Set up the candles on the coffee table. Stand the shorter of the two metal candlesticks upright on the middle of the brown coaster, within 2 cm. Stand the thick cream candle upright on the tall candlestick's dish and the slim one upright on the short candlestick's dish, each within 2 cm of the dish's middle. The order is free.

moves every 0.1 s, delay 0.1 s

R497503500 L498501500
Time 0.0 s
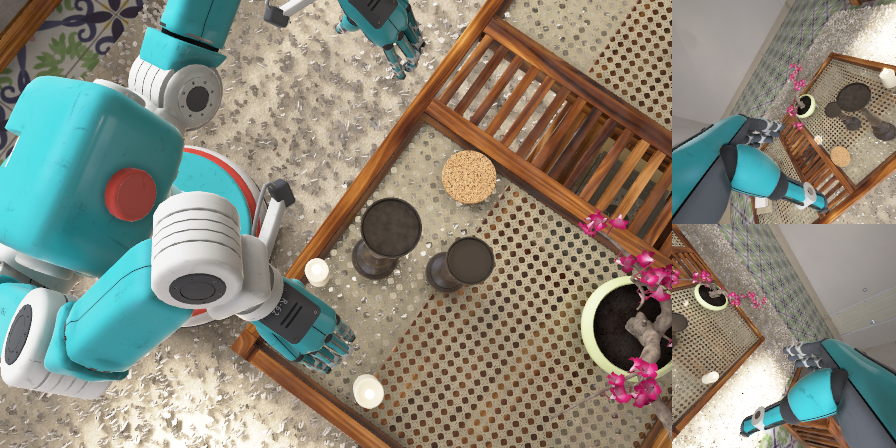C581 R495648253500600500581500441063t510492581i514569582m503570583r492570580l481569568e442648247 L510664319500600500419500559064t510508581i514431582m503430583r492430580l481431568e475666363

R497506499e502503503 L499505500
R498514499e503510502 L499512500e503508497
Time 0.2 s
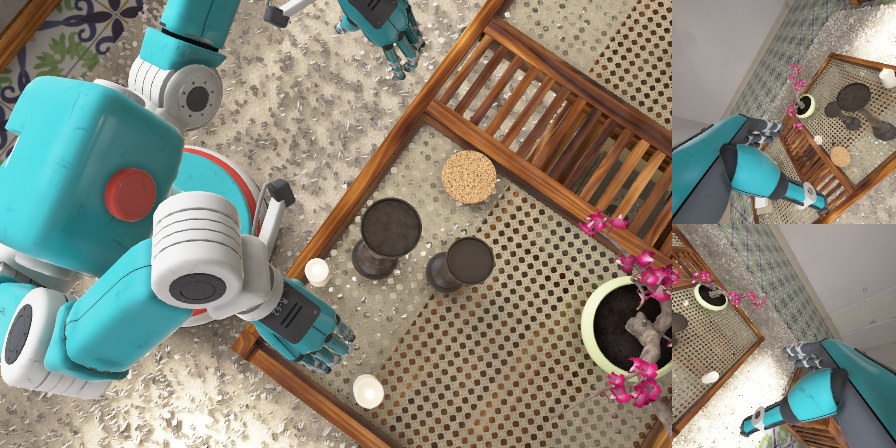C581 R495648253500600500581500441063t510492581i514569582m503570583r492570580l481569568e442648247 L510664319500600500419500559064t510508581i514431582m503430583r492430580l481431568e475666363

R498521499e503518500 L499520499e504516496
R498524499e503521499 L499523499e504520496
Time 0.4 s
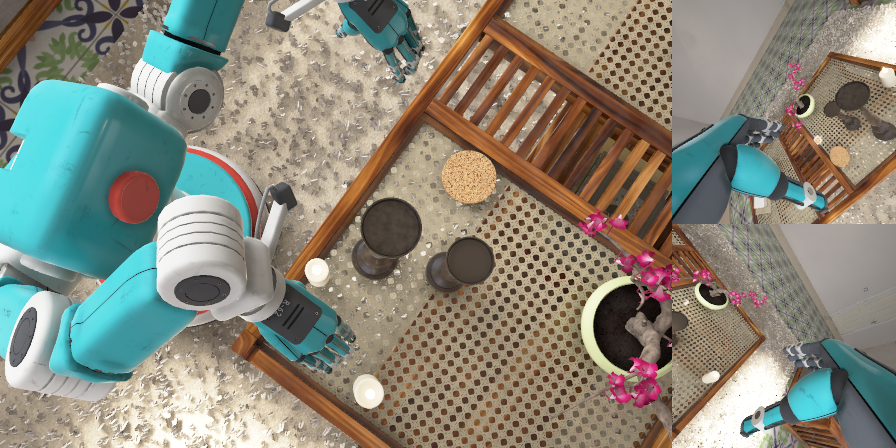C581 R495651253499600500581500441063t510492581i514569582m503570583r492570580l481569568e442650246 L510667319500600500419500559064t510508581i514431582m503430583r492430580l481431568e476668363

R496522500e502519500 L498521501e503519496
R495515501e501513502 L497513502e502512497
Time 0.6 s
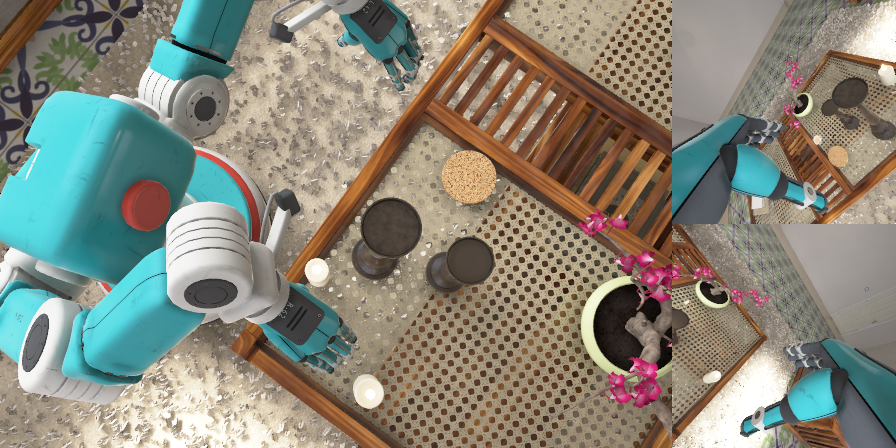C581 R495656252500600500581500441063t510492581i514569582m503570583r492570580l481569568e443654245 L510672319500600500419500559064t510508581i514431582m503430583r492430580l481431568e477674362

R495506501
L497502501
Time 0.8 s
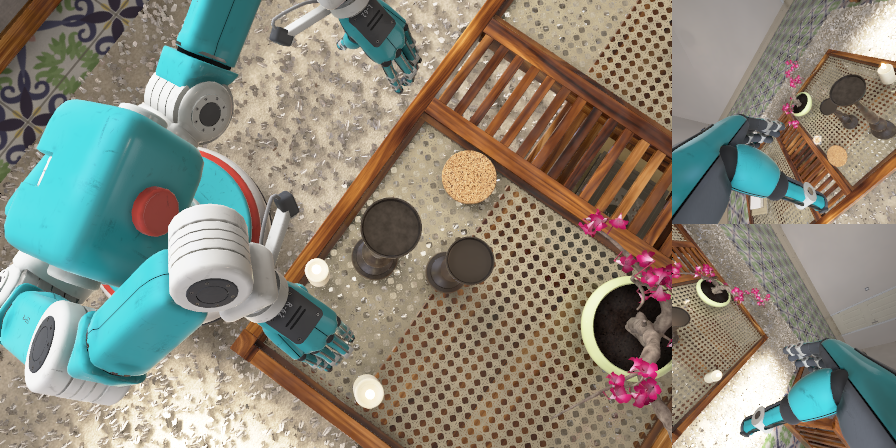C581 R495658253500600500581500441063t510492581i514569582m503570583r492570580l481569568e443657245 L510674319500600500419500559064t510508581i514431582m503430583r492430580l481431568e477678362

hold
hold
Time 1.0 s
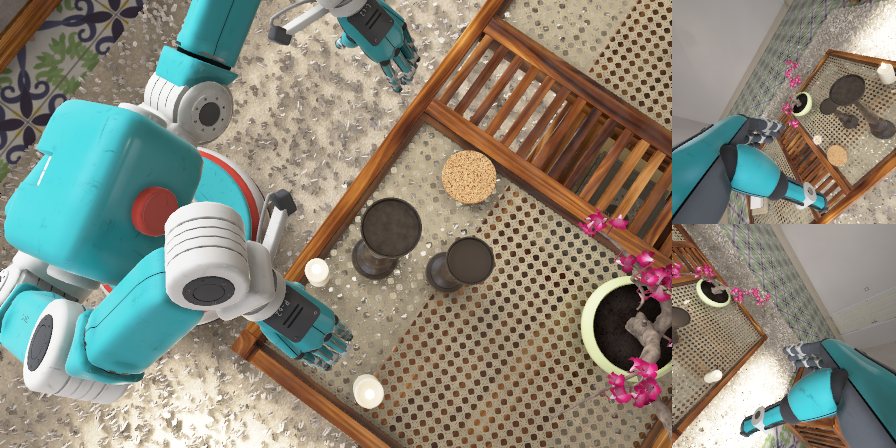C581 R495658253500600500581500441063t510492581i514569582m503570583r492570580l481569568e443657245 L510674319500600500419500559064t510508581i514431582m503430583r492430580l481431568e477678362

hold
R501515495503497498500
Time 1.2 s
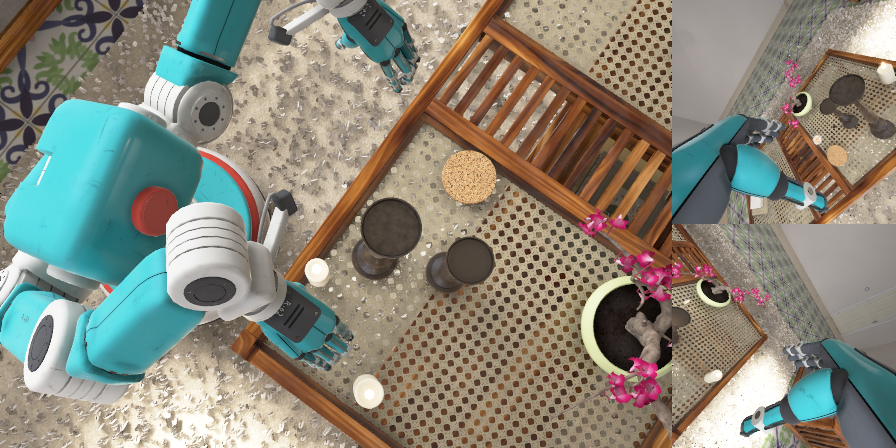C581 R495658253500600500581500441063t510492581i514569582m503570583r492570580l481569568e443657245 L510674319500600500419500559064t510508581i514431582m503430583r492430580l481431568e477678362

R504528489506494495500 L498501500
R507539483510492493500
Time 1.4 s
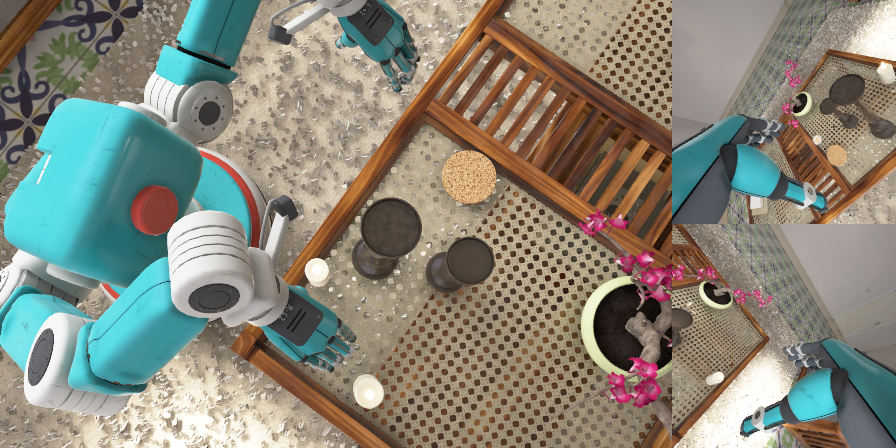C581 R496661252502600502582500443063t510492581i514569582m503570583r492570580l481569568e443658242 L510674320500600500419500559064t510508581i514431582m503430583r492430580l481431568e477678362

R509546481512490493500
R510550481513489493500
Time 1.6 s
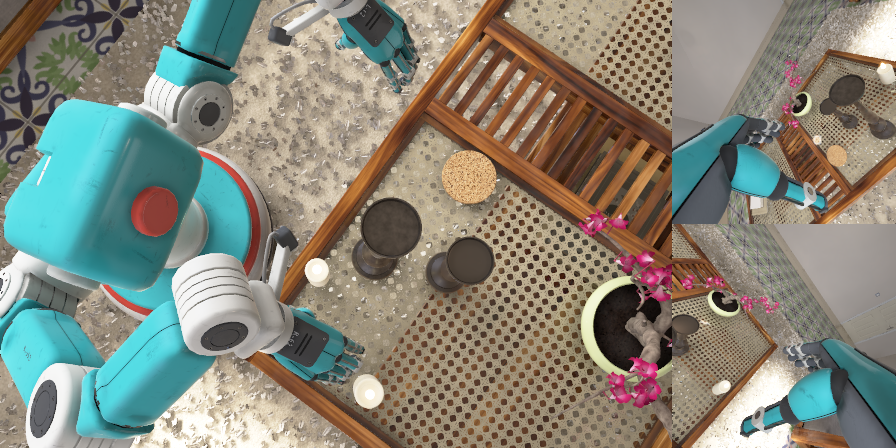C581 R498670248506599511586500448063t510492581i514569582m503570583r492570580l481569568e442663231 L510674319500600500419500559064t510508581i514431582m503430583r492430580l481431568e477678362

R510551482513490493500
R509552482514491493500
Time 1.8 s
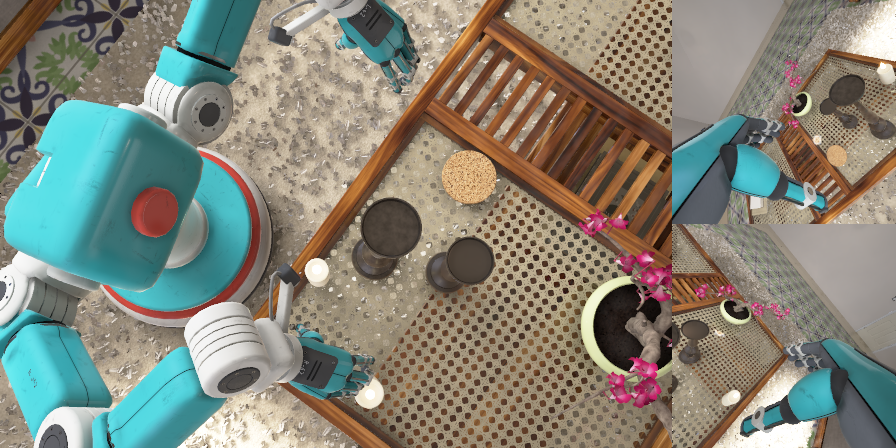C581 R501680244510597521590500456063t510492581i514569582m503570583r492570580l481569568e441671221 L510674319500600500419500559064t510508581i514431582m503430583r492430580l481431568e477678362

R510552481514491494500
R510552481514492494500
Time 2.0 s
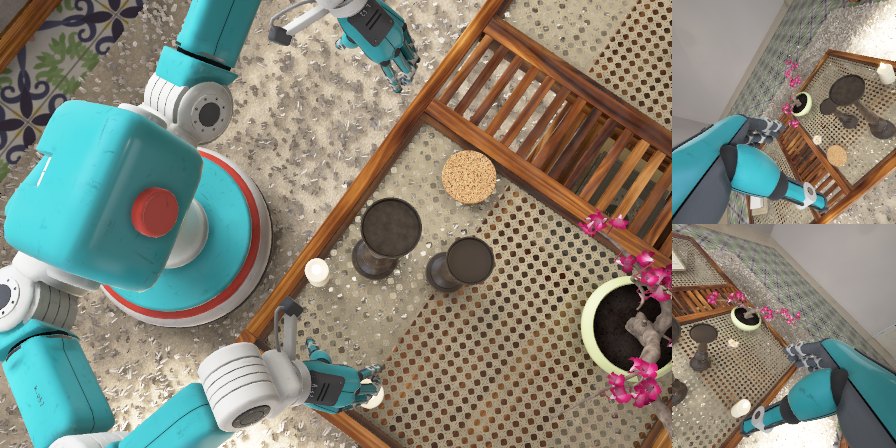C581 R503691241513594531592500462063t510492581i514569582m503570583r492570580l481569568e439680214 L510674319500600500419500559064t510508581i514431582m503430583r492430580l481431568e477678362

R509552483514494495500
R509553484515495495500
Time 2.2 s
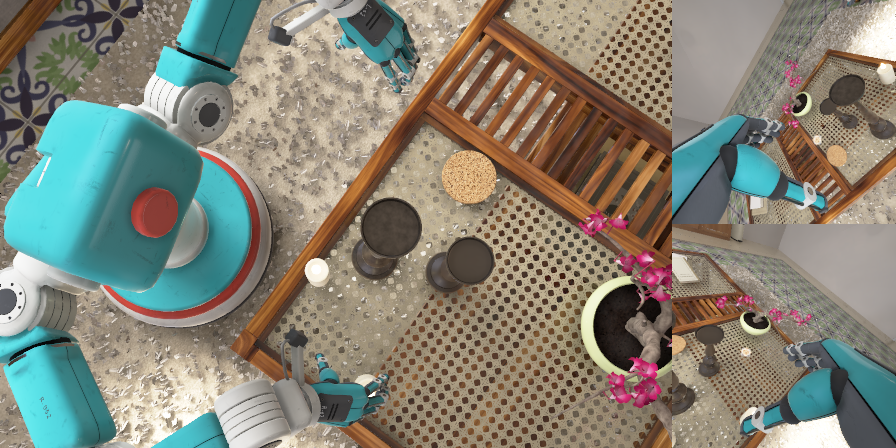C581 R505702237515590542594500467063t510492581i514569582m503570583r492570580l481569568e437689209 L510674319500600500419500559064t510508581i514431582m503430583r492430580l481431568e477678362

R508554484515496495500
R507554485516499495500
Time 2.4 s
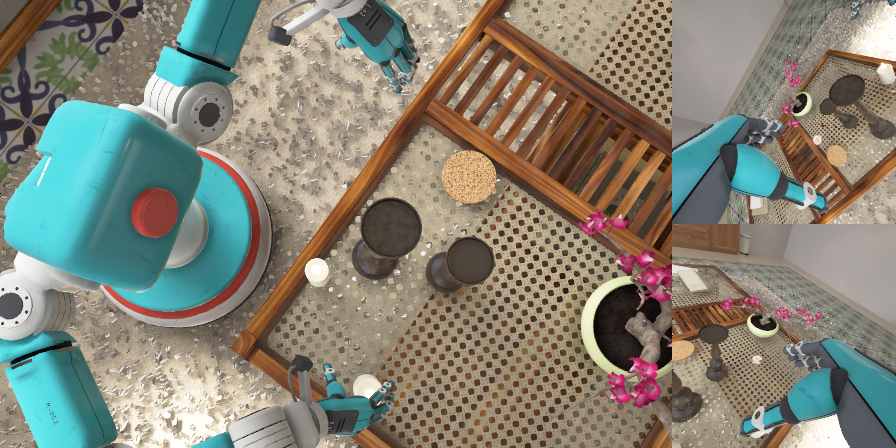C581 R508713234516584552596500471063t510492581i514569582m503570583r492570580l481569568e435698207 L510674319500600500419500559064t510508581i514431582m503430583r492430580l481431568e477678362

R506554487516501495500
R504553490515505494500
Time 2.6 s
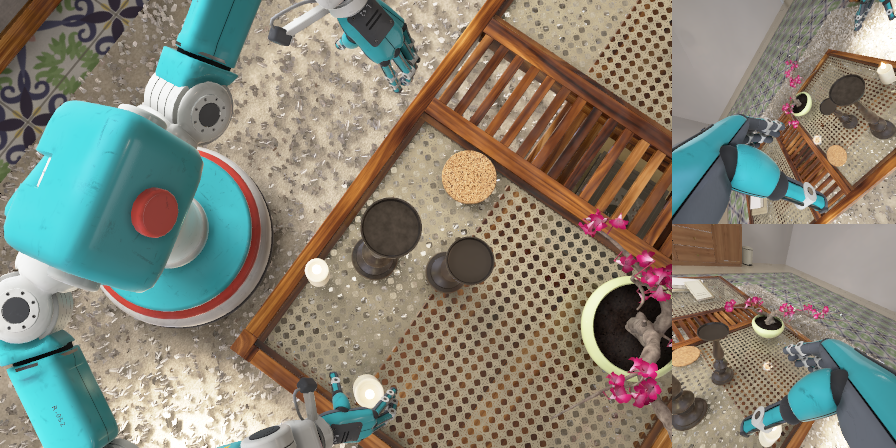C581 R509724231518577562596500471063t510492581i514569582m503570583r492570580l481569568e433706206 L510674319500600500419500559064t510508581i514431582m503430583r492430580l481431568e477678362

R501553493514508495500
R499552495513511495500
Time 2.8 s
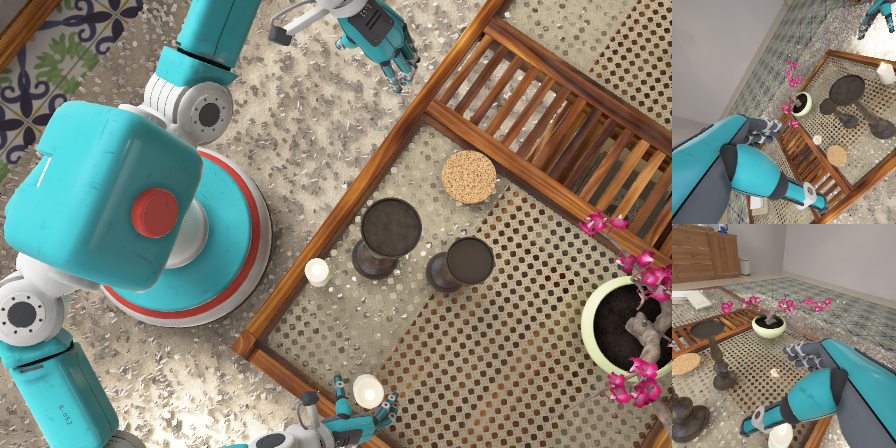C581 R510735229524569569594500467063t510492581i514569582m503570583r492570580l481569568e432714207 L510674319500600500419500559064t510508581i514431582m503430583r492430580l481431568e477678362

R499552495510514496500
R500551494505517498500
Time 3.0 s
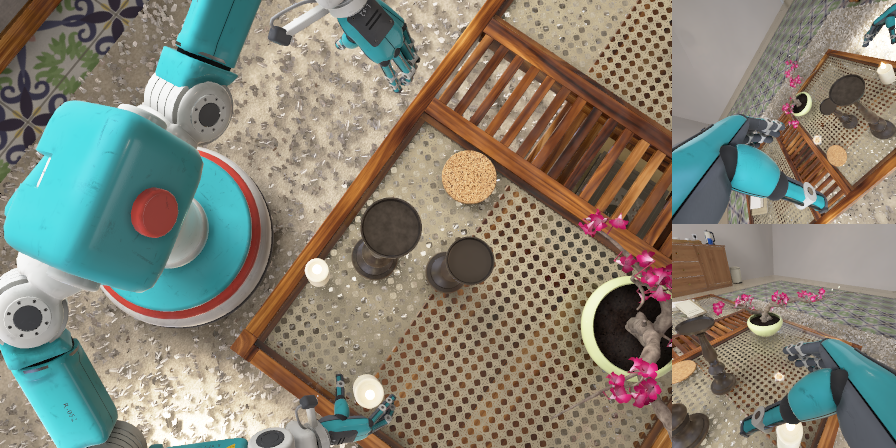C581 R510746228533561572591500459063t510492581i514569582m503570583r492570580l481569568e429722209 L510674319500600500419500559064t510508581i514431582m503430583r492430580l481431568e477678362

R501548493501519500500
R501542493497518501500
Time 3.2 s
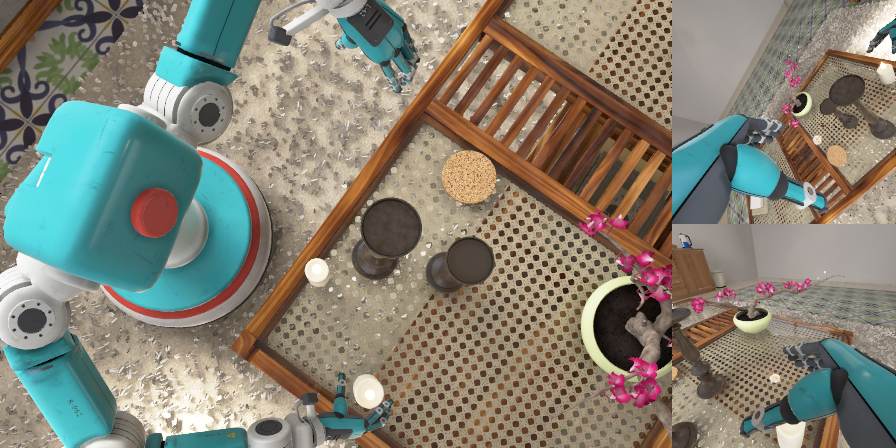C581 R511756227542559569585501447063t510492581i514569582m503570583r492570580l481569568e428727211 L510674319500600500419500559064t510508581i514431582m503430583r492430580l481431568e477678362

R501536494494516503500
R501531494493515506500
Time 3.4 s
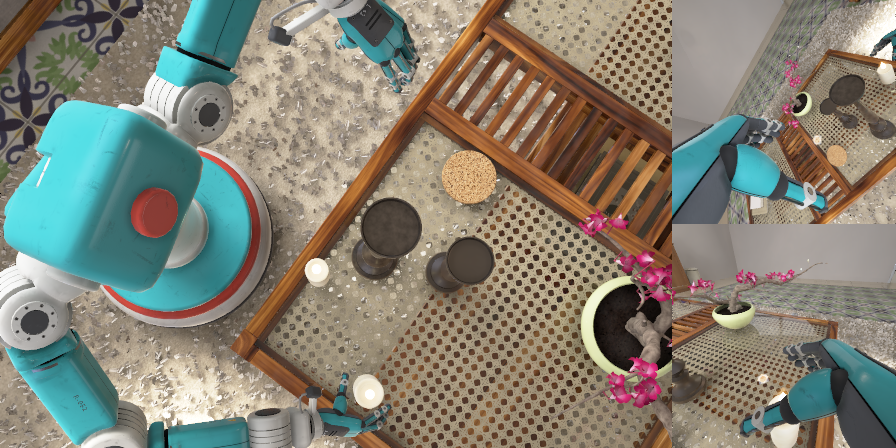C581 R511765225550561561578500437063t510492581i514569582m503570583r492570580l481569568e428731214 L510674319500600500419500559064t510508581i514431582m503430583r492430580l481431568e477678362

R501526493493515507500
R501519494493512506500
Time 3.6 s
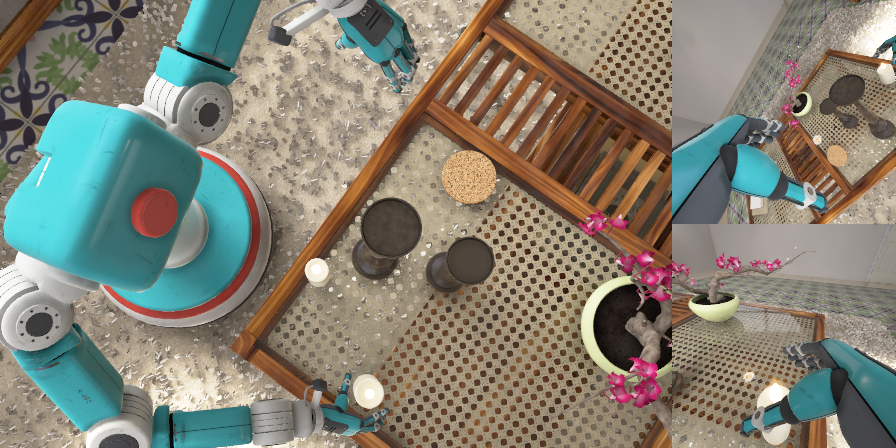C581 R512771224553567553570501429063t510492581i514569582m503570583r492570580l481569568e428736218 L510674319500600500419500559064t510508581i514431582m503430583r492430580l481431568e477678362

R501513495495508505500
R501507497497504503500
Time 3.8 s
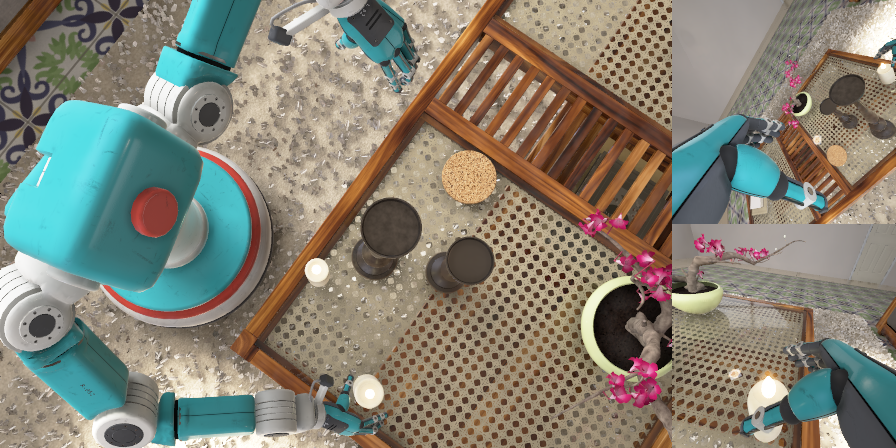C581 R512775222554571545564500424063t510492581i514569582m503570583r492570580l481569568e429740222 L510674319500600500419500559064t510508581i514431582m503430583r492430580l481431568e477678362

hold
hold
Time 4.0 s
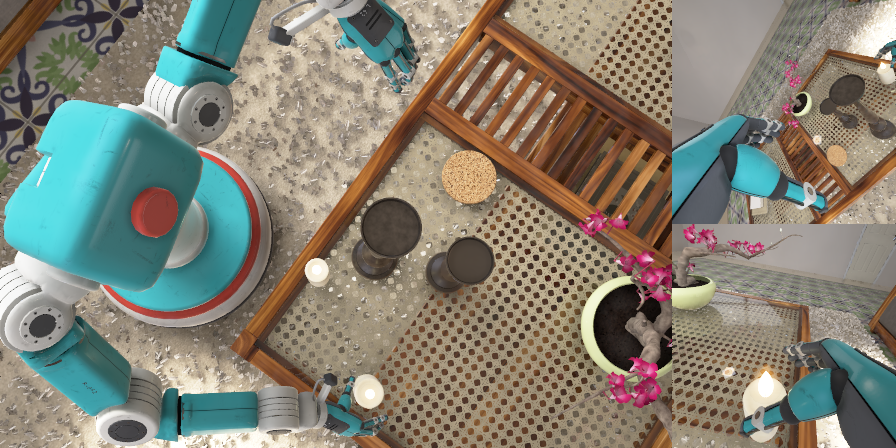C581 R513776222553573543563500422063t510492581i514569582m503570583r492570580l481569568e430741224 L510674319500600500419500559064t510508581i514431582m503430583r492430580l481431568e477678362

hold
R501510502
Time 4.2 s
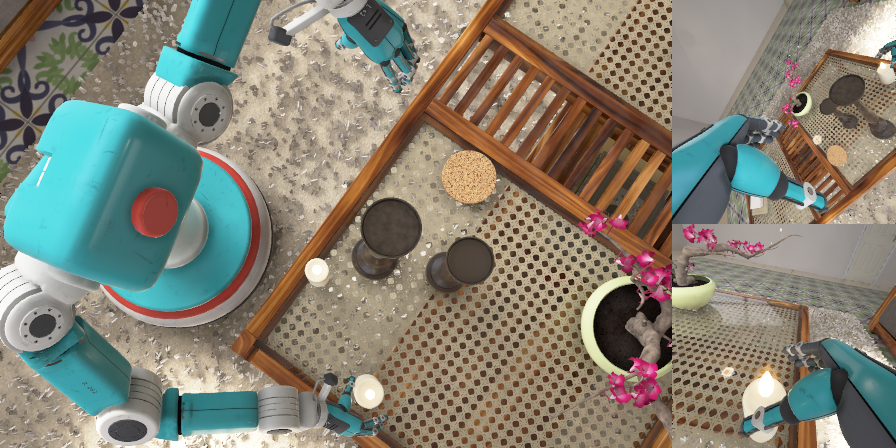C581 R513776222553573543563500422063t510492581i514569582m503570583r492570580l481569568e430741224 L510674319500600500419500559064t510508581i514431582m503430583r492430580l481431568e477678362

R503521504
R503527504
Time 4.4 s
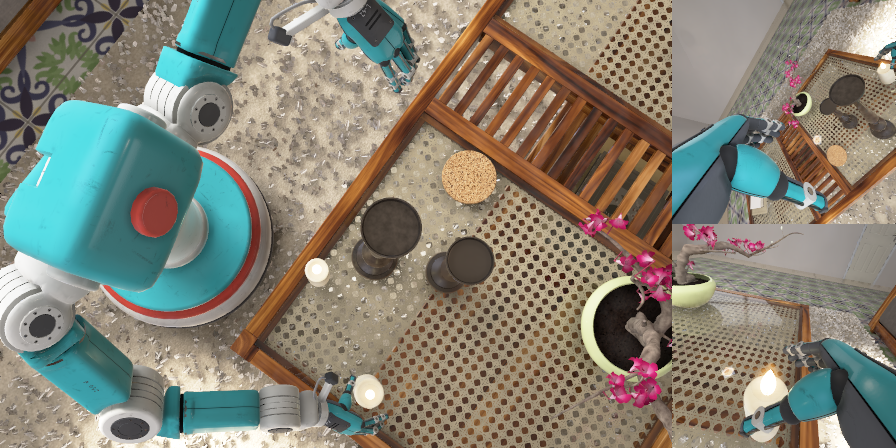C581 R513779222553573543563500422063t510492581i514569582m503570583r492570580l481569568e431741225 L510674319500600500419500559064t510508581i514431582m503430583r492430580l481431568e477678362

R503528504
R502526503
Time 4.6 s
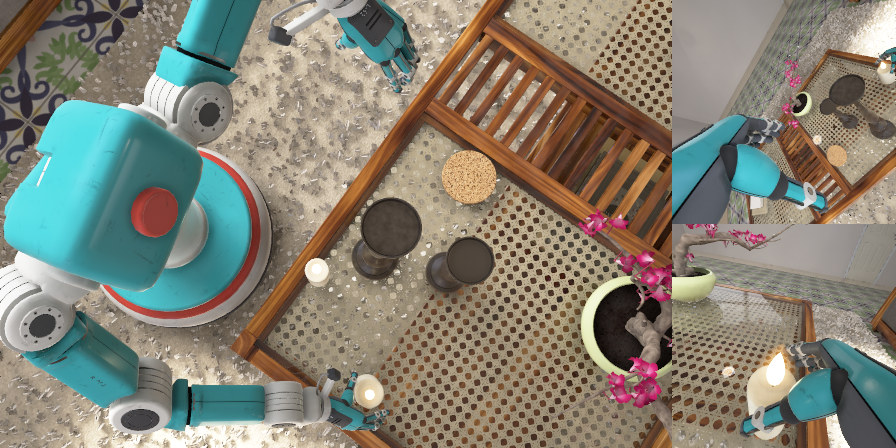C581 R514784223553573543563500422063t510492581i514569582m503570583r492570580l481569568e433742227 L510674319500600500419500559064t510508581i514431582m503430583r492430580l481431568e477678362

R501521502
R500511500
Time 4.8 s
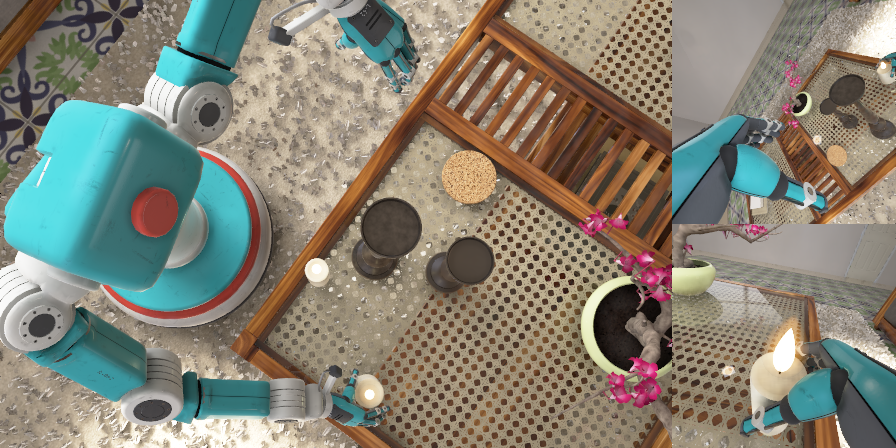C581 R514790224553573543563500422063t510492581i514569582m503570583r492570580l481569568e437741230 L510674319500600500419500559064t510508581i514431582m503430583r492430580l481431568e477678362

R499504499
hold
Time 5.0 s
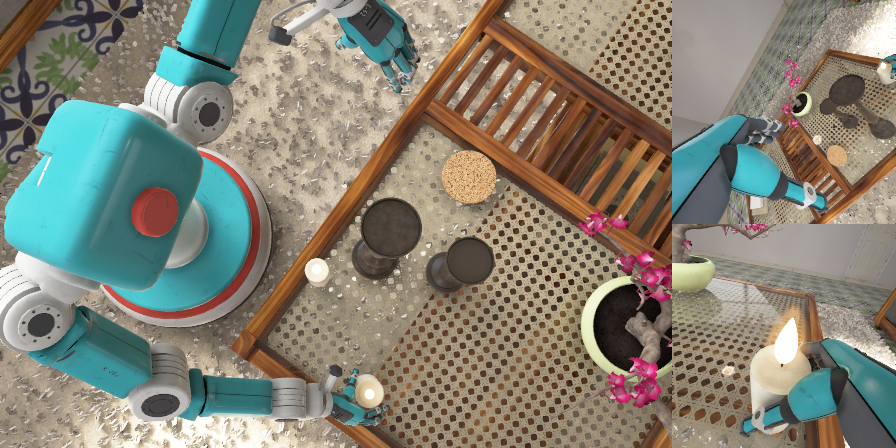C581 R514791224553573543563500422063t510492581i514569582m503570583r492570580l481569568e439741232 L510674319500600500419500559064t510508581i514431582m503430583r492430580l481431568e477678362

hold
Rt500505501i500496501m500495500r500495500l500496502
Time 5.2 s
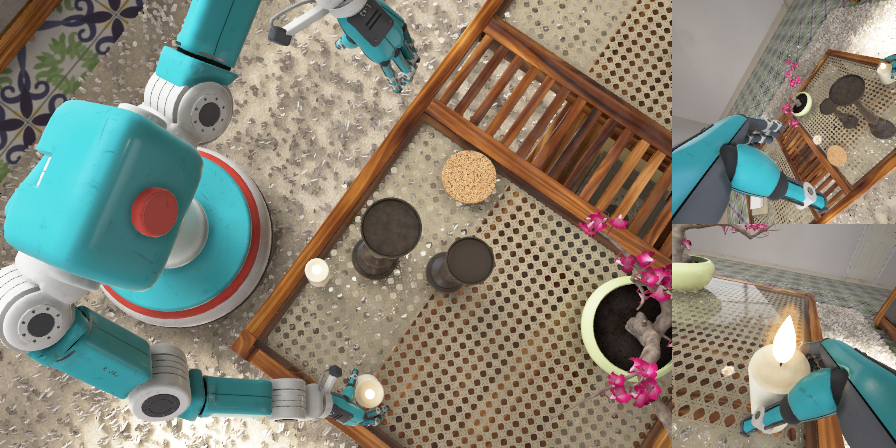C581 R514791223553573543563500422063t510492581i514569582m503570583r492570580l481569568e439741232 L510674319500600500419500559064t510508581i514431582m503430583r492430580l481431568e477678362

Ri500495501
Rt500506500i500494500m500495500r500495500
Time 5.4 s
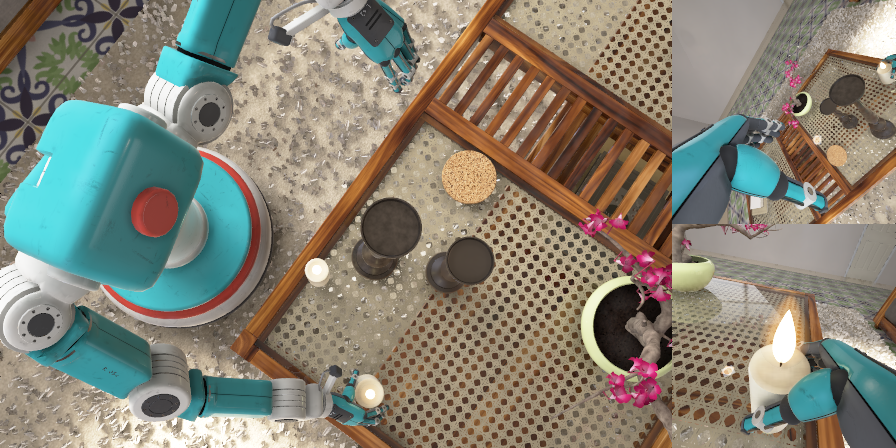C581 R514791223553573543563500422062t510495582i514567583m503567583r492567580l481566569e439741232 L510674319500600500419500559064t510508581i514431582m503430583r492430580l481431568e477678362

Rt500504500i500496500m500495500r500495500
Rt500504500i500496500m500495500r500495500l500495502
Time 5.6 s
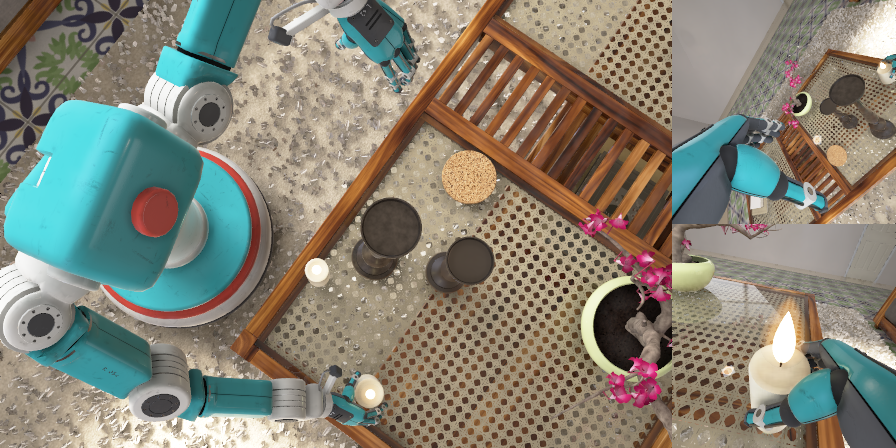C581 R514791223553573543563500422055t510499582i514563583m503564583r492564580l481565570e439741232 L510674319500600500419500559064t510508581i514431582m503430583r492430580l481431568e477678362

Rt500505500i500495500m500495500r500495500l500488503
Rt500505500m500495500r500495500
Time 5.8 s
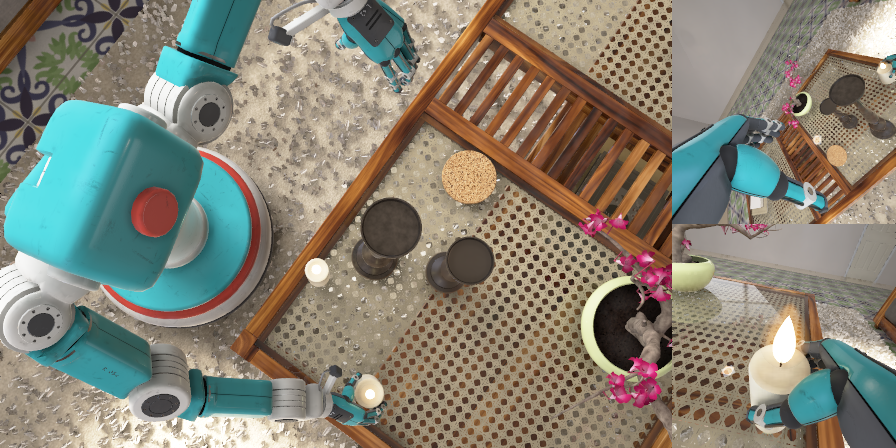C581 R514791223553573543563500422050t510501582i514561583m503561583r492561580l481562571e439741232 L510674319500600500419500559064t510508581i514431582m503430583r492430580l481431568e477678362

Rt500504500i500496500m500495500r500495500
Rt500499500i500496500m500499500r500495500l500496500
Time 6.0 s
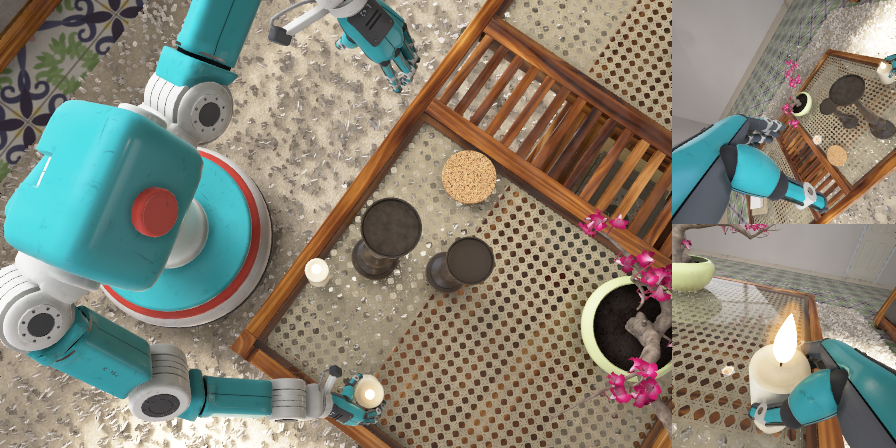C581 R514791223553573543563500422046t510503582i514558583m503559583r492558580l481554572e439741232 L510674319500600500419500559064t510508581i514431582m503430583r492430580l481431568e477678362

Rt500501500i500501500r500496500l500501500
Rt500511500i500497500m500498500
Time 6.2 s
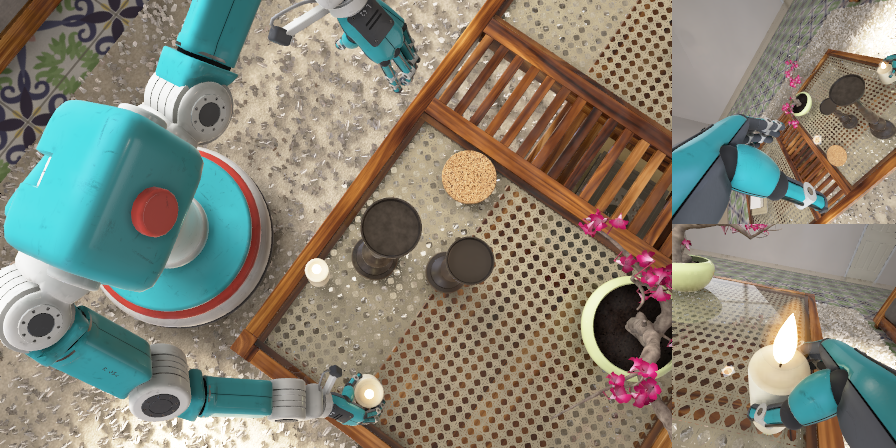C581 R514791223553573543563500422046t510501582i514557583m503558583r492555580l481552572e439741232 L510674319500600500419500559064t510508581i514431582m503430583r492430580l481431568e477678362

Rt501520498i500492499m500495499
R500499501t501525497i500489499m500494499r500497500
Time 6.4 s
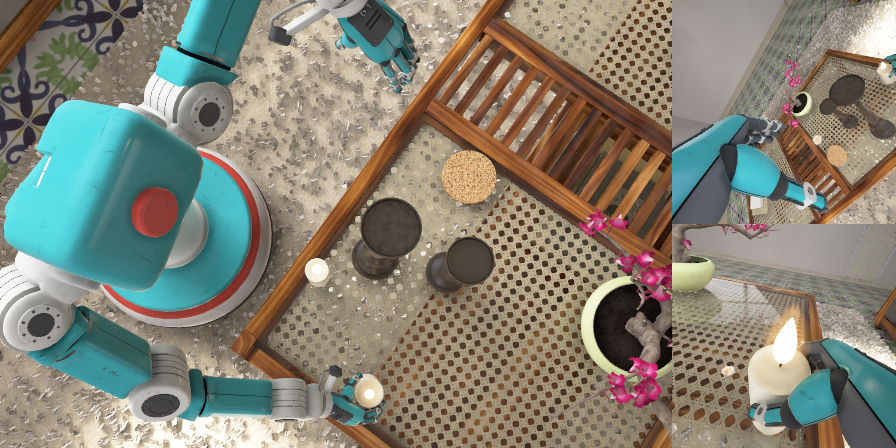C581 R514791223553573543563500422045t510503582i514557583m503558583r492555580l481554573e439741232 L510674319500600500419500559064t510508581i514431582m503430583r492430580l481431568e477678362

R501487501500499500500t501523497r500496500
R503473502500498500500t500524496i499488499m500492499l501498500
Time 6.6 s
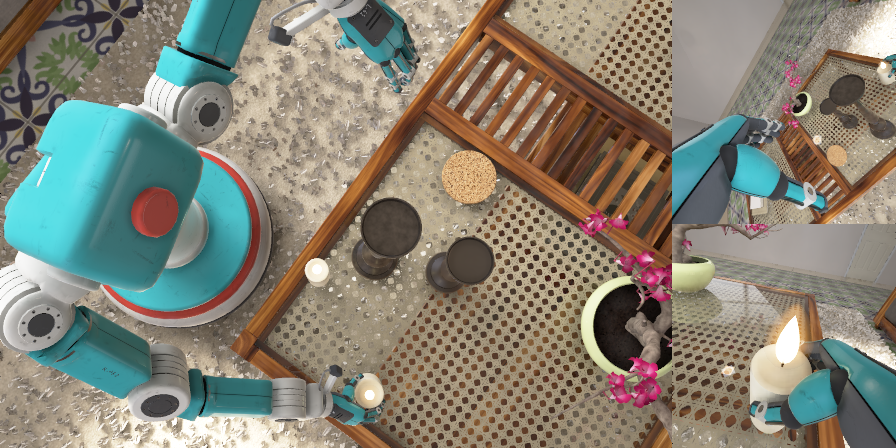C581 R515790224553573543563500422043t511504582i514556583m502558583r491556580l481554573e439741232 L510674319500600500419500559064t510508581i514431582m503430583r492430580l481431568e477678362

R506459503500496500500t500523496
R509450506500493500500m501491499
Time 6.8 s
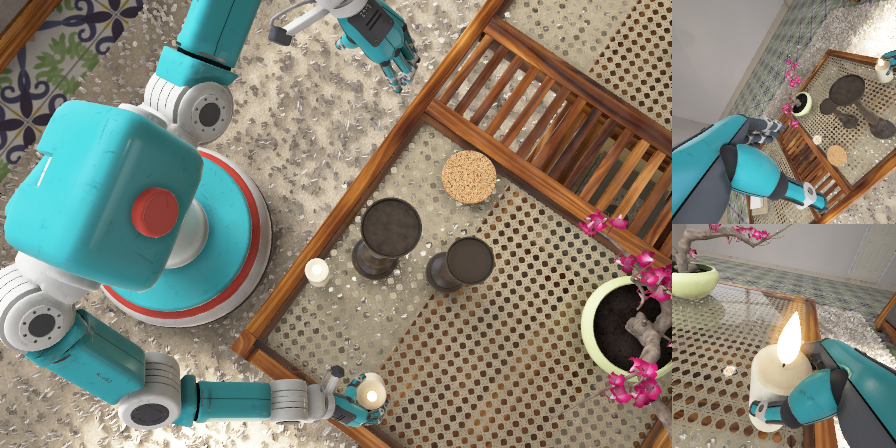C581 R516783224552573544564500423043t510504582i514556583m502558583r491556581l482553573e436741229 L510674319500600500419500559064t510508581i514431582m503430583r492430580l481431568e477678362

R511446508500492500500r501495499
R512446509500491500500
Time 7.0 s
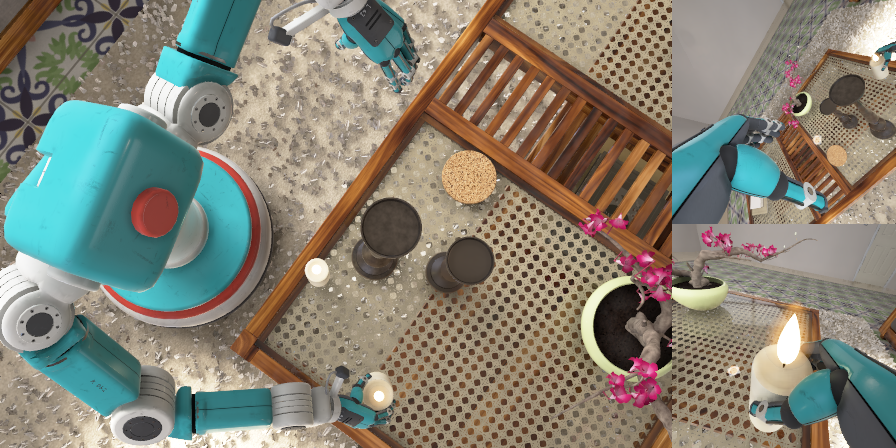C581 R518772225550573547568500427043t510504582i514556583m502558583r491556581l482552573e435738225 L510674319500600500419500559064t510508581i514431582m503430583r492430580l481431568e477678362

R513446509500491499500
R513447510500491499500
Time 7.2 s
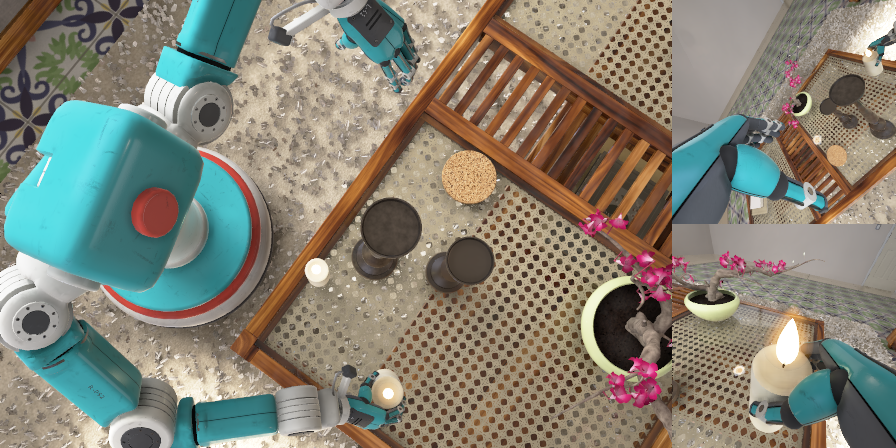C581 R521761227546573550573500432043t510504582i514556583m503558583r491555580l482552573e437734221 L510674319500600500419500559064t510508581i514431582m503430583r492430580l481431568e477678362

R511446511500491500500
R509446513500491500500
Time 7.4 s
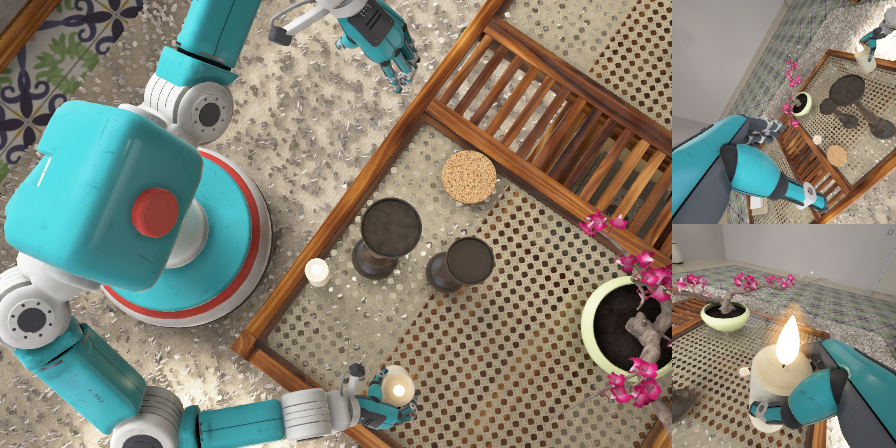C581 R523750229543573553577500436043t510504582i514556583m503557583r491555580l482552573e439728219 L510674319500600500419500559064t510508581i514431582m503430583r492430580l481431568e477678362

R507447515500491499500
R504448517500491499500
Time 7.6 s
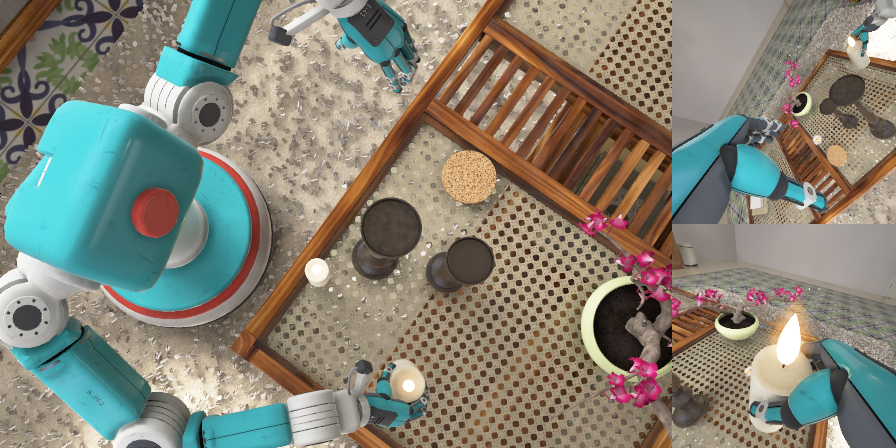C581 R525738232540573555581500442043t510504582i514556583m503557583r491555580l482552573e443723217 L510674319500600500419500559064t510508581i514431582m503430583r492430580l481431568e477678362

R500448520500492500500
R498449522501492500500
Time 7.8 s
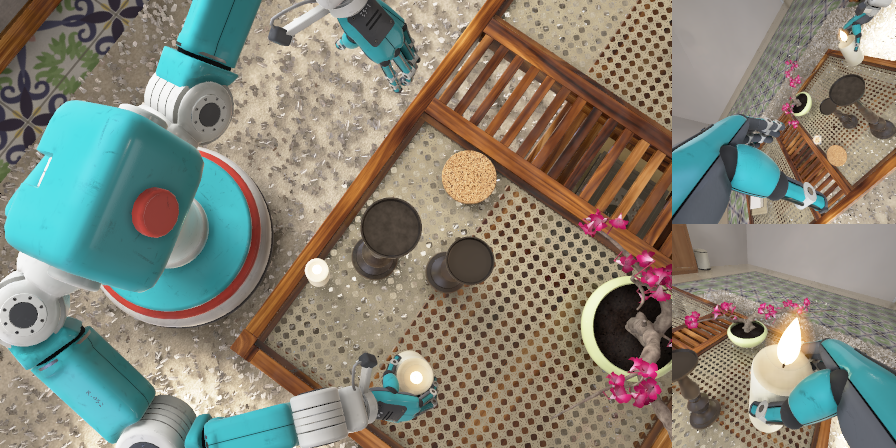C581 R526727236536573558585500447043t510504582i514556583m503557583r491555580l482552573e445717217 L510674319500600500419500559064t510508581i514431582m503430583r492430580l481431568e477678362

R495450524501492500500
R492452527500492500500
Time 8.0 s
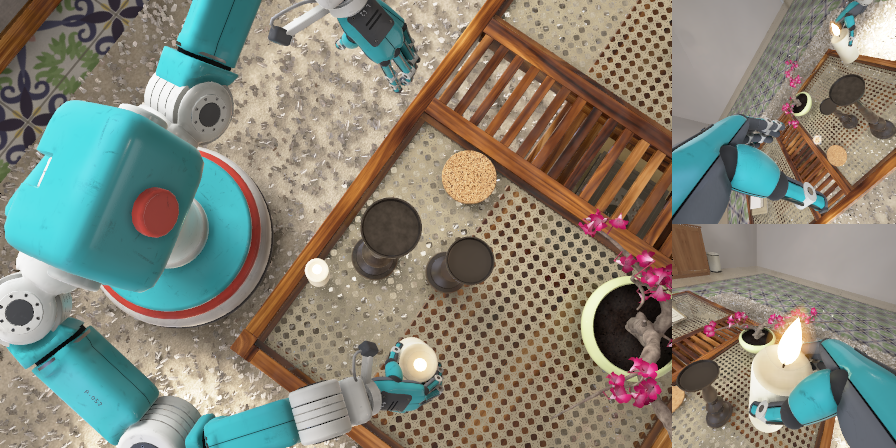C581 R526716241533573560588500452043t510504582i514556583m503557583r491555580l482552573e448712217 L510674319500600500419500559064t510508581i514431582m503430583r492430580l481431568e477678362

R490455530500492500500
R489458534500491499500
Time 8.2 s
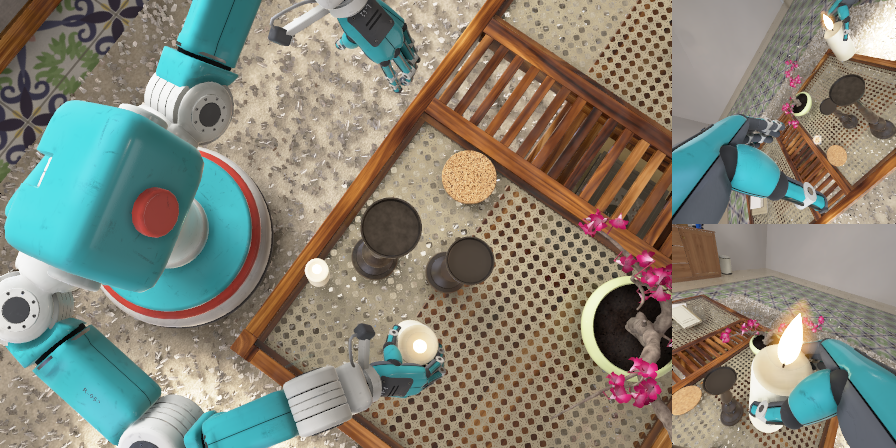C581 R524706247529573562590500457043t510504582i514556583m503557583r491555580l482552573e450706218 L510674319500600500419500559064t510508581i514431582m503430583r492430580l481431568e477678362

R489466541500489499500
R490474546500488500500
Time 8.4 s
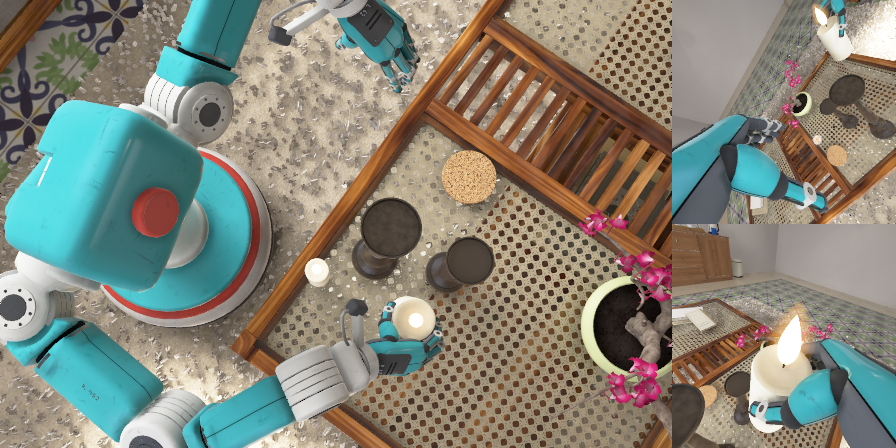C581 R522697255525573564593500464043t510504582i514556583m503557583r491555580l482552573e452701220 L510674319500600500419500559064t510508581i514431582m503430583r492430580l481431568e477678362

R491485549500486500500
R492494549500485500500
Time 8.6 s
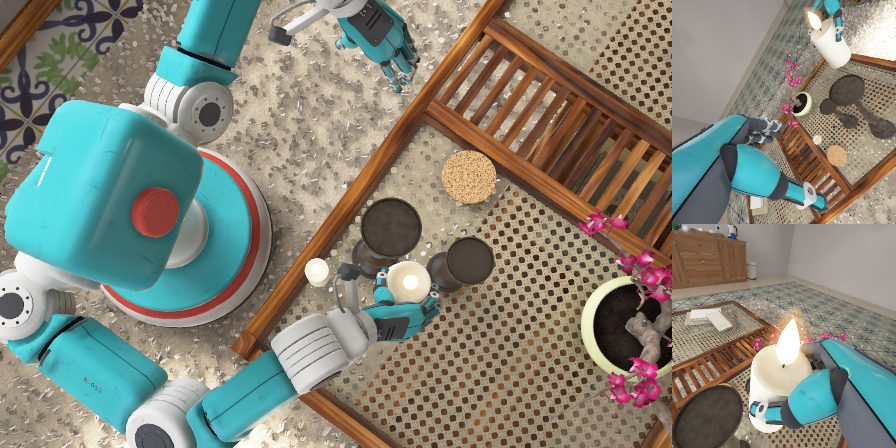C581 R520692265519573565596500473043t510504582i514556583m503557583r491555580l482552573e455697224 L510674319500600500419500559064t510508581i514431582m503430583r492430580l481431568e477678362

R493502541501487500500e509493517
R495505529501491500500e505492511
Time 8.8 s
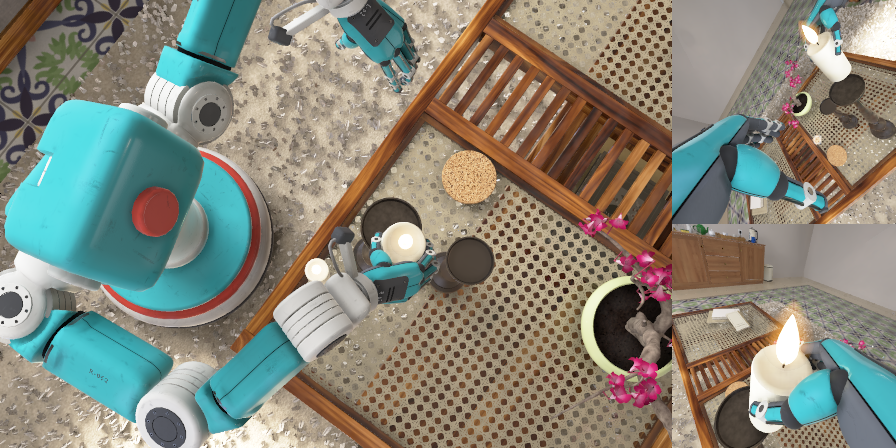C581 R519692276511573567599500483043t510504582i514556583m503557583r491555580l482552573e458695228 L510674319500600500419500559064t510508581i514431582m503430583r492430580l481431568e477678362

R497504515
hold
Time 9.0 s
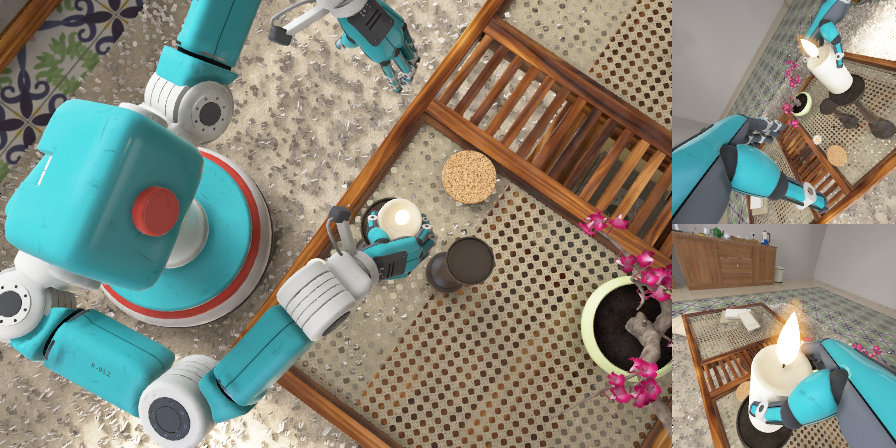C581 R518693281507573568599500489043t510504582i514556583m503557583r491555580l482552573e459694230 L510674319500600500419500559064t510508581i514431582m503430583r492430580l481431568e477678362

R498501500
Rt499523496i500488499m500492499
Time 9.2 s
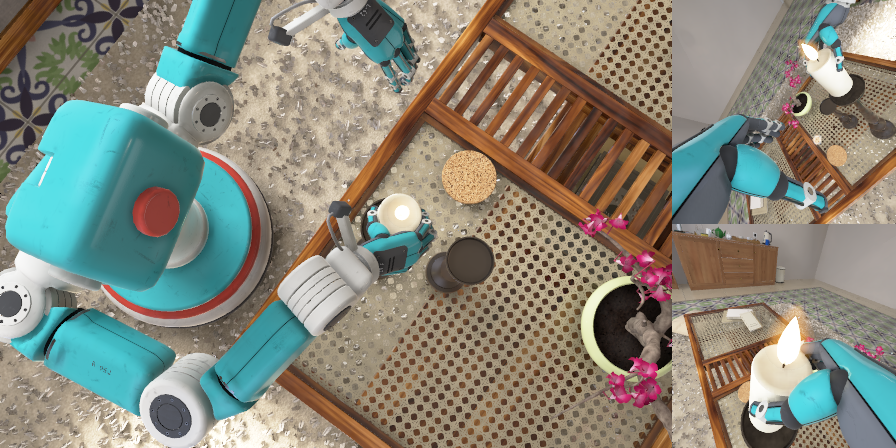C581 R518693281507573568599500489043t510504582i514556583m503557583r491555580l482552573e459694231 L510674319500600500419500559064t510508581i514431582m503430583r492430580l481431568e477678362

hold
R498505499498499499500
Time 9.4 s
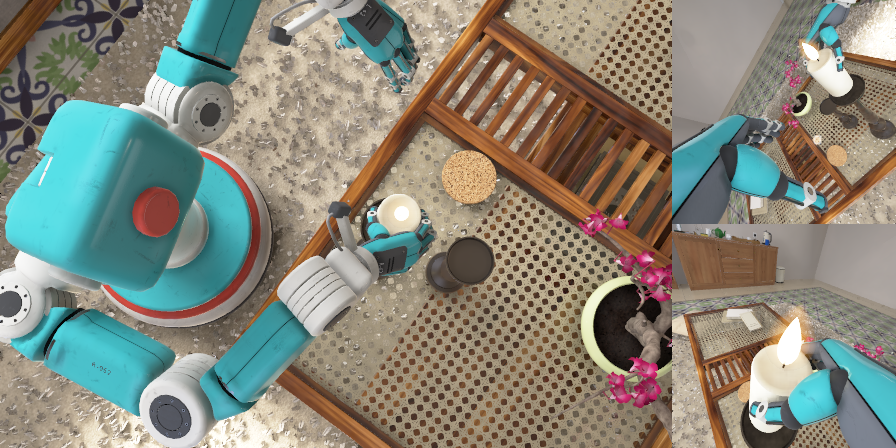C581 R518693281508573568599500489043t510504582i514556583m502557583r491555580l482552573e459694231 L510674319500600500419500559064t510508581i514431582m503430583r492430580l481431568e477678362

R498509500496499499500e499498500
R498512500496500499500e499496499
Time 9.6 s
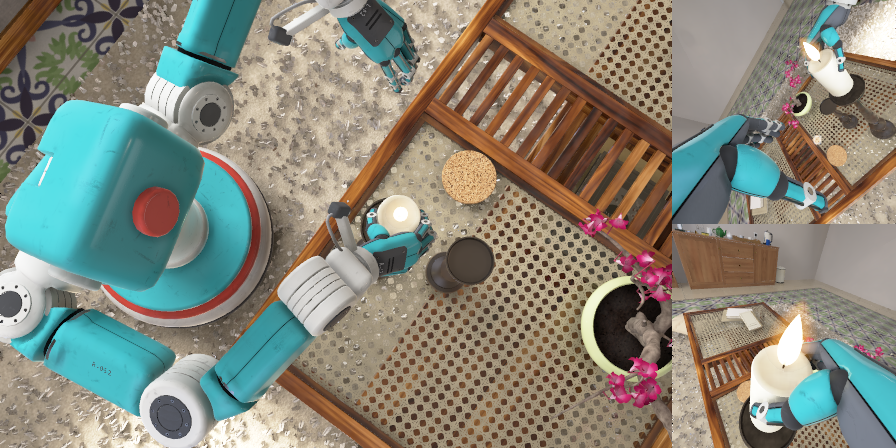C581 R518694281507574567599499490043t509504582i514556583m502557583r491555580l482552573e459694231 L510674319500600500419500559064t510508581i514431582m503430583r492430580l481431568e477678362

R498512500497500499500e498497498
R499511499498500500500
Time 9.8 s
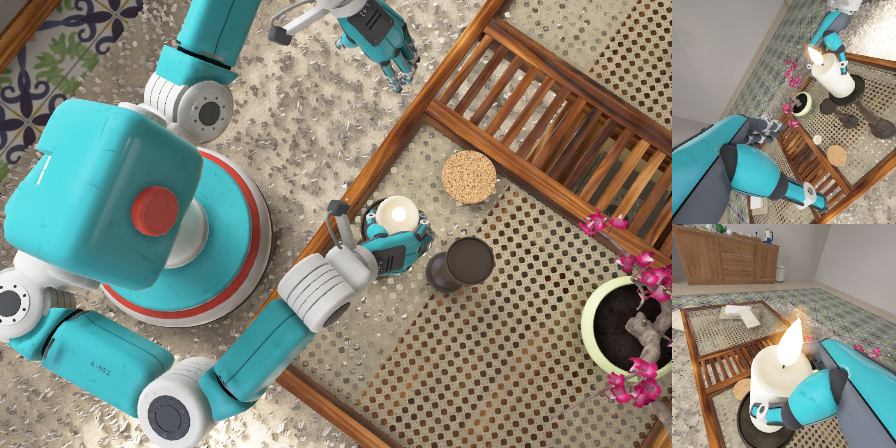C581 R518697281508576565599499490043t509504582i514556583m502557583r491555580l482552573e459694230 L510674319500600500419500559064t510508581i514431582m503430583r492430580l481431568e477678362

R498509500
R498506500
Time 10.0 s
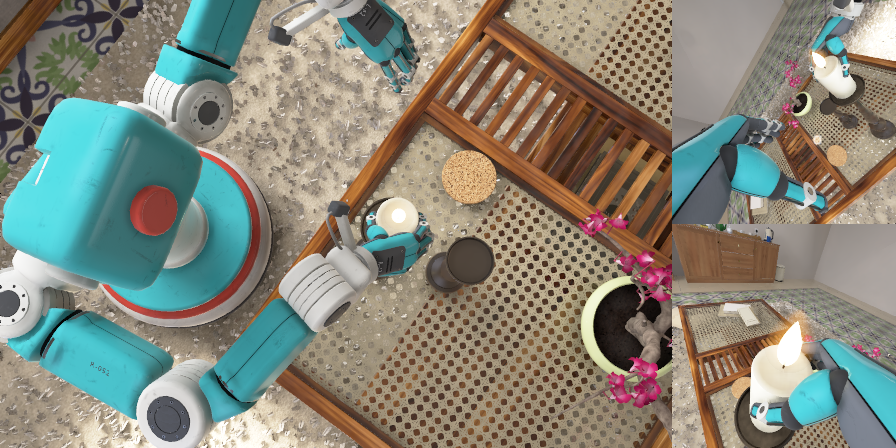C581 R518699281508577564599499490043t509504582i514556583m502557583r491555580l482552573e458694230 L510674319500600500419500559064t510508581i514431582m503430583r492430580l481431568e478678362

hold
Rt501523496m501492499
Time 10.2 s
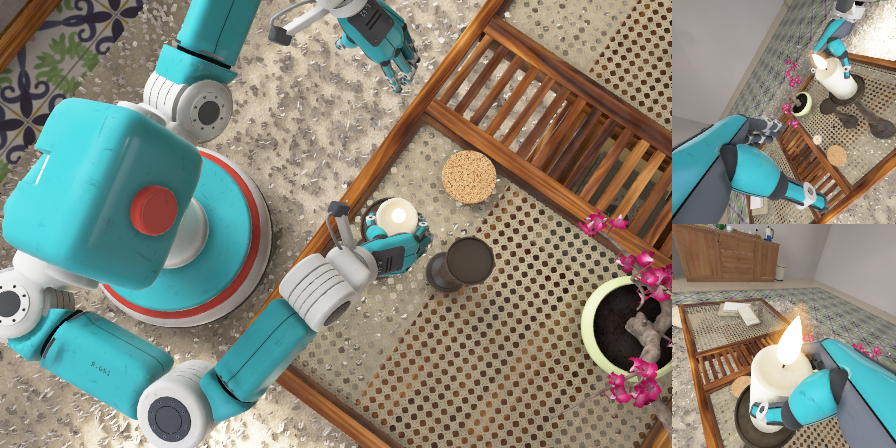C581 R518700281508577564599499490043t509504582i514556583m502557583r491555580l482552573e458694229 L510674319500600500419500559064t510508581i514431582m503430583r492430580l481431568e478678362

hold
hold
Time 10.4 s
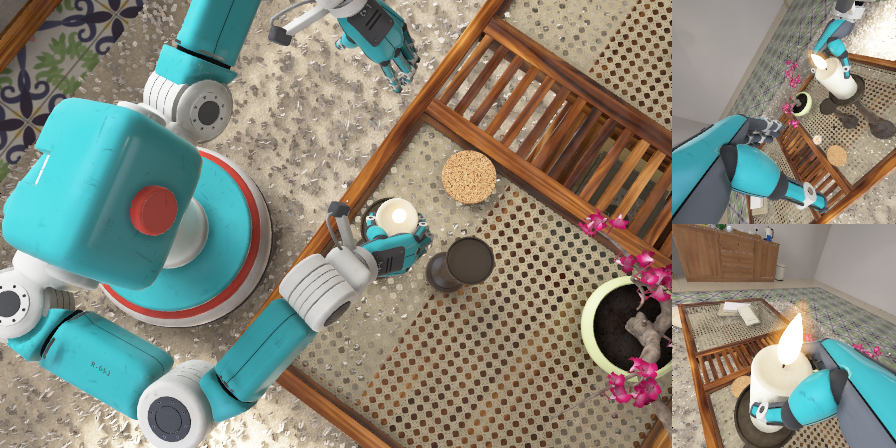C581 R518700281508577564599499490043t510504582i514556583m502557583r491555580l482552573e458694229 L510674319500600500419500559064t510508581i514431582m503430583r492430580l481431568e478678362

hold
R497501500
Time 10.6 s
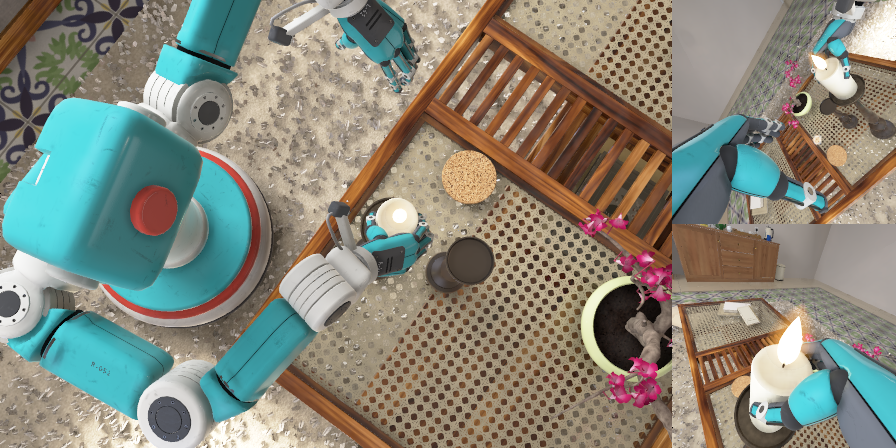C581 R518700281508577564599499490043t510504582i514556583m503557583r491555580l482552573e458694229 L510674319500600500419500559064t510508581i514431582m503430583r492430580l481431568e478678362

hold
hold
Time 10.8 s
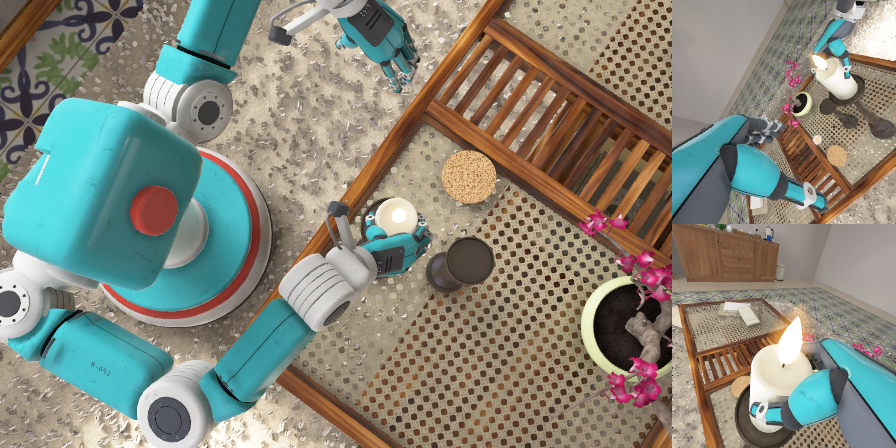C581 R518700281508577564599499490043t510504582i514556583m503557583r491555580l482552573e458694229 L510674319500600500419500559064t510508581i514431582m503430583r492430580l481431568e478678362

hold
R498501500t500512500i499494500m500496500r500498500
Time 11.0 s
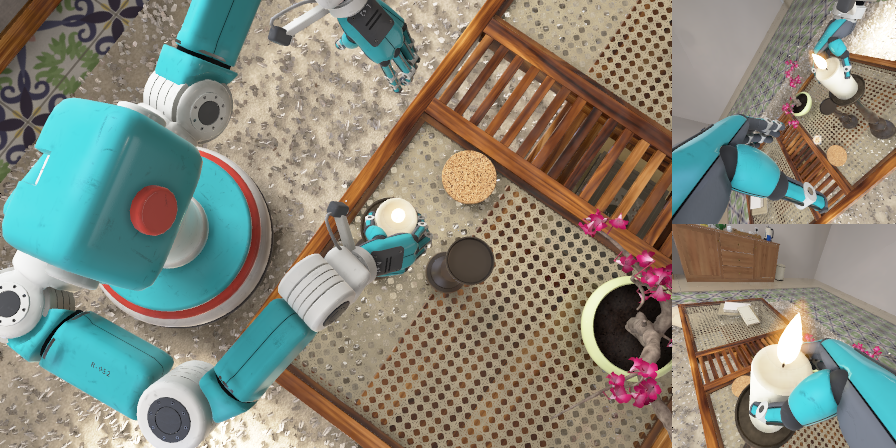C581 R518700281508577564599499490043t510504582i514556583m503557583r491555580l482552573e458695229 L510674319500600500419500559064t510508581i514431582m503430583r492430580l481431568e478678362

Rt499500500i500499500m500499500r500500501
Rt500498500i500502500m500502500r500502500l500502500
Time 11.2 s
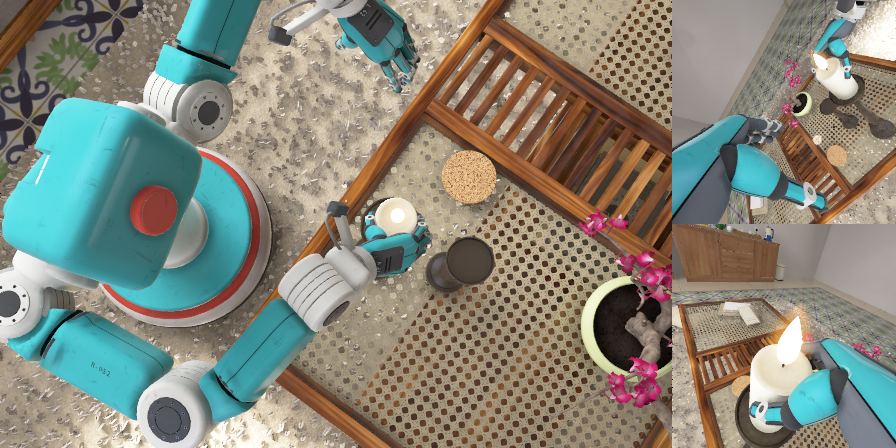C581 R518700281508577564599499490044t510503582i514556583m502558583r491555580l482552573e458695229 L510674319500600500419500559064t510508581i514431582m503430583r492430580l481431568e478678362

Rt500497500i500504500m500504500r500504500l500505500
Rt500491500i500510500m500511500r500511500l500512497
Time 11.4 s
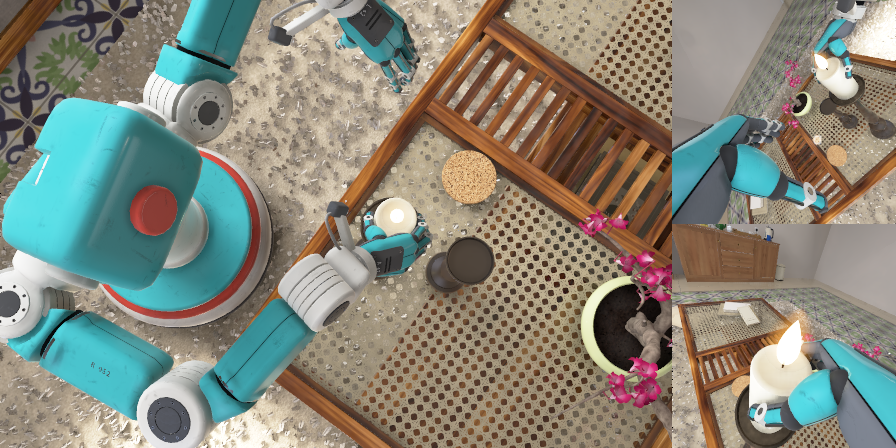C581 R518700281508577564599499490047t510501582i514558583m502559583r491557580l482554573e458695229 L510674319500600500419500559064t510508581i514431582m503430583r492430580l481431568e478678362

R498501500t500490499i500510500m500510500r500512500l500513495
Ri500508499r500509500
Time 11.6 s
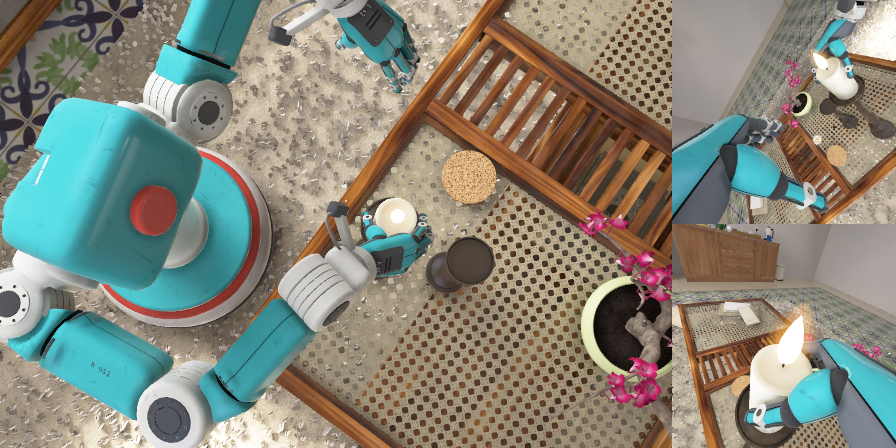C581 R518700281508577564599499490059t510496582i514565583m502566583r491564581l482561571e458695229 L510674319500600500419500559064t510508581i514431582m503430583r492430580l481431568e478678362

Rt500498499
R498501500l499502499
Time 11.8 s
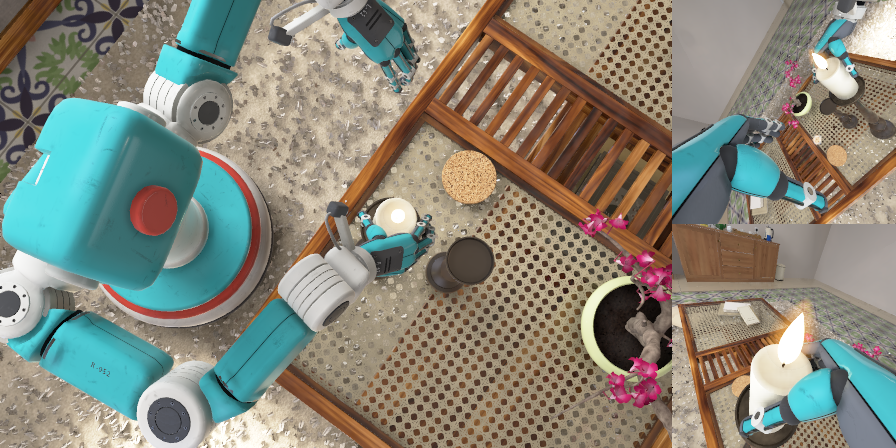C581 R518700281508577564599499490063t510492581i514569582m502569583r491569581l482567568e458695229 L510674319500600500419500559064t510508581i514431582m503430583r492430580l481431568e478678362

hold
hold
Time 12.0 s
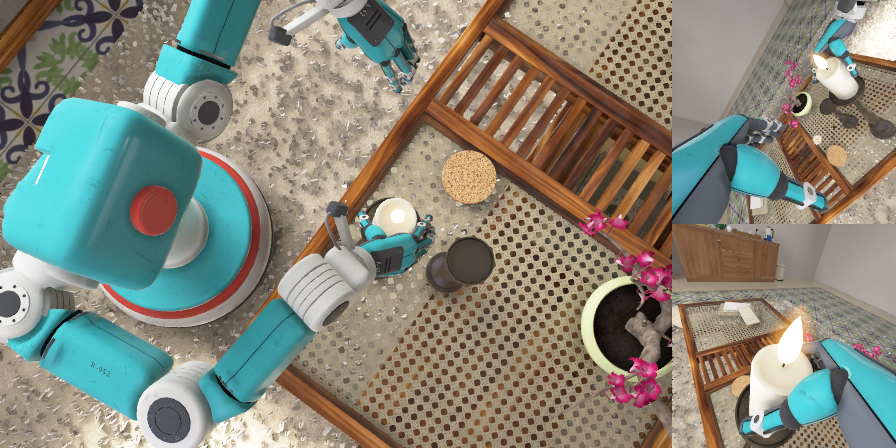C581 R518700281508577564599499490063t510492581i514570582m502569583r491570581l482568568e458695229 L510674319500600500419500559064t510508581i514431582m503430583r492430580l481431568e478678362

hold
R498501488500498499500 L507511495497498501500
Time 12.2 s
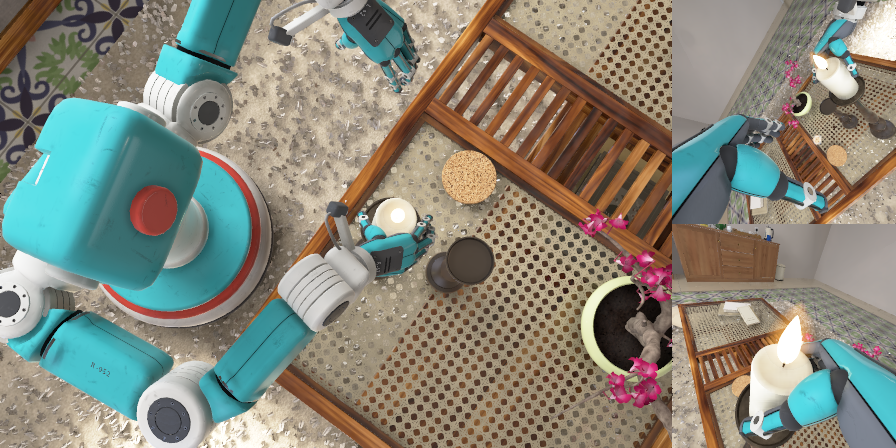C581 R518700281508577564599499490063t510492581i514570582m502570583r491570581l481568568e458695229 L510674319500600500419500559064t510508581i514431582m503430583r492430580l481431568e478678362

R497500475500497499500 L517522490495496503500
R498499463501496500500 L526532486492495506500
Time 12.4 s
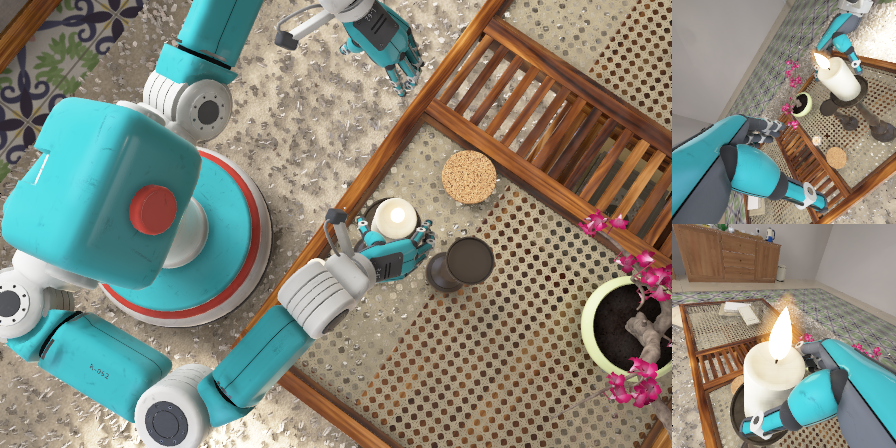C581 R518700278507577564600498491063t510492581i514570582m502570583r491570581l481568568e458695228 L512677318499600497418501557064t510508581i514431582m503430583r492430580l481431568e479679362

R498498456 L531538485490493507500
R499496452504502500500 L532543484488492507500
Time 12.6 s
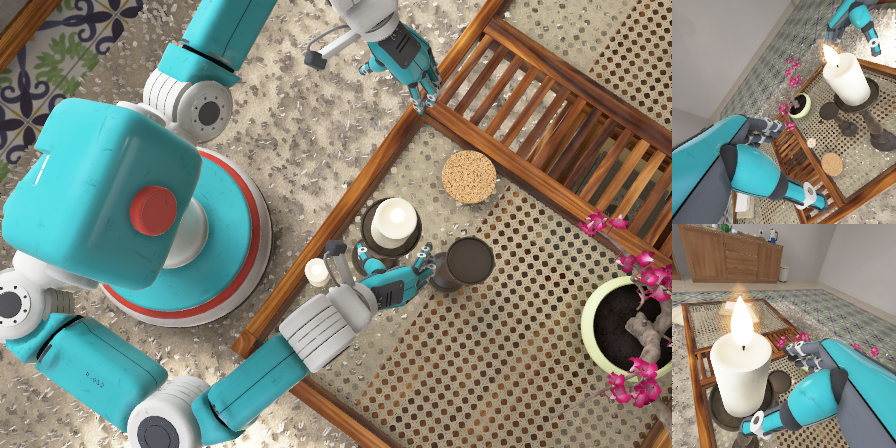C581 R518699270505576565600499494063t510492581i514570582m502570583r491570581l481568568e455696225 L518683314494599491416500554064t510508581i514431582m503430583r492430580l481431568e482683362

R500494451507508499500 L531544484487492506500e523536491
R500493453508511499500 L528546484486492506500e525551483
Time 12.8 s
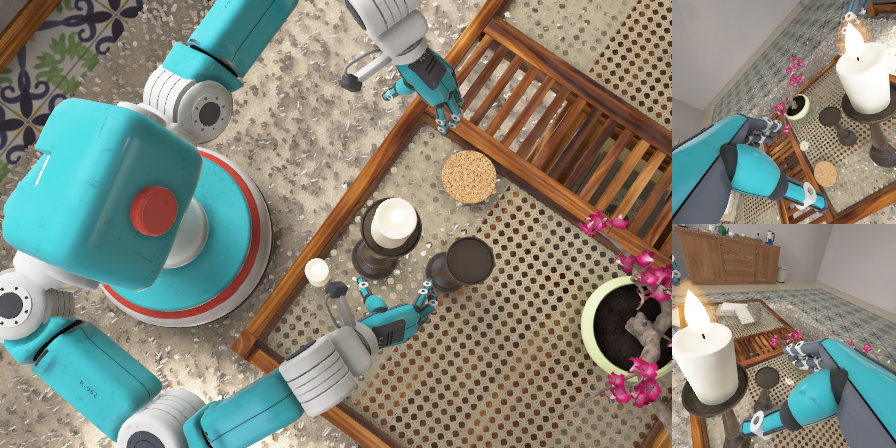C581 R518698259507574567600499491063t510492581i514570582m502570583r491570581l481568568e453697221 L526692310490598482413500549064t510508581i514431582m503430583r492430580l481431568e487690361

R500493457508512499500 L525548486485492507500
R500495467507510498500 L520547489484492507500
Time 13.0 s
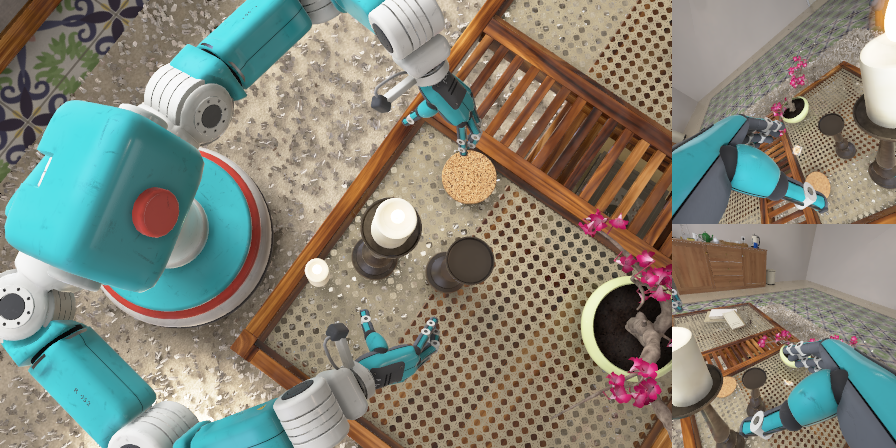C581 R518696250513570571598499483063t510492581i514570582m502570583r491570581l481568568e450698218 L532701306486595471410500544064t510508581i514431582m503430583r492430580l481431568e493700357

R499497477505507498500 L515545490484492507500
R498499488502504499500 L510543491483492506500
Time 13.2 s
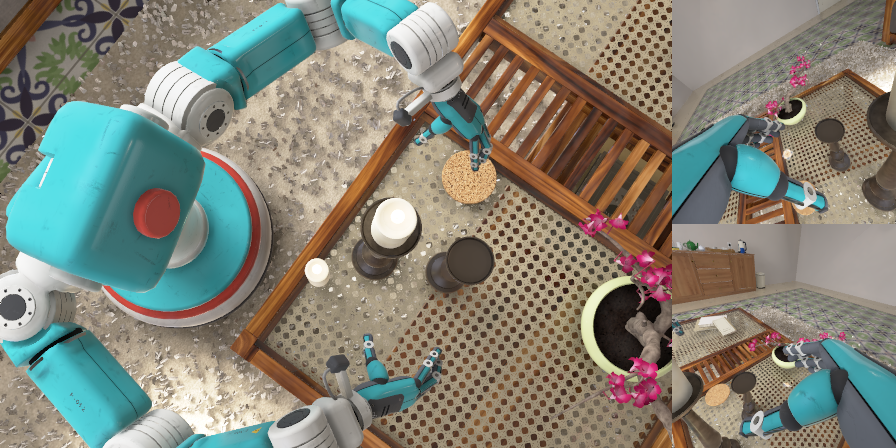C581 R519695243519566573597498476063t510492581i514570582m502570583r491570581l481568568e447699215 L537711304483590459408500538064t510508581i514431582m503430583r492430580l481431568e495713353

R498500496 L506542493483492506500
L504542494483492505500
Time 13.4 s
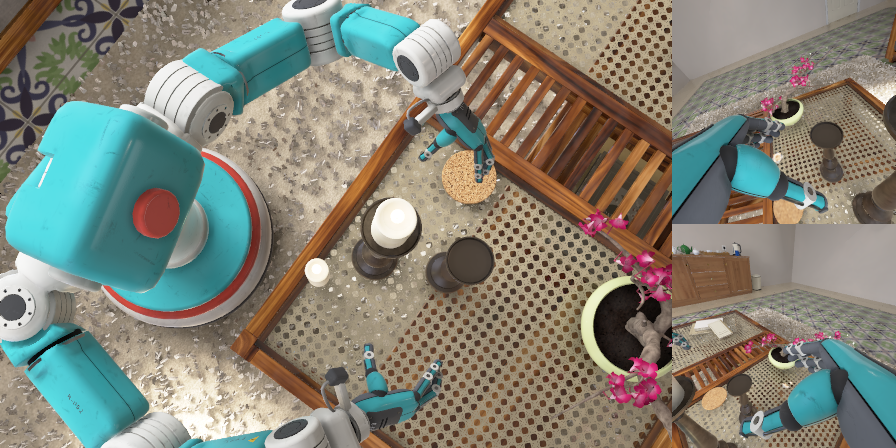C581 R519695241521565573596498474063t510492581i514570582m502570583r491570581l481568568e446699215 L539720301482583447405500532064t510508581i514431582m503430583r492430580l481431568e493722351

L504542493483492504500
L505543493483492504500
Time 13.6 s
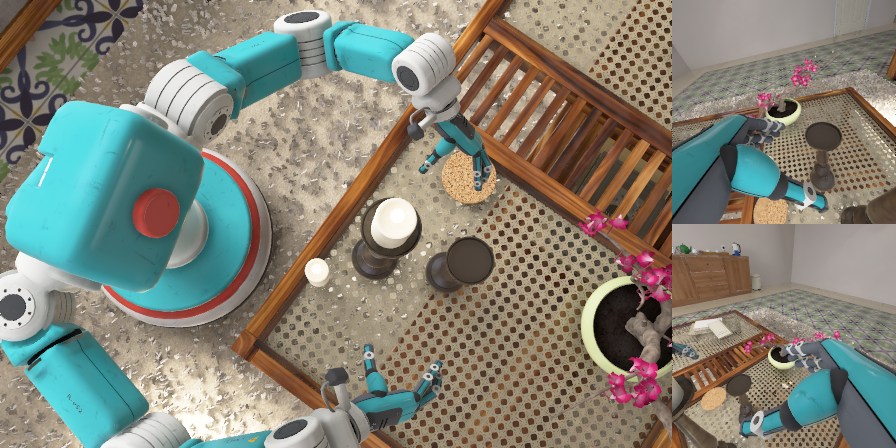C581 R519695241521565573596498474063t510492581i514570582m502570583r491570581l481568568e446699214 L540728300482575436404500527064t510508581i514431582m503430583r492430580l481431568e489730349

L506544492484491504500
L506545492484491503500
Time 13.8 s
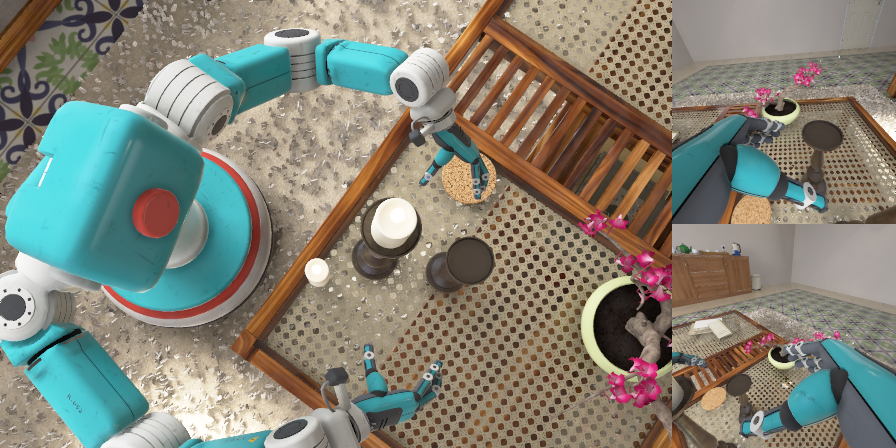C581 R519695241521565573596498474063t510492581i514570582m502570583r491570581l481568568e446699215 L541737298484565426402500521064t510508581i514431582m503430583r492430580l481431568e485737346

L506546491483491502500
L507547491483491502500
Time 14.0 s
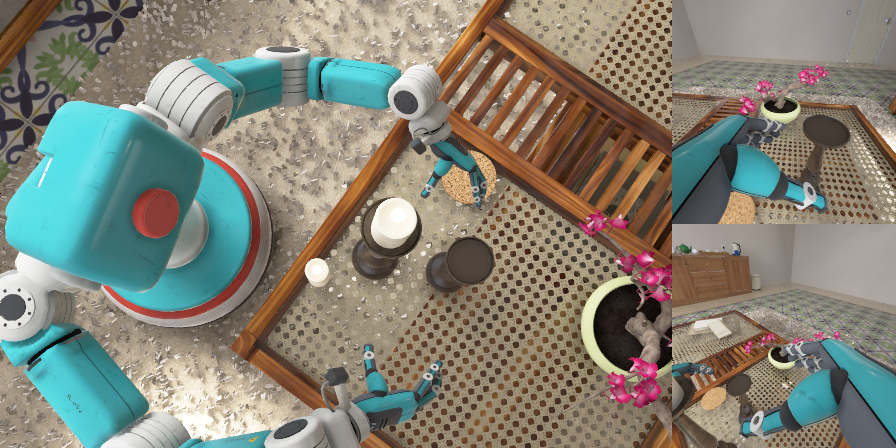C581 R519695241521565573596498474063t510492581i514570582m502570583r491570581l481568568e446699215 L543746296488556418401500514064t510508581i514431582m503430583r492430580l481431568e480743342

L508547491483490501500
L508546491484490500500
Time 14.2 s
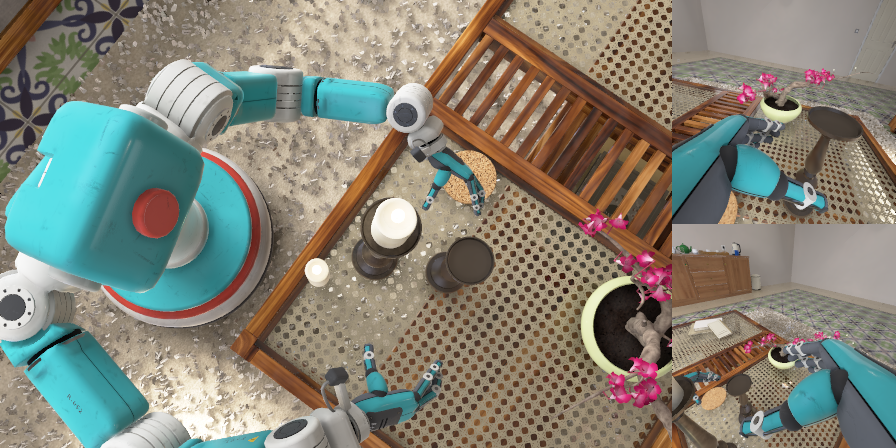C581 R519695241521565573596498474063t510492581i514570582m502570583r491570581l481568568e447699215 L545756294493544411400500507064t510508581i514431582m503430583r492430580l481431568e477747337

L508545491485491500500
L507538492488493500500
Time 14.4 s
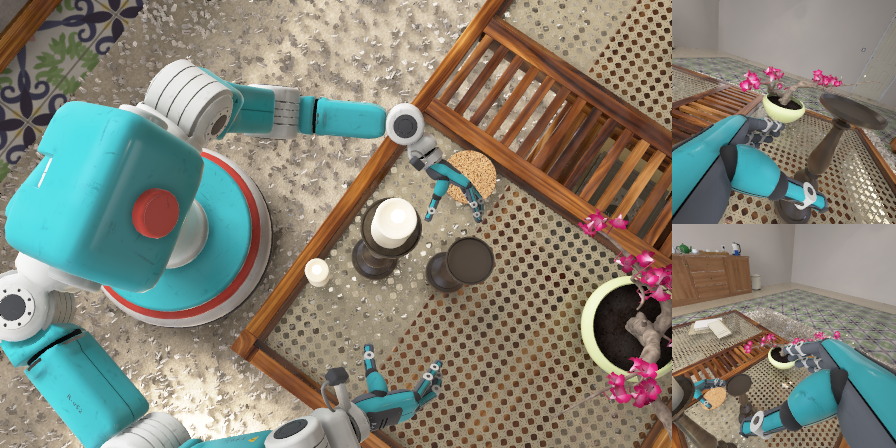C581 R519695241521565573596498474063t510492581i514570582m502570583r491570581l481568568e447699215 L547765292500533406400500500064t510508581i514431582m503430583r492430580l481431568e476750331

L504528494491495499500
L501516497495497499500
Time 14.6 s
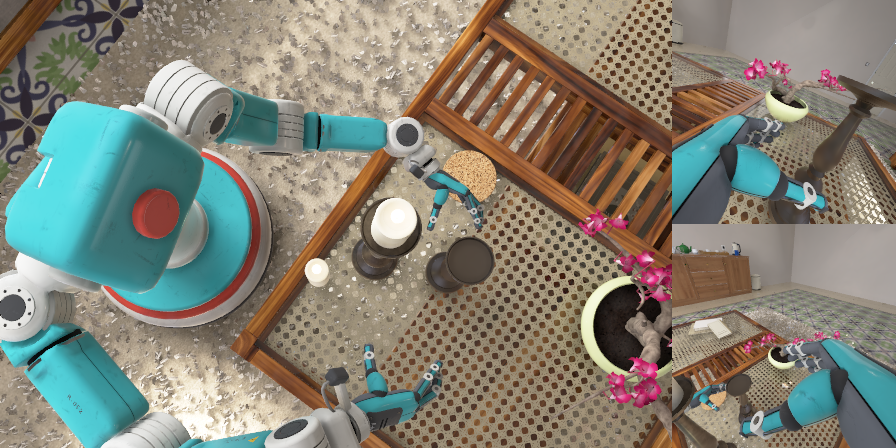C581 R519695241521565573596498474063t510492581i514570582m502570583r491570581l481568568e447699215 L548772290505525403400500495064t510508581i514431582m503430583r492430580l481431568e478750324

L500506499
hold
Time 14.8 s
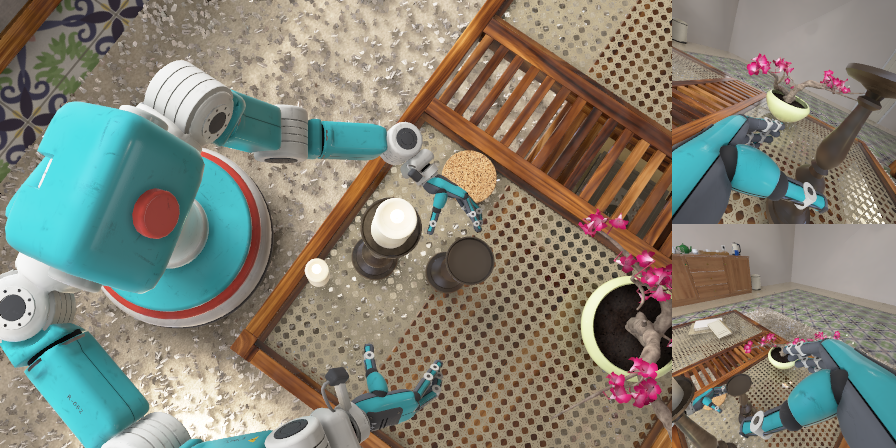C581 R519695241521565573596498474063t510492581i514570582m502570583r491570581l481568568e447699215 L549775290507522403400500493064t510508581i514431582m503430583r492430580l481431568e479750322

hold
L501504488
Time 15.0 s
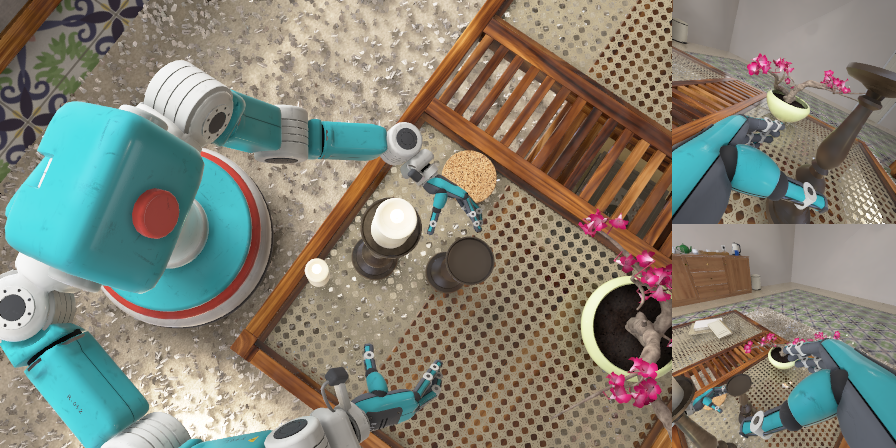C581 R519695241521565573596498474063t510492581i514570582m502570583r491570581l481568568e447699215 L549775290507522403400500493064t510508581i514431582m503430583r492430580l481431568e479750322

L502507476
L502507471
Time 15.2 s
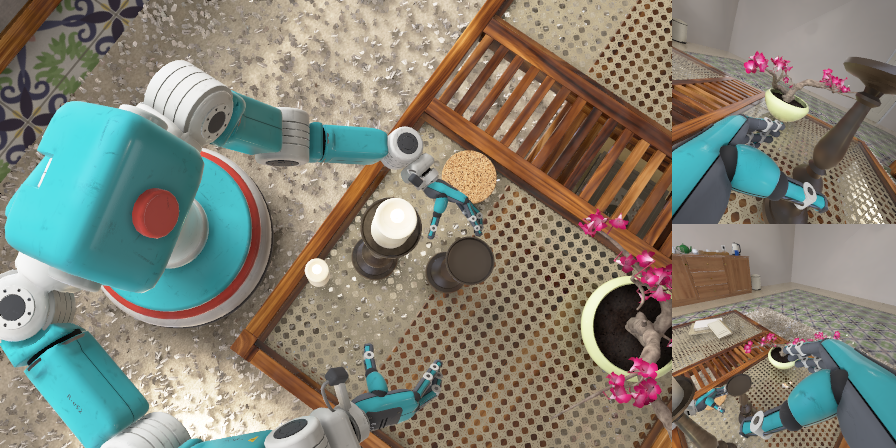C581 R519695241521565573596498474063t510492581i514570582m502570583r491570581l481568568e447699215 L549775286507522403400500493064t510508581i514431582m503430583r492430580l481431568e480750321

L501505470
L501504471
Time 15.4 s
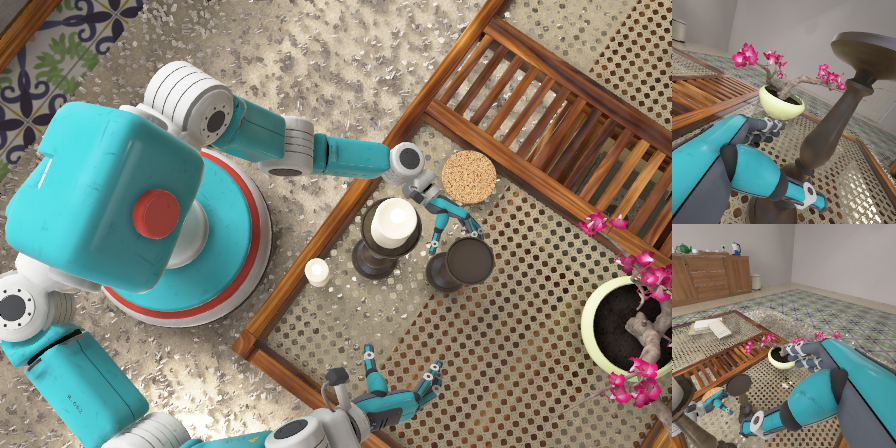C581 R519695241521565573596498474063t510492581i514570582m502570583r491570581l481568568e447699215 L549776282507522403400500493064t510508581i514431582m503430583r492430580l481431568e481749317

L501503473
L501503476
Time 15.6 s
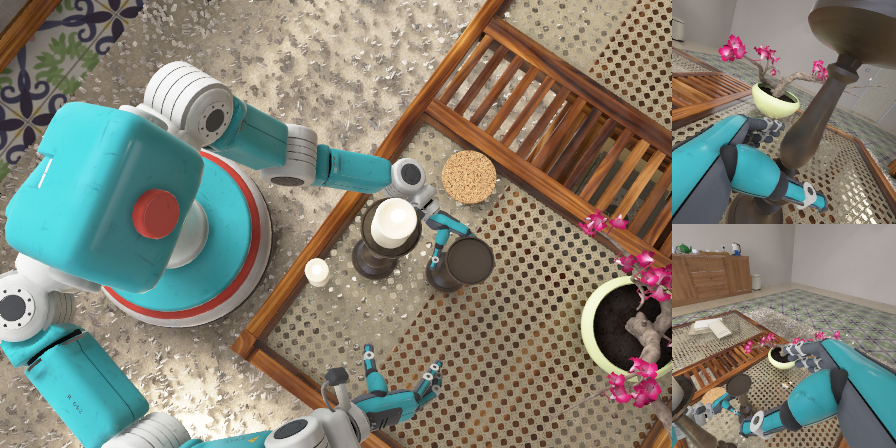C581 R519695241521565573596498474063t510492581i514570582m502570583r491570581l481568568e447699215 L550777274507522403400500493064t510508581i514431582m503430583r492430580l481431568e482748313

L501503479
L501502487
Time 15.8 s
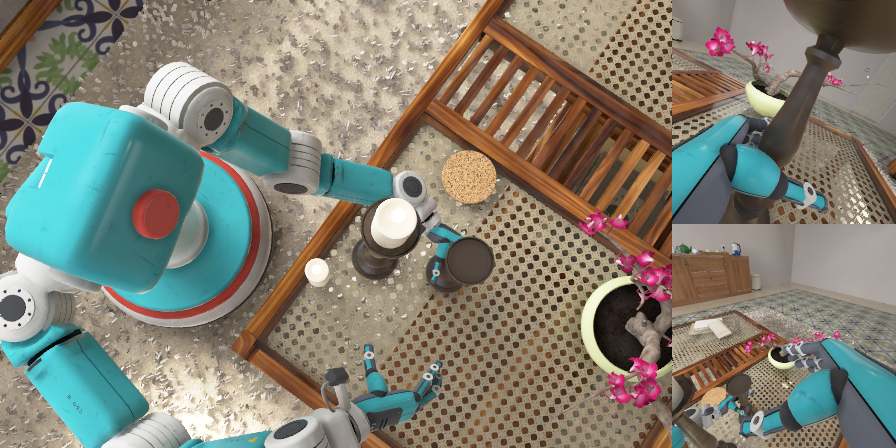C581 R519695241521565573596498474063t510492581i514570582m502570583r491570581l481568568e447699215 L550778269507522403400500493064t510508581i514431582m503430583r492430580l481431568e484747310

hold
hold
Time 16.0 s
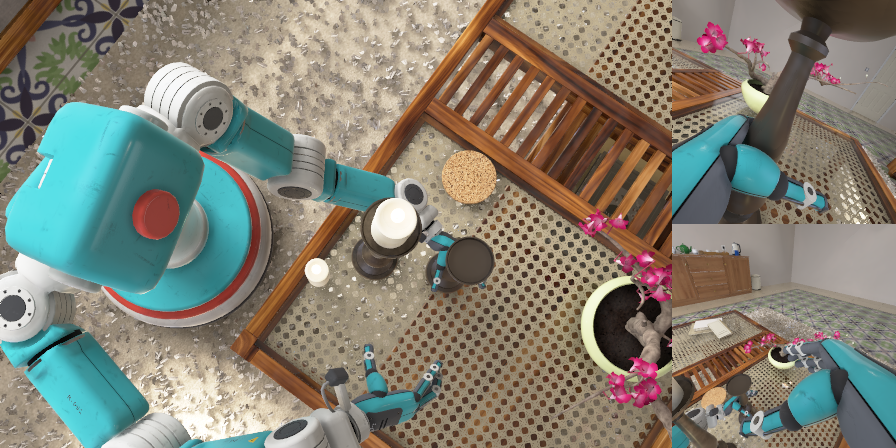C581 R519695241521565573596498474063t510492581i514570582m502570583r491570581l481568568e447699215 L550778267507522403400500493064t510508581i514431582m503430583r492430580l481431568e485746308

hold
hold
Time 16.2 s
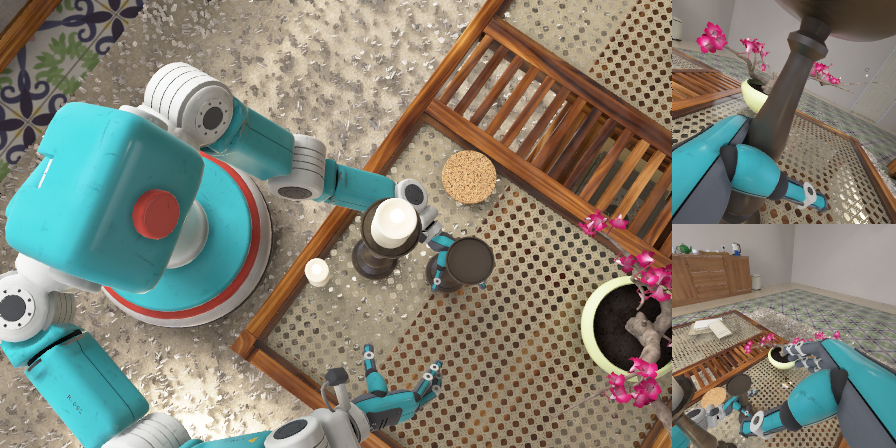C581 R519695241521565573596498474063t510492581i514570582m502570583r491570581l481568568e446699215 L550778267507522403400500493064t510508581i514431582m503430583r492430580l481431568e486746308

hold
L499501501
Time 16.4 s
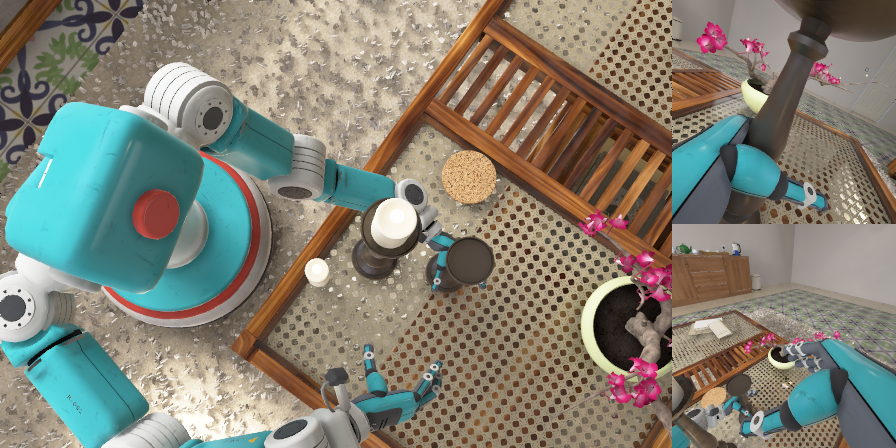C581 R519695241521565573596498474063t510492581i514570582m502570583r491570581l481568568e446699215 L550778267507522403400500493064t510508581i514431582m503430583r492430580l481431568e486746308

hold
L500501500
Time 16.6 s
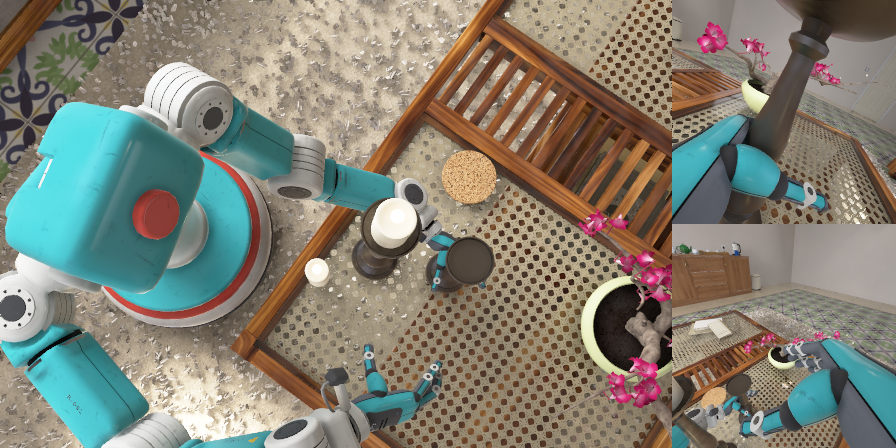C581 R519695241521565573596498474063t510492581i514570582m502570583r491570581l481568568e446699215 L550778267507522403400500493064t510508581i514431582m503430583r492430580l481431568e485746308

L500501500
hold
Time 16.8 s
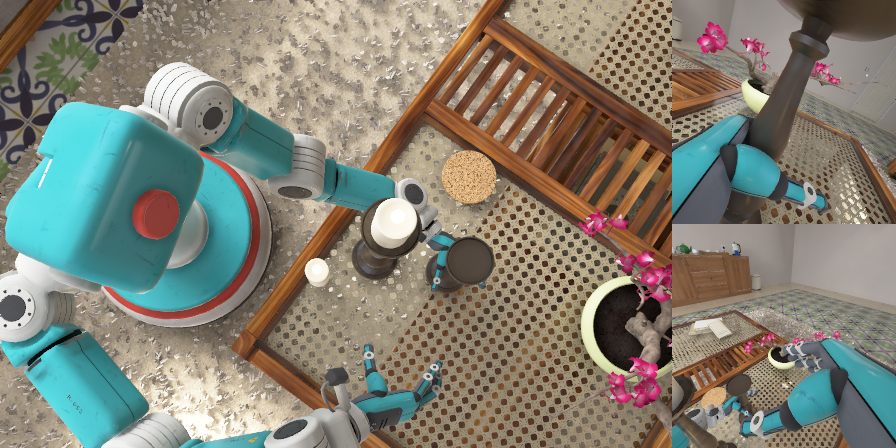C581 R519695241521565573596498474063t510492581i514570582m502570583r491570581l481568568e446699215 L550778267507522403400500493064t510508581i514431582m503430583r492430580l481431568e486746308

Lt501496501i500503501m500505500
Lt502485501i500506501m500515500
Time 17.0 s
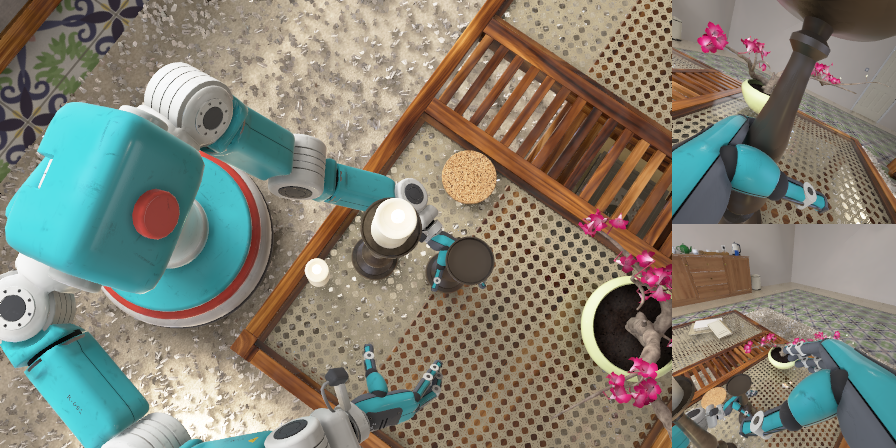C581 R519695241521565573596498474063t510492581i514570582m502570583r491570581l481568568e447699215 L550778267507522403400500493064t510507581i514431582m503430583r492430580l481431568e486746308

Lt503476501i500516503m500518501
Lt503470499i501522501m499515501
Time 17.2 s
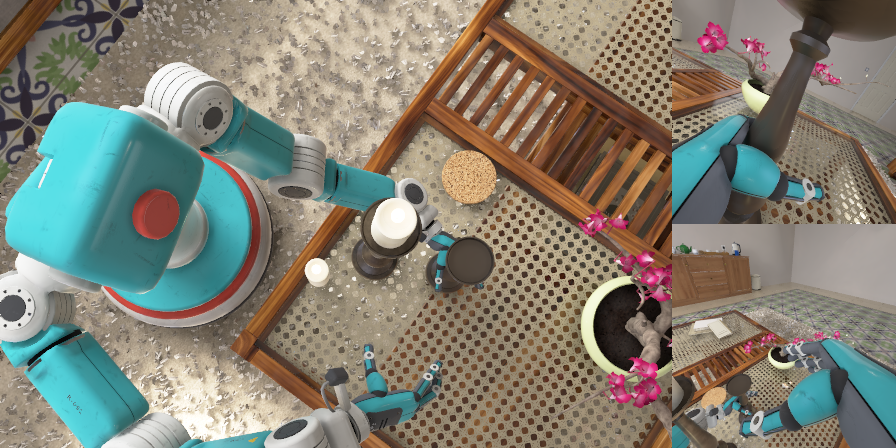C581 R519695241521565573596498474063t510492581i514570582m502570583r491570581l481568568e447699215 L550778267507522403400500493050t511498583i514436583m503440583r492430580l481431568e486746308

Lt504466492i501522499m500519494
Li500521496m501519492
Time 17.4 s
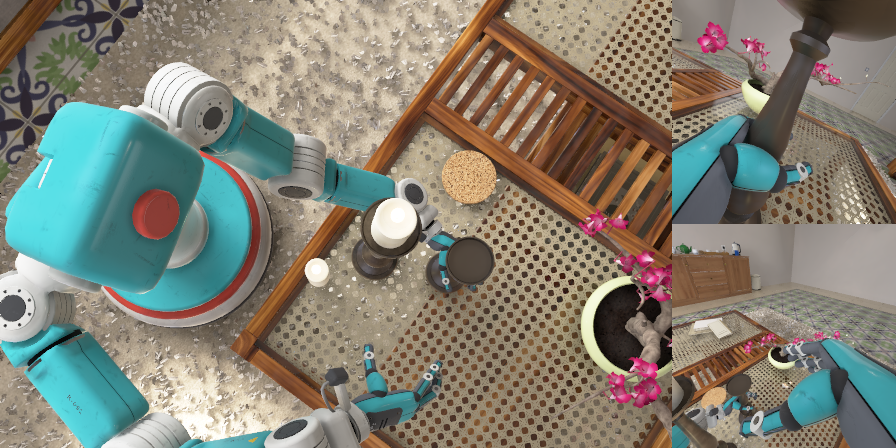C581 R519695241521565573596498474063t510492581i514570582m502570583r491570581l481568568e447699215 L550778267507522403400500493019t513479583i515451585m502450584r492430580l481431568e486746308

Lt502481491i498520493m501518491
Lt502479486i498519491m501515488
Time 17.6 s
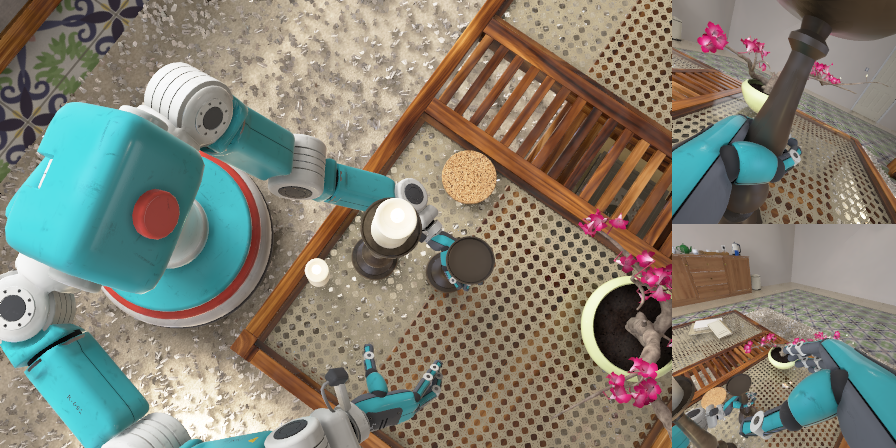C581 R519695241521565573596498474063t510492581i514570582m502570583r491570581l481568568e446699215 L550778267507522403400500493000t515468579i515460583m503464577r492430580l481431568e486746308

Lt502479485i498518490m500513487
Li499517490m500509487
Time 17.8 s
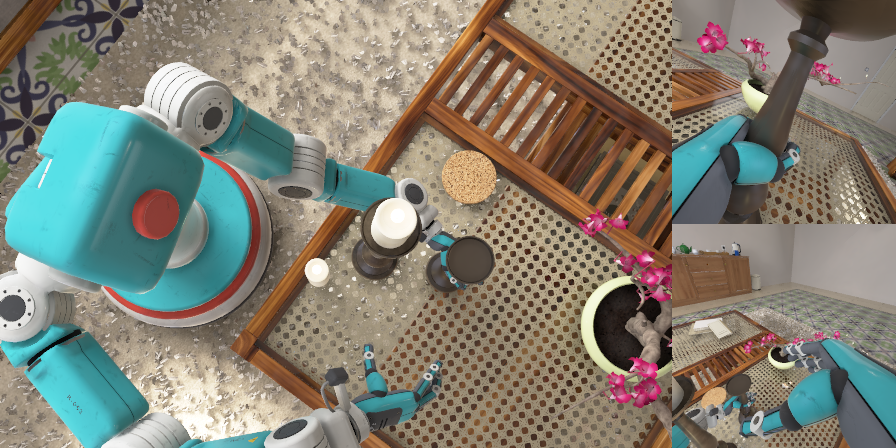C581 R519695241521565573596498474063t510492581i514570582m502570583r491570581l481568568e446699215 L550778267507522403400500493000t515467578i513463582m503474570r492430580l481431568e486746308

Lm500505490
Lt501481487m500502490
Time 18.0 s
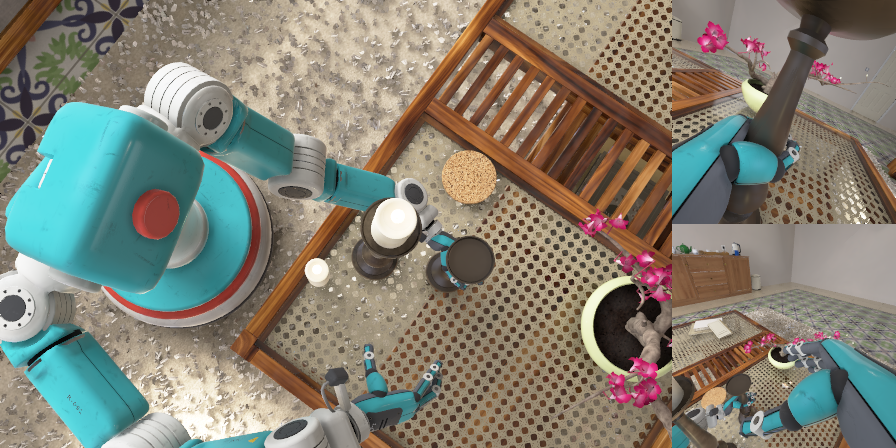C581 R519695241521565573596498474063t510492581i514570582m502570583r491570581l481568568e447699215 L550778267507522403400500493000t516466577i515463581m503479562r492430580l481431568e486746308

hold
L500499501
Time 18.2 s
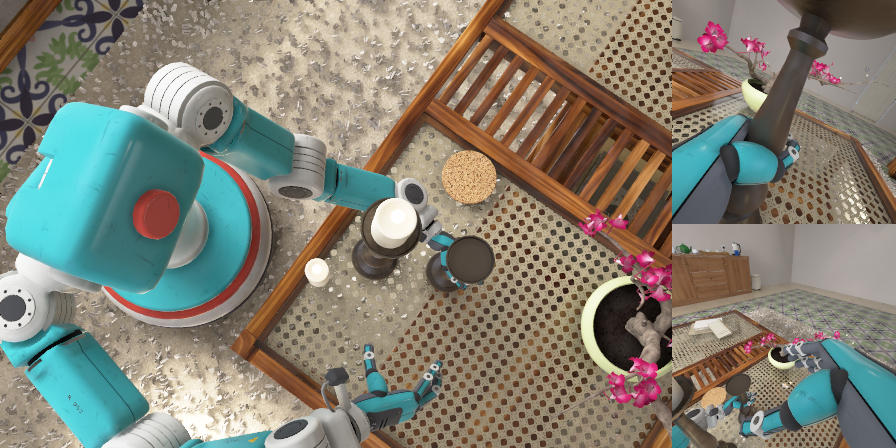C581 R519695241521565573596498474063t510492581i514570582m502570583r491570581l481568568e447699215 L550778267506522403400500493000t516466578i516463581m503479557r492430580l481431568e486746308

L502491505500498500500m501499493
L504482510500496500500m501500492
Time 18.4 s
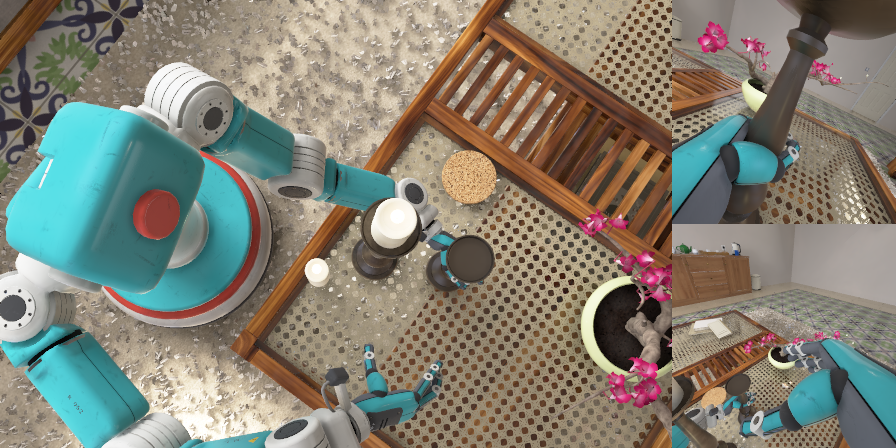C581 R519695241521565573596498474063t510492581i514570582m502570583r491570581l481568568e447699215 L551778267507522403400500493000t516466578i516463581m503479556r492430580l481431568e486746308

L509481522500492500500i495517490
L514484534500488500500
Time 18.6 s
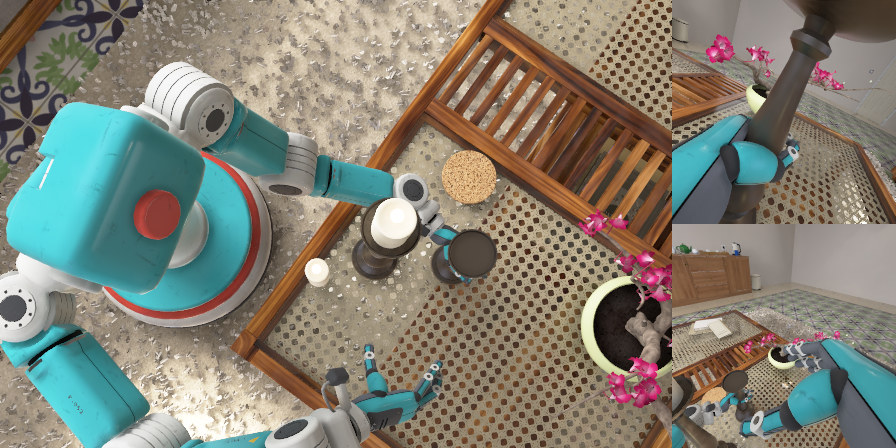C581 R519695241521565573596498474063t510492581i514570582m502570583r491570581l481568568e446699214 L552774270510522403401500489000t516465577i516463581m504479555r492430580l481431568e482748310

L517490541501486500500m500500495
L518496543501485499500i493517489
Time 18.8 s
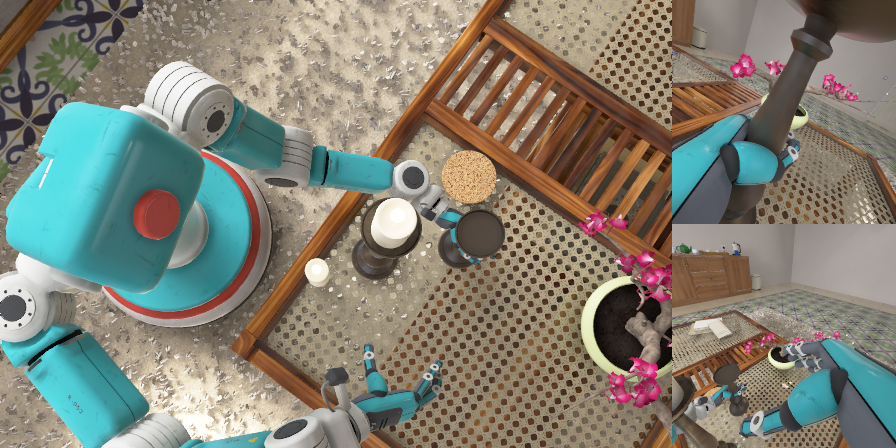C581 R519695241521565573596498474063t510492581i514570582m502570583r491570581l481568568e446699214 L556770278520522404402500480000t516465577i517463581m504479554r492430580l481431568e480749313

L517499545500484499500
L515501545500484500500
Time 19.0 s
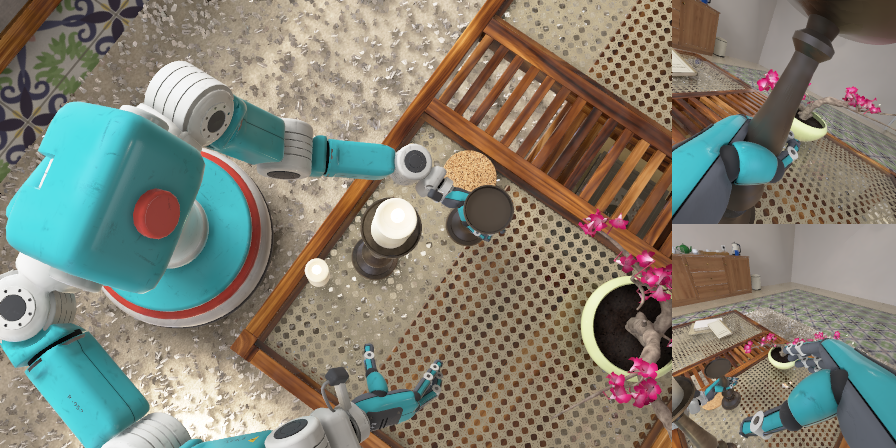C581 R519695241521565573596498474063t510492581i514570582m502570583r491570581l481568568e446699215 L560770288530522407405500469000t515465577i518463581m504479554r492430580l481431568e481749316

L511502544501485500500
L508503541501486500500
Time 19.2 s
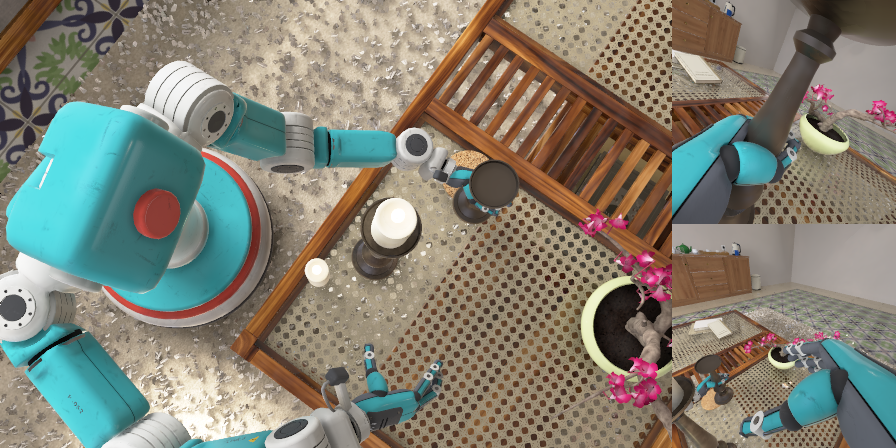C581 R519695241521565573596498474063t510492581i514570582m502570583r491570581l481568568e446699214 L563770297541522411409500458000t514465577i518464580m503478554r492430580l481431568e481749318

L505501533501488500500
L504500524500491500500
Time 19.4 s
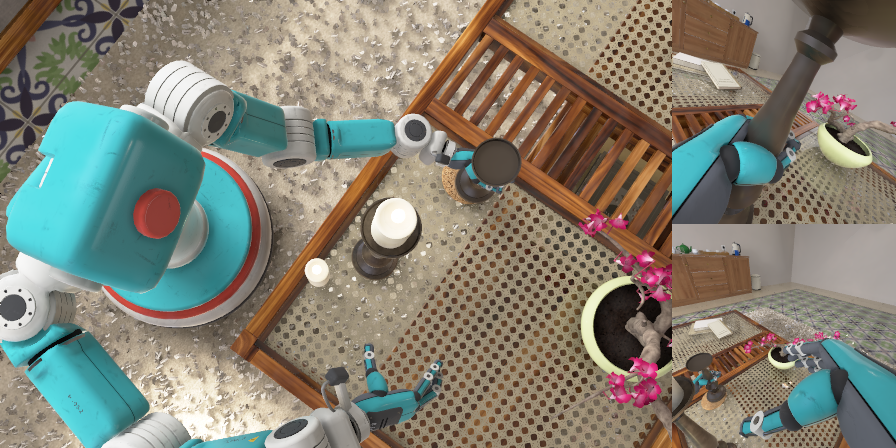C581 R519695241521565573596498474063t510492581i514570582m502570583r491570581l481568568e446699214 L565770306549522416414500450000t513464577i518465580m503478554r492430580l481431568e481749320

L502500513500495500500
hold
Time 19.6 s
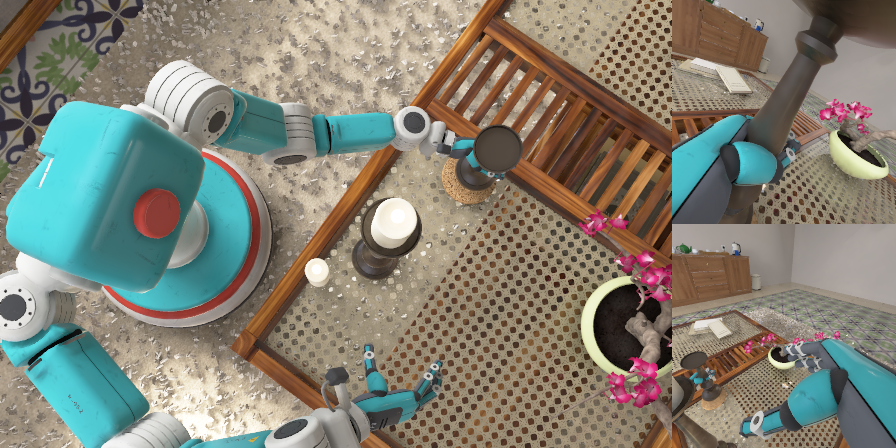C581 R519695241521565573596498474063t510492581i514570582m502570583r491570581l481568568e446699214 L566770310554522419417500445000t513464577i518465580m503478554r492430580l481431568e481749321

hold
Li492514490
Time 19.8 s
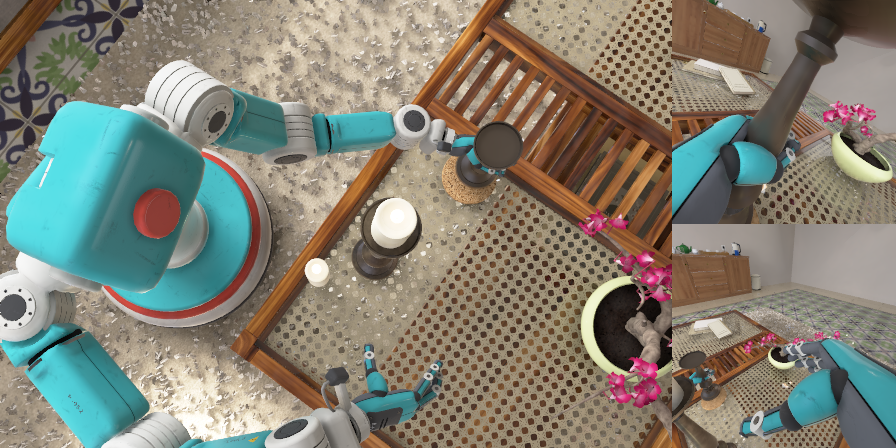C581 R519695241521565573596498474063t510492581i514570582m502570583r491570581l481568568e446699214 L566770311554522419417500444000t513464577i518465580m503478554r492430580l481431568e481749322

L500501500501500500500
hold
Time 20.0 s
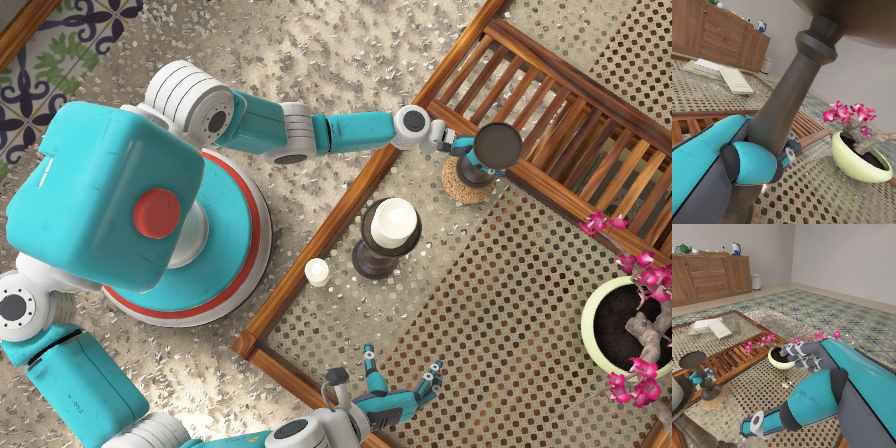C581 R519695241521565573596498474063t510492581i514570582m502570583r491570581l481568568e446699214 L566770311554522419417500444000t513464576i518466579m503478554r492430580l481431568e481749322

L500503500500500501500
L499506499498500503500
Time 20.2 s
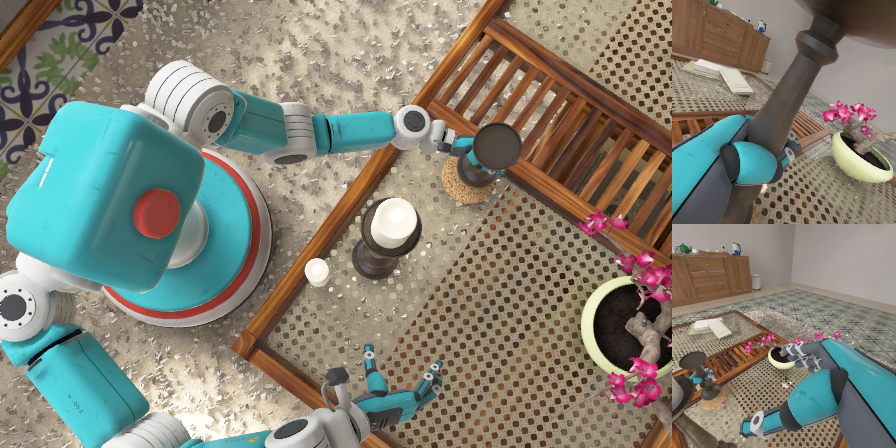C581 R519695241521565573596498474063t510492581i514570582m502570583r491570581l481568568e446699214 L566770311555522419417500444000t512463576i518467578m503478554r492430580l481431568e481749322

L499510498496500504500
L500511498496500504500
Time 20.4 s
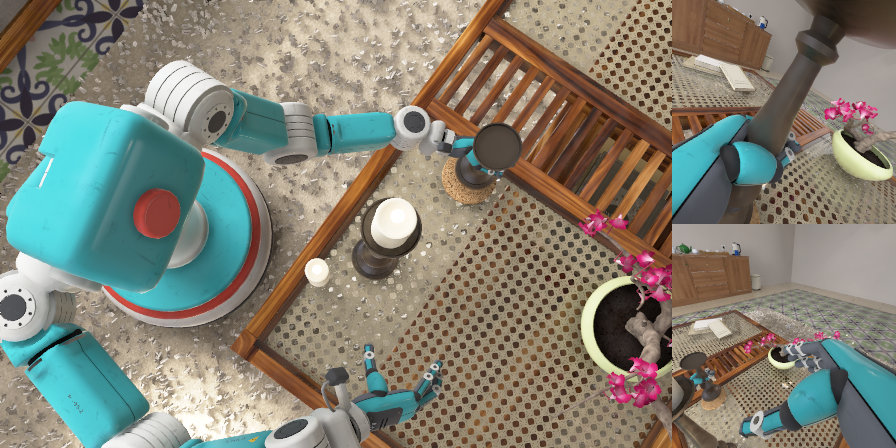C581 R519695241521565573596498474063t510492581i514570582m502570583r491570581l481568568e446699214 L566772310554522419417496444000t512463576i517467578m503478554r492430580l481431568e482749322

L500512499497500504500
L499513500
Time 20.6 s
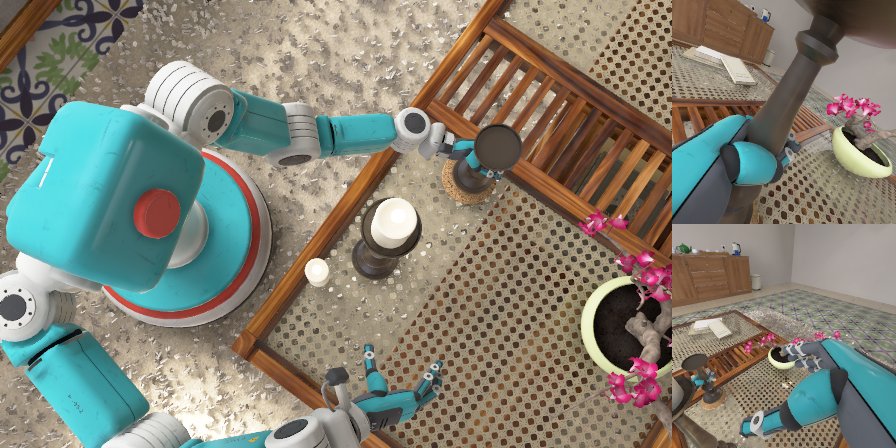C581 R519695241521565573596498474063t510492581i514570582m502570583r491570581l481568568e446699214 L566774310553521418417492444000t512463576i517467578m503478554r492430580l481431568e483748321

L499510499
L500505499500501500500
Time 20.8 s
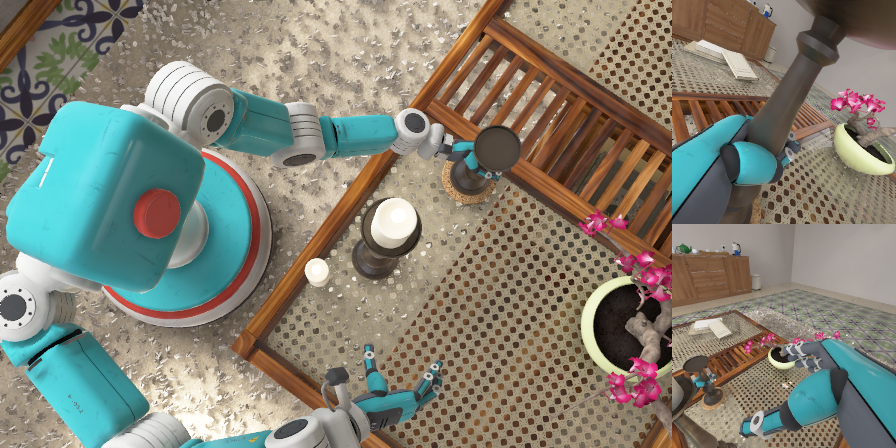C581 R519695241521565573596498474063t510492581i514570582m502570583r491570581l481568568e446699214 L566776310553520418418491444000t512463576i517467578m503478554r492430580l482431568e484747321

hold
hold
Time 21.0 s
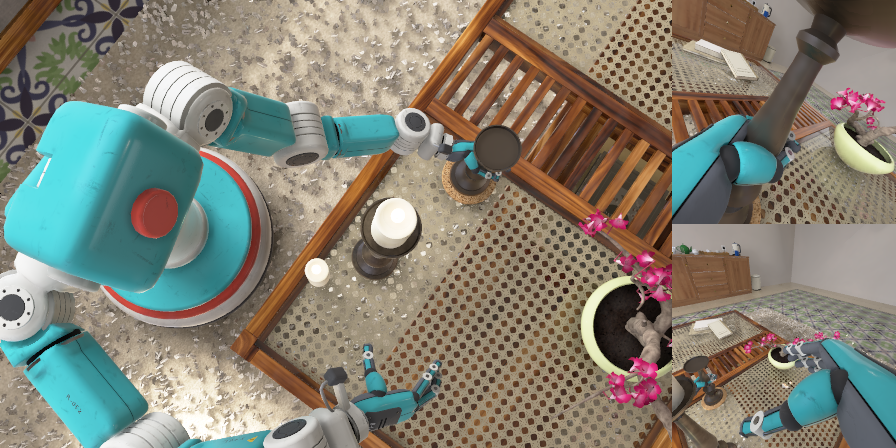C581 R519695241521565573596498474063t510492581i514570582m502570583r491570581l481568568e446699215 L566776310553520417417491445000t512463576i517467578m503478554r492430580l482431568e485746321

hold
Lt498511505i503493502m500497510
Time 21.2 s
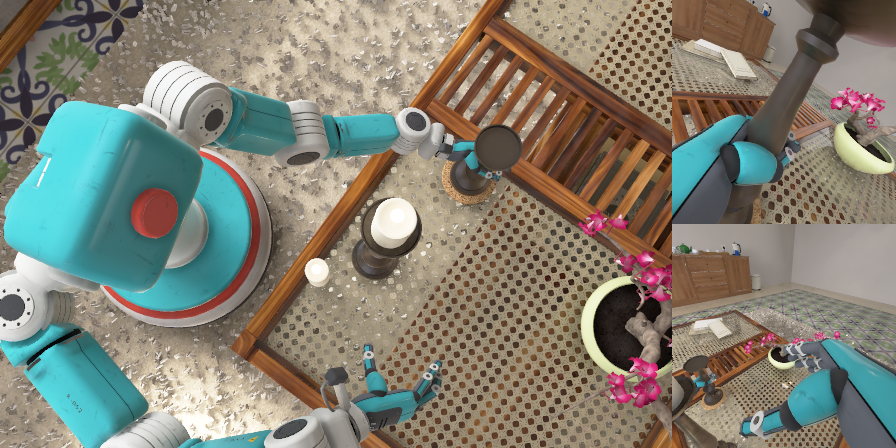C581 R519695241521565573596498474063t510492581i514570582m502570583r491570581l481568568e447699215 L566776310553521417417491445000t513463576i517467578m503478554r492430580l482431568e486746321

Lt496525506i505488502m500492514
L499503499t495531505i507483504m500491514
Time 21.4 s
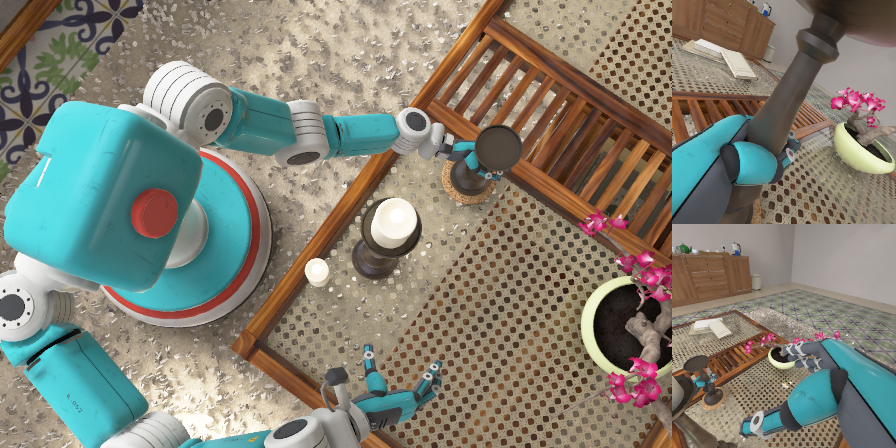C581 R519695241521565573596498474063t510492581i514570582m502570583r491570581l481568568e447699215 L566776310553521417417491445000t512467578i519463579m503477558r492430580l482431568e486746321

Lt494535501i507481502m500488512l499500500
Lt496526498i507480499m500486510
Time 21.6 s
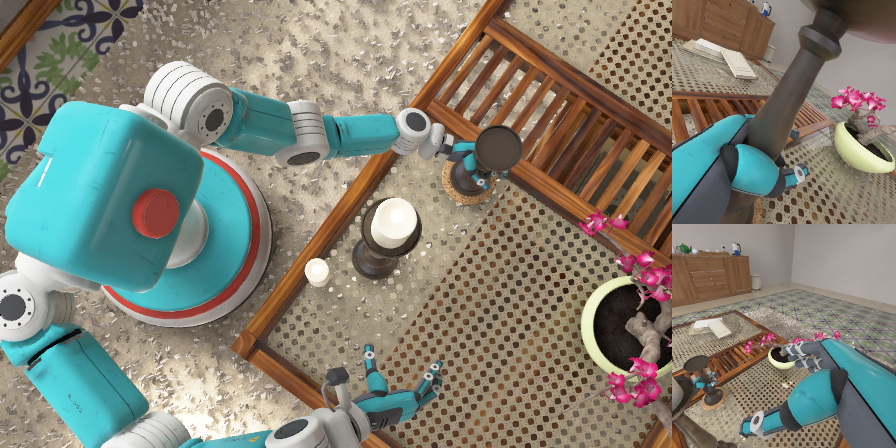C581 R519695241521565573596498474063t510492581i514570582m502570583r491570581l481568568e447699215 L566777310552521417417491445018t509489582i524452582m503470568r492430580l482431567e486746321

Lt498514498i498484499m500484509
Li496492500m500482507
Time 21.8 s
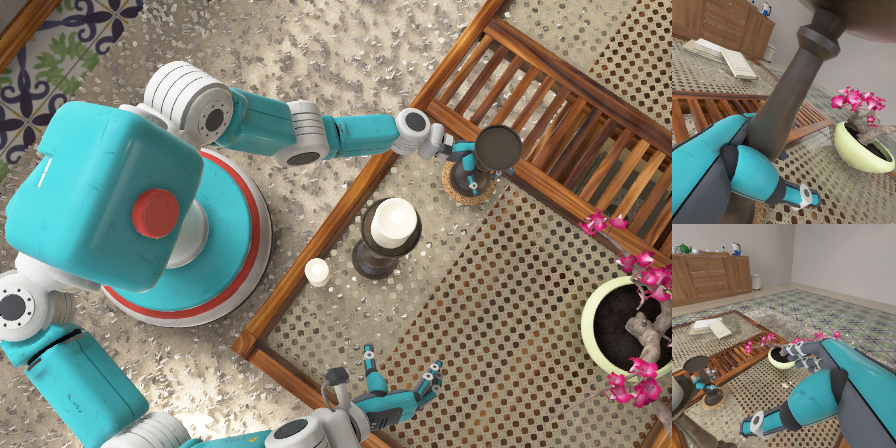C581 R519695241521565573596498474063t510492581i514570582m502570583r491570581l481568568e447699215 L566777310552521417417491445046t506506581i528439581m503461575r492430580l482431568e486746321

Li496497501m500481505
Li499498501m500482503
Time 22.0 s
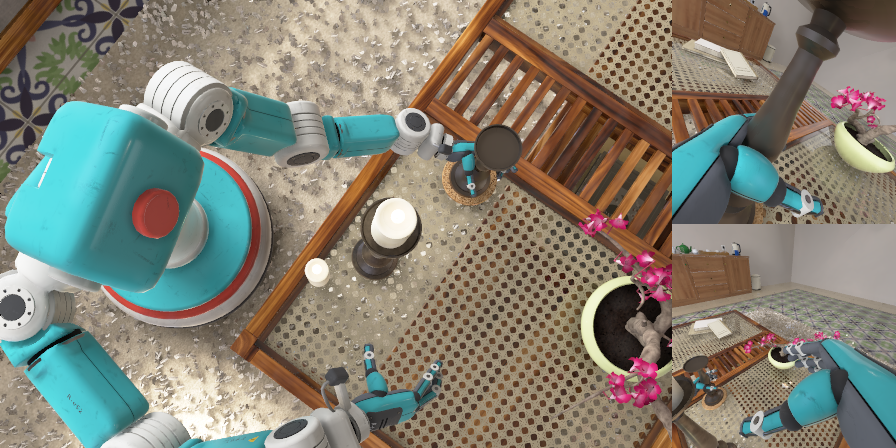C581 R519695241521565573596498474063t510492581i514570582m502570583r491570581l481568568e447699215 L566777310552521417417491445056t506508581i524434582m503450580r492430580l481431568e486746321

Li500497500m500486502
Lm500490501
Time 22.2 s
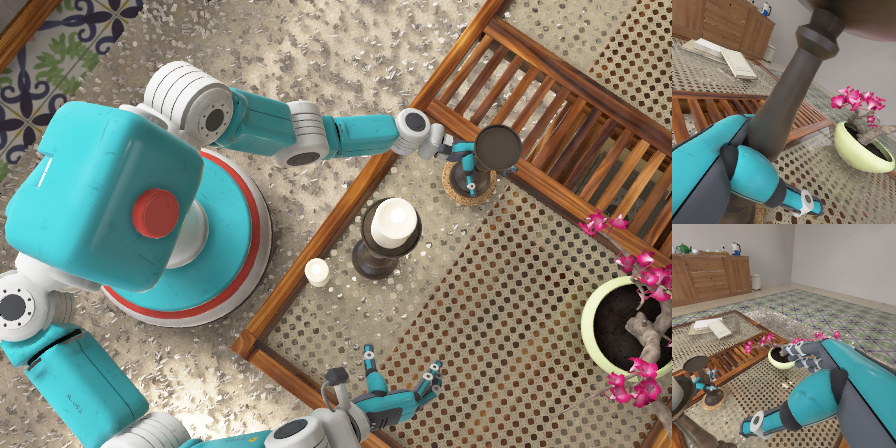C581 R519695241521565573596498474063t510492581i514570582m502570583r491570581l481568568e447699215 L566777310552521417417491445063t506508581i524432582m503438582r492430580l481431568e486746321

hold
L499502501499499500500t504500501i494499500m499497500
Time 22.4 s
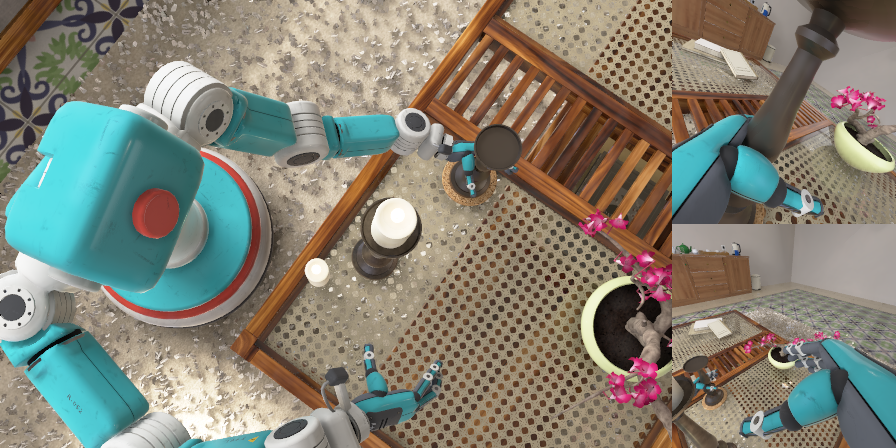C581 R519695241521565573596498474063t510492581i514570582m502570583r491570581l481568568e447699215 L566777310552521417417491445064t506508581i524432582m503432583r492430580l481431568e486746321

L492502510i492498500
L484501521500498500500
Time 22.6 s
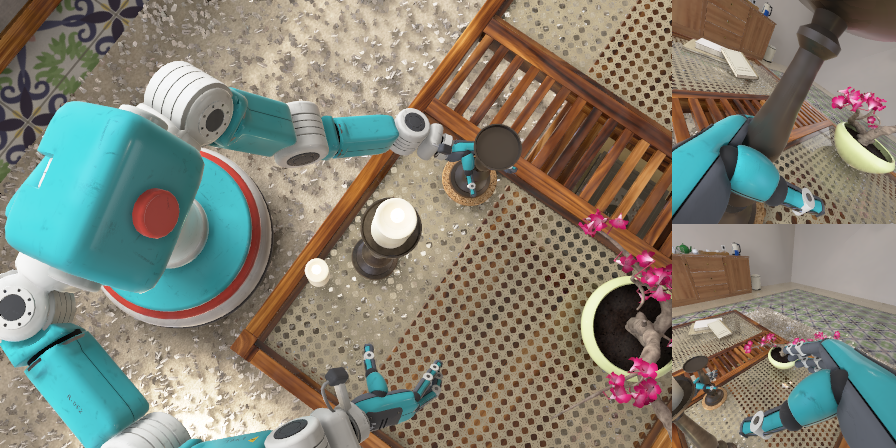C581 R519695241521565573596498474063t510492581i514570582m502570583r491570581l481568568e447699215 L565777311553520418417490444064t508508581i520432583m503430583r492430580l481431568e486746321

L477499530i496499499
L472499531
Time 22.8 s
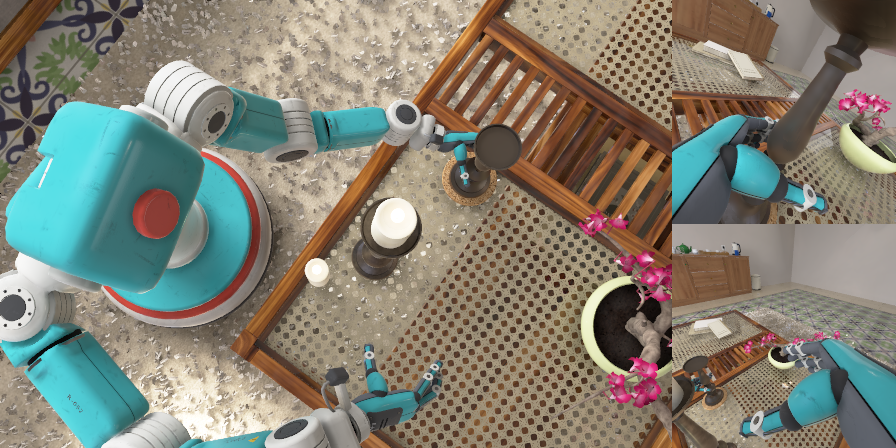C581 R519695241521565573596498474063t510492581i514570582m502570583r491570581l481568568e447699215 L561777316554520418418490443064t509508581i516431582m503430583r492430580l481431568e481749323

L464501518502504500500
L457504502505509501500i499499500l501500500
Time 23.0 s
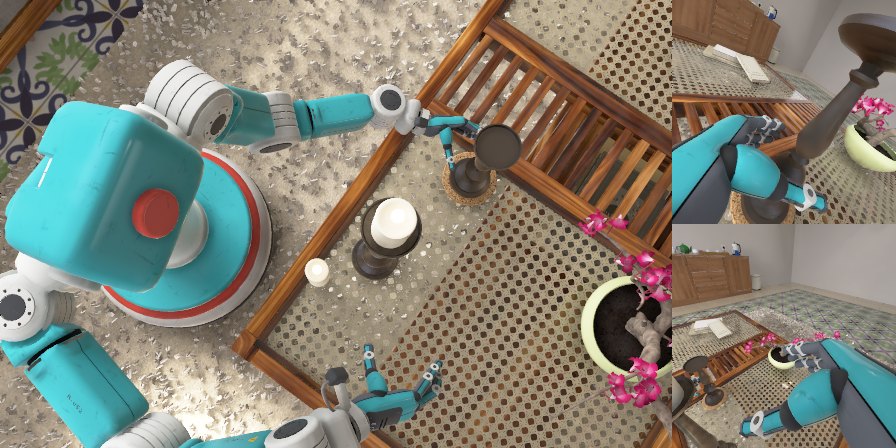C581 R519695241521565573596498474063t510492581i514570582m502570583r491570581l481568568e447699215 L555777322554521418418490444064t509508581i514431582m503430583r492430580l481431568e475751327

L453506489507513501500
L453506482508515501500
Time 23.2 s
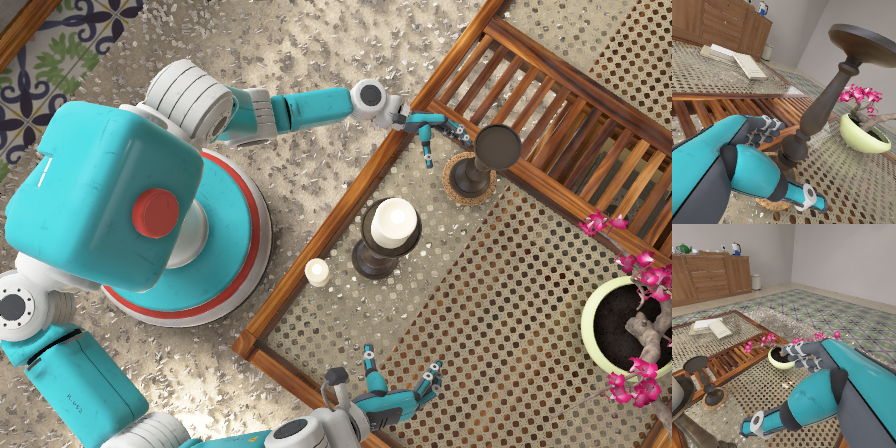C581 R519695241521565573596498474063t510492581i514570582m502570583r491570581l481568568e447699215 L545777321547525415414492450064t510508581i514430582m503430583r492430580l481432568e466753329

L453506479509516502500e462496517
L453505478510516502500e464490527
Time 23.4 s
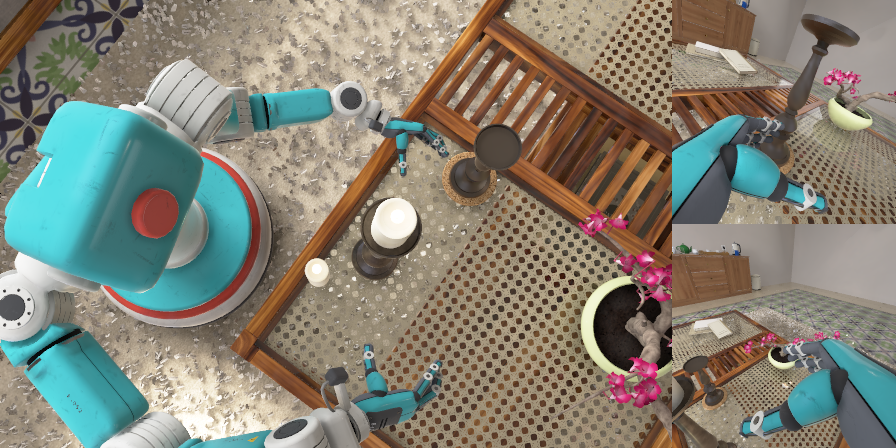C581 R519695241521565573596498474063t510492581i514570582m502570583r491570581l481568568e447699215 L535779317537531412409494459064t510508581i514430582m503430583r492430580l482431568e457754330

L454505476510516501500e469485529
L455505474510516500500e476483528
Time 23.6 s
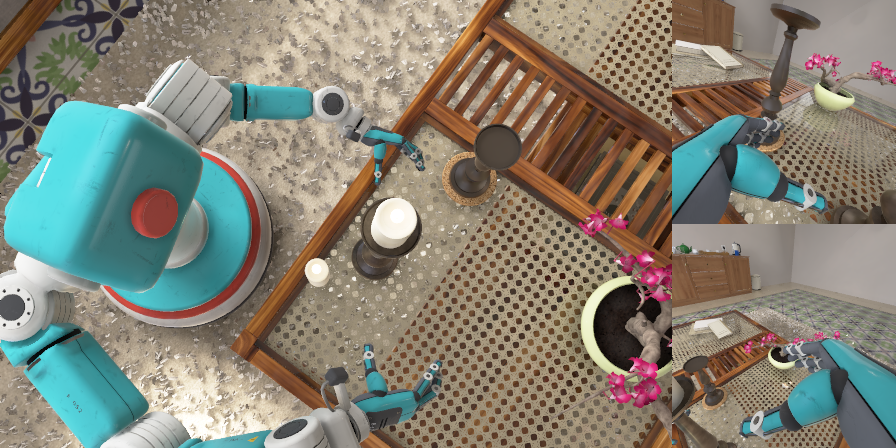C581 R519695241521565573596498474063t510492581i514570582m502570583r491570581l481568568e447699215 L525780312526538411405495470064t510508581i514430582m503430583r492430580l482431568e449752335

L456506471508516500500e483484525
L458507469506517499500e487488516
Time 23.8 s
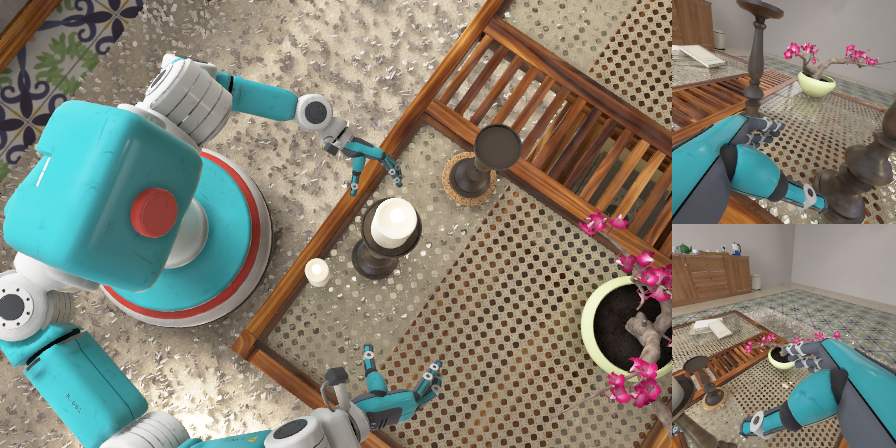C581 R519695241521565573596498474063t510492581i514570582m502570583r491570581l481568568e447699215 L515780306516545412402497481064t510508581i514430582m503430583r492430580l482431568e444749341

L461508468505517499500e492492509
L464508468504516498500e497494508
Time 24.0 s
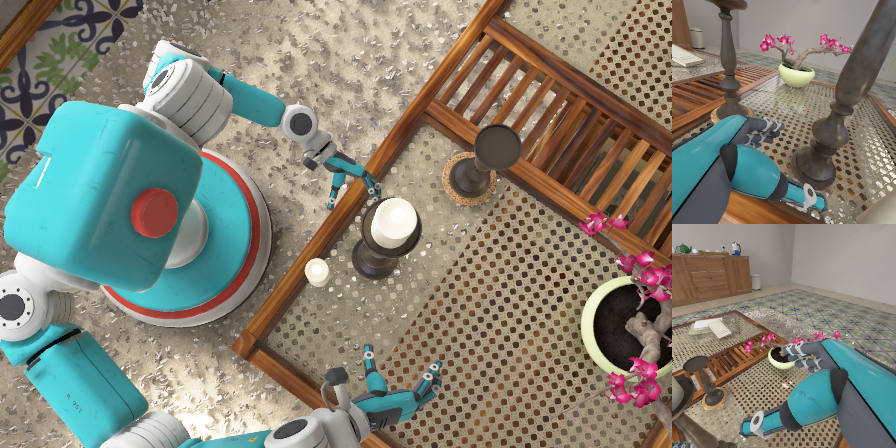C581 R519695241521565573596498474063t510492581i514570582m502570583r491570581l481568568e447699215 L506782299505548412400498493064t510508581i514430582m503430583r492430580l482431568e440746344

L471507474503513498500
L479505481502510499500
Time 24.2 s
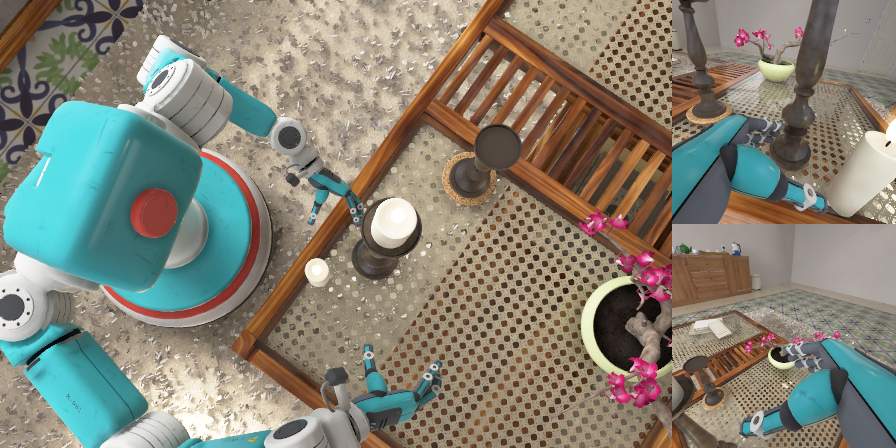C581 R519695241521565573596498474063t510492581i514570582m502570583r491570581l481568568e447699215 L499783292496550414400500504064t510508581i514430582m503430583r492430580l482431568e439745345

L489504490
hold
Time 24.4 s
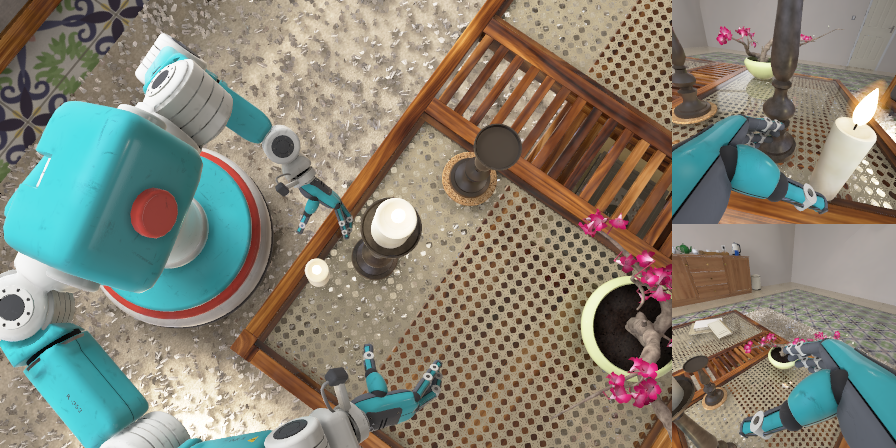C581 R519695241521565573596498474063t510492581i514570582m502570583r491570581l481568568e447699215 L495784289491552415401500510064t510508581i514430582m503430583r492430580l482431568e439745345

hold
hold
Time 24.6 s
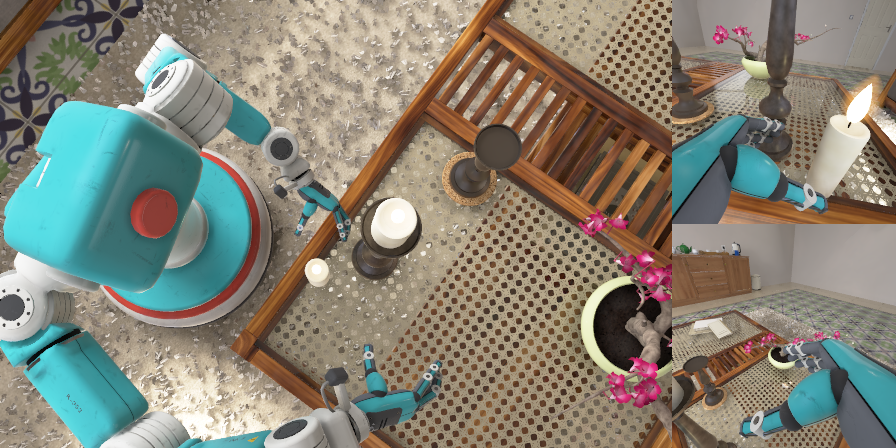C581 R519695241521565573596498474063t510492581i514570582m502570583r491570581l481568568e447699215 L495784288491552415401500510064t510508581i514430582m503430583r492430580l482431568e439745345

L499504492
L498506482
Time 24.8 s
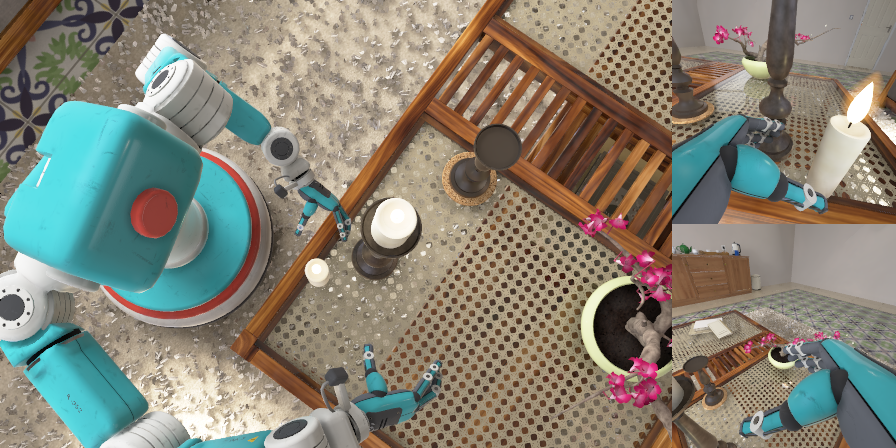C581 R519695241521565573596498474063t510492581i514570582m502570583r491570581l481568568e447699215 L495784288491552415401500510064t510508581i514430582m503430583r492430580l482431568e439745345

L497508477e508507491
L497508475e507508488
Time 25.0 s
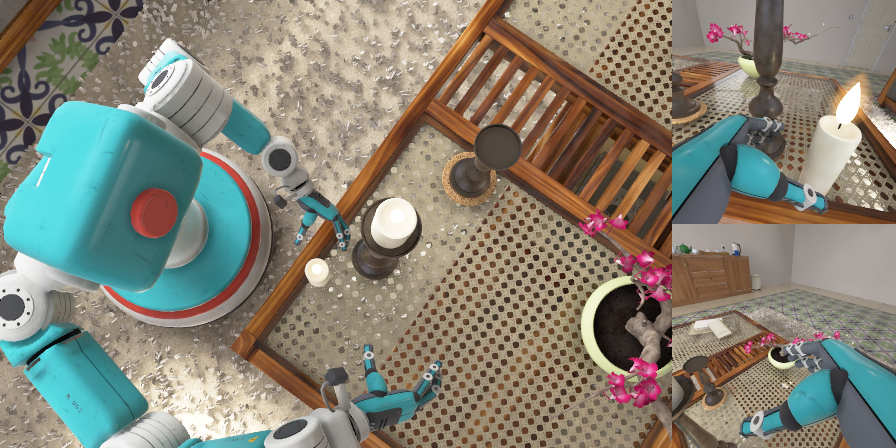C581 R519695241521565573596498474063t510492581i514570582m502570583r491570581l481568568e447699215 L494785283491552415401500510064t510508581i514430582m503430583r492430580l482431568e440746344

L497506476e503508485
L497505479e499508482
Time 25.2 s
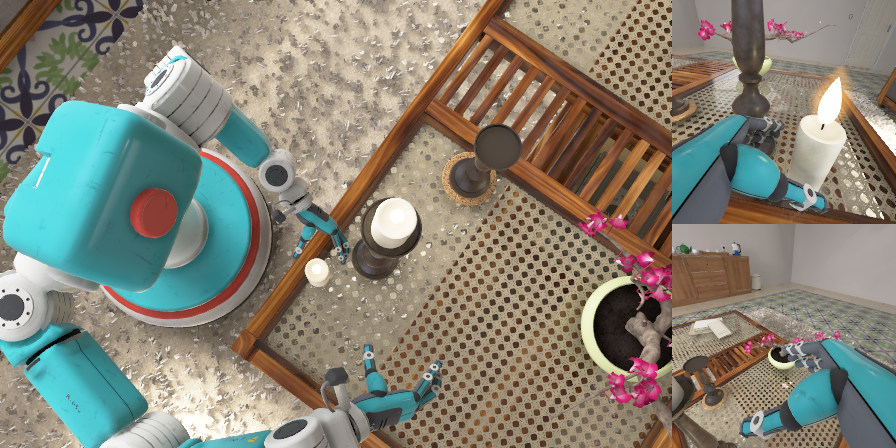C581 R519695241521565573596498474063t510492581i514570582m502570583r491570581l481568568e447699215 L494786278491552415401500510064t510508581i514430582m503430583r492430580l482431568e442748342

L497505482e498507483
L498504484e498506484
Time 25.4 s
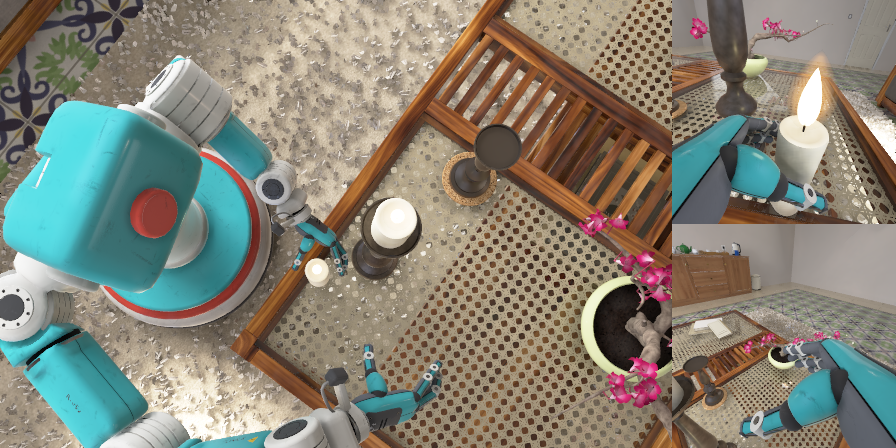C581 R519695241521565573596498474063t510492581i514570582m502570583r491570581l481568568e447699215 L493786273491552415401500510064t510508581i514430582m503430583r492430580l482431568e442749339

L499503490e498504489
Le498501494
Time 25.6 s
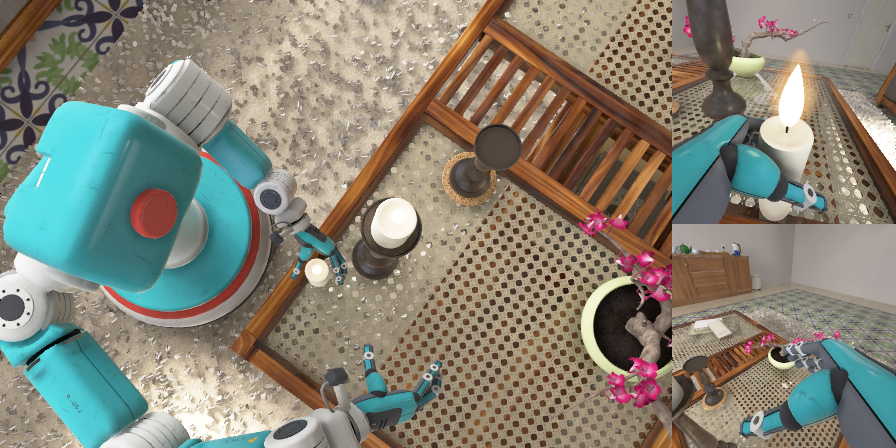C581 R519695241521565573596498474063t510492581i514570582m502570583r491570581l481568568e447699215 L493787270491552415401500510064t510508581i514430582m503430583r492430580l482431568e442751336

hold
hold
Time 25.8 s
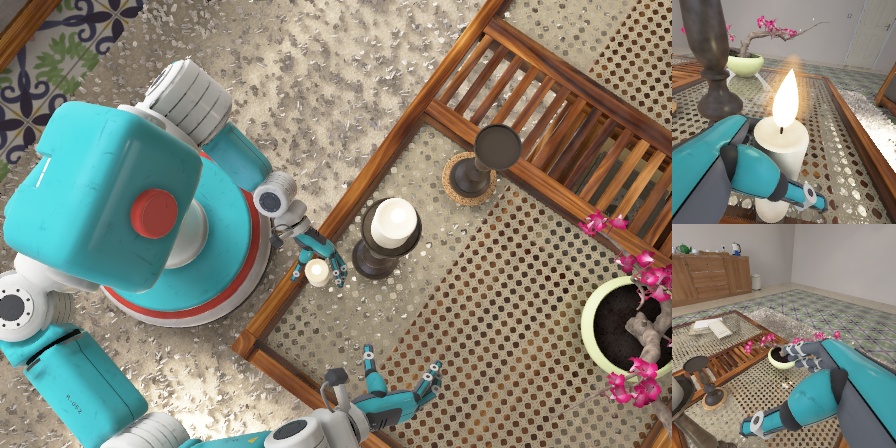C581 R519695241521565573596498474063t510492581i514570582m502570583r491570581l481568568e447699215 L493787270491552415401500510064t510508581i514430582m503430583r492430580l482431568e442751335

hold
hold
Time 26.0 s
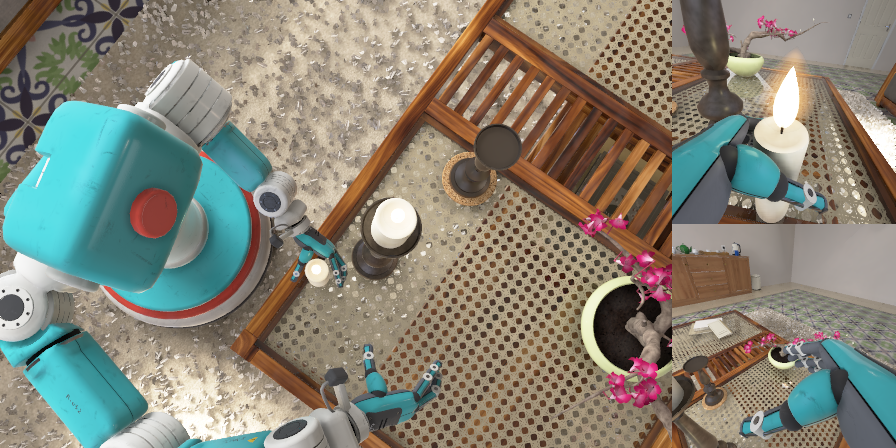C581 R519695241521565573596498474063t510492581i514570582m502570583r491570581l481568568e447699215 L493787270491552415401500510064t510508581i514430582m503430583r492430580l482431568e442751335

L499503501
hold
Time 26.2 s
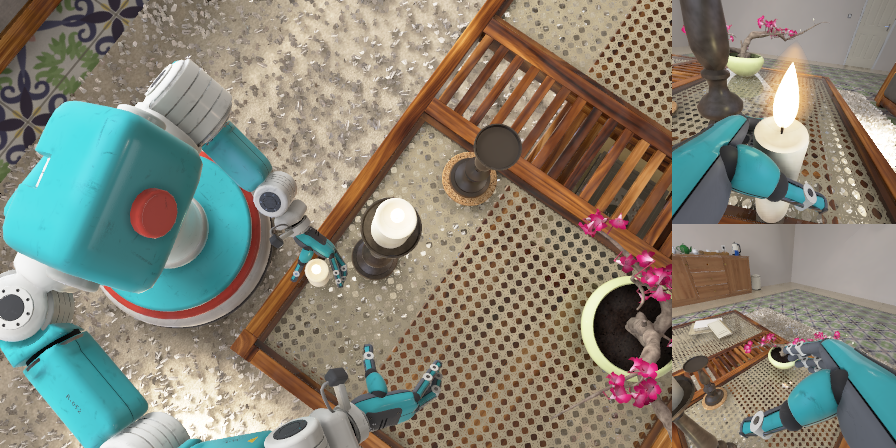C581 R519695241521565573596498474063t510492581i514570582m502570583r491570581l481568568e447699215 L493787270491552415401500510064t510508581i514430582m503430583r492430580l482431568e442751335

hold
hold
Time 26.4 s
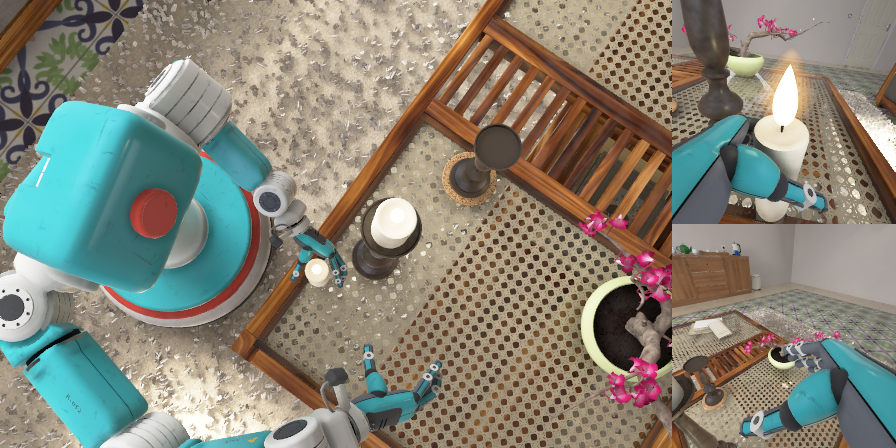C581 R519695241521565573596498474063t510492581i514570582m502570583r491570581l481568568e447699215 L493787270491552415401500510064t510508581i514430582m503430583r492430580l482431568e442751335

Lt500493501i500507501m500505500r500505500l500504502
hold
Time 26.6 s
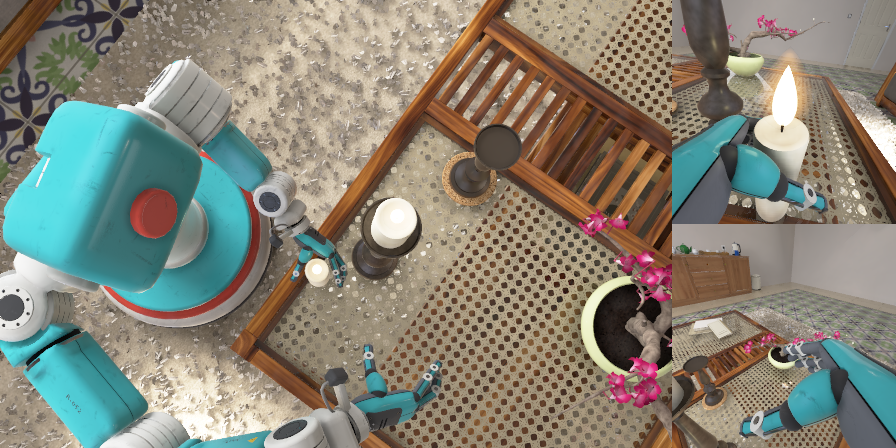C581 R519695241521565573596498474063t510492581i514570582m502570583r491570581l481568568e447699215 L493787270491552415401500510064t510508581i514431582m503430583r492430580l482432568e442751335

Lt500494500i500506500m500505500r500505500
Lt500496500i500504500m500505500r500505500
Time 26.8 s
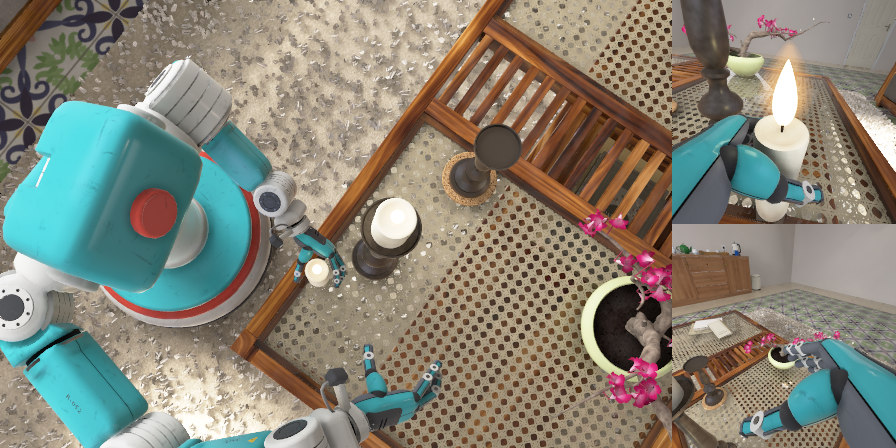C581 R519695241521565573596498474063t510492581i514570582m502570583r491570581l481568568e447699215 L493787270491552415401500510056t510502582i514437583m503434583r492434580l482435569e442751335

Lt500495500i500504500m500505500r500505500l500501501
Lt500495500i500505500m500505500r500505500l500508503
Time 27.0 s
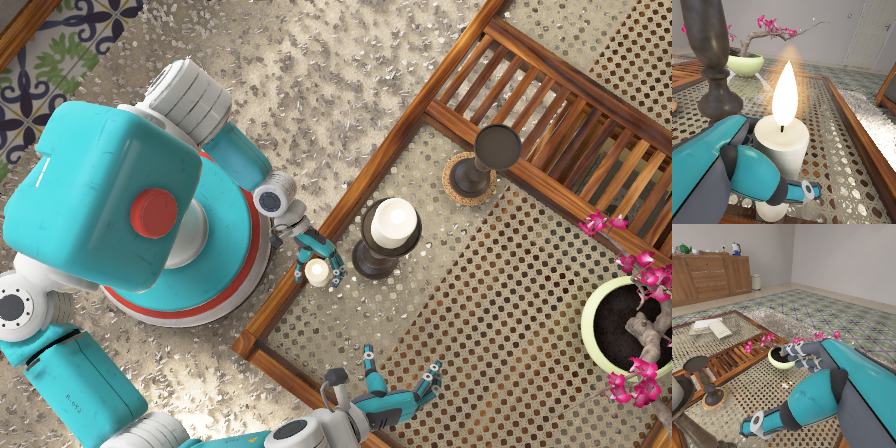C581 R519695241521565573596498474063t510492581i514570582m502570583r491570581l481568568e447699215 L493787270491552415401500510051t510499582i514439583m503437583r492437580l482435570e442751335

Lt500495500i500504500m500505500r500505500l500503502
Lt500495500i500505500m500505500r500505500l500503501
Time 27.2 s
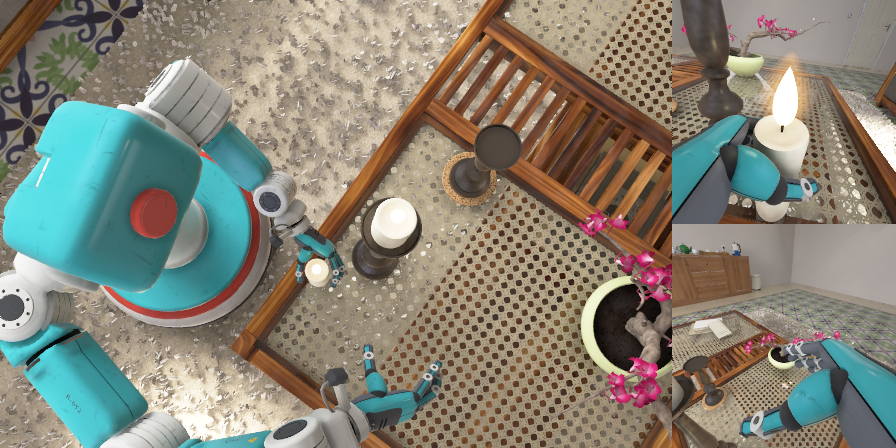C581 R519695241521565573596498474063t510492581i514570582m502570583r491570581l481568568e447699215 L493787270491552415401500510045t510496582i514442583m503441583r492441580l482440571e442751335

Lt500495500i500505500m500505500r500505500l500506500
Lt500496500i500505500m500505500r500505500l500505500
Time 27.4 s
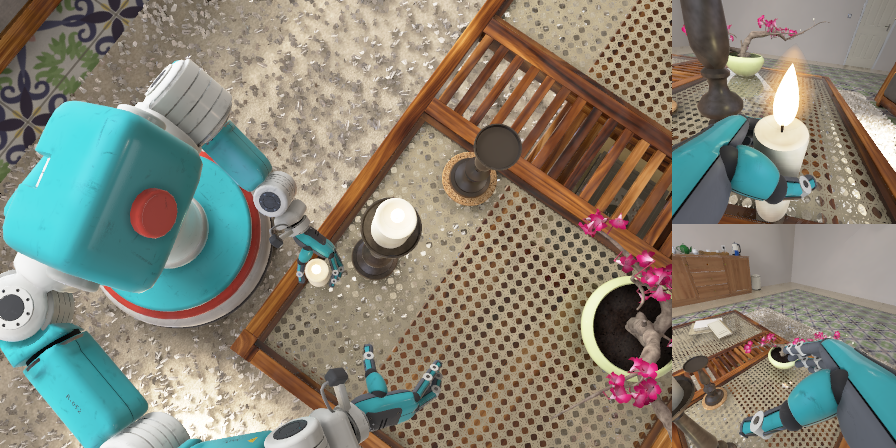C581 R519695241521565573596498474063t510492581i514570582m502570583r491570581l481568568e447699215 L493787270491552415401500510039t510493582i514445583m503444583r492444580l482441572e442751335

Lt500496500i500505500m500505500r500505500l500503500
Lt500496500i500505500m500505500r500505500l500504500
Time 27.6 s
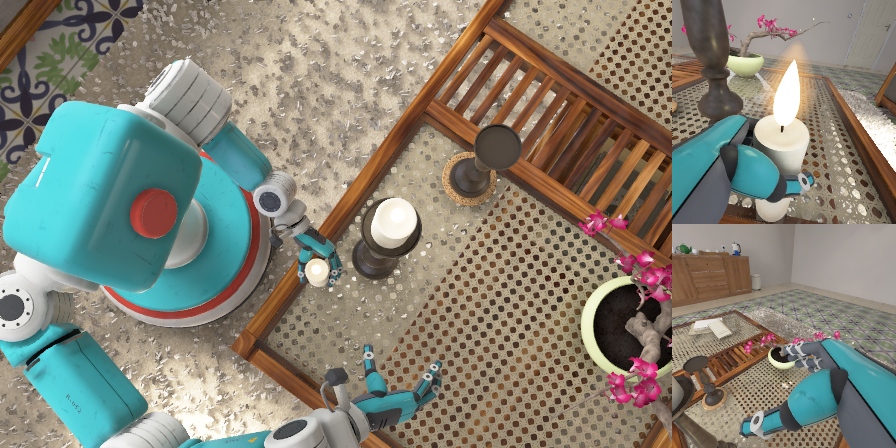C581 R519695241521565573596498474063t510492581i514570582m502570583r491570581l481568568e447699215 L493787270491552415401500510033t510491582i514448583m503447583r492447580l482446572e442751335

Lt500501500i500505500m500505500r499500500l500505500
Li500505500m500505500r500499500
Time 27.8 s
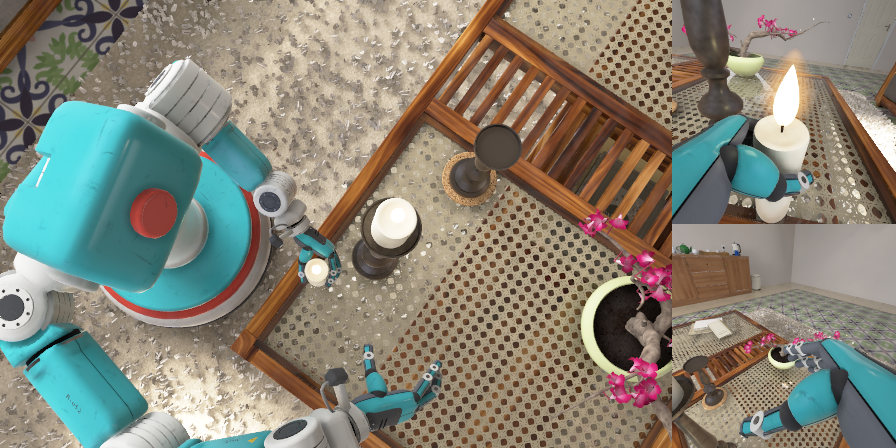C581 R519695241521565573596498474063t510492581i514570582m502570583r491570581l481568568e447699215 L493787270491552415401500510029t510490582i514452583m503450583r492448580l482448572e442751335

Li500505500m500505500l500498500
Li500506500m500501500
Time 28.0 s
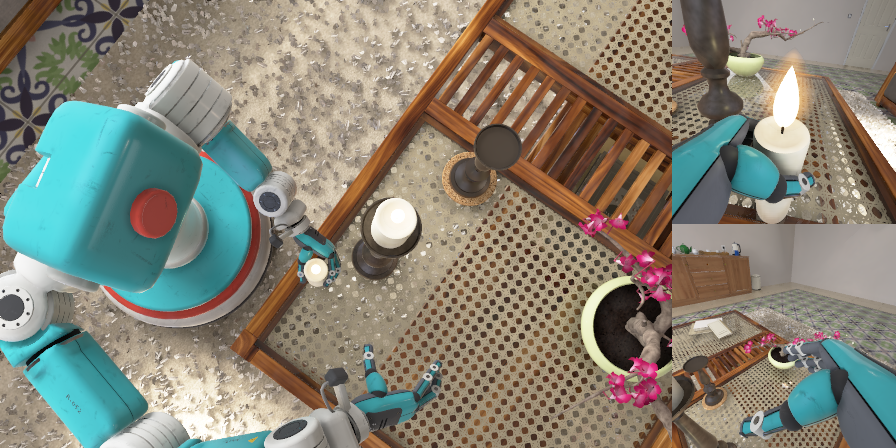C581 R519695241521565573596498474063t510492581i514570582m502570583r491570581l481568568e447699215 L493787270491552415401500510029t510492582i513455583m503452583r491447580l482449572e442751335

Lt500498500i500501500m500501500l500499500
Lt501491499i500503499m500502499r500501500l500499500
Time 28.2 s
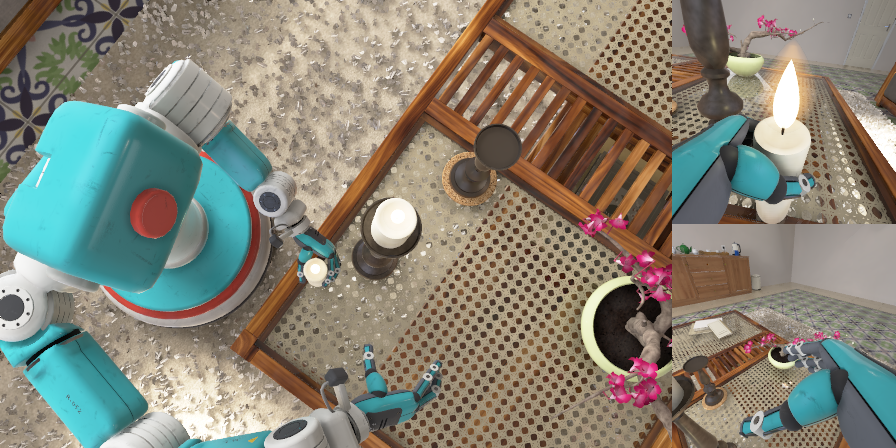C581 R519695241521565573596498474063t510492581i514570582m502570583r491570581l481568568e447699215 L493787270491552415401500510029t509493582i514456583m503453583r492447580l482447572e442751335

Lt501484498i500506498m500504499r500502500
Lt501483497i500509497m500506498l499500500
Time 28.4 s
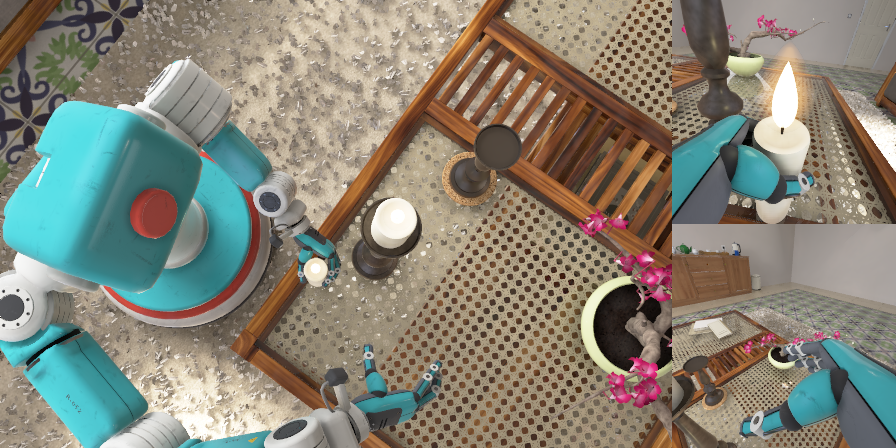C581 R519695241521565573596498474063t510492581i514570582m502570583r491570581l481568568e447699215 L493787270491552415401500510026t510490582i514456583m503453583r492447580l482447572e442751335

L500495503r500502500
L500483508m500507498r500503499
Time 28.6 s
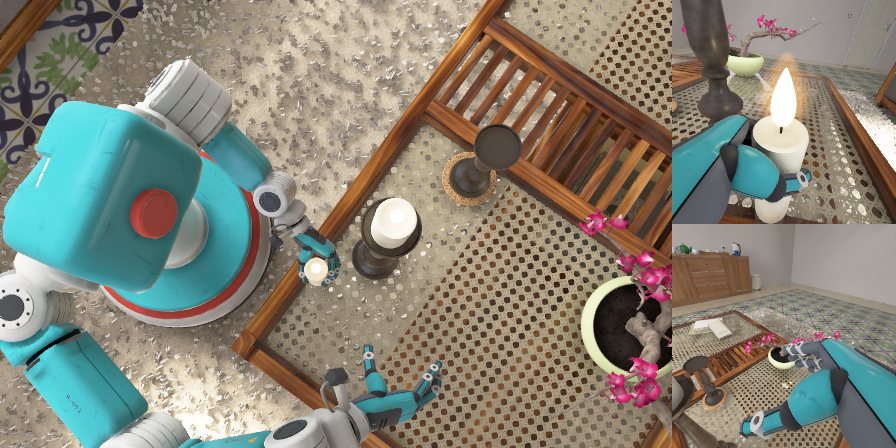C581 R519695241521565573596498474063t510492581i514570582m502570583r491570581l481568568e447699215 L493787270491552415401500510022t509488581i514458582m503453583r492448580l482447572e442751335

L500472518t502488498e487492511
L502467531m500504498r500502500e491486525
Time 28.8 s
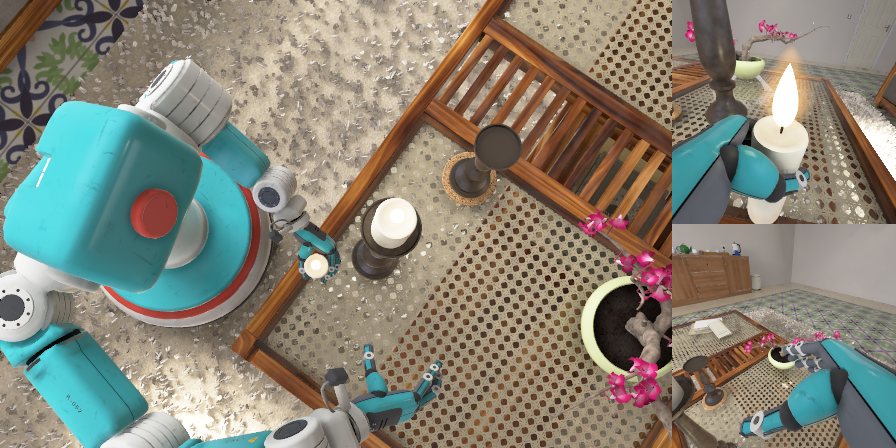C581 R519695241521565573596498474063t510492581i514570582m502570583r491570581l481568568e447699215 L493782272491552415401500510020t509487581i514458582m503455583r492449580l481447572e439750335

L505466539
L508466541
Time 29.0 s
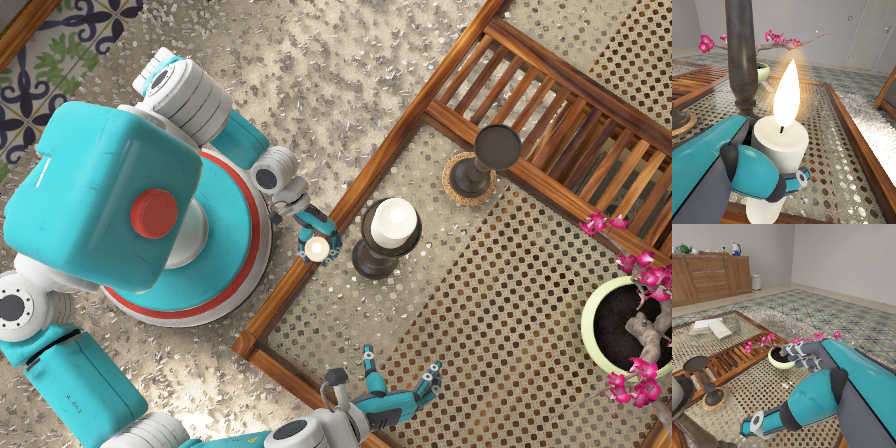C581 R519695241521565573596498474063t510492581i514570582m502570583r491570581l481568568e447699215 L494774279491552415401500510020t509487581i514458582m503456582r492449580l481447572e438747341

L514465536
L522462528
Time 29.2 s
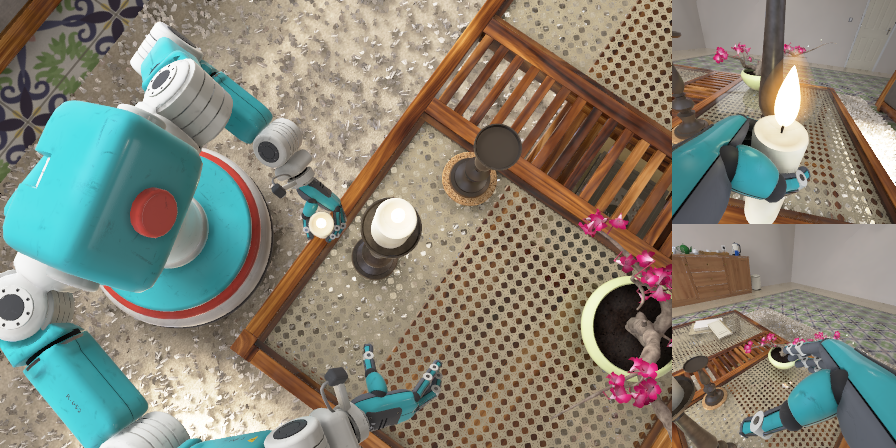C581 R519695241521565573596498474063t510492581i514570582m502570583r491570581l481568568e447699215 L496767288491552415401500510020t510487581i514458582m503456582r492450580l481447572e438742349

L528461521500501499500
L532461515
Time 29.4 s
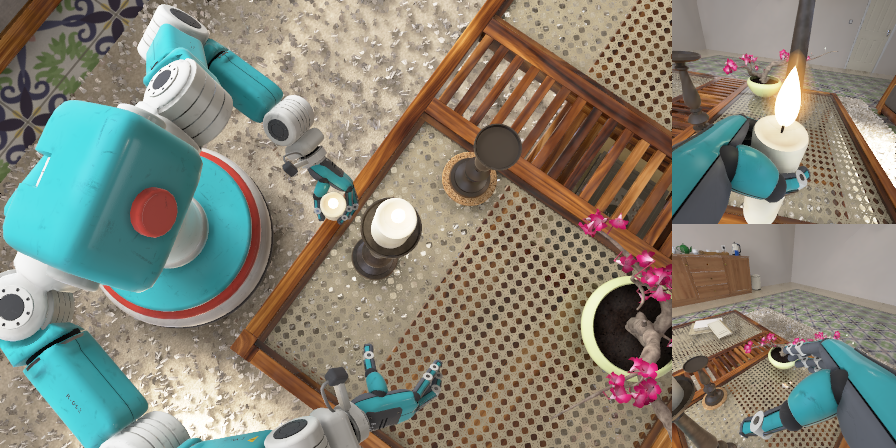C581 R519695241521565573596498474063t510492581i514570582m502570583r491570581l481568568e447699215 L501759293491552415401500511020t510486581i514458582m503456582r492450580l481447572e441739354

L535460510500501500500
L537460507
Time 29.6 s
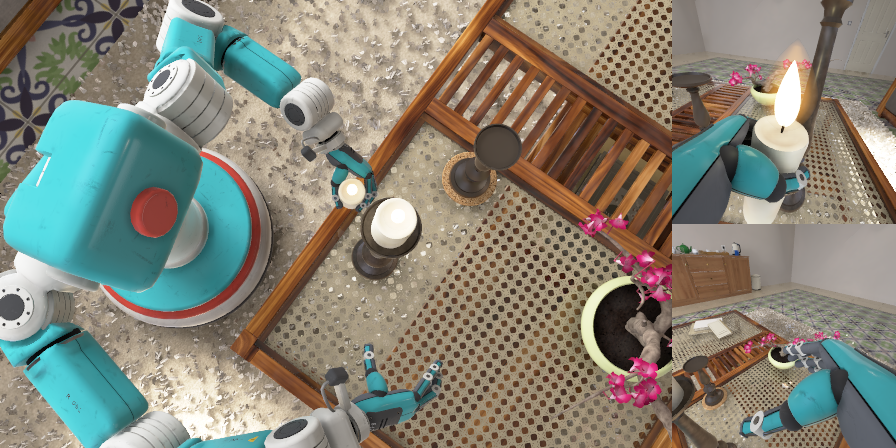C581 R519695241521565573596498474063t510492581i514570582m502570583r491570581l481568568e447699215 L508750296490552415401500512020t510486581i514458582m503456582r492450580l481447572e447738357

L539462507
L541465508499499499500
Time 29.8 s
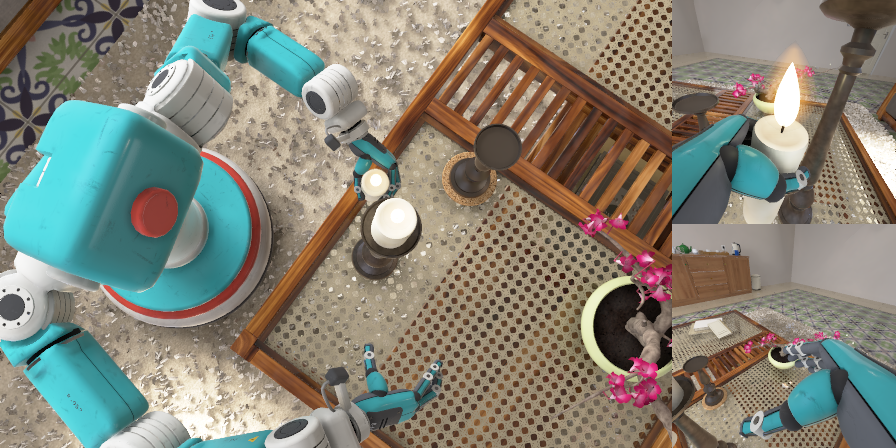C581 R519695241521565573596498474063t510492581i514570582m502570583r491570581l481568568e447699215 L517742297489552415401500512020t510486581i514458582m503456582r492450580l481447572e456737358

L543468509500497499500m500503499r500502499
L544473512500494500500
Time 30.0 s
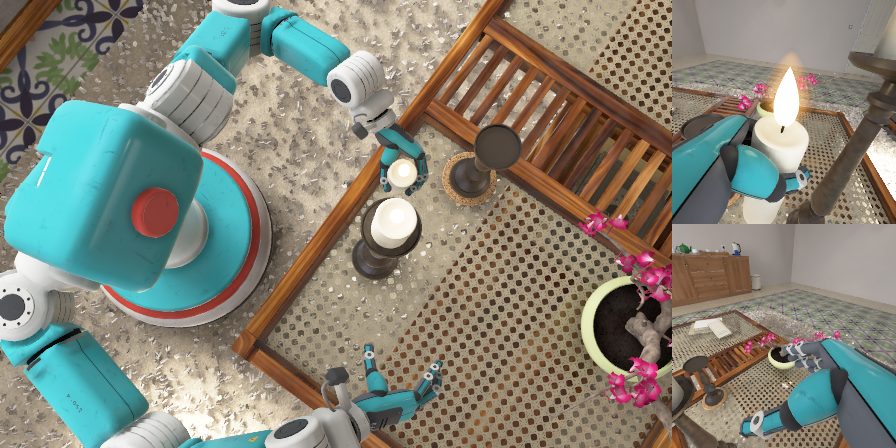C581 R519695241521565573596498474063t510492581i514570582m502570583r491570581l481568568e447699215 L526734299490551415401500511019t510486581i514458582m503456582r492450580l481447572e465734359

L545478515500491500500
L547483518500488500500
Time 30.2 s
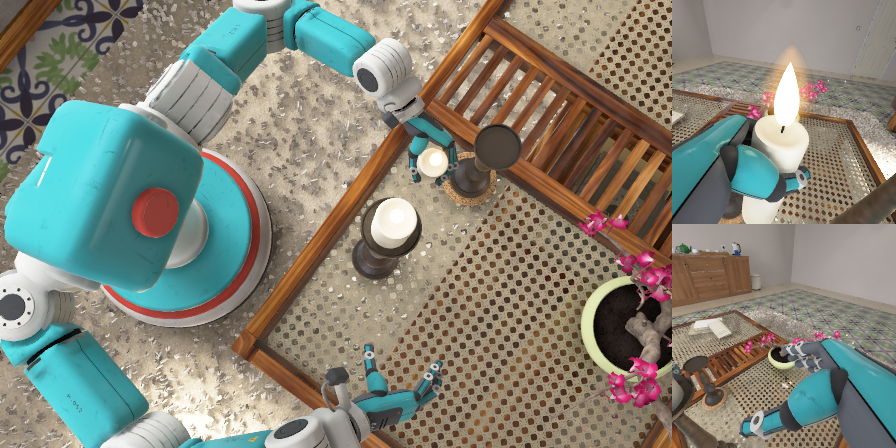C581 R519695241521565573596498474063t510492581i514570582m502570583r491570581l481568568e446699215 L536729301494551414400500506019t510486581i514458582m502456582r492450580l481447572e474731359

L547489520500486499500
L545495522500484499500
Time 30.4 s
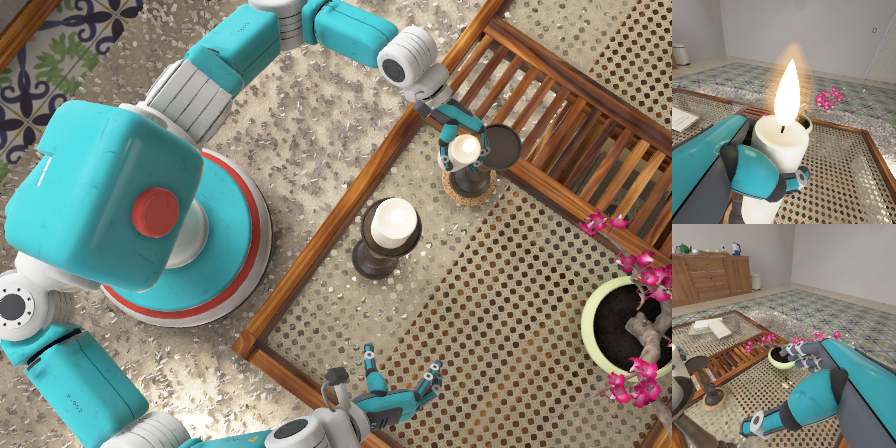C581 R519695241521565573596498474063t510492581i514570582m502570583r491570581l481568568e446699215 L546725305502551414400500497019t510486581i514458582m502456582r492450580l481447572e480727359

L539500521500485500500
L529503517501487500500
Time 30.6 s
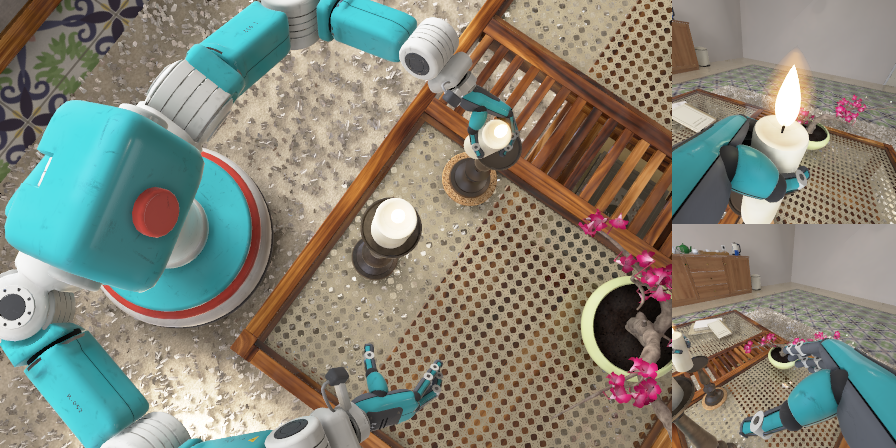C581 R519695241521565573596498474063t510492581i514570582m502570583r491570581l481568568e446699215 L556724310512551415401500486019t510486581i514458582m502456582r492450580l481447572e485723358

L517503511501491499500
L506502505
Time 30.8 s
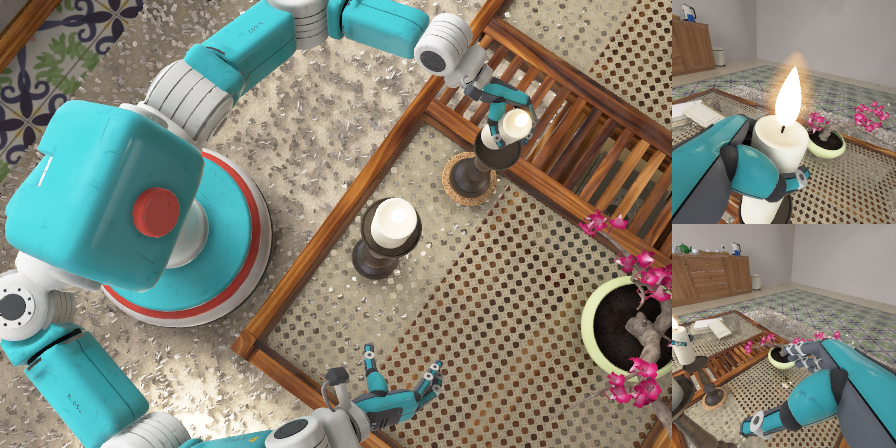C581 R519695241521565573596498474063t510492581i514570582m502570583r491570581l481568568e446699215 L562725313519552416403500478019t510486581i514458582m502456582r492450580l481447572e487721357

hold
hold
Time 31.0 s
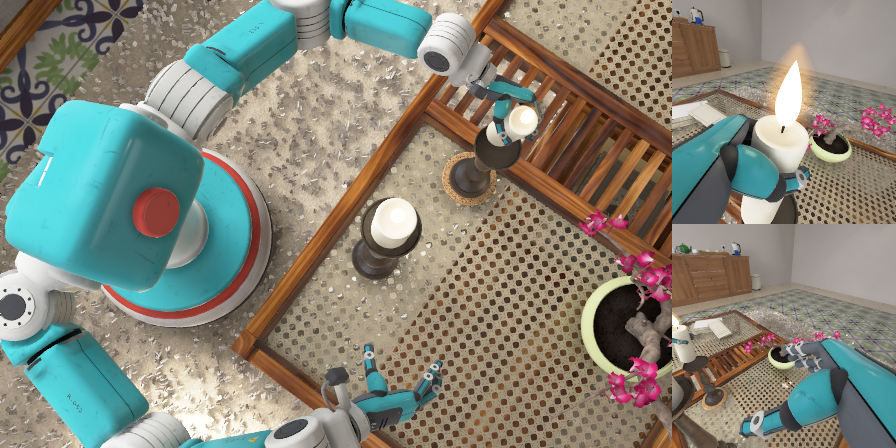C581 R519695241521565573596498474063t510492581i514570582m502570583r491570581l481568568e446699214 L563725314521551417403500476019t510486581i514458582m502456582r492450580l481447572e488720357

hold
hold
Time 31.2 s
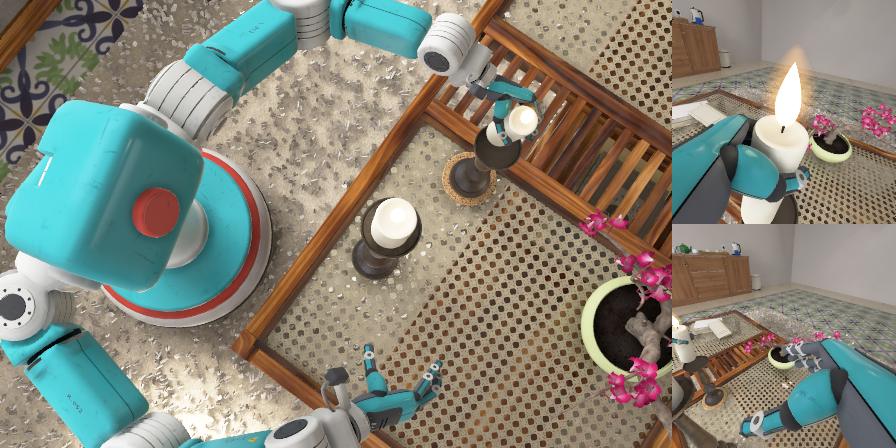C581 R519695241521565573596498474063t510492581i514570582m502570583r491570581l481568568e446699214 L563725314521551417403501476019t510486581i514458582m502456582r492450580l481447572e488720357

hold
L497499500
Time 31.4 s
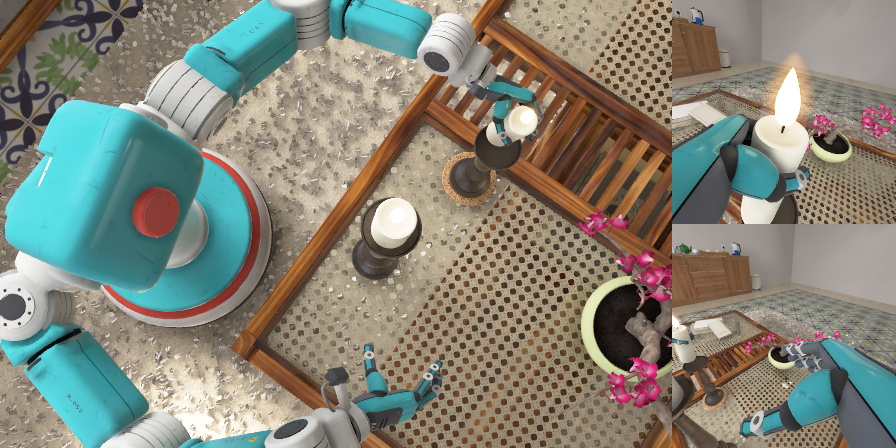C581 R519695241521565573596498474063t510492581i514570582m502570583r491570581l481568568e446699214 L563725314521551417403501476019t510486581i514458582m502456582r492450580l481447572e488720357

L496499499
hold
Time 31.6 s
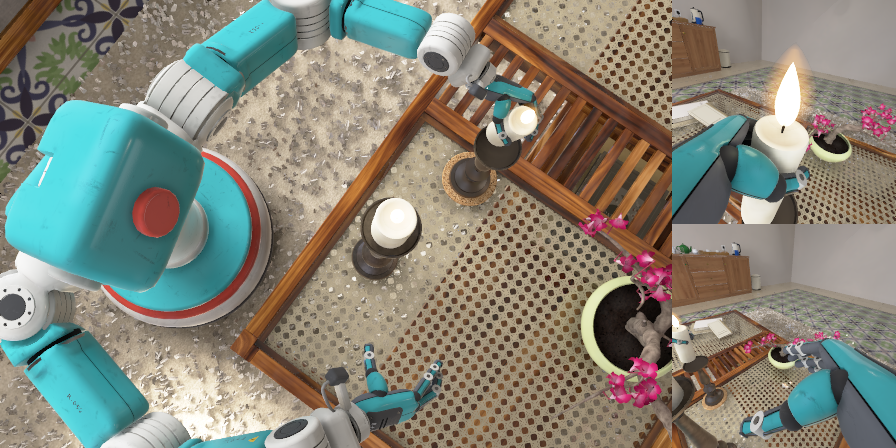C581 R519695241521565573596498474063t510492581i514570582m502570583r491570581l481568568e446699214 L563725314521551417403500476019t510486581i514458582m502456582r492450580l481447572e488720357

hold
hold
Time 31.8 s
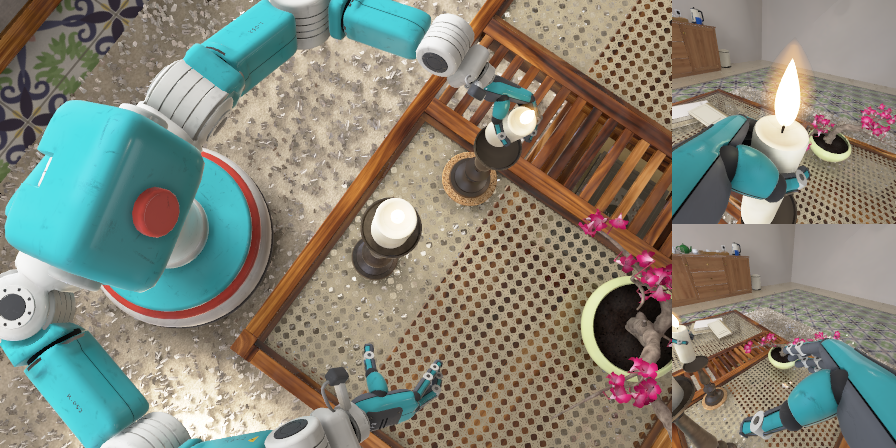C581 R519695241521565573596498474063t510492581i514570582m502570583r491570581l481568568e446699214 L563725313521551417403500476019t510486581i514458582m502456582r492450580l481447572e488720357

L499503500497500500500
L499507499494500499500
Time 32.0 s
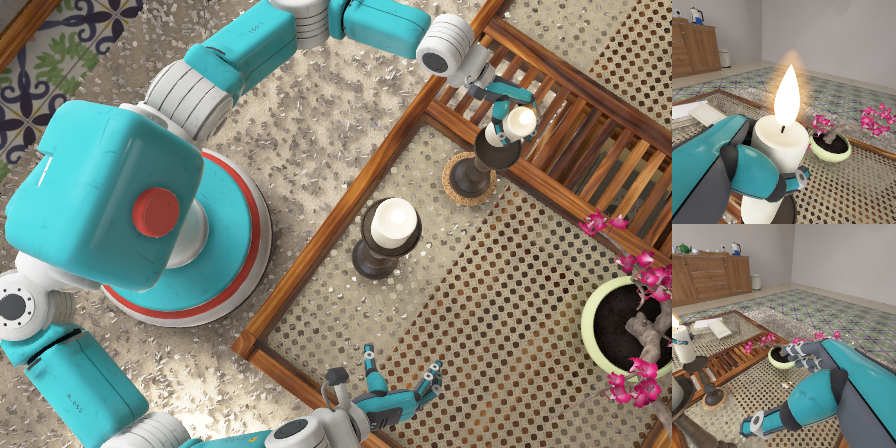C581 R519695241521565573596498474063t510492581i514570582m502570583r491570581l481568568e446699215 L563725313521551417403500476019t510486581i514458582m502456582r492450580l481447572e488720357

L499509498493500498500
L500510498493500498500
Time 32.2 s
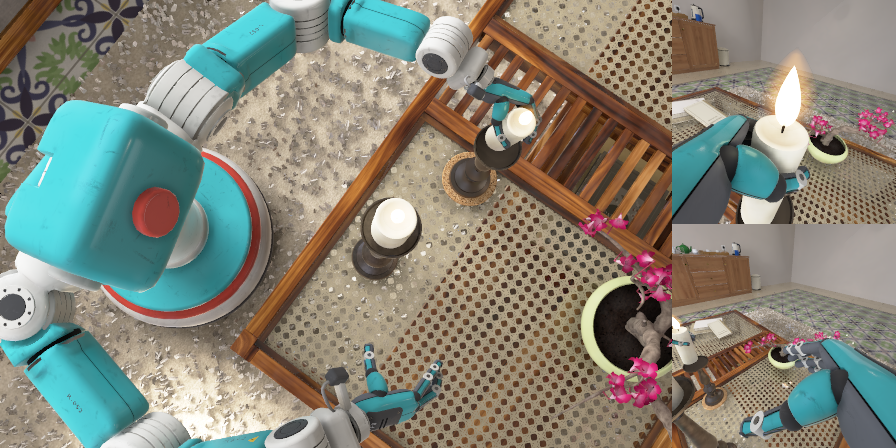C581 R519695241521565573596498474063t510492581i514570582m502570583r491570581l481568568e446699215 L563726313521547414403500476019t510486581i514458582m502456582r492450580l481447572e488722356

L499512499495500499500
L498512500497500500500
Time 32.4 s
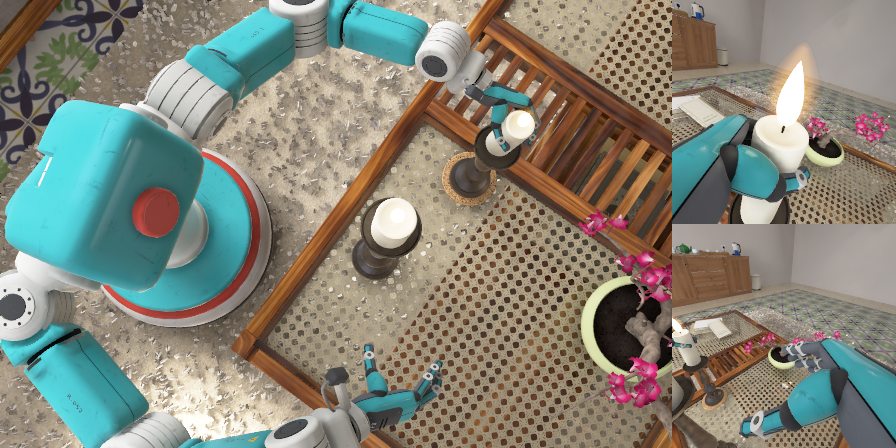C581 R519695241521565573596498474063t510492581i514570582m502570583r491570581l481568568e446699215 L563729312522542412403500476019t510486581i514458582m502456582r492450580l481447572e487724355

L498508500
hold
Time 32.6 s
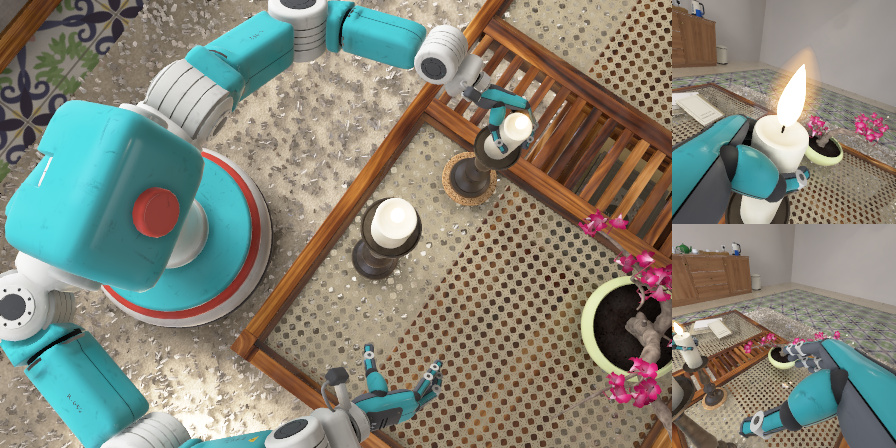C581 R519695241521565573596498474063t510492581i514570582m502570583r491570581l481568568e446699214 L563731312522540411403499476019t510486581i514458582m502456582r492450580l481447572e486726354

hold
L499502500t501492499i499505499m500501500
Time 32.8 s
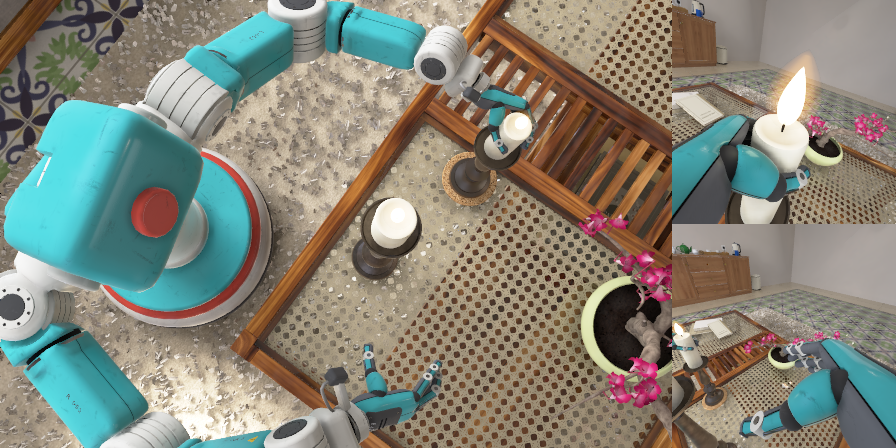C581 R519695241521565573596498474063t510492581i514570582m502570583r491570581l481568568e446699215 L563731312522540411403499476019t510486581i514459582m502456582r492451580l481447572e486726354

Lt500497500i500502500r500501500
Lt500501500i500499500m500499500r500499500l500499500
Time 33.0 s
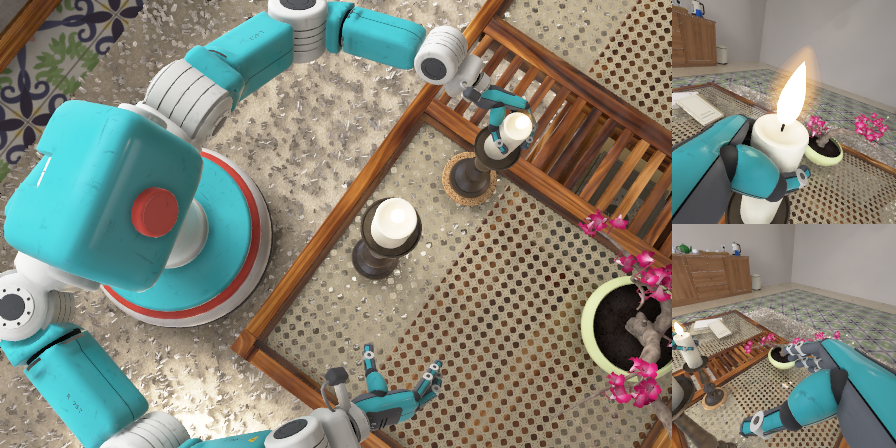C581 R519695241521565573596498474063t510492581i514570582m502570583r491570581l481568568e446699215 L563731312522540411403499476019t511486581i514458582m502456582r492451580l481447572e487726354

Lt499503500i500497500m500497500r500496500l500496500
Lt500504500i500495500m500494500r500494500l500495500
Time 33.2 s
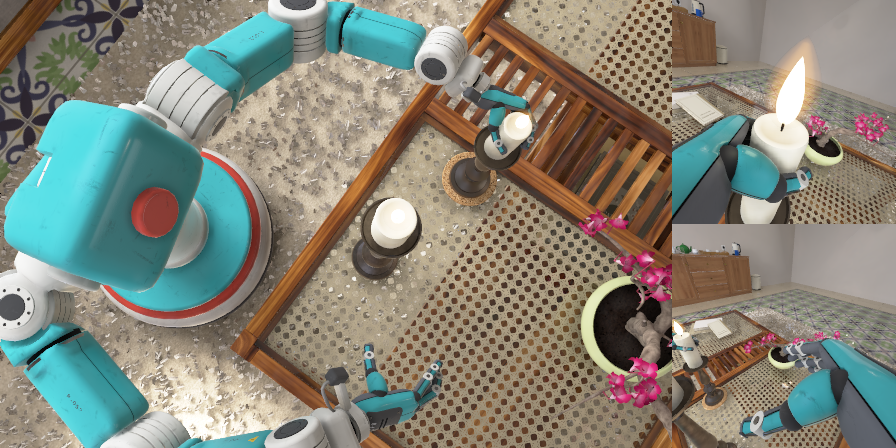C581 R519695241521565573596498474063t510492581i514570582m502570583r491570581l481568568e447699215 L563731312522541411403499476022t511488581i514457582m502456582r492450580l481446572e487726354

Lt499517501i500479501m500481501r500484501l500489497
Lt500523498i500474499m500477501r500485501l500490496
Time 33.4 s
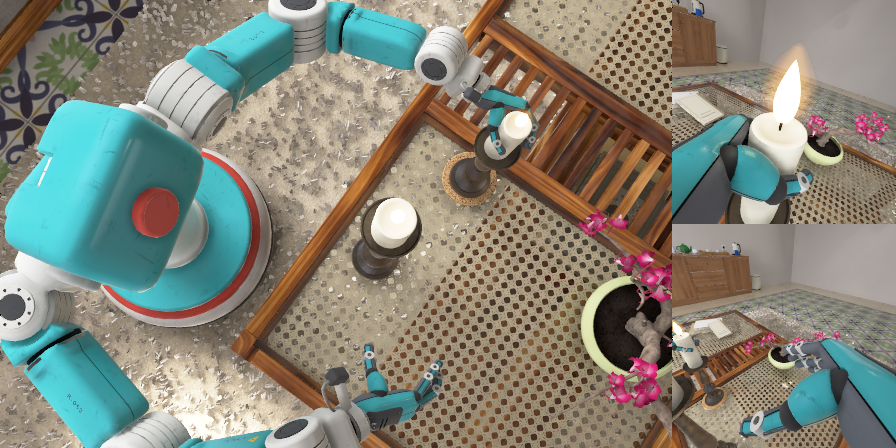C581 R519695241521565573596498474063t510492581i514570582m502570583r491570581l481568568e446699215 L563731312522541411403499476029t510491582i514453582m502451582r492445580l481441572e487726354

Lt500514499i500482499r500490500l500492496
Lm500492499r500494499
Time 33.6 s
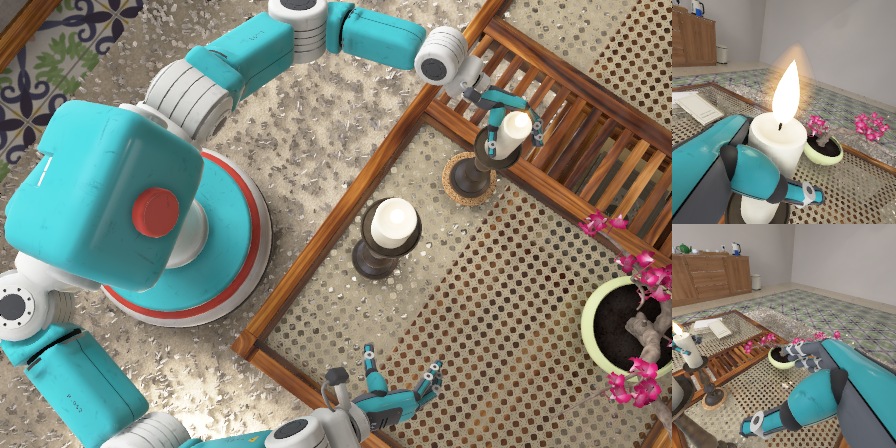C581 R519695241521565573596498474063t510492581i514570582m502570583r491570581l481568568e446699215 L563731312522541411403499476063t510507581i514434583m502435584r492434581l481435569e487727354

Lt500499500
L498501502r500498500
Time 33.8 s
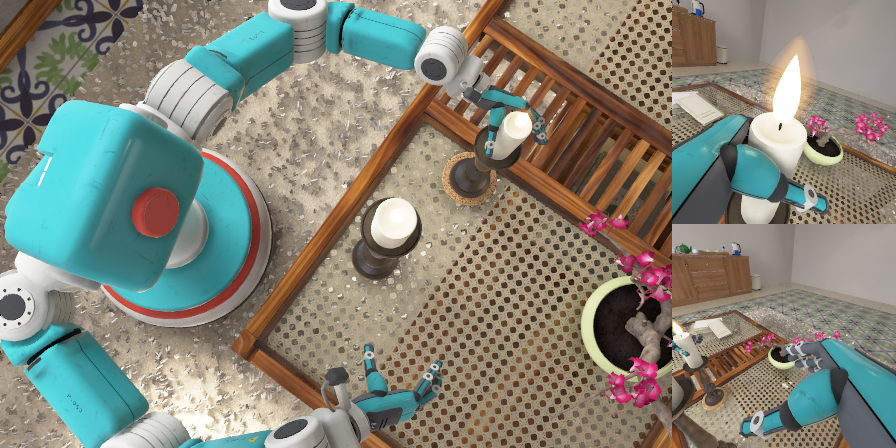C581 R519695241521565573596498474063t510492581i514570582m502570583r491570581l481568568e446699215 L563731312522541411403499476064t510509581i514430582m502431583r492431580l482434569e487726354

L495500510500498499500
L492500520500496499500
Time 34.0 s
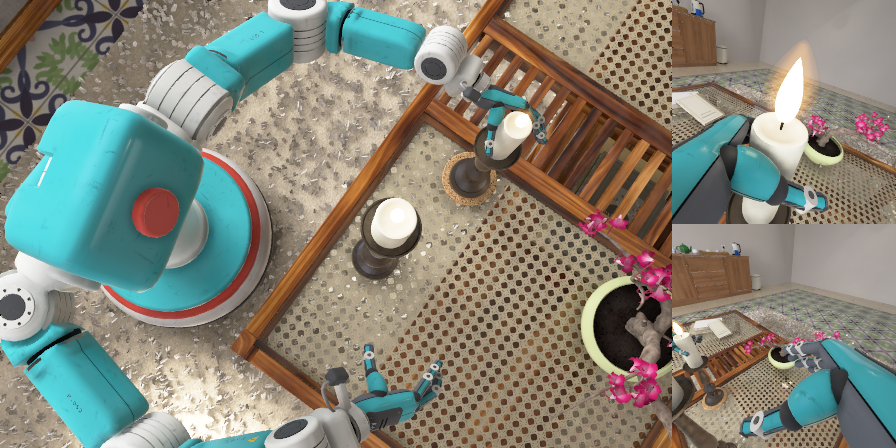C581 R519695241521565573596498474063t510492581i514570582m502570583r491570581l481568568e446699215 L563731313522541411403499475064t510508581i514431582m502430583r492430580l482433569e486727354

L489499529500495500500
L486498536500495500500
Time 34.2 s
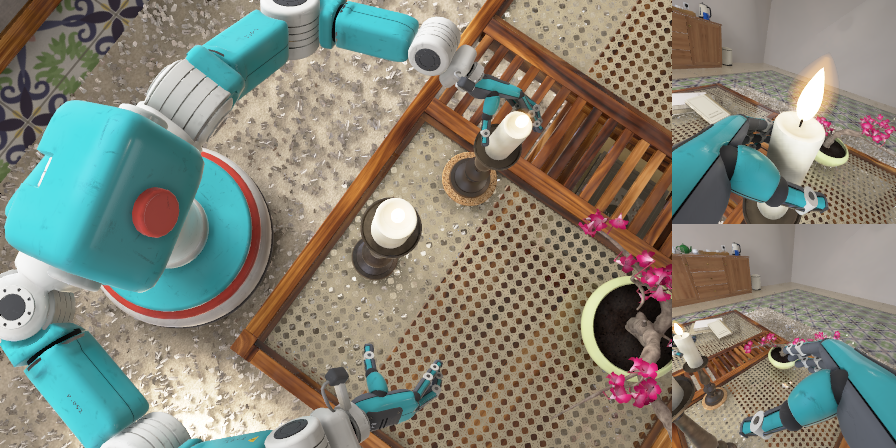C581 R519695241521565573596498474063t510492581i514570582m502570583r491570581l481568568e446699215 L561731318525541412404500472064t510508581i514431582m502430583r492430580l482433569e484727356

L485495537500495500500
L486493534500495500500
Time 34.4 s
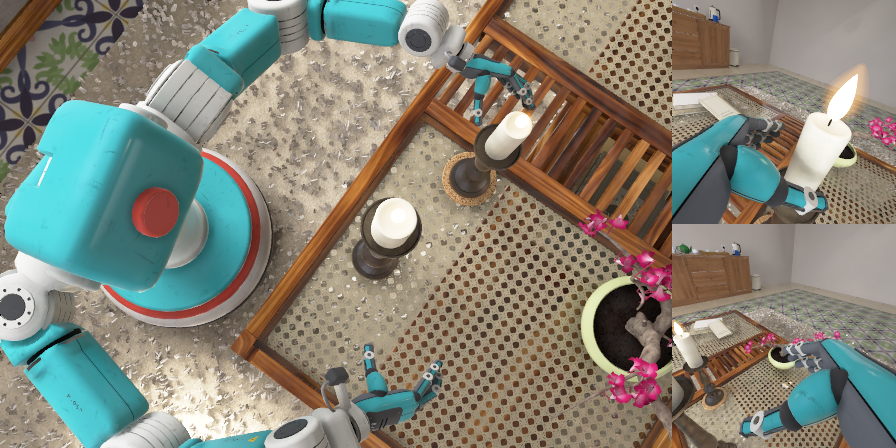C581 R519695241521565573596498474063t510492581i514570582m502570583r491570581l481568568e446699215 L559731326529541413405500469064t510508581i514431582m502430583r492430580l482433568e480728358

L489490526500497500500
L493489517500498500500
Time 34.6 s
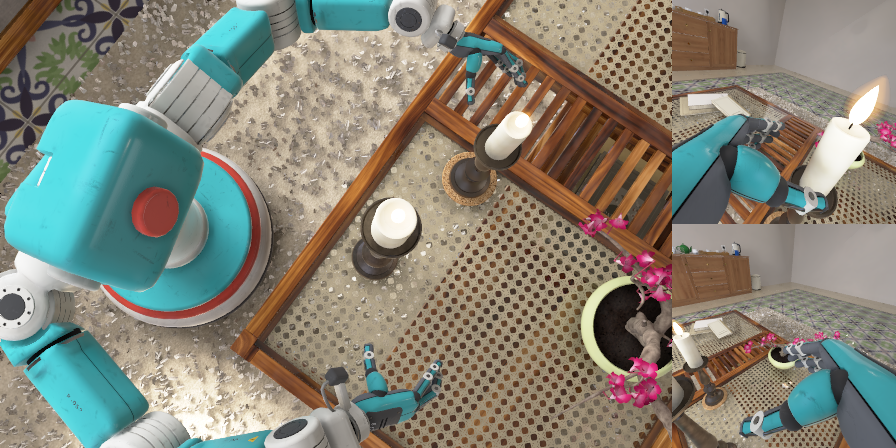C581 R519695241521565573596498474063t510492581i514570582m502570583r491570581l481568568e446699215 L556729333531541414406500465064t510508581i514431582m502430583r492430580l482433568e476729359

L497493508
hold
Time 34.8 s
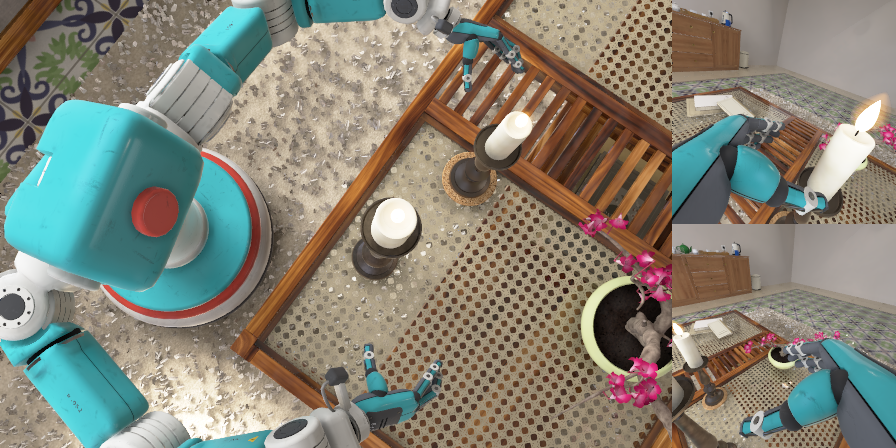C581 R519695241521565573596498474063t510492581i514570582m502570583r491570581l481568568e446699215 L555726336532541415407499464064t510508581i514431582m502430583r492430580l481432568e475729360

L499500500
hold
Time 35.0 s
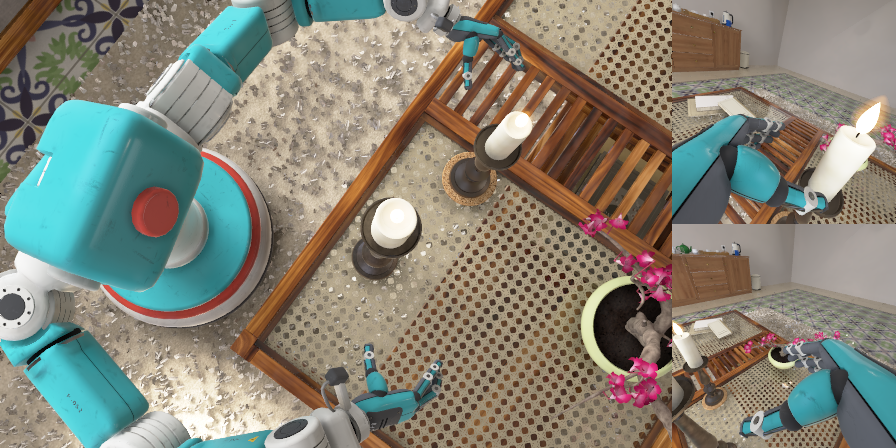C581 R519695241521565573596498474063t510492581i514570582m502570583r491570581l481568568e446699215 L555726336532541415407499464064t510508581i514431582m502430583r492430580l481432568e475728360

hold
hold
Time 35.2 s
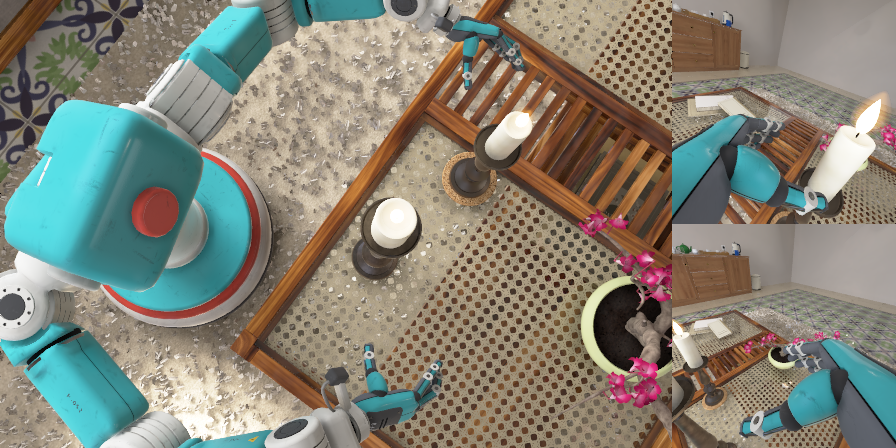C581 R519695241521565573596498474063t510492581i514570582m502570583r491570581l481568568e446699215 L555726336532541415407499464064t510508581i514431582m502430583r492430580l481432568e475728360

L500500500
hold
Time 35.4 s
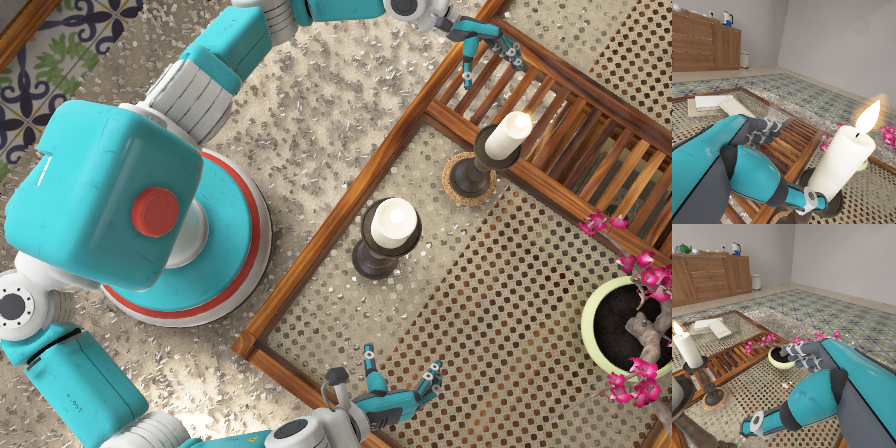C581 R519695241521565573596498474063t510492581i514570582m502570583r491570581l481568568e446699215 L555726336532541415407499464064t510508581i514431582m502430583r492430580l481432568e475728360

hold
hold
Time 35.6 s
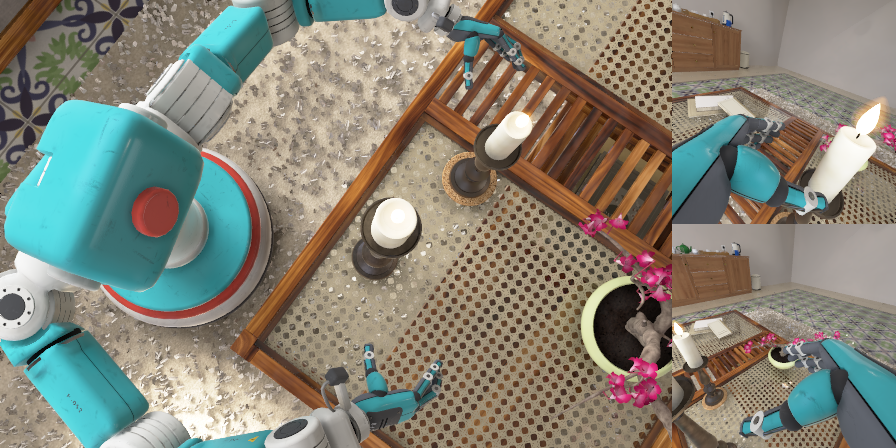C581 R519695241521565573596498474063t510492581i514570582m502570583r491570581l481568568e446699215 L556726336532541415407499464064t510508581i514431582m502430583r492430580l481432568e475728360

hold
hold
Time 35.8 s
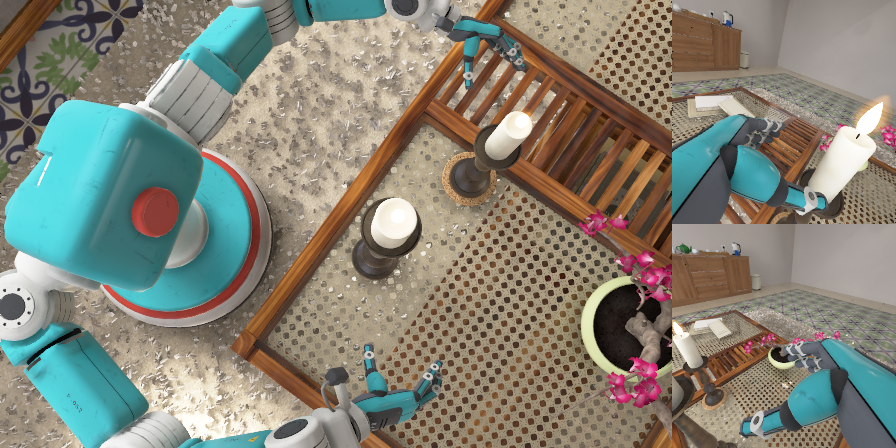C581 R519695241521565573596498474063t510492581i514570582m502570583r491570581l481568568e446699215 L556726336532541415407499464064t510508581i514431582m502430583r492430580l481432568e475728360

hold
hold
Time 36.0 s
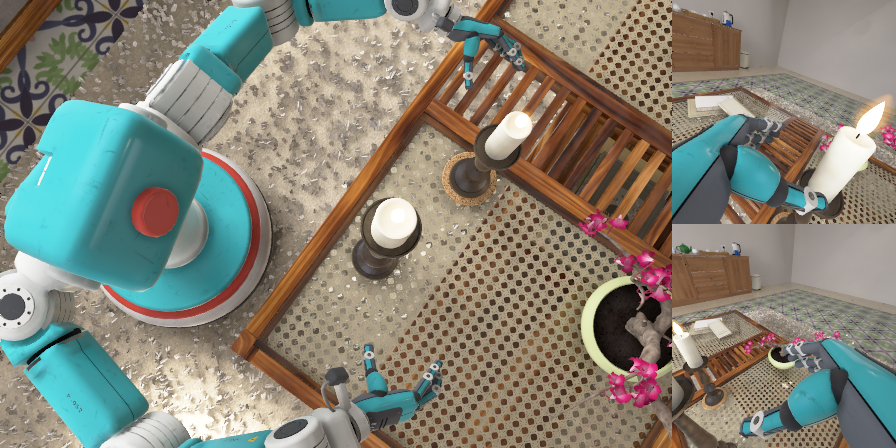C581 R519695241521565573596498474063t510492581i514570582m502570583r491570581l481568568e446699215 L556726336532541415407499464064t510508581i514431582m502430583r492430580l481432568e475728360

hold
hold
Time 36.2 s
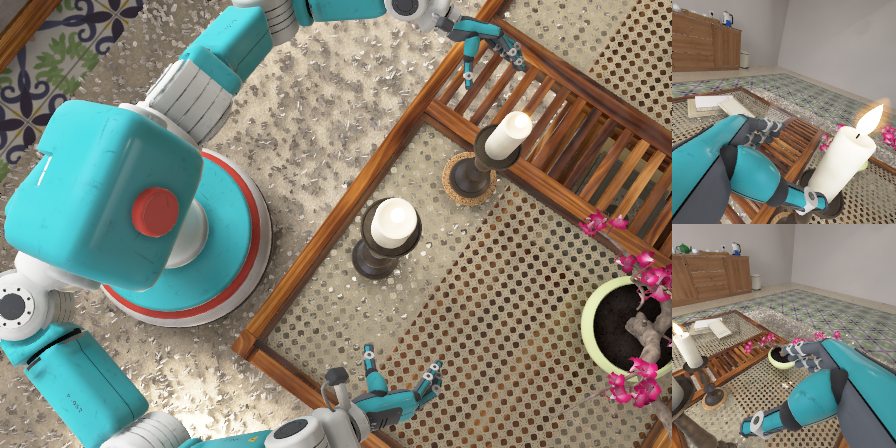C581 R519695241521565573596498474063t510492581i514570582m502570583r491570581l481568568e446699215 L556726336532541415407499464064t510508581i514431582m502430583r492430580l481432568e475728360

hold
hold
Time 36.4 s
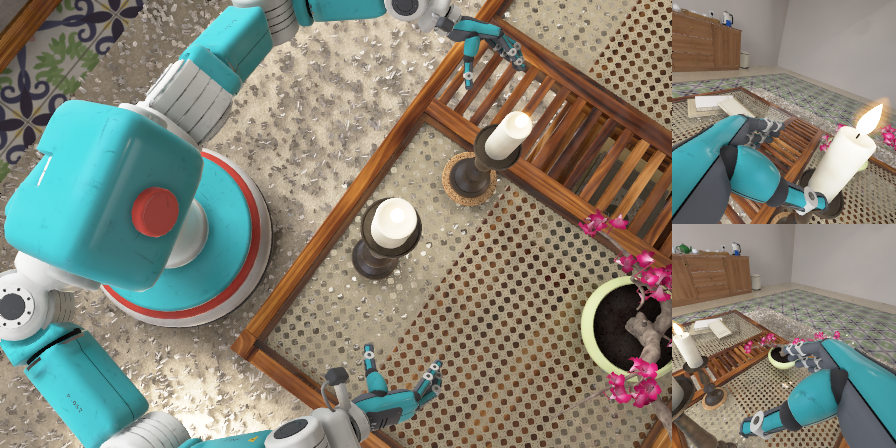C581 R519695241521565573596498474063t510492581i514570582m502570583r491570581l481568568e446699215 L556726336532541415407499464064t510508581i514431582m502430583r492430580l481432568e475728360

hold
hold
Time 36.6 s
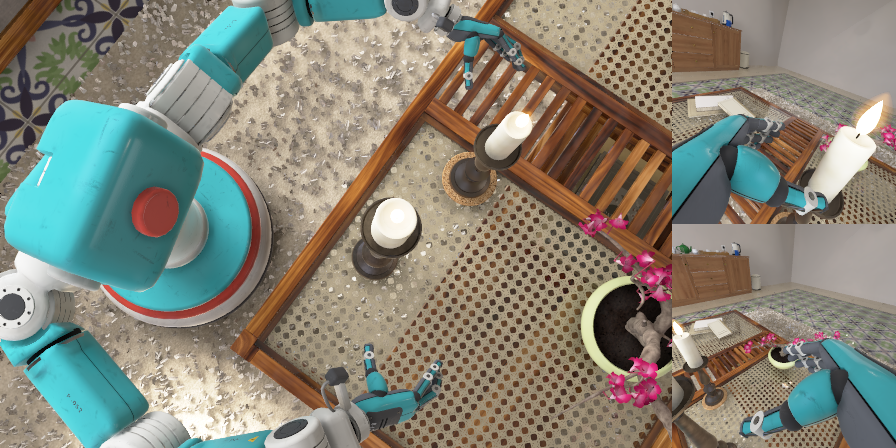C581 R519695241521565573596498474063t510492581i514570582m502570583r491570581l481568568e446699215 L556726336532541415407499464064t510508581i514431582m502430583r492430580l481432568e475728360

hold
hold
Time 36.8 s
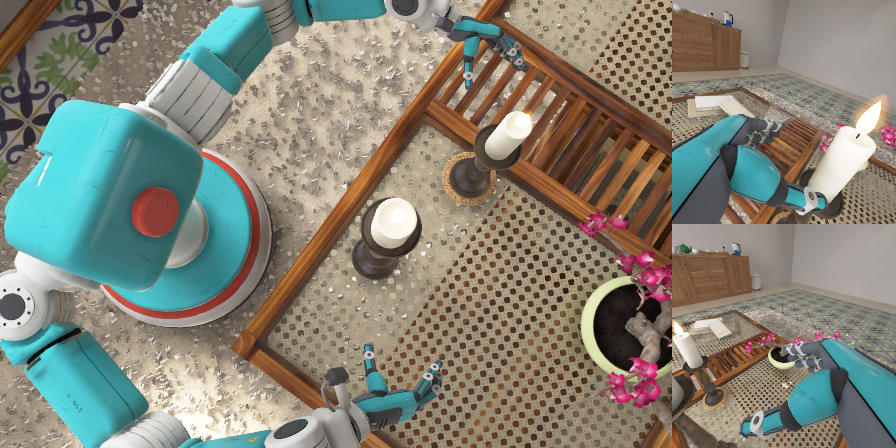C581 R519695241521565573596498474063t510492581i514570582m502570583r491570581l481568568e446699215 L556726336532541415407499464064t510508581i514431582m502430583r492430580l481432568e475728360

done
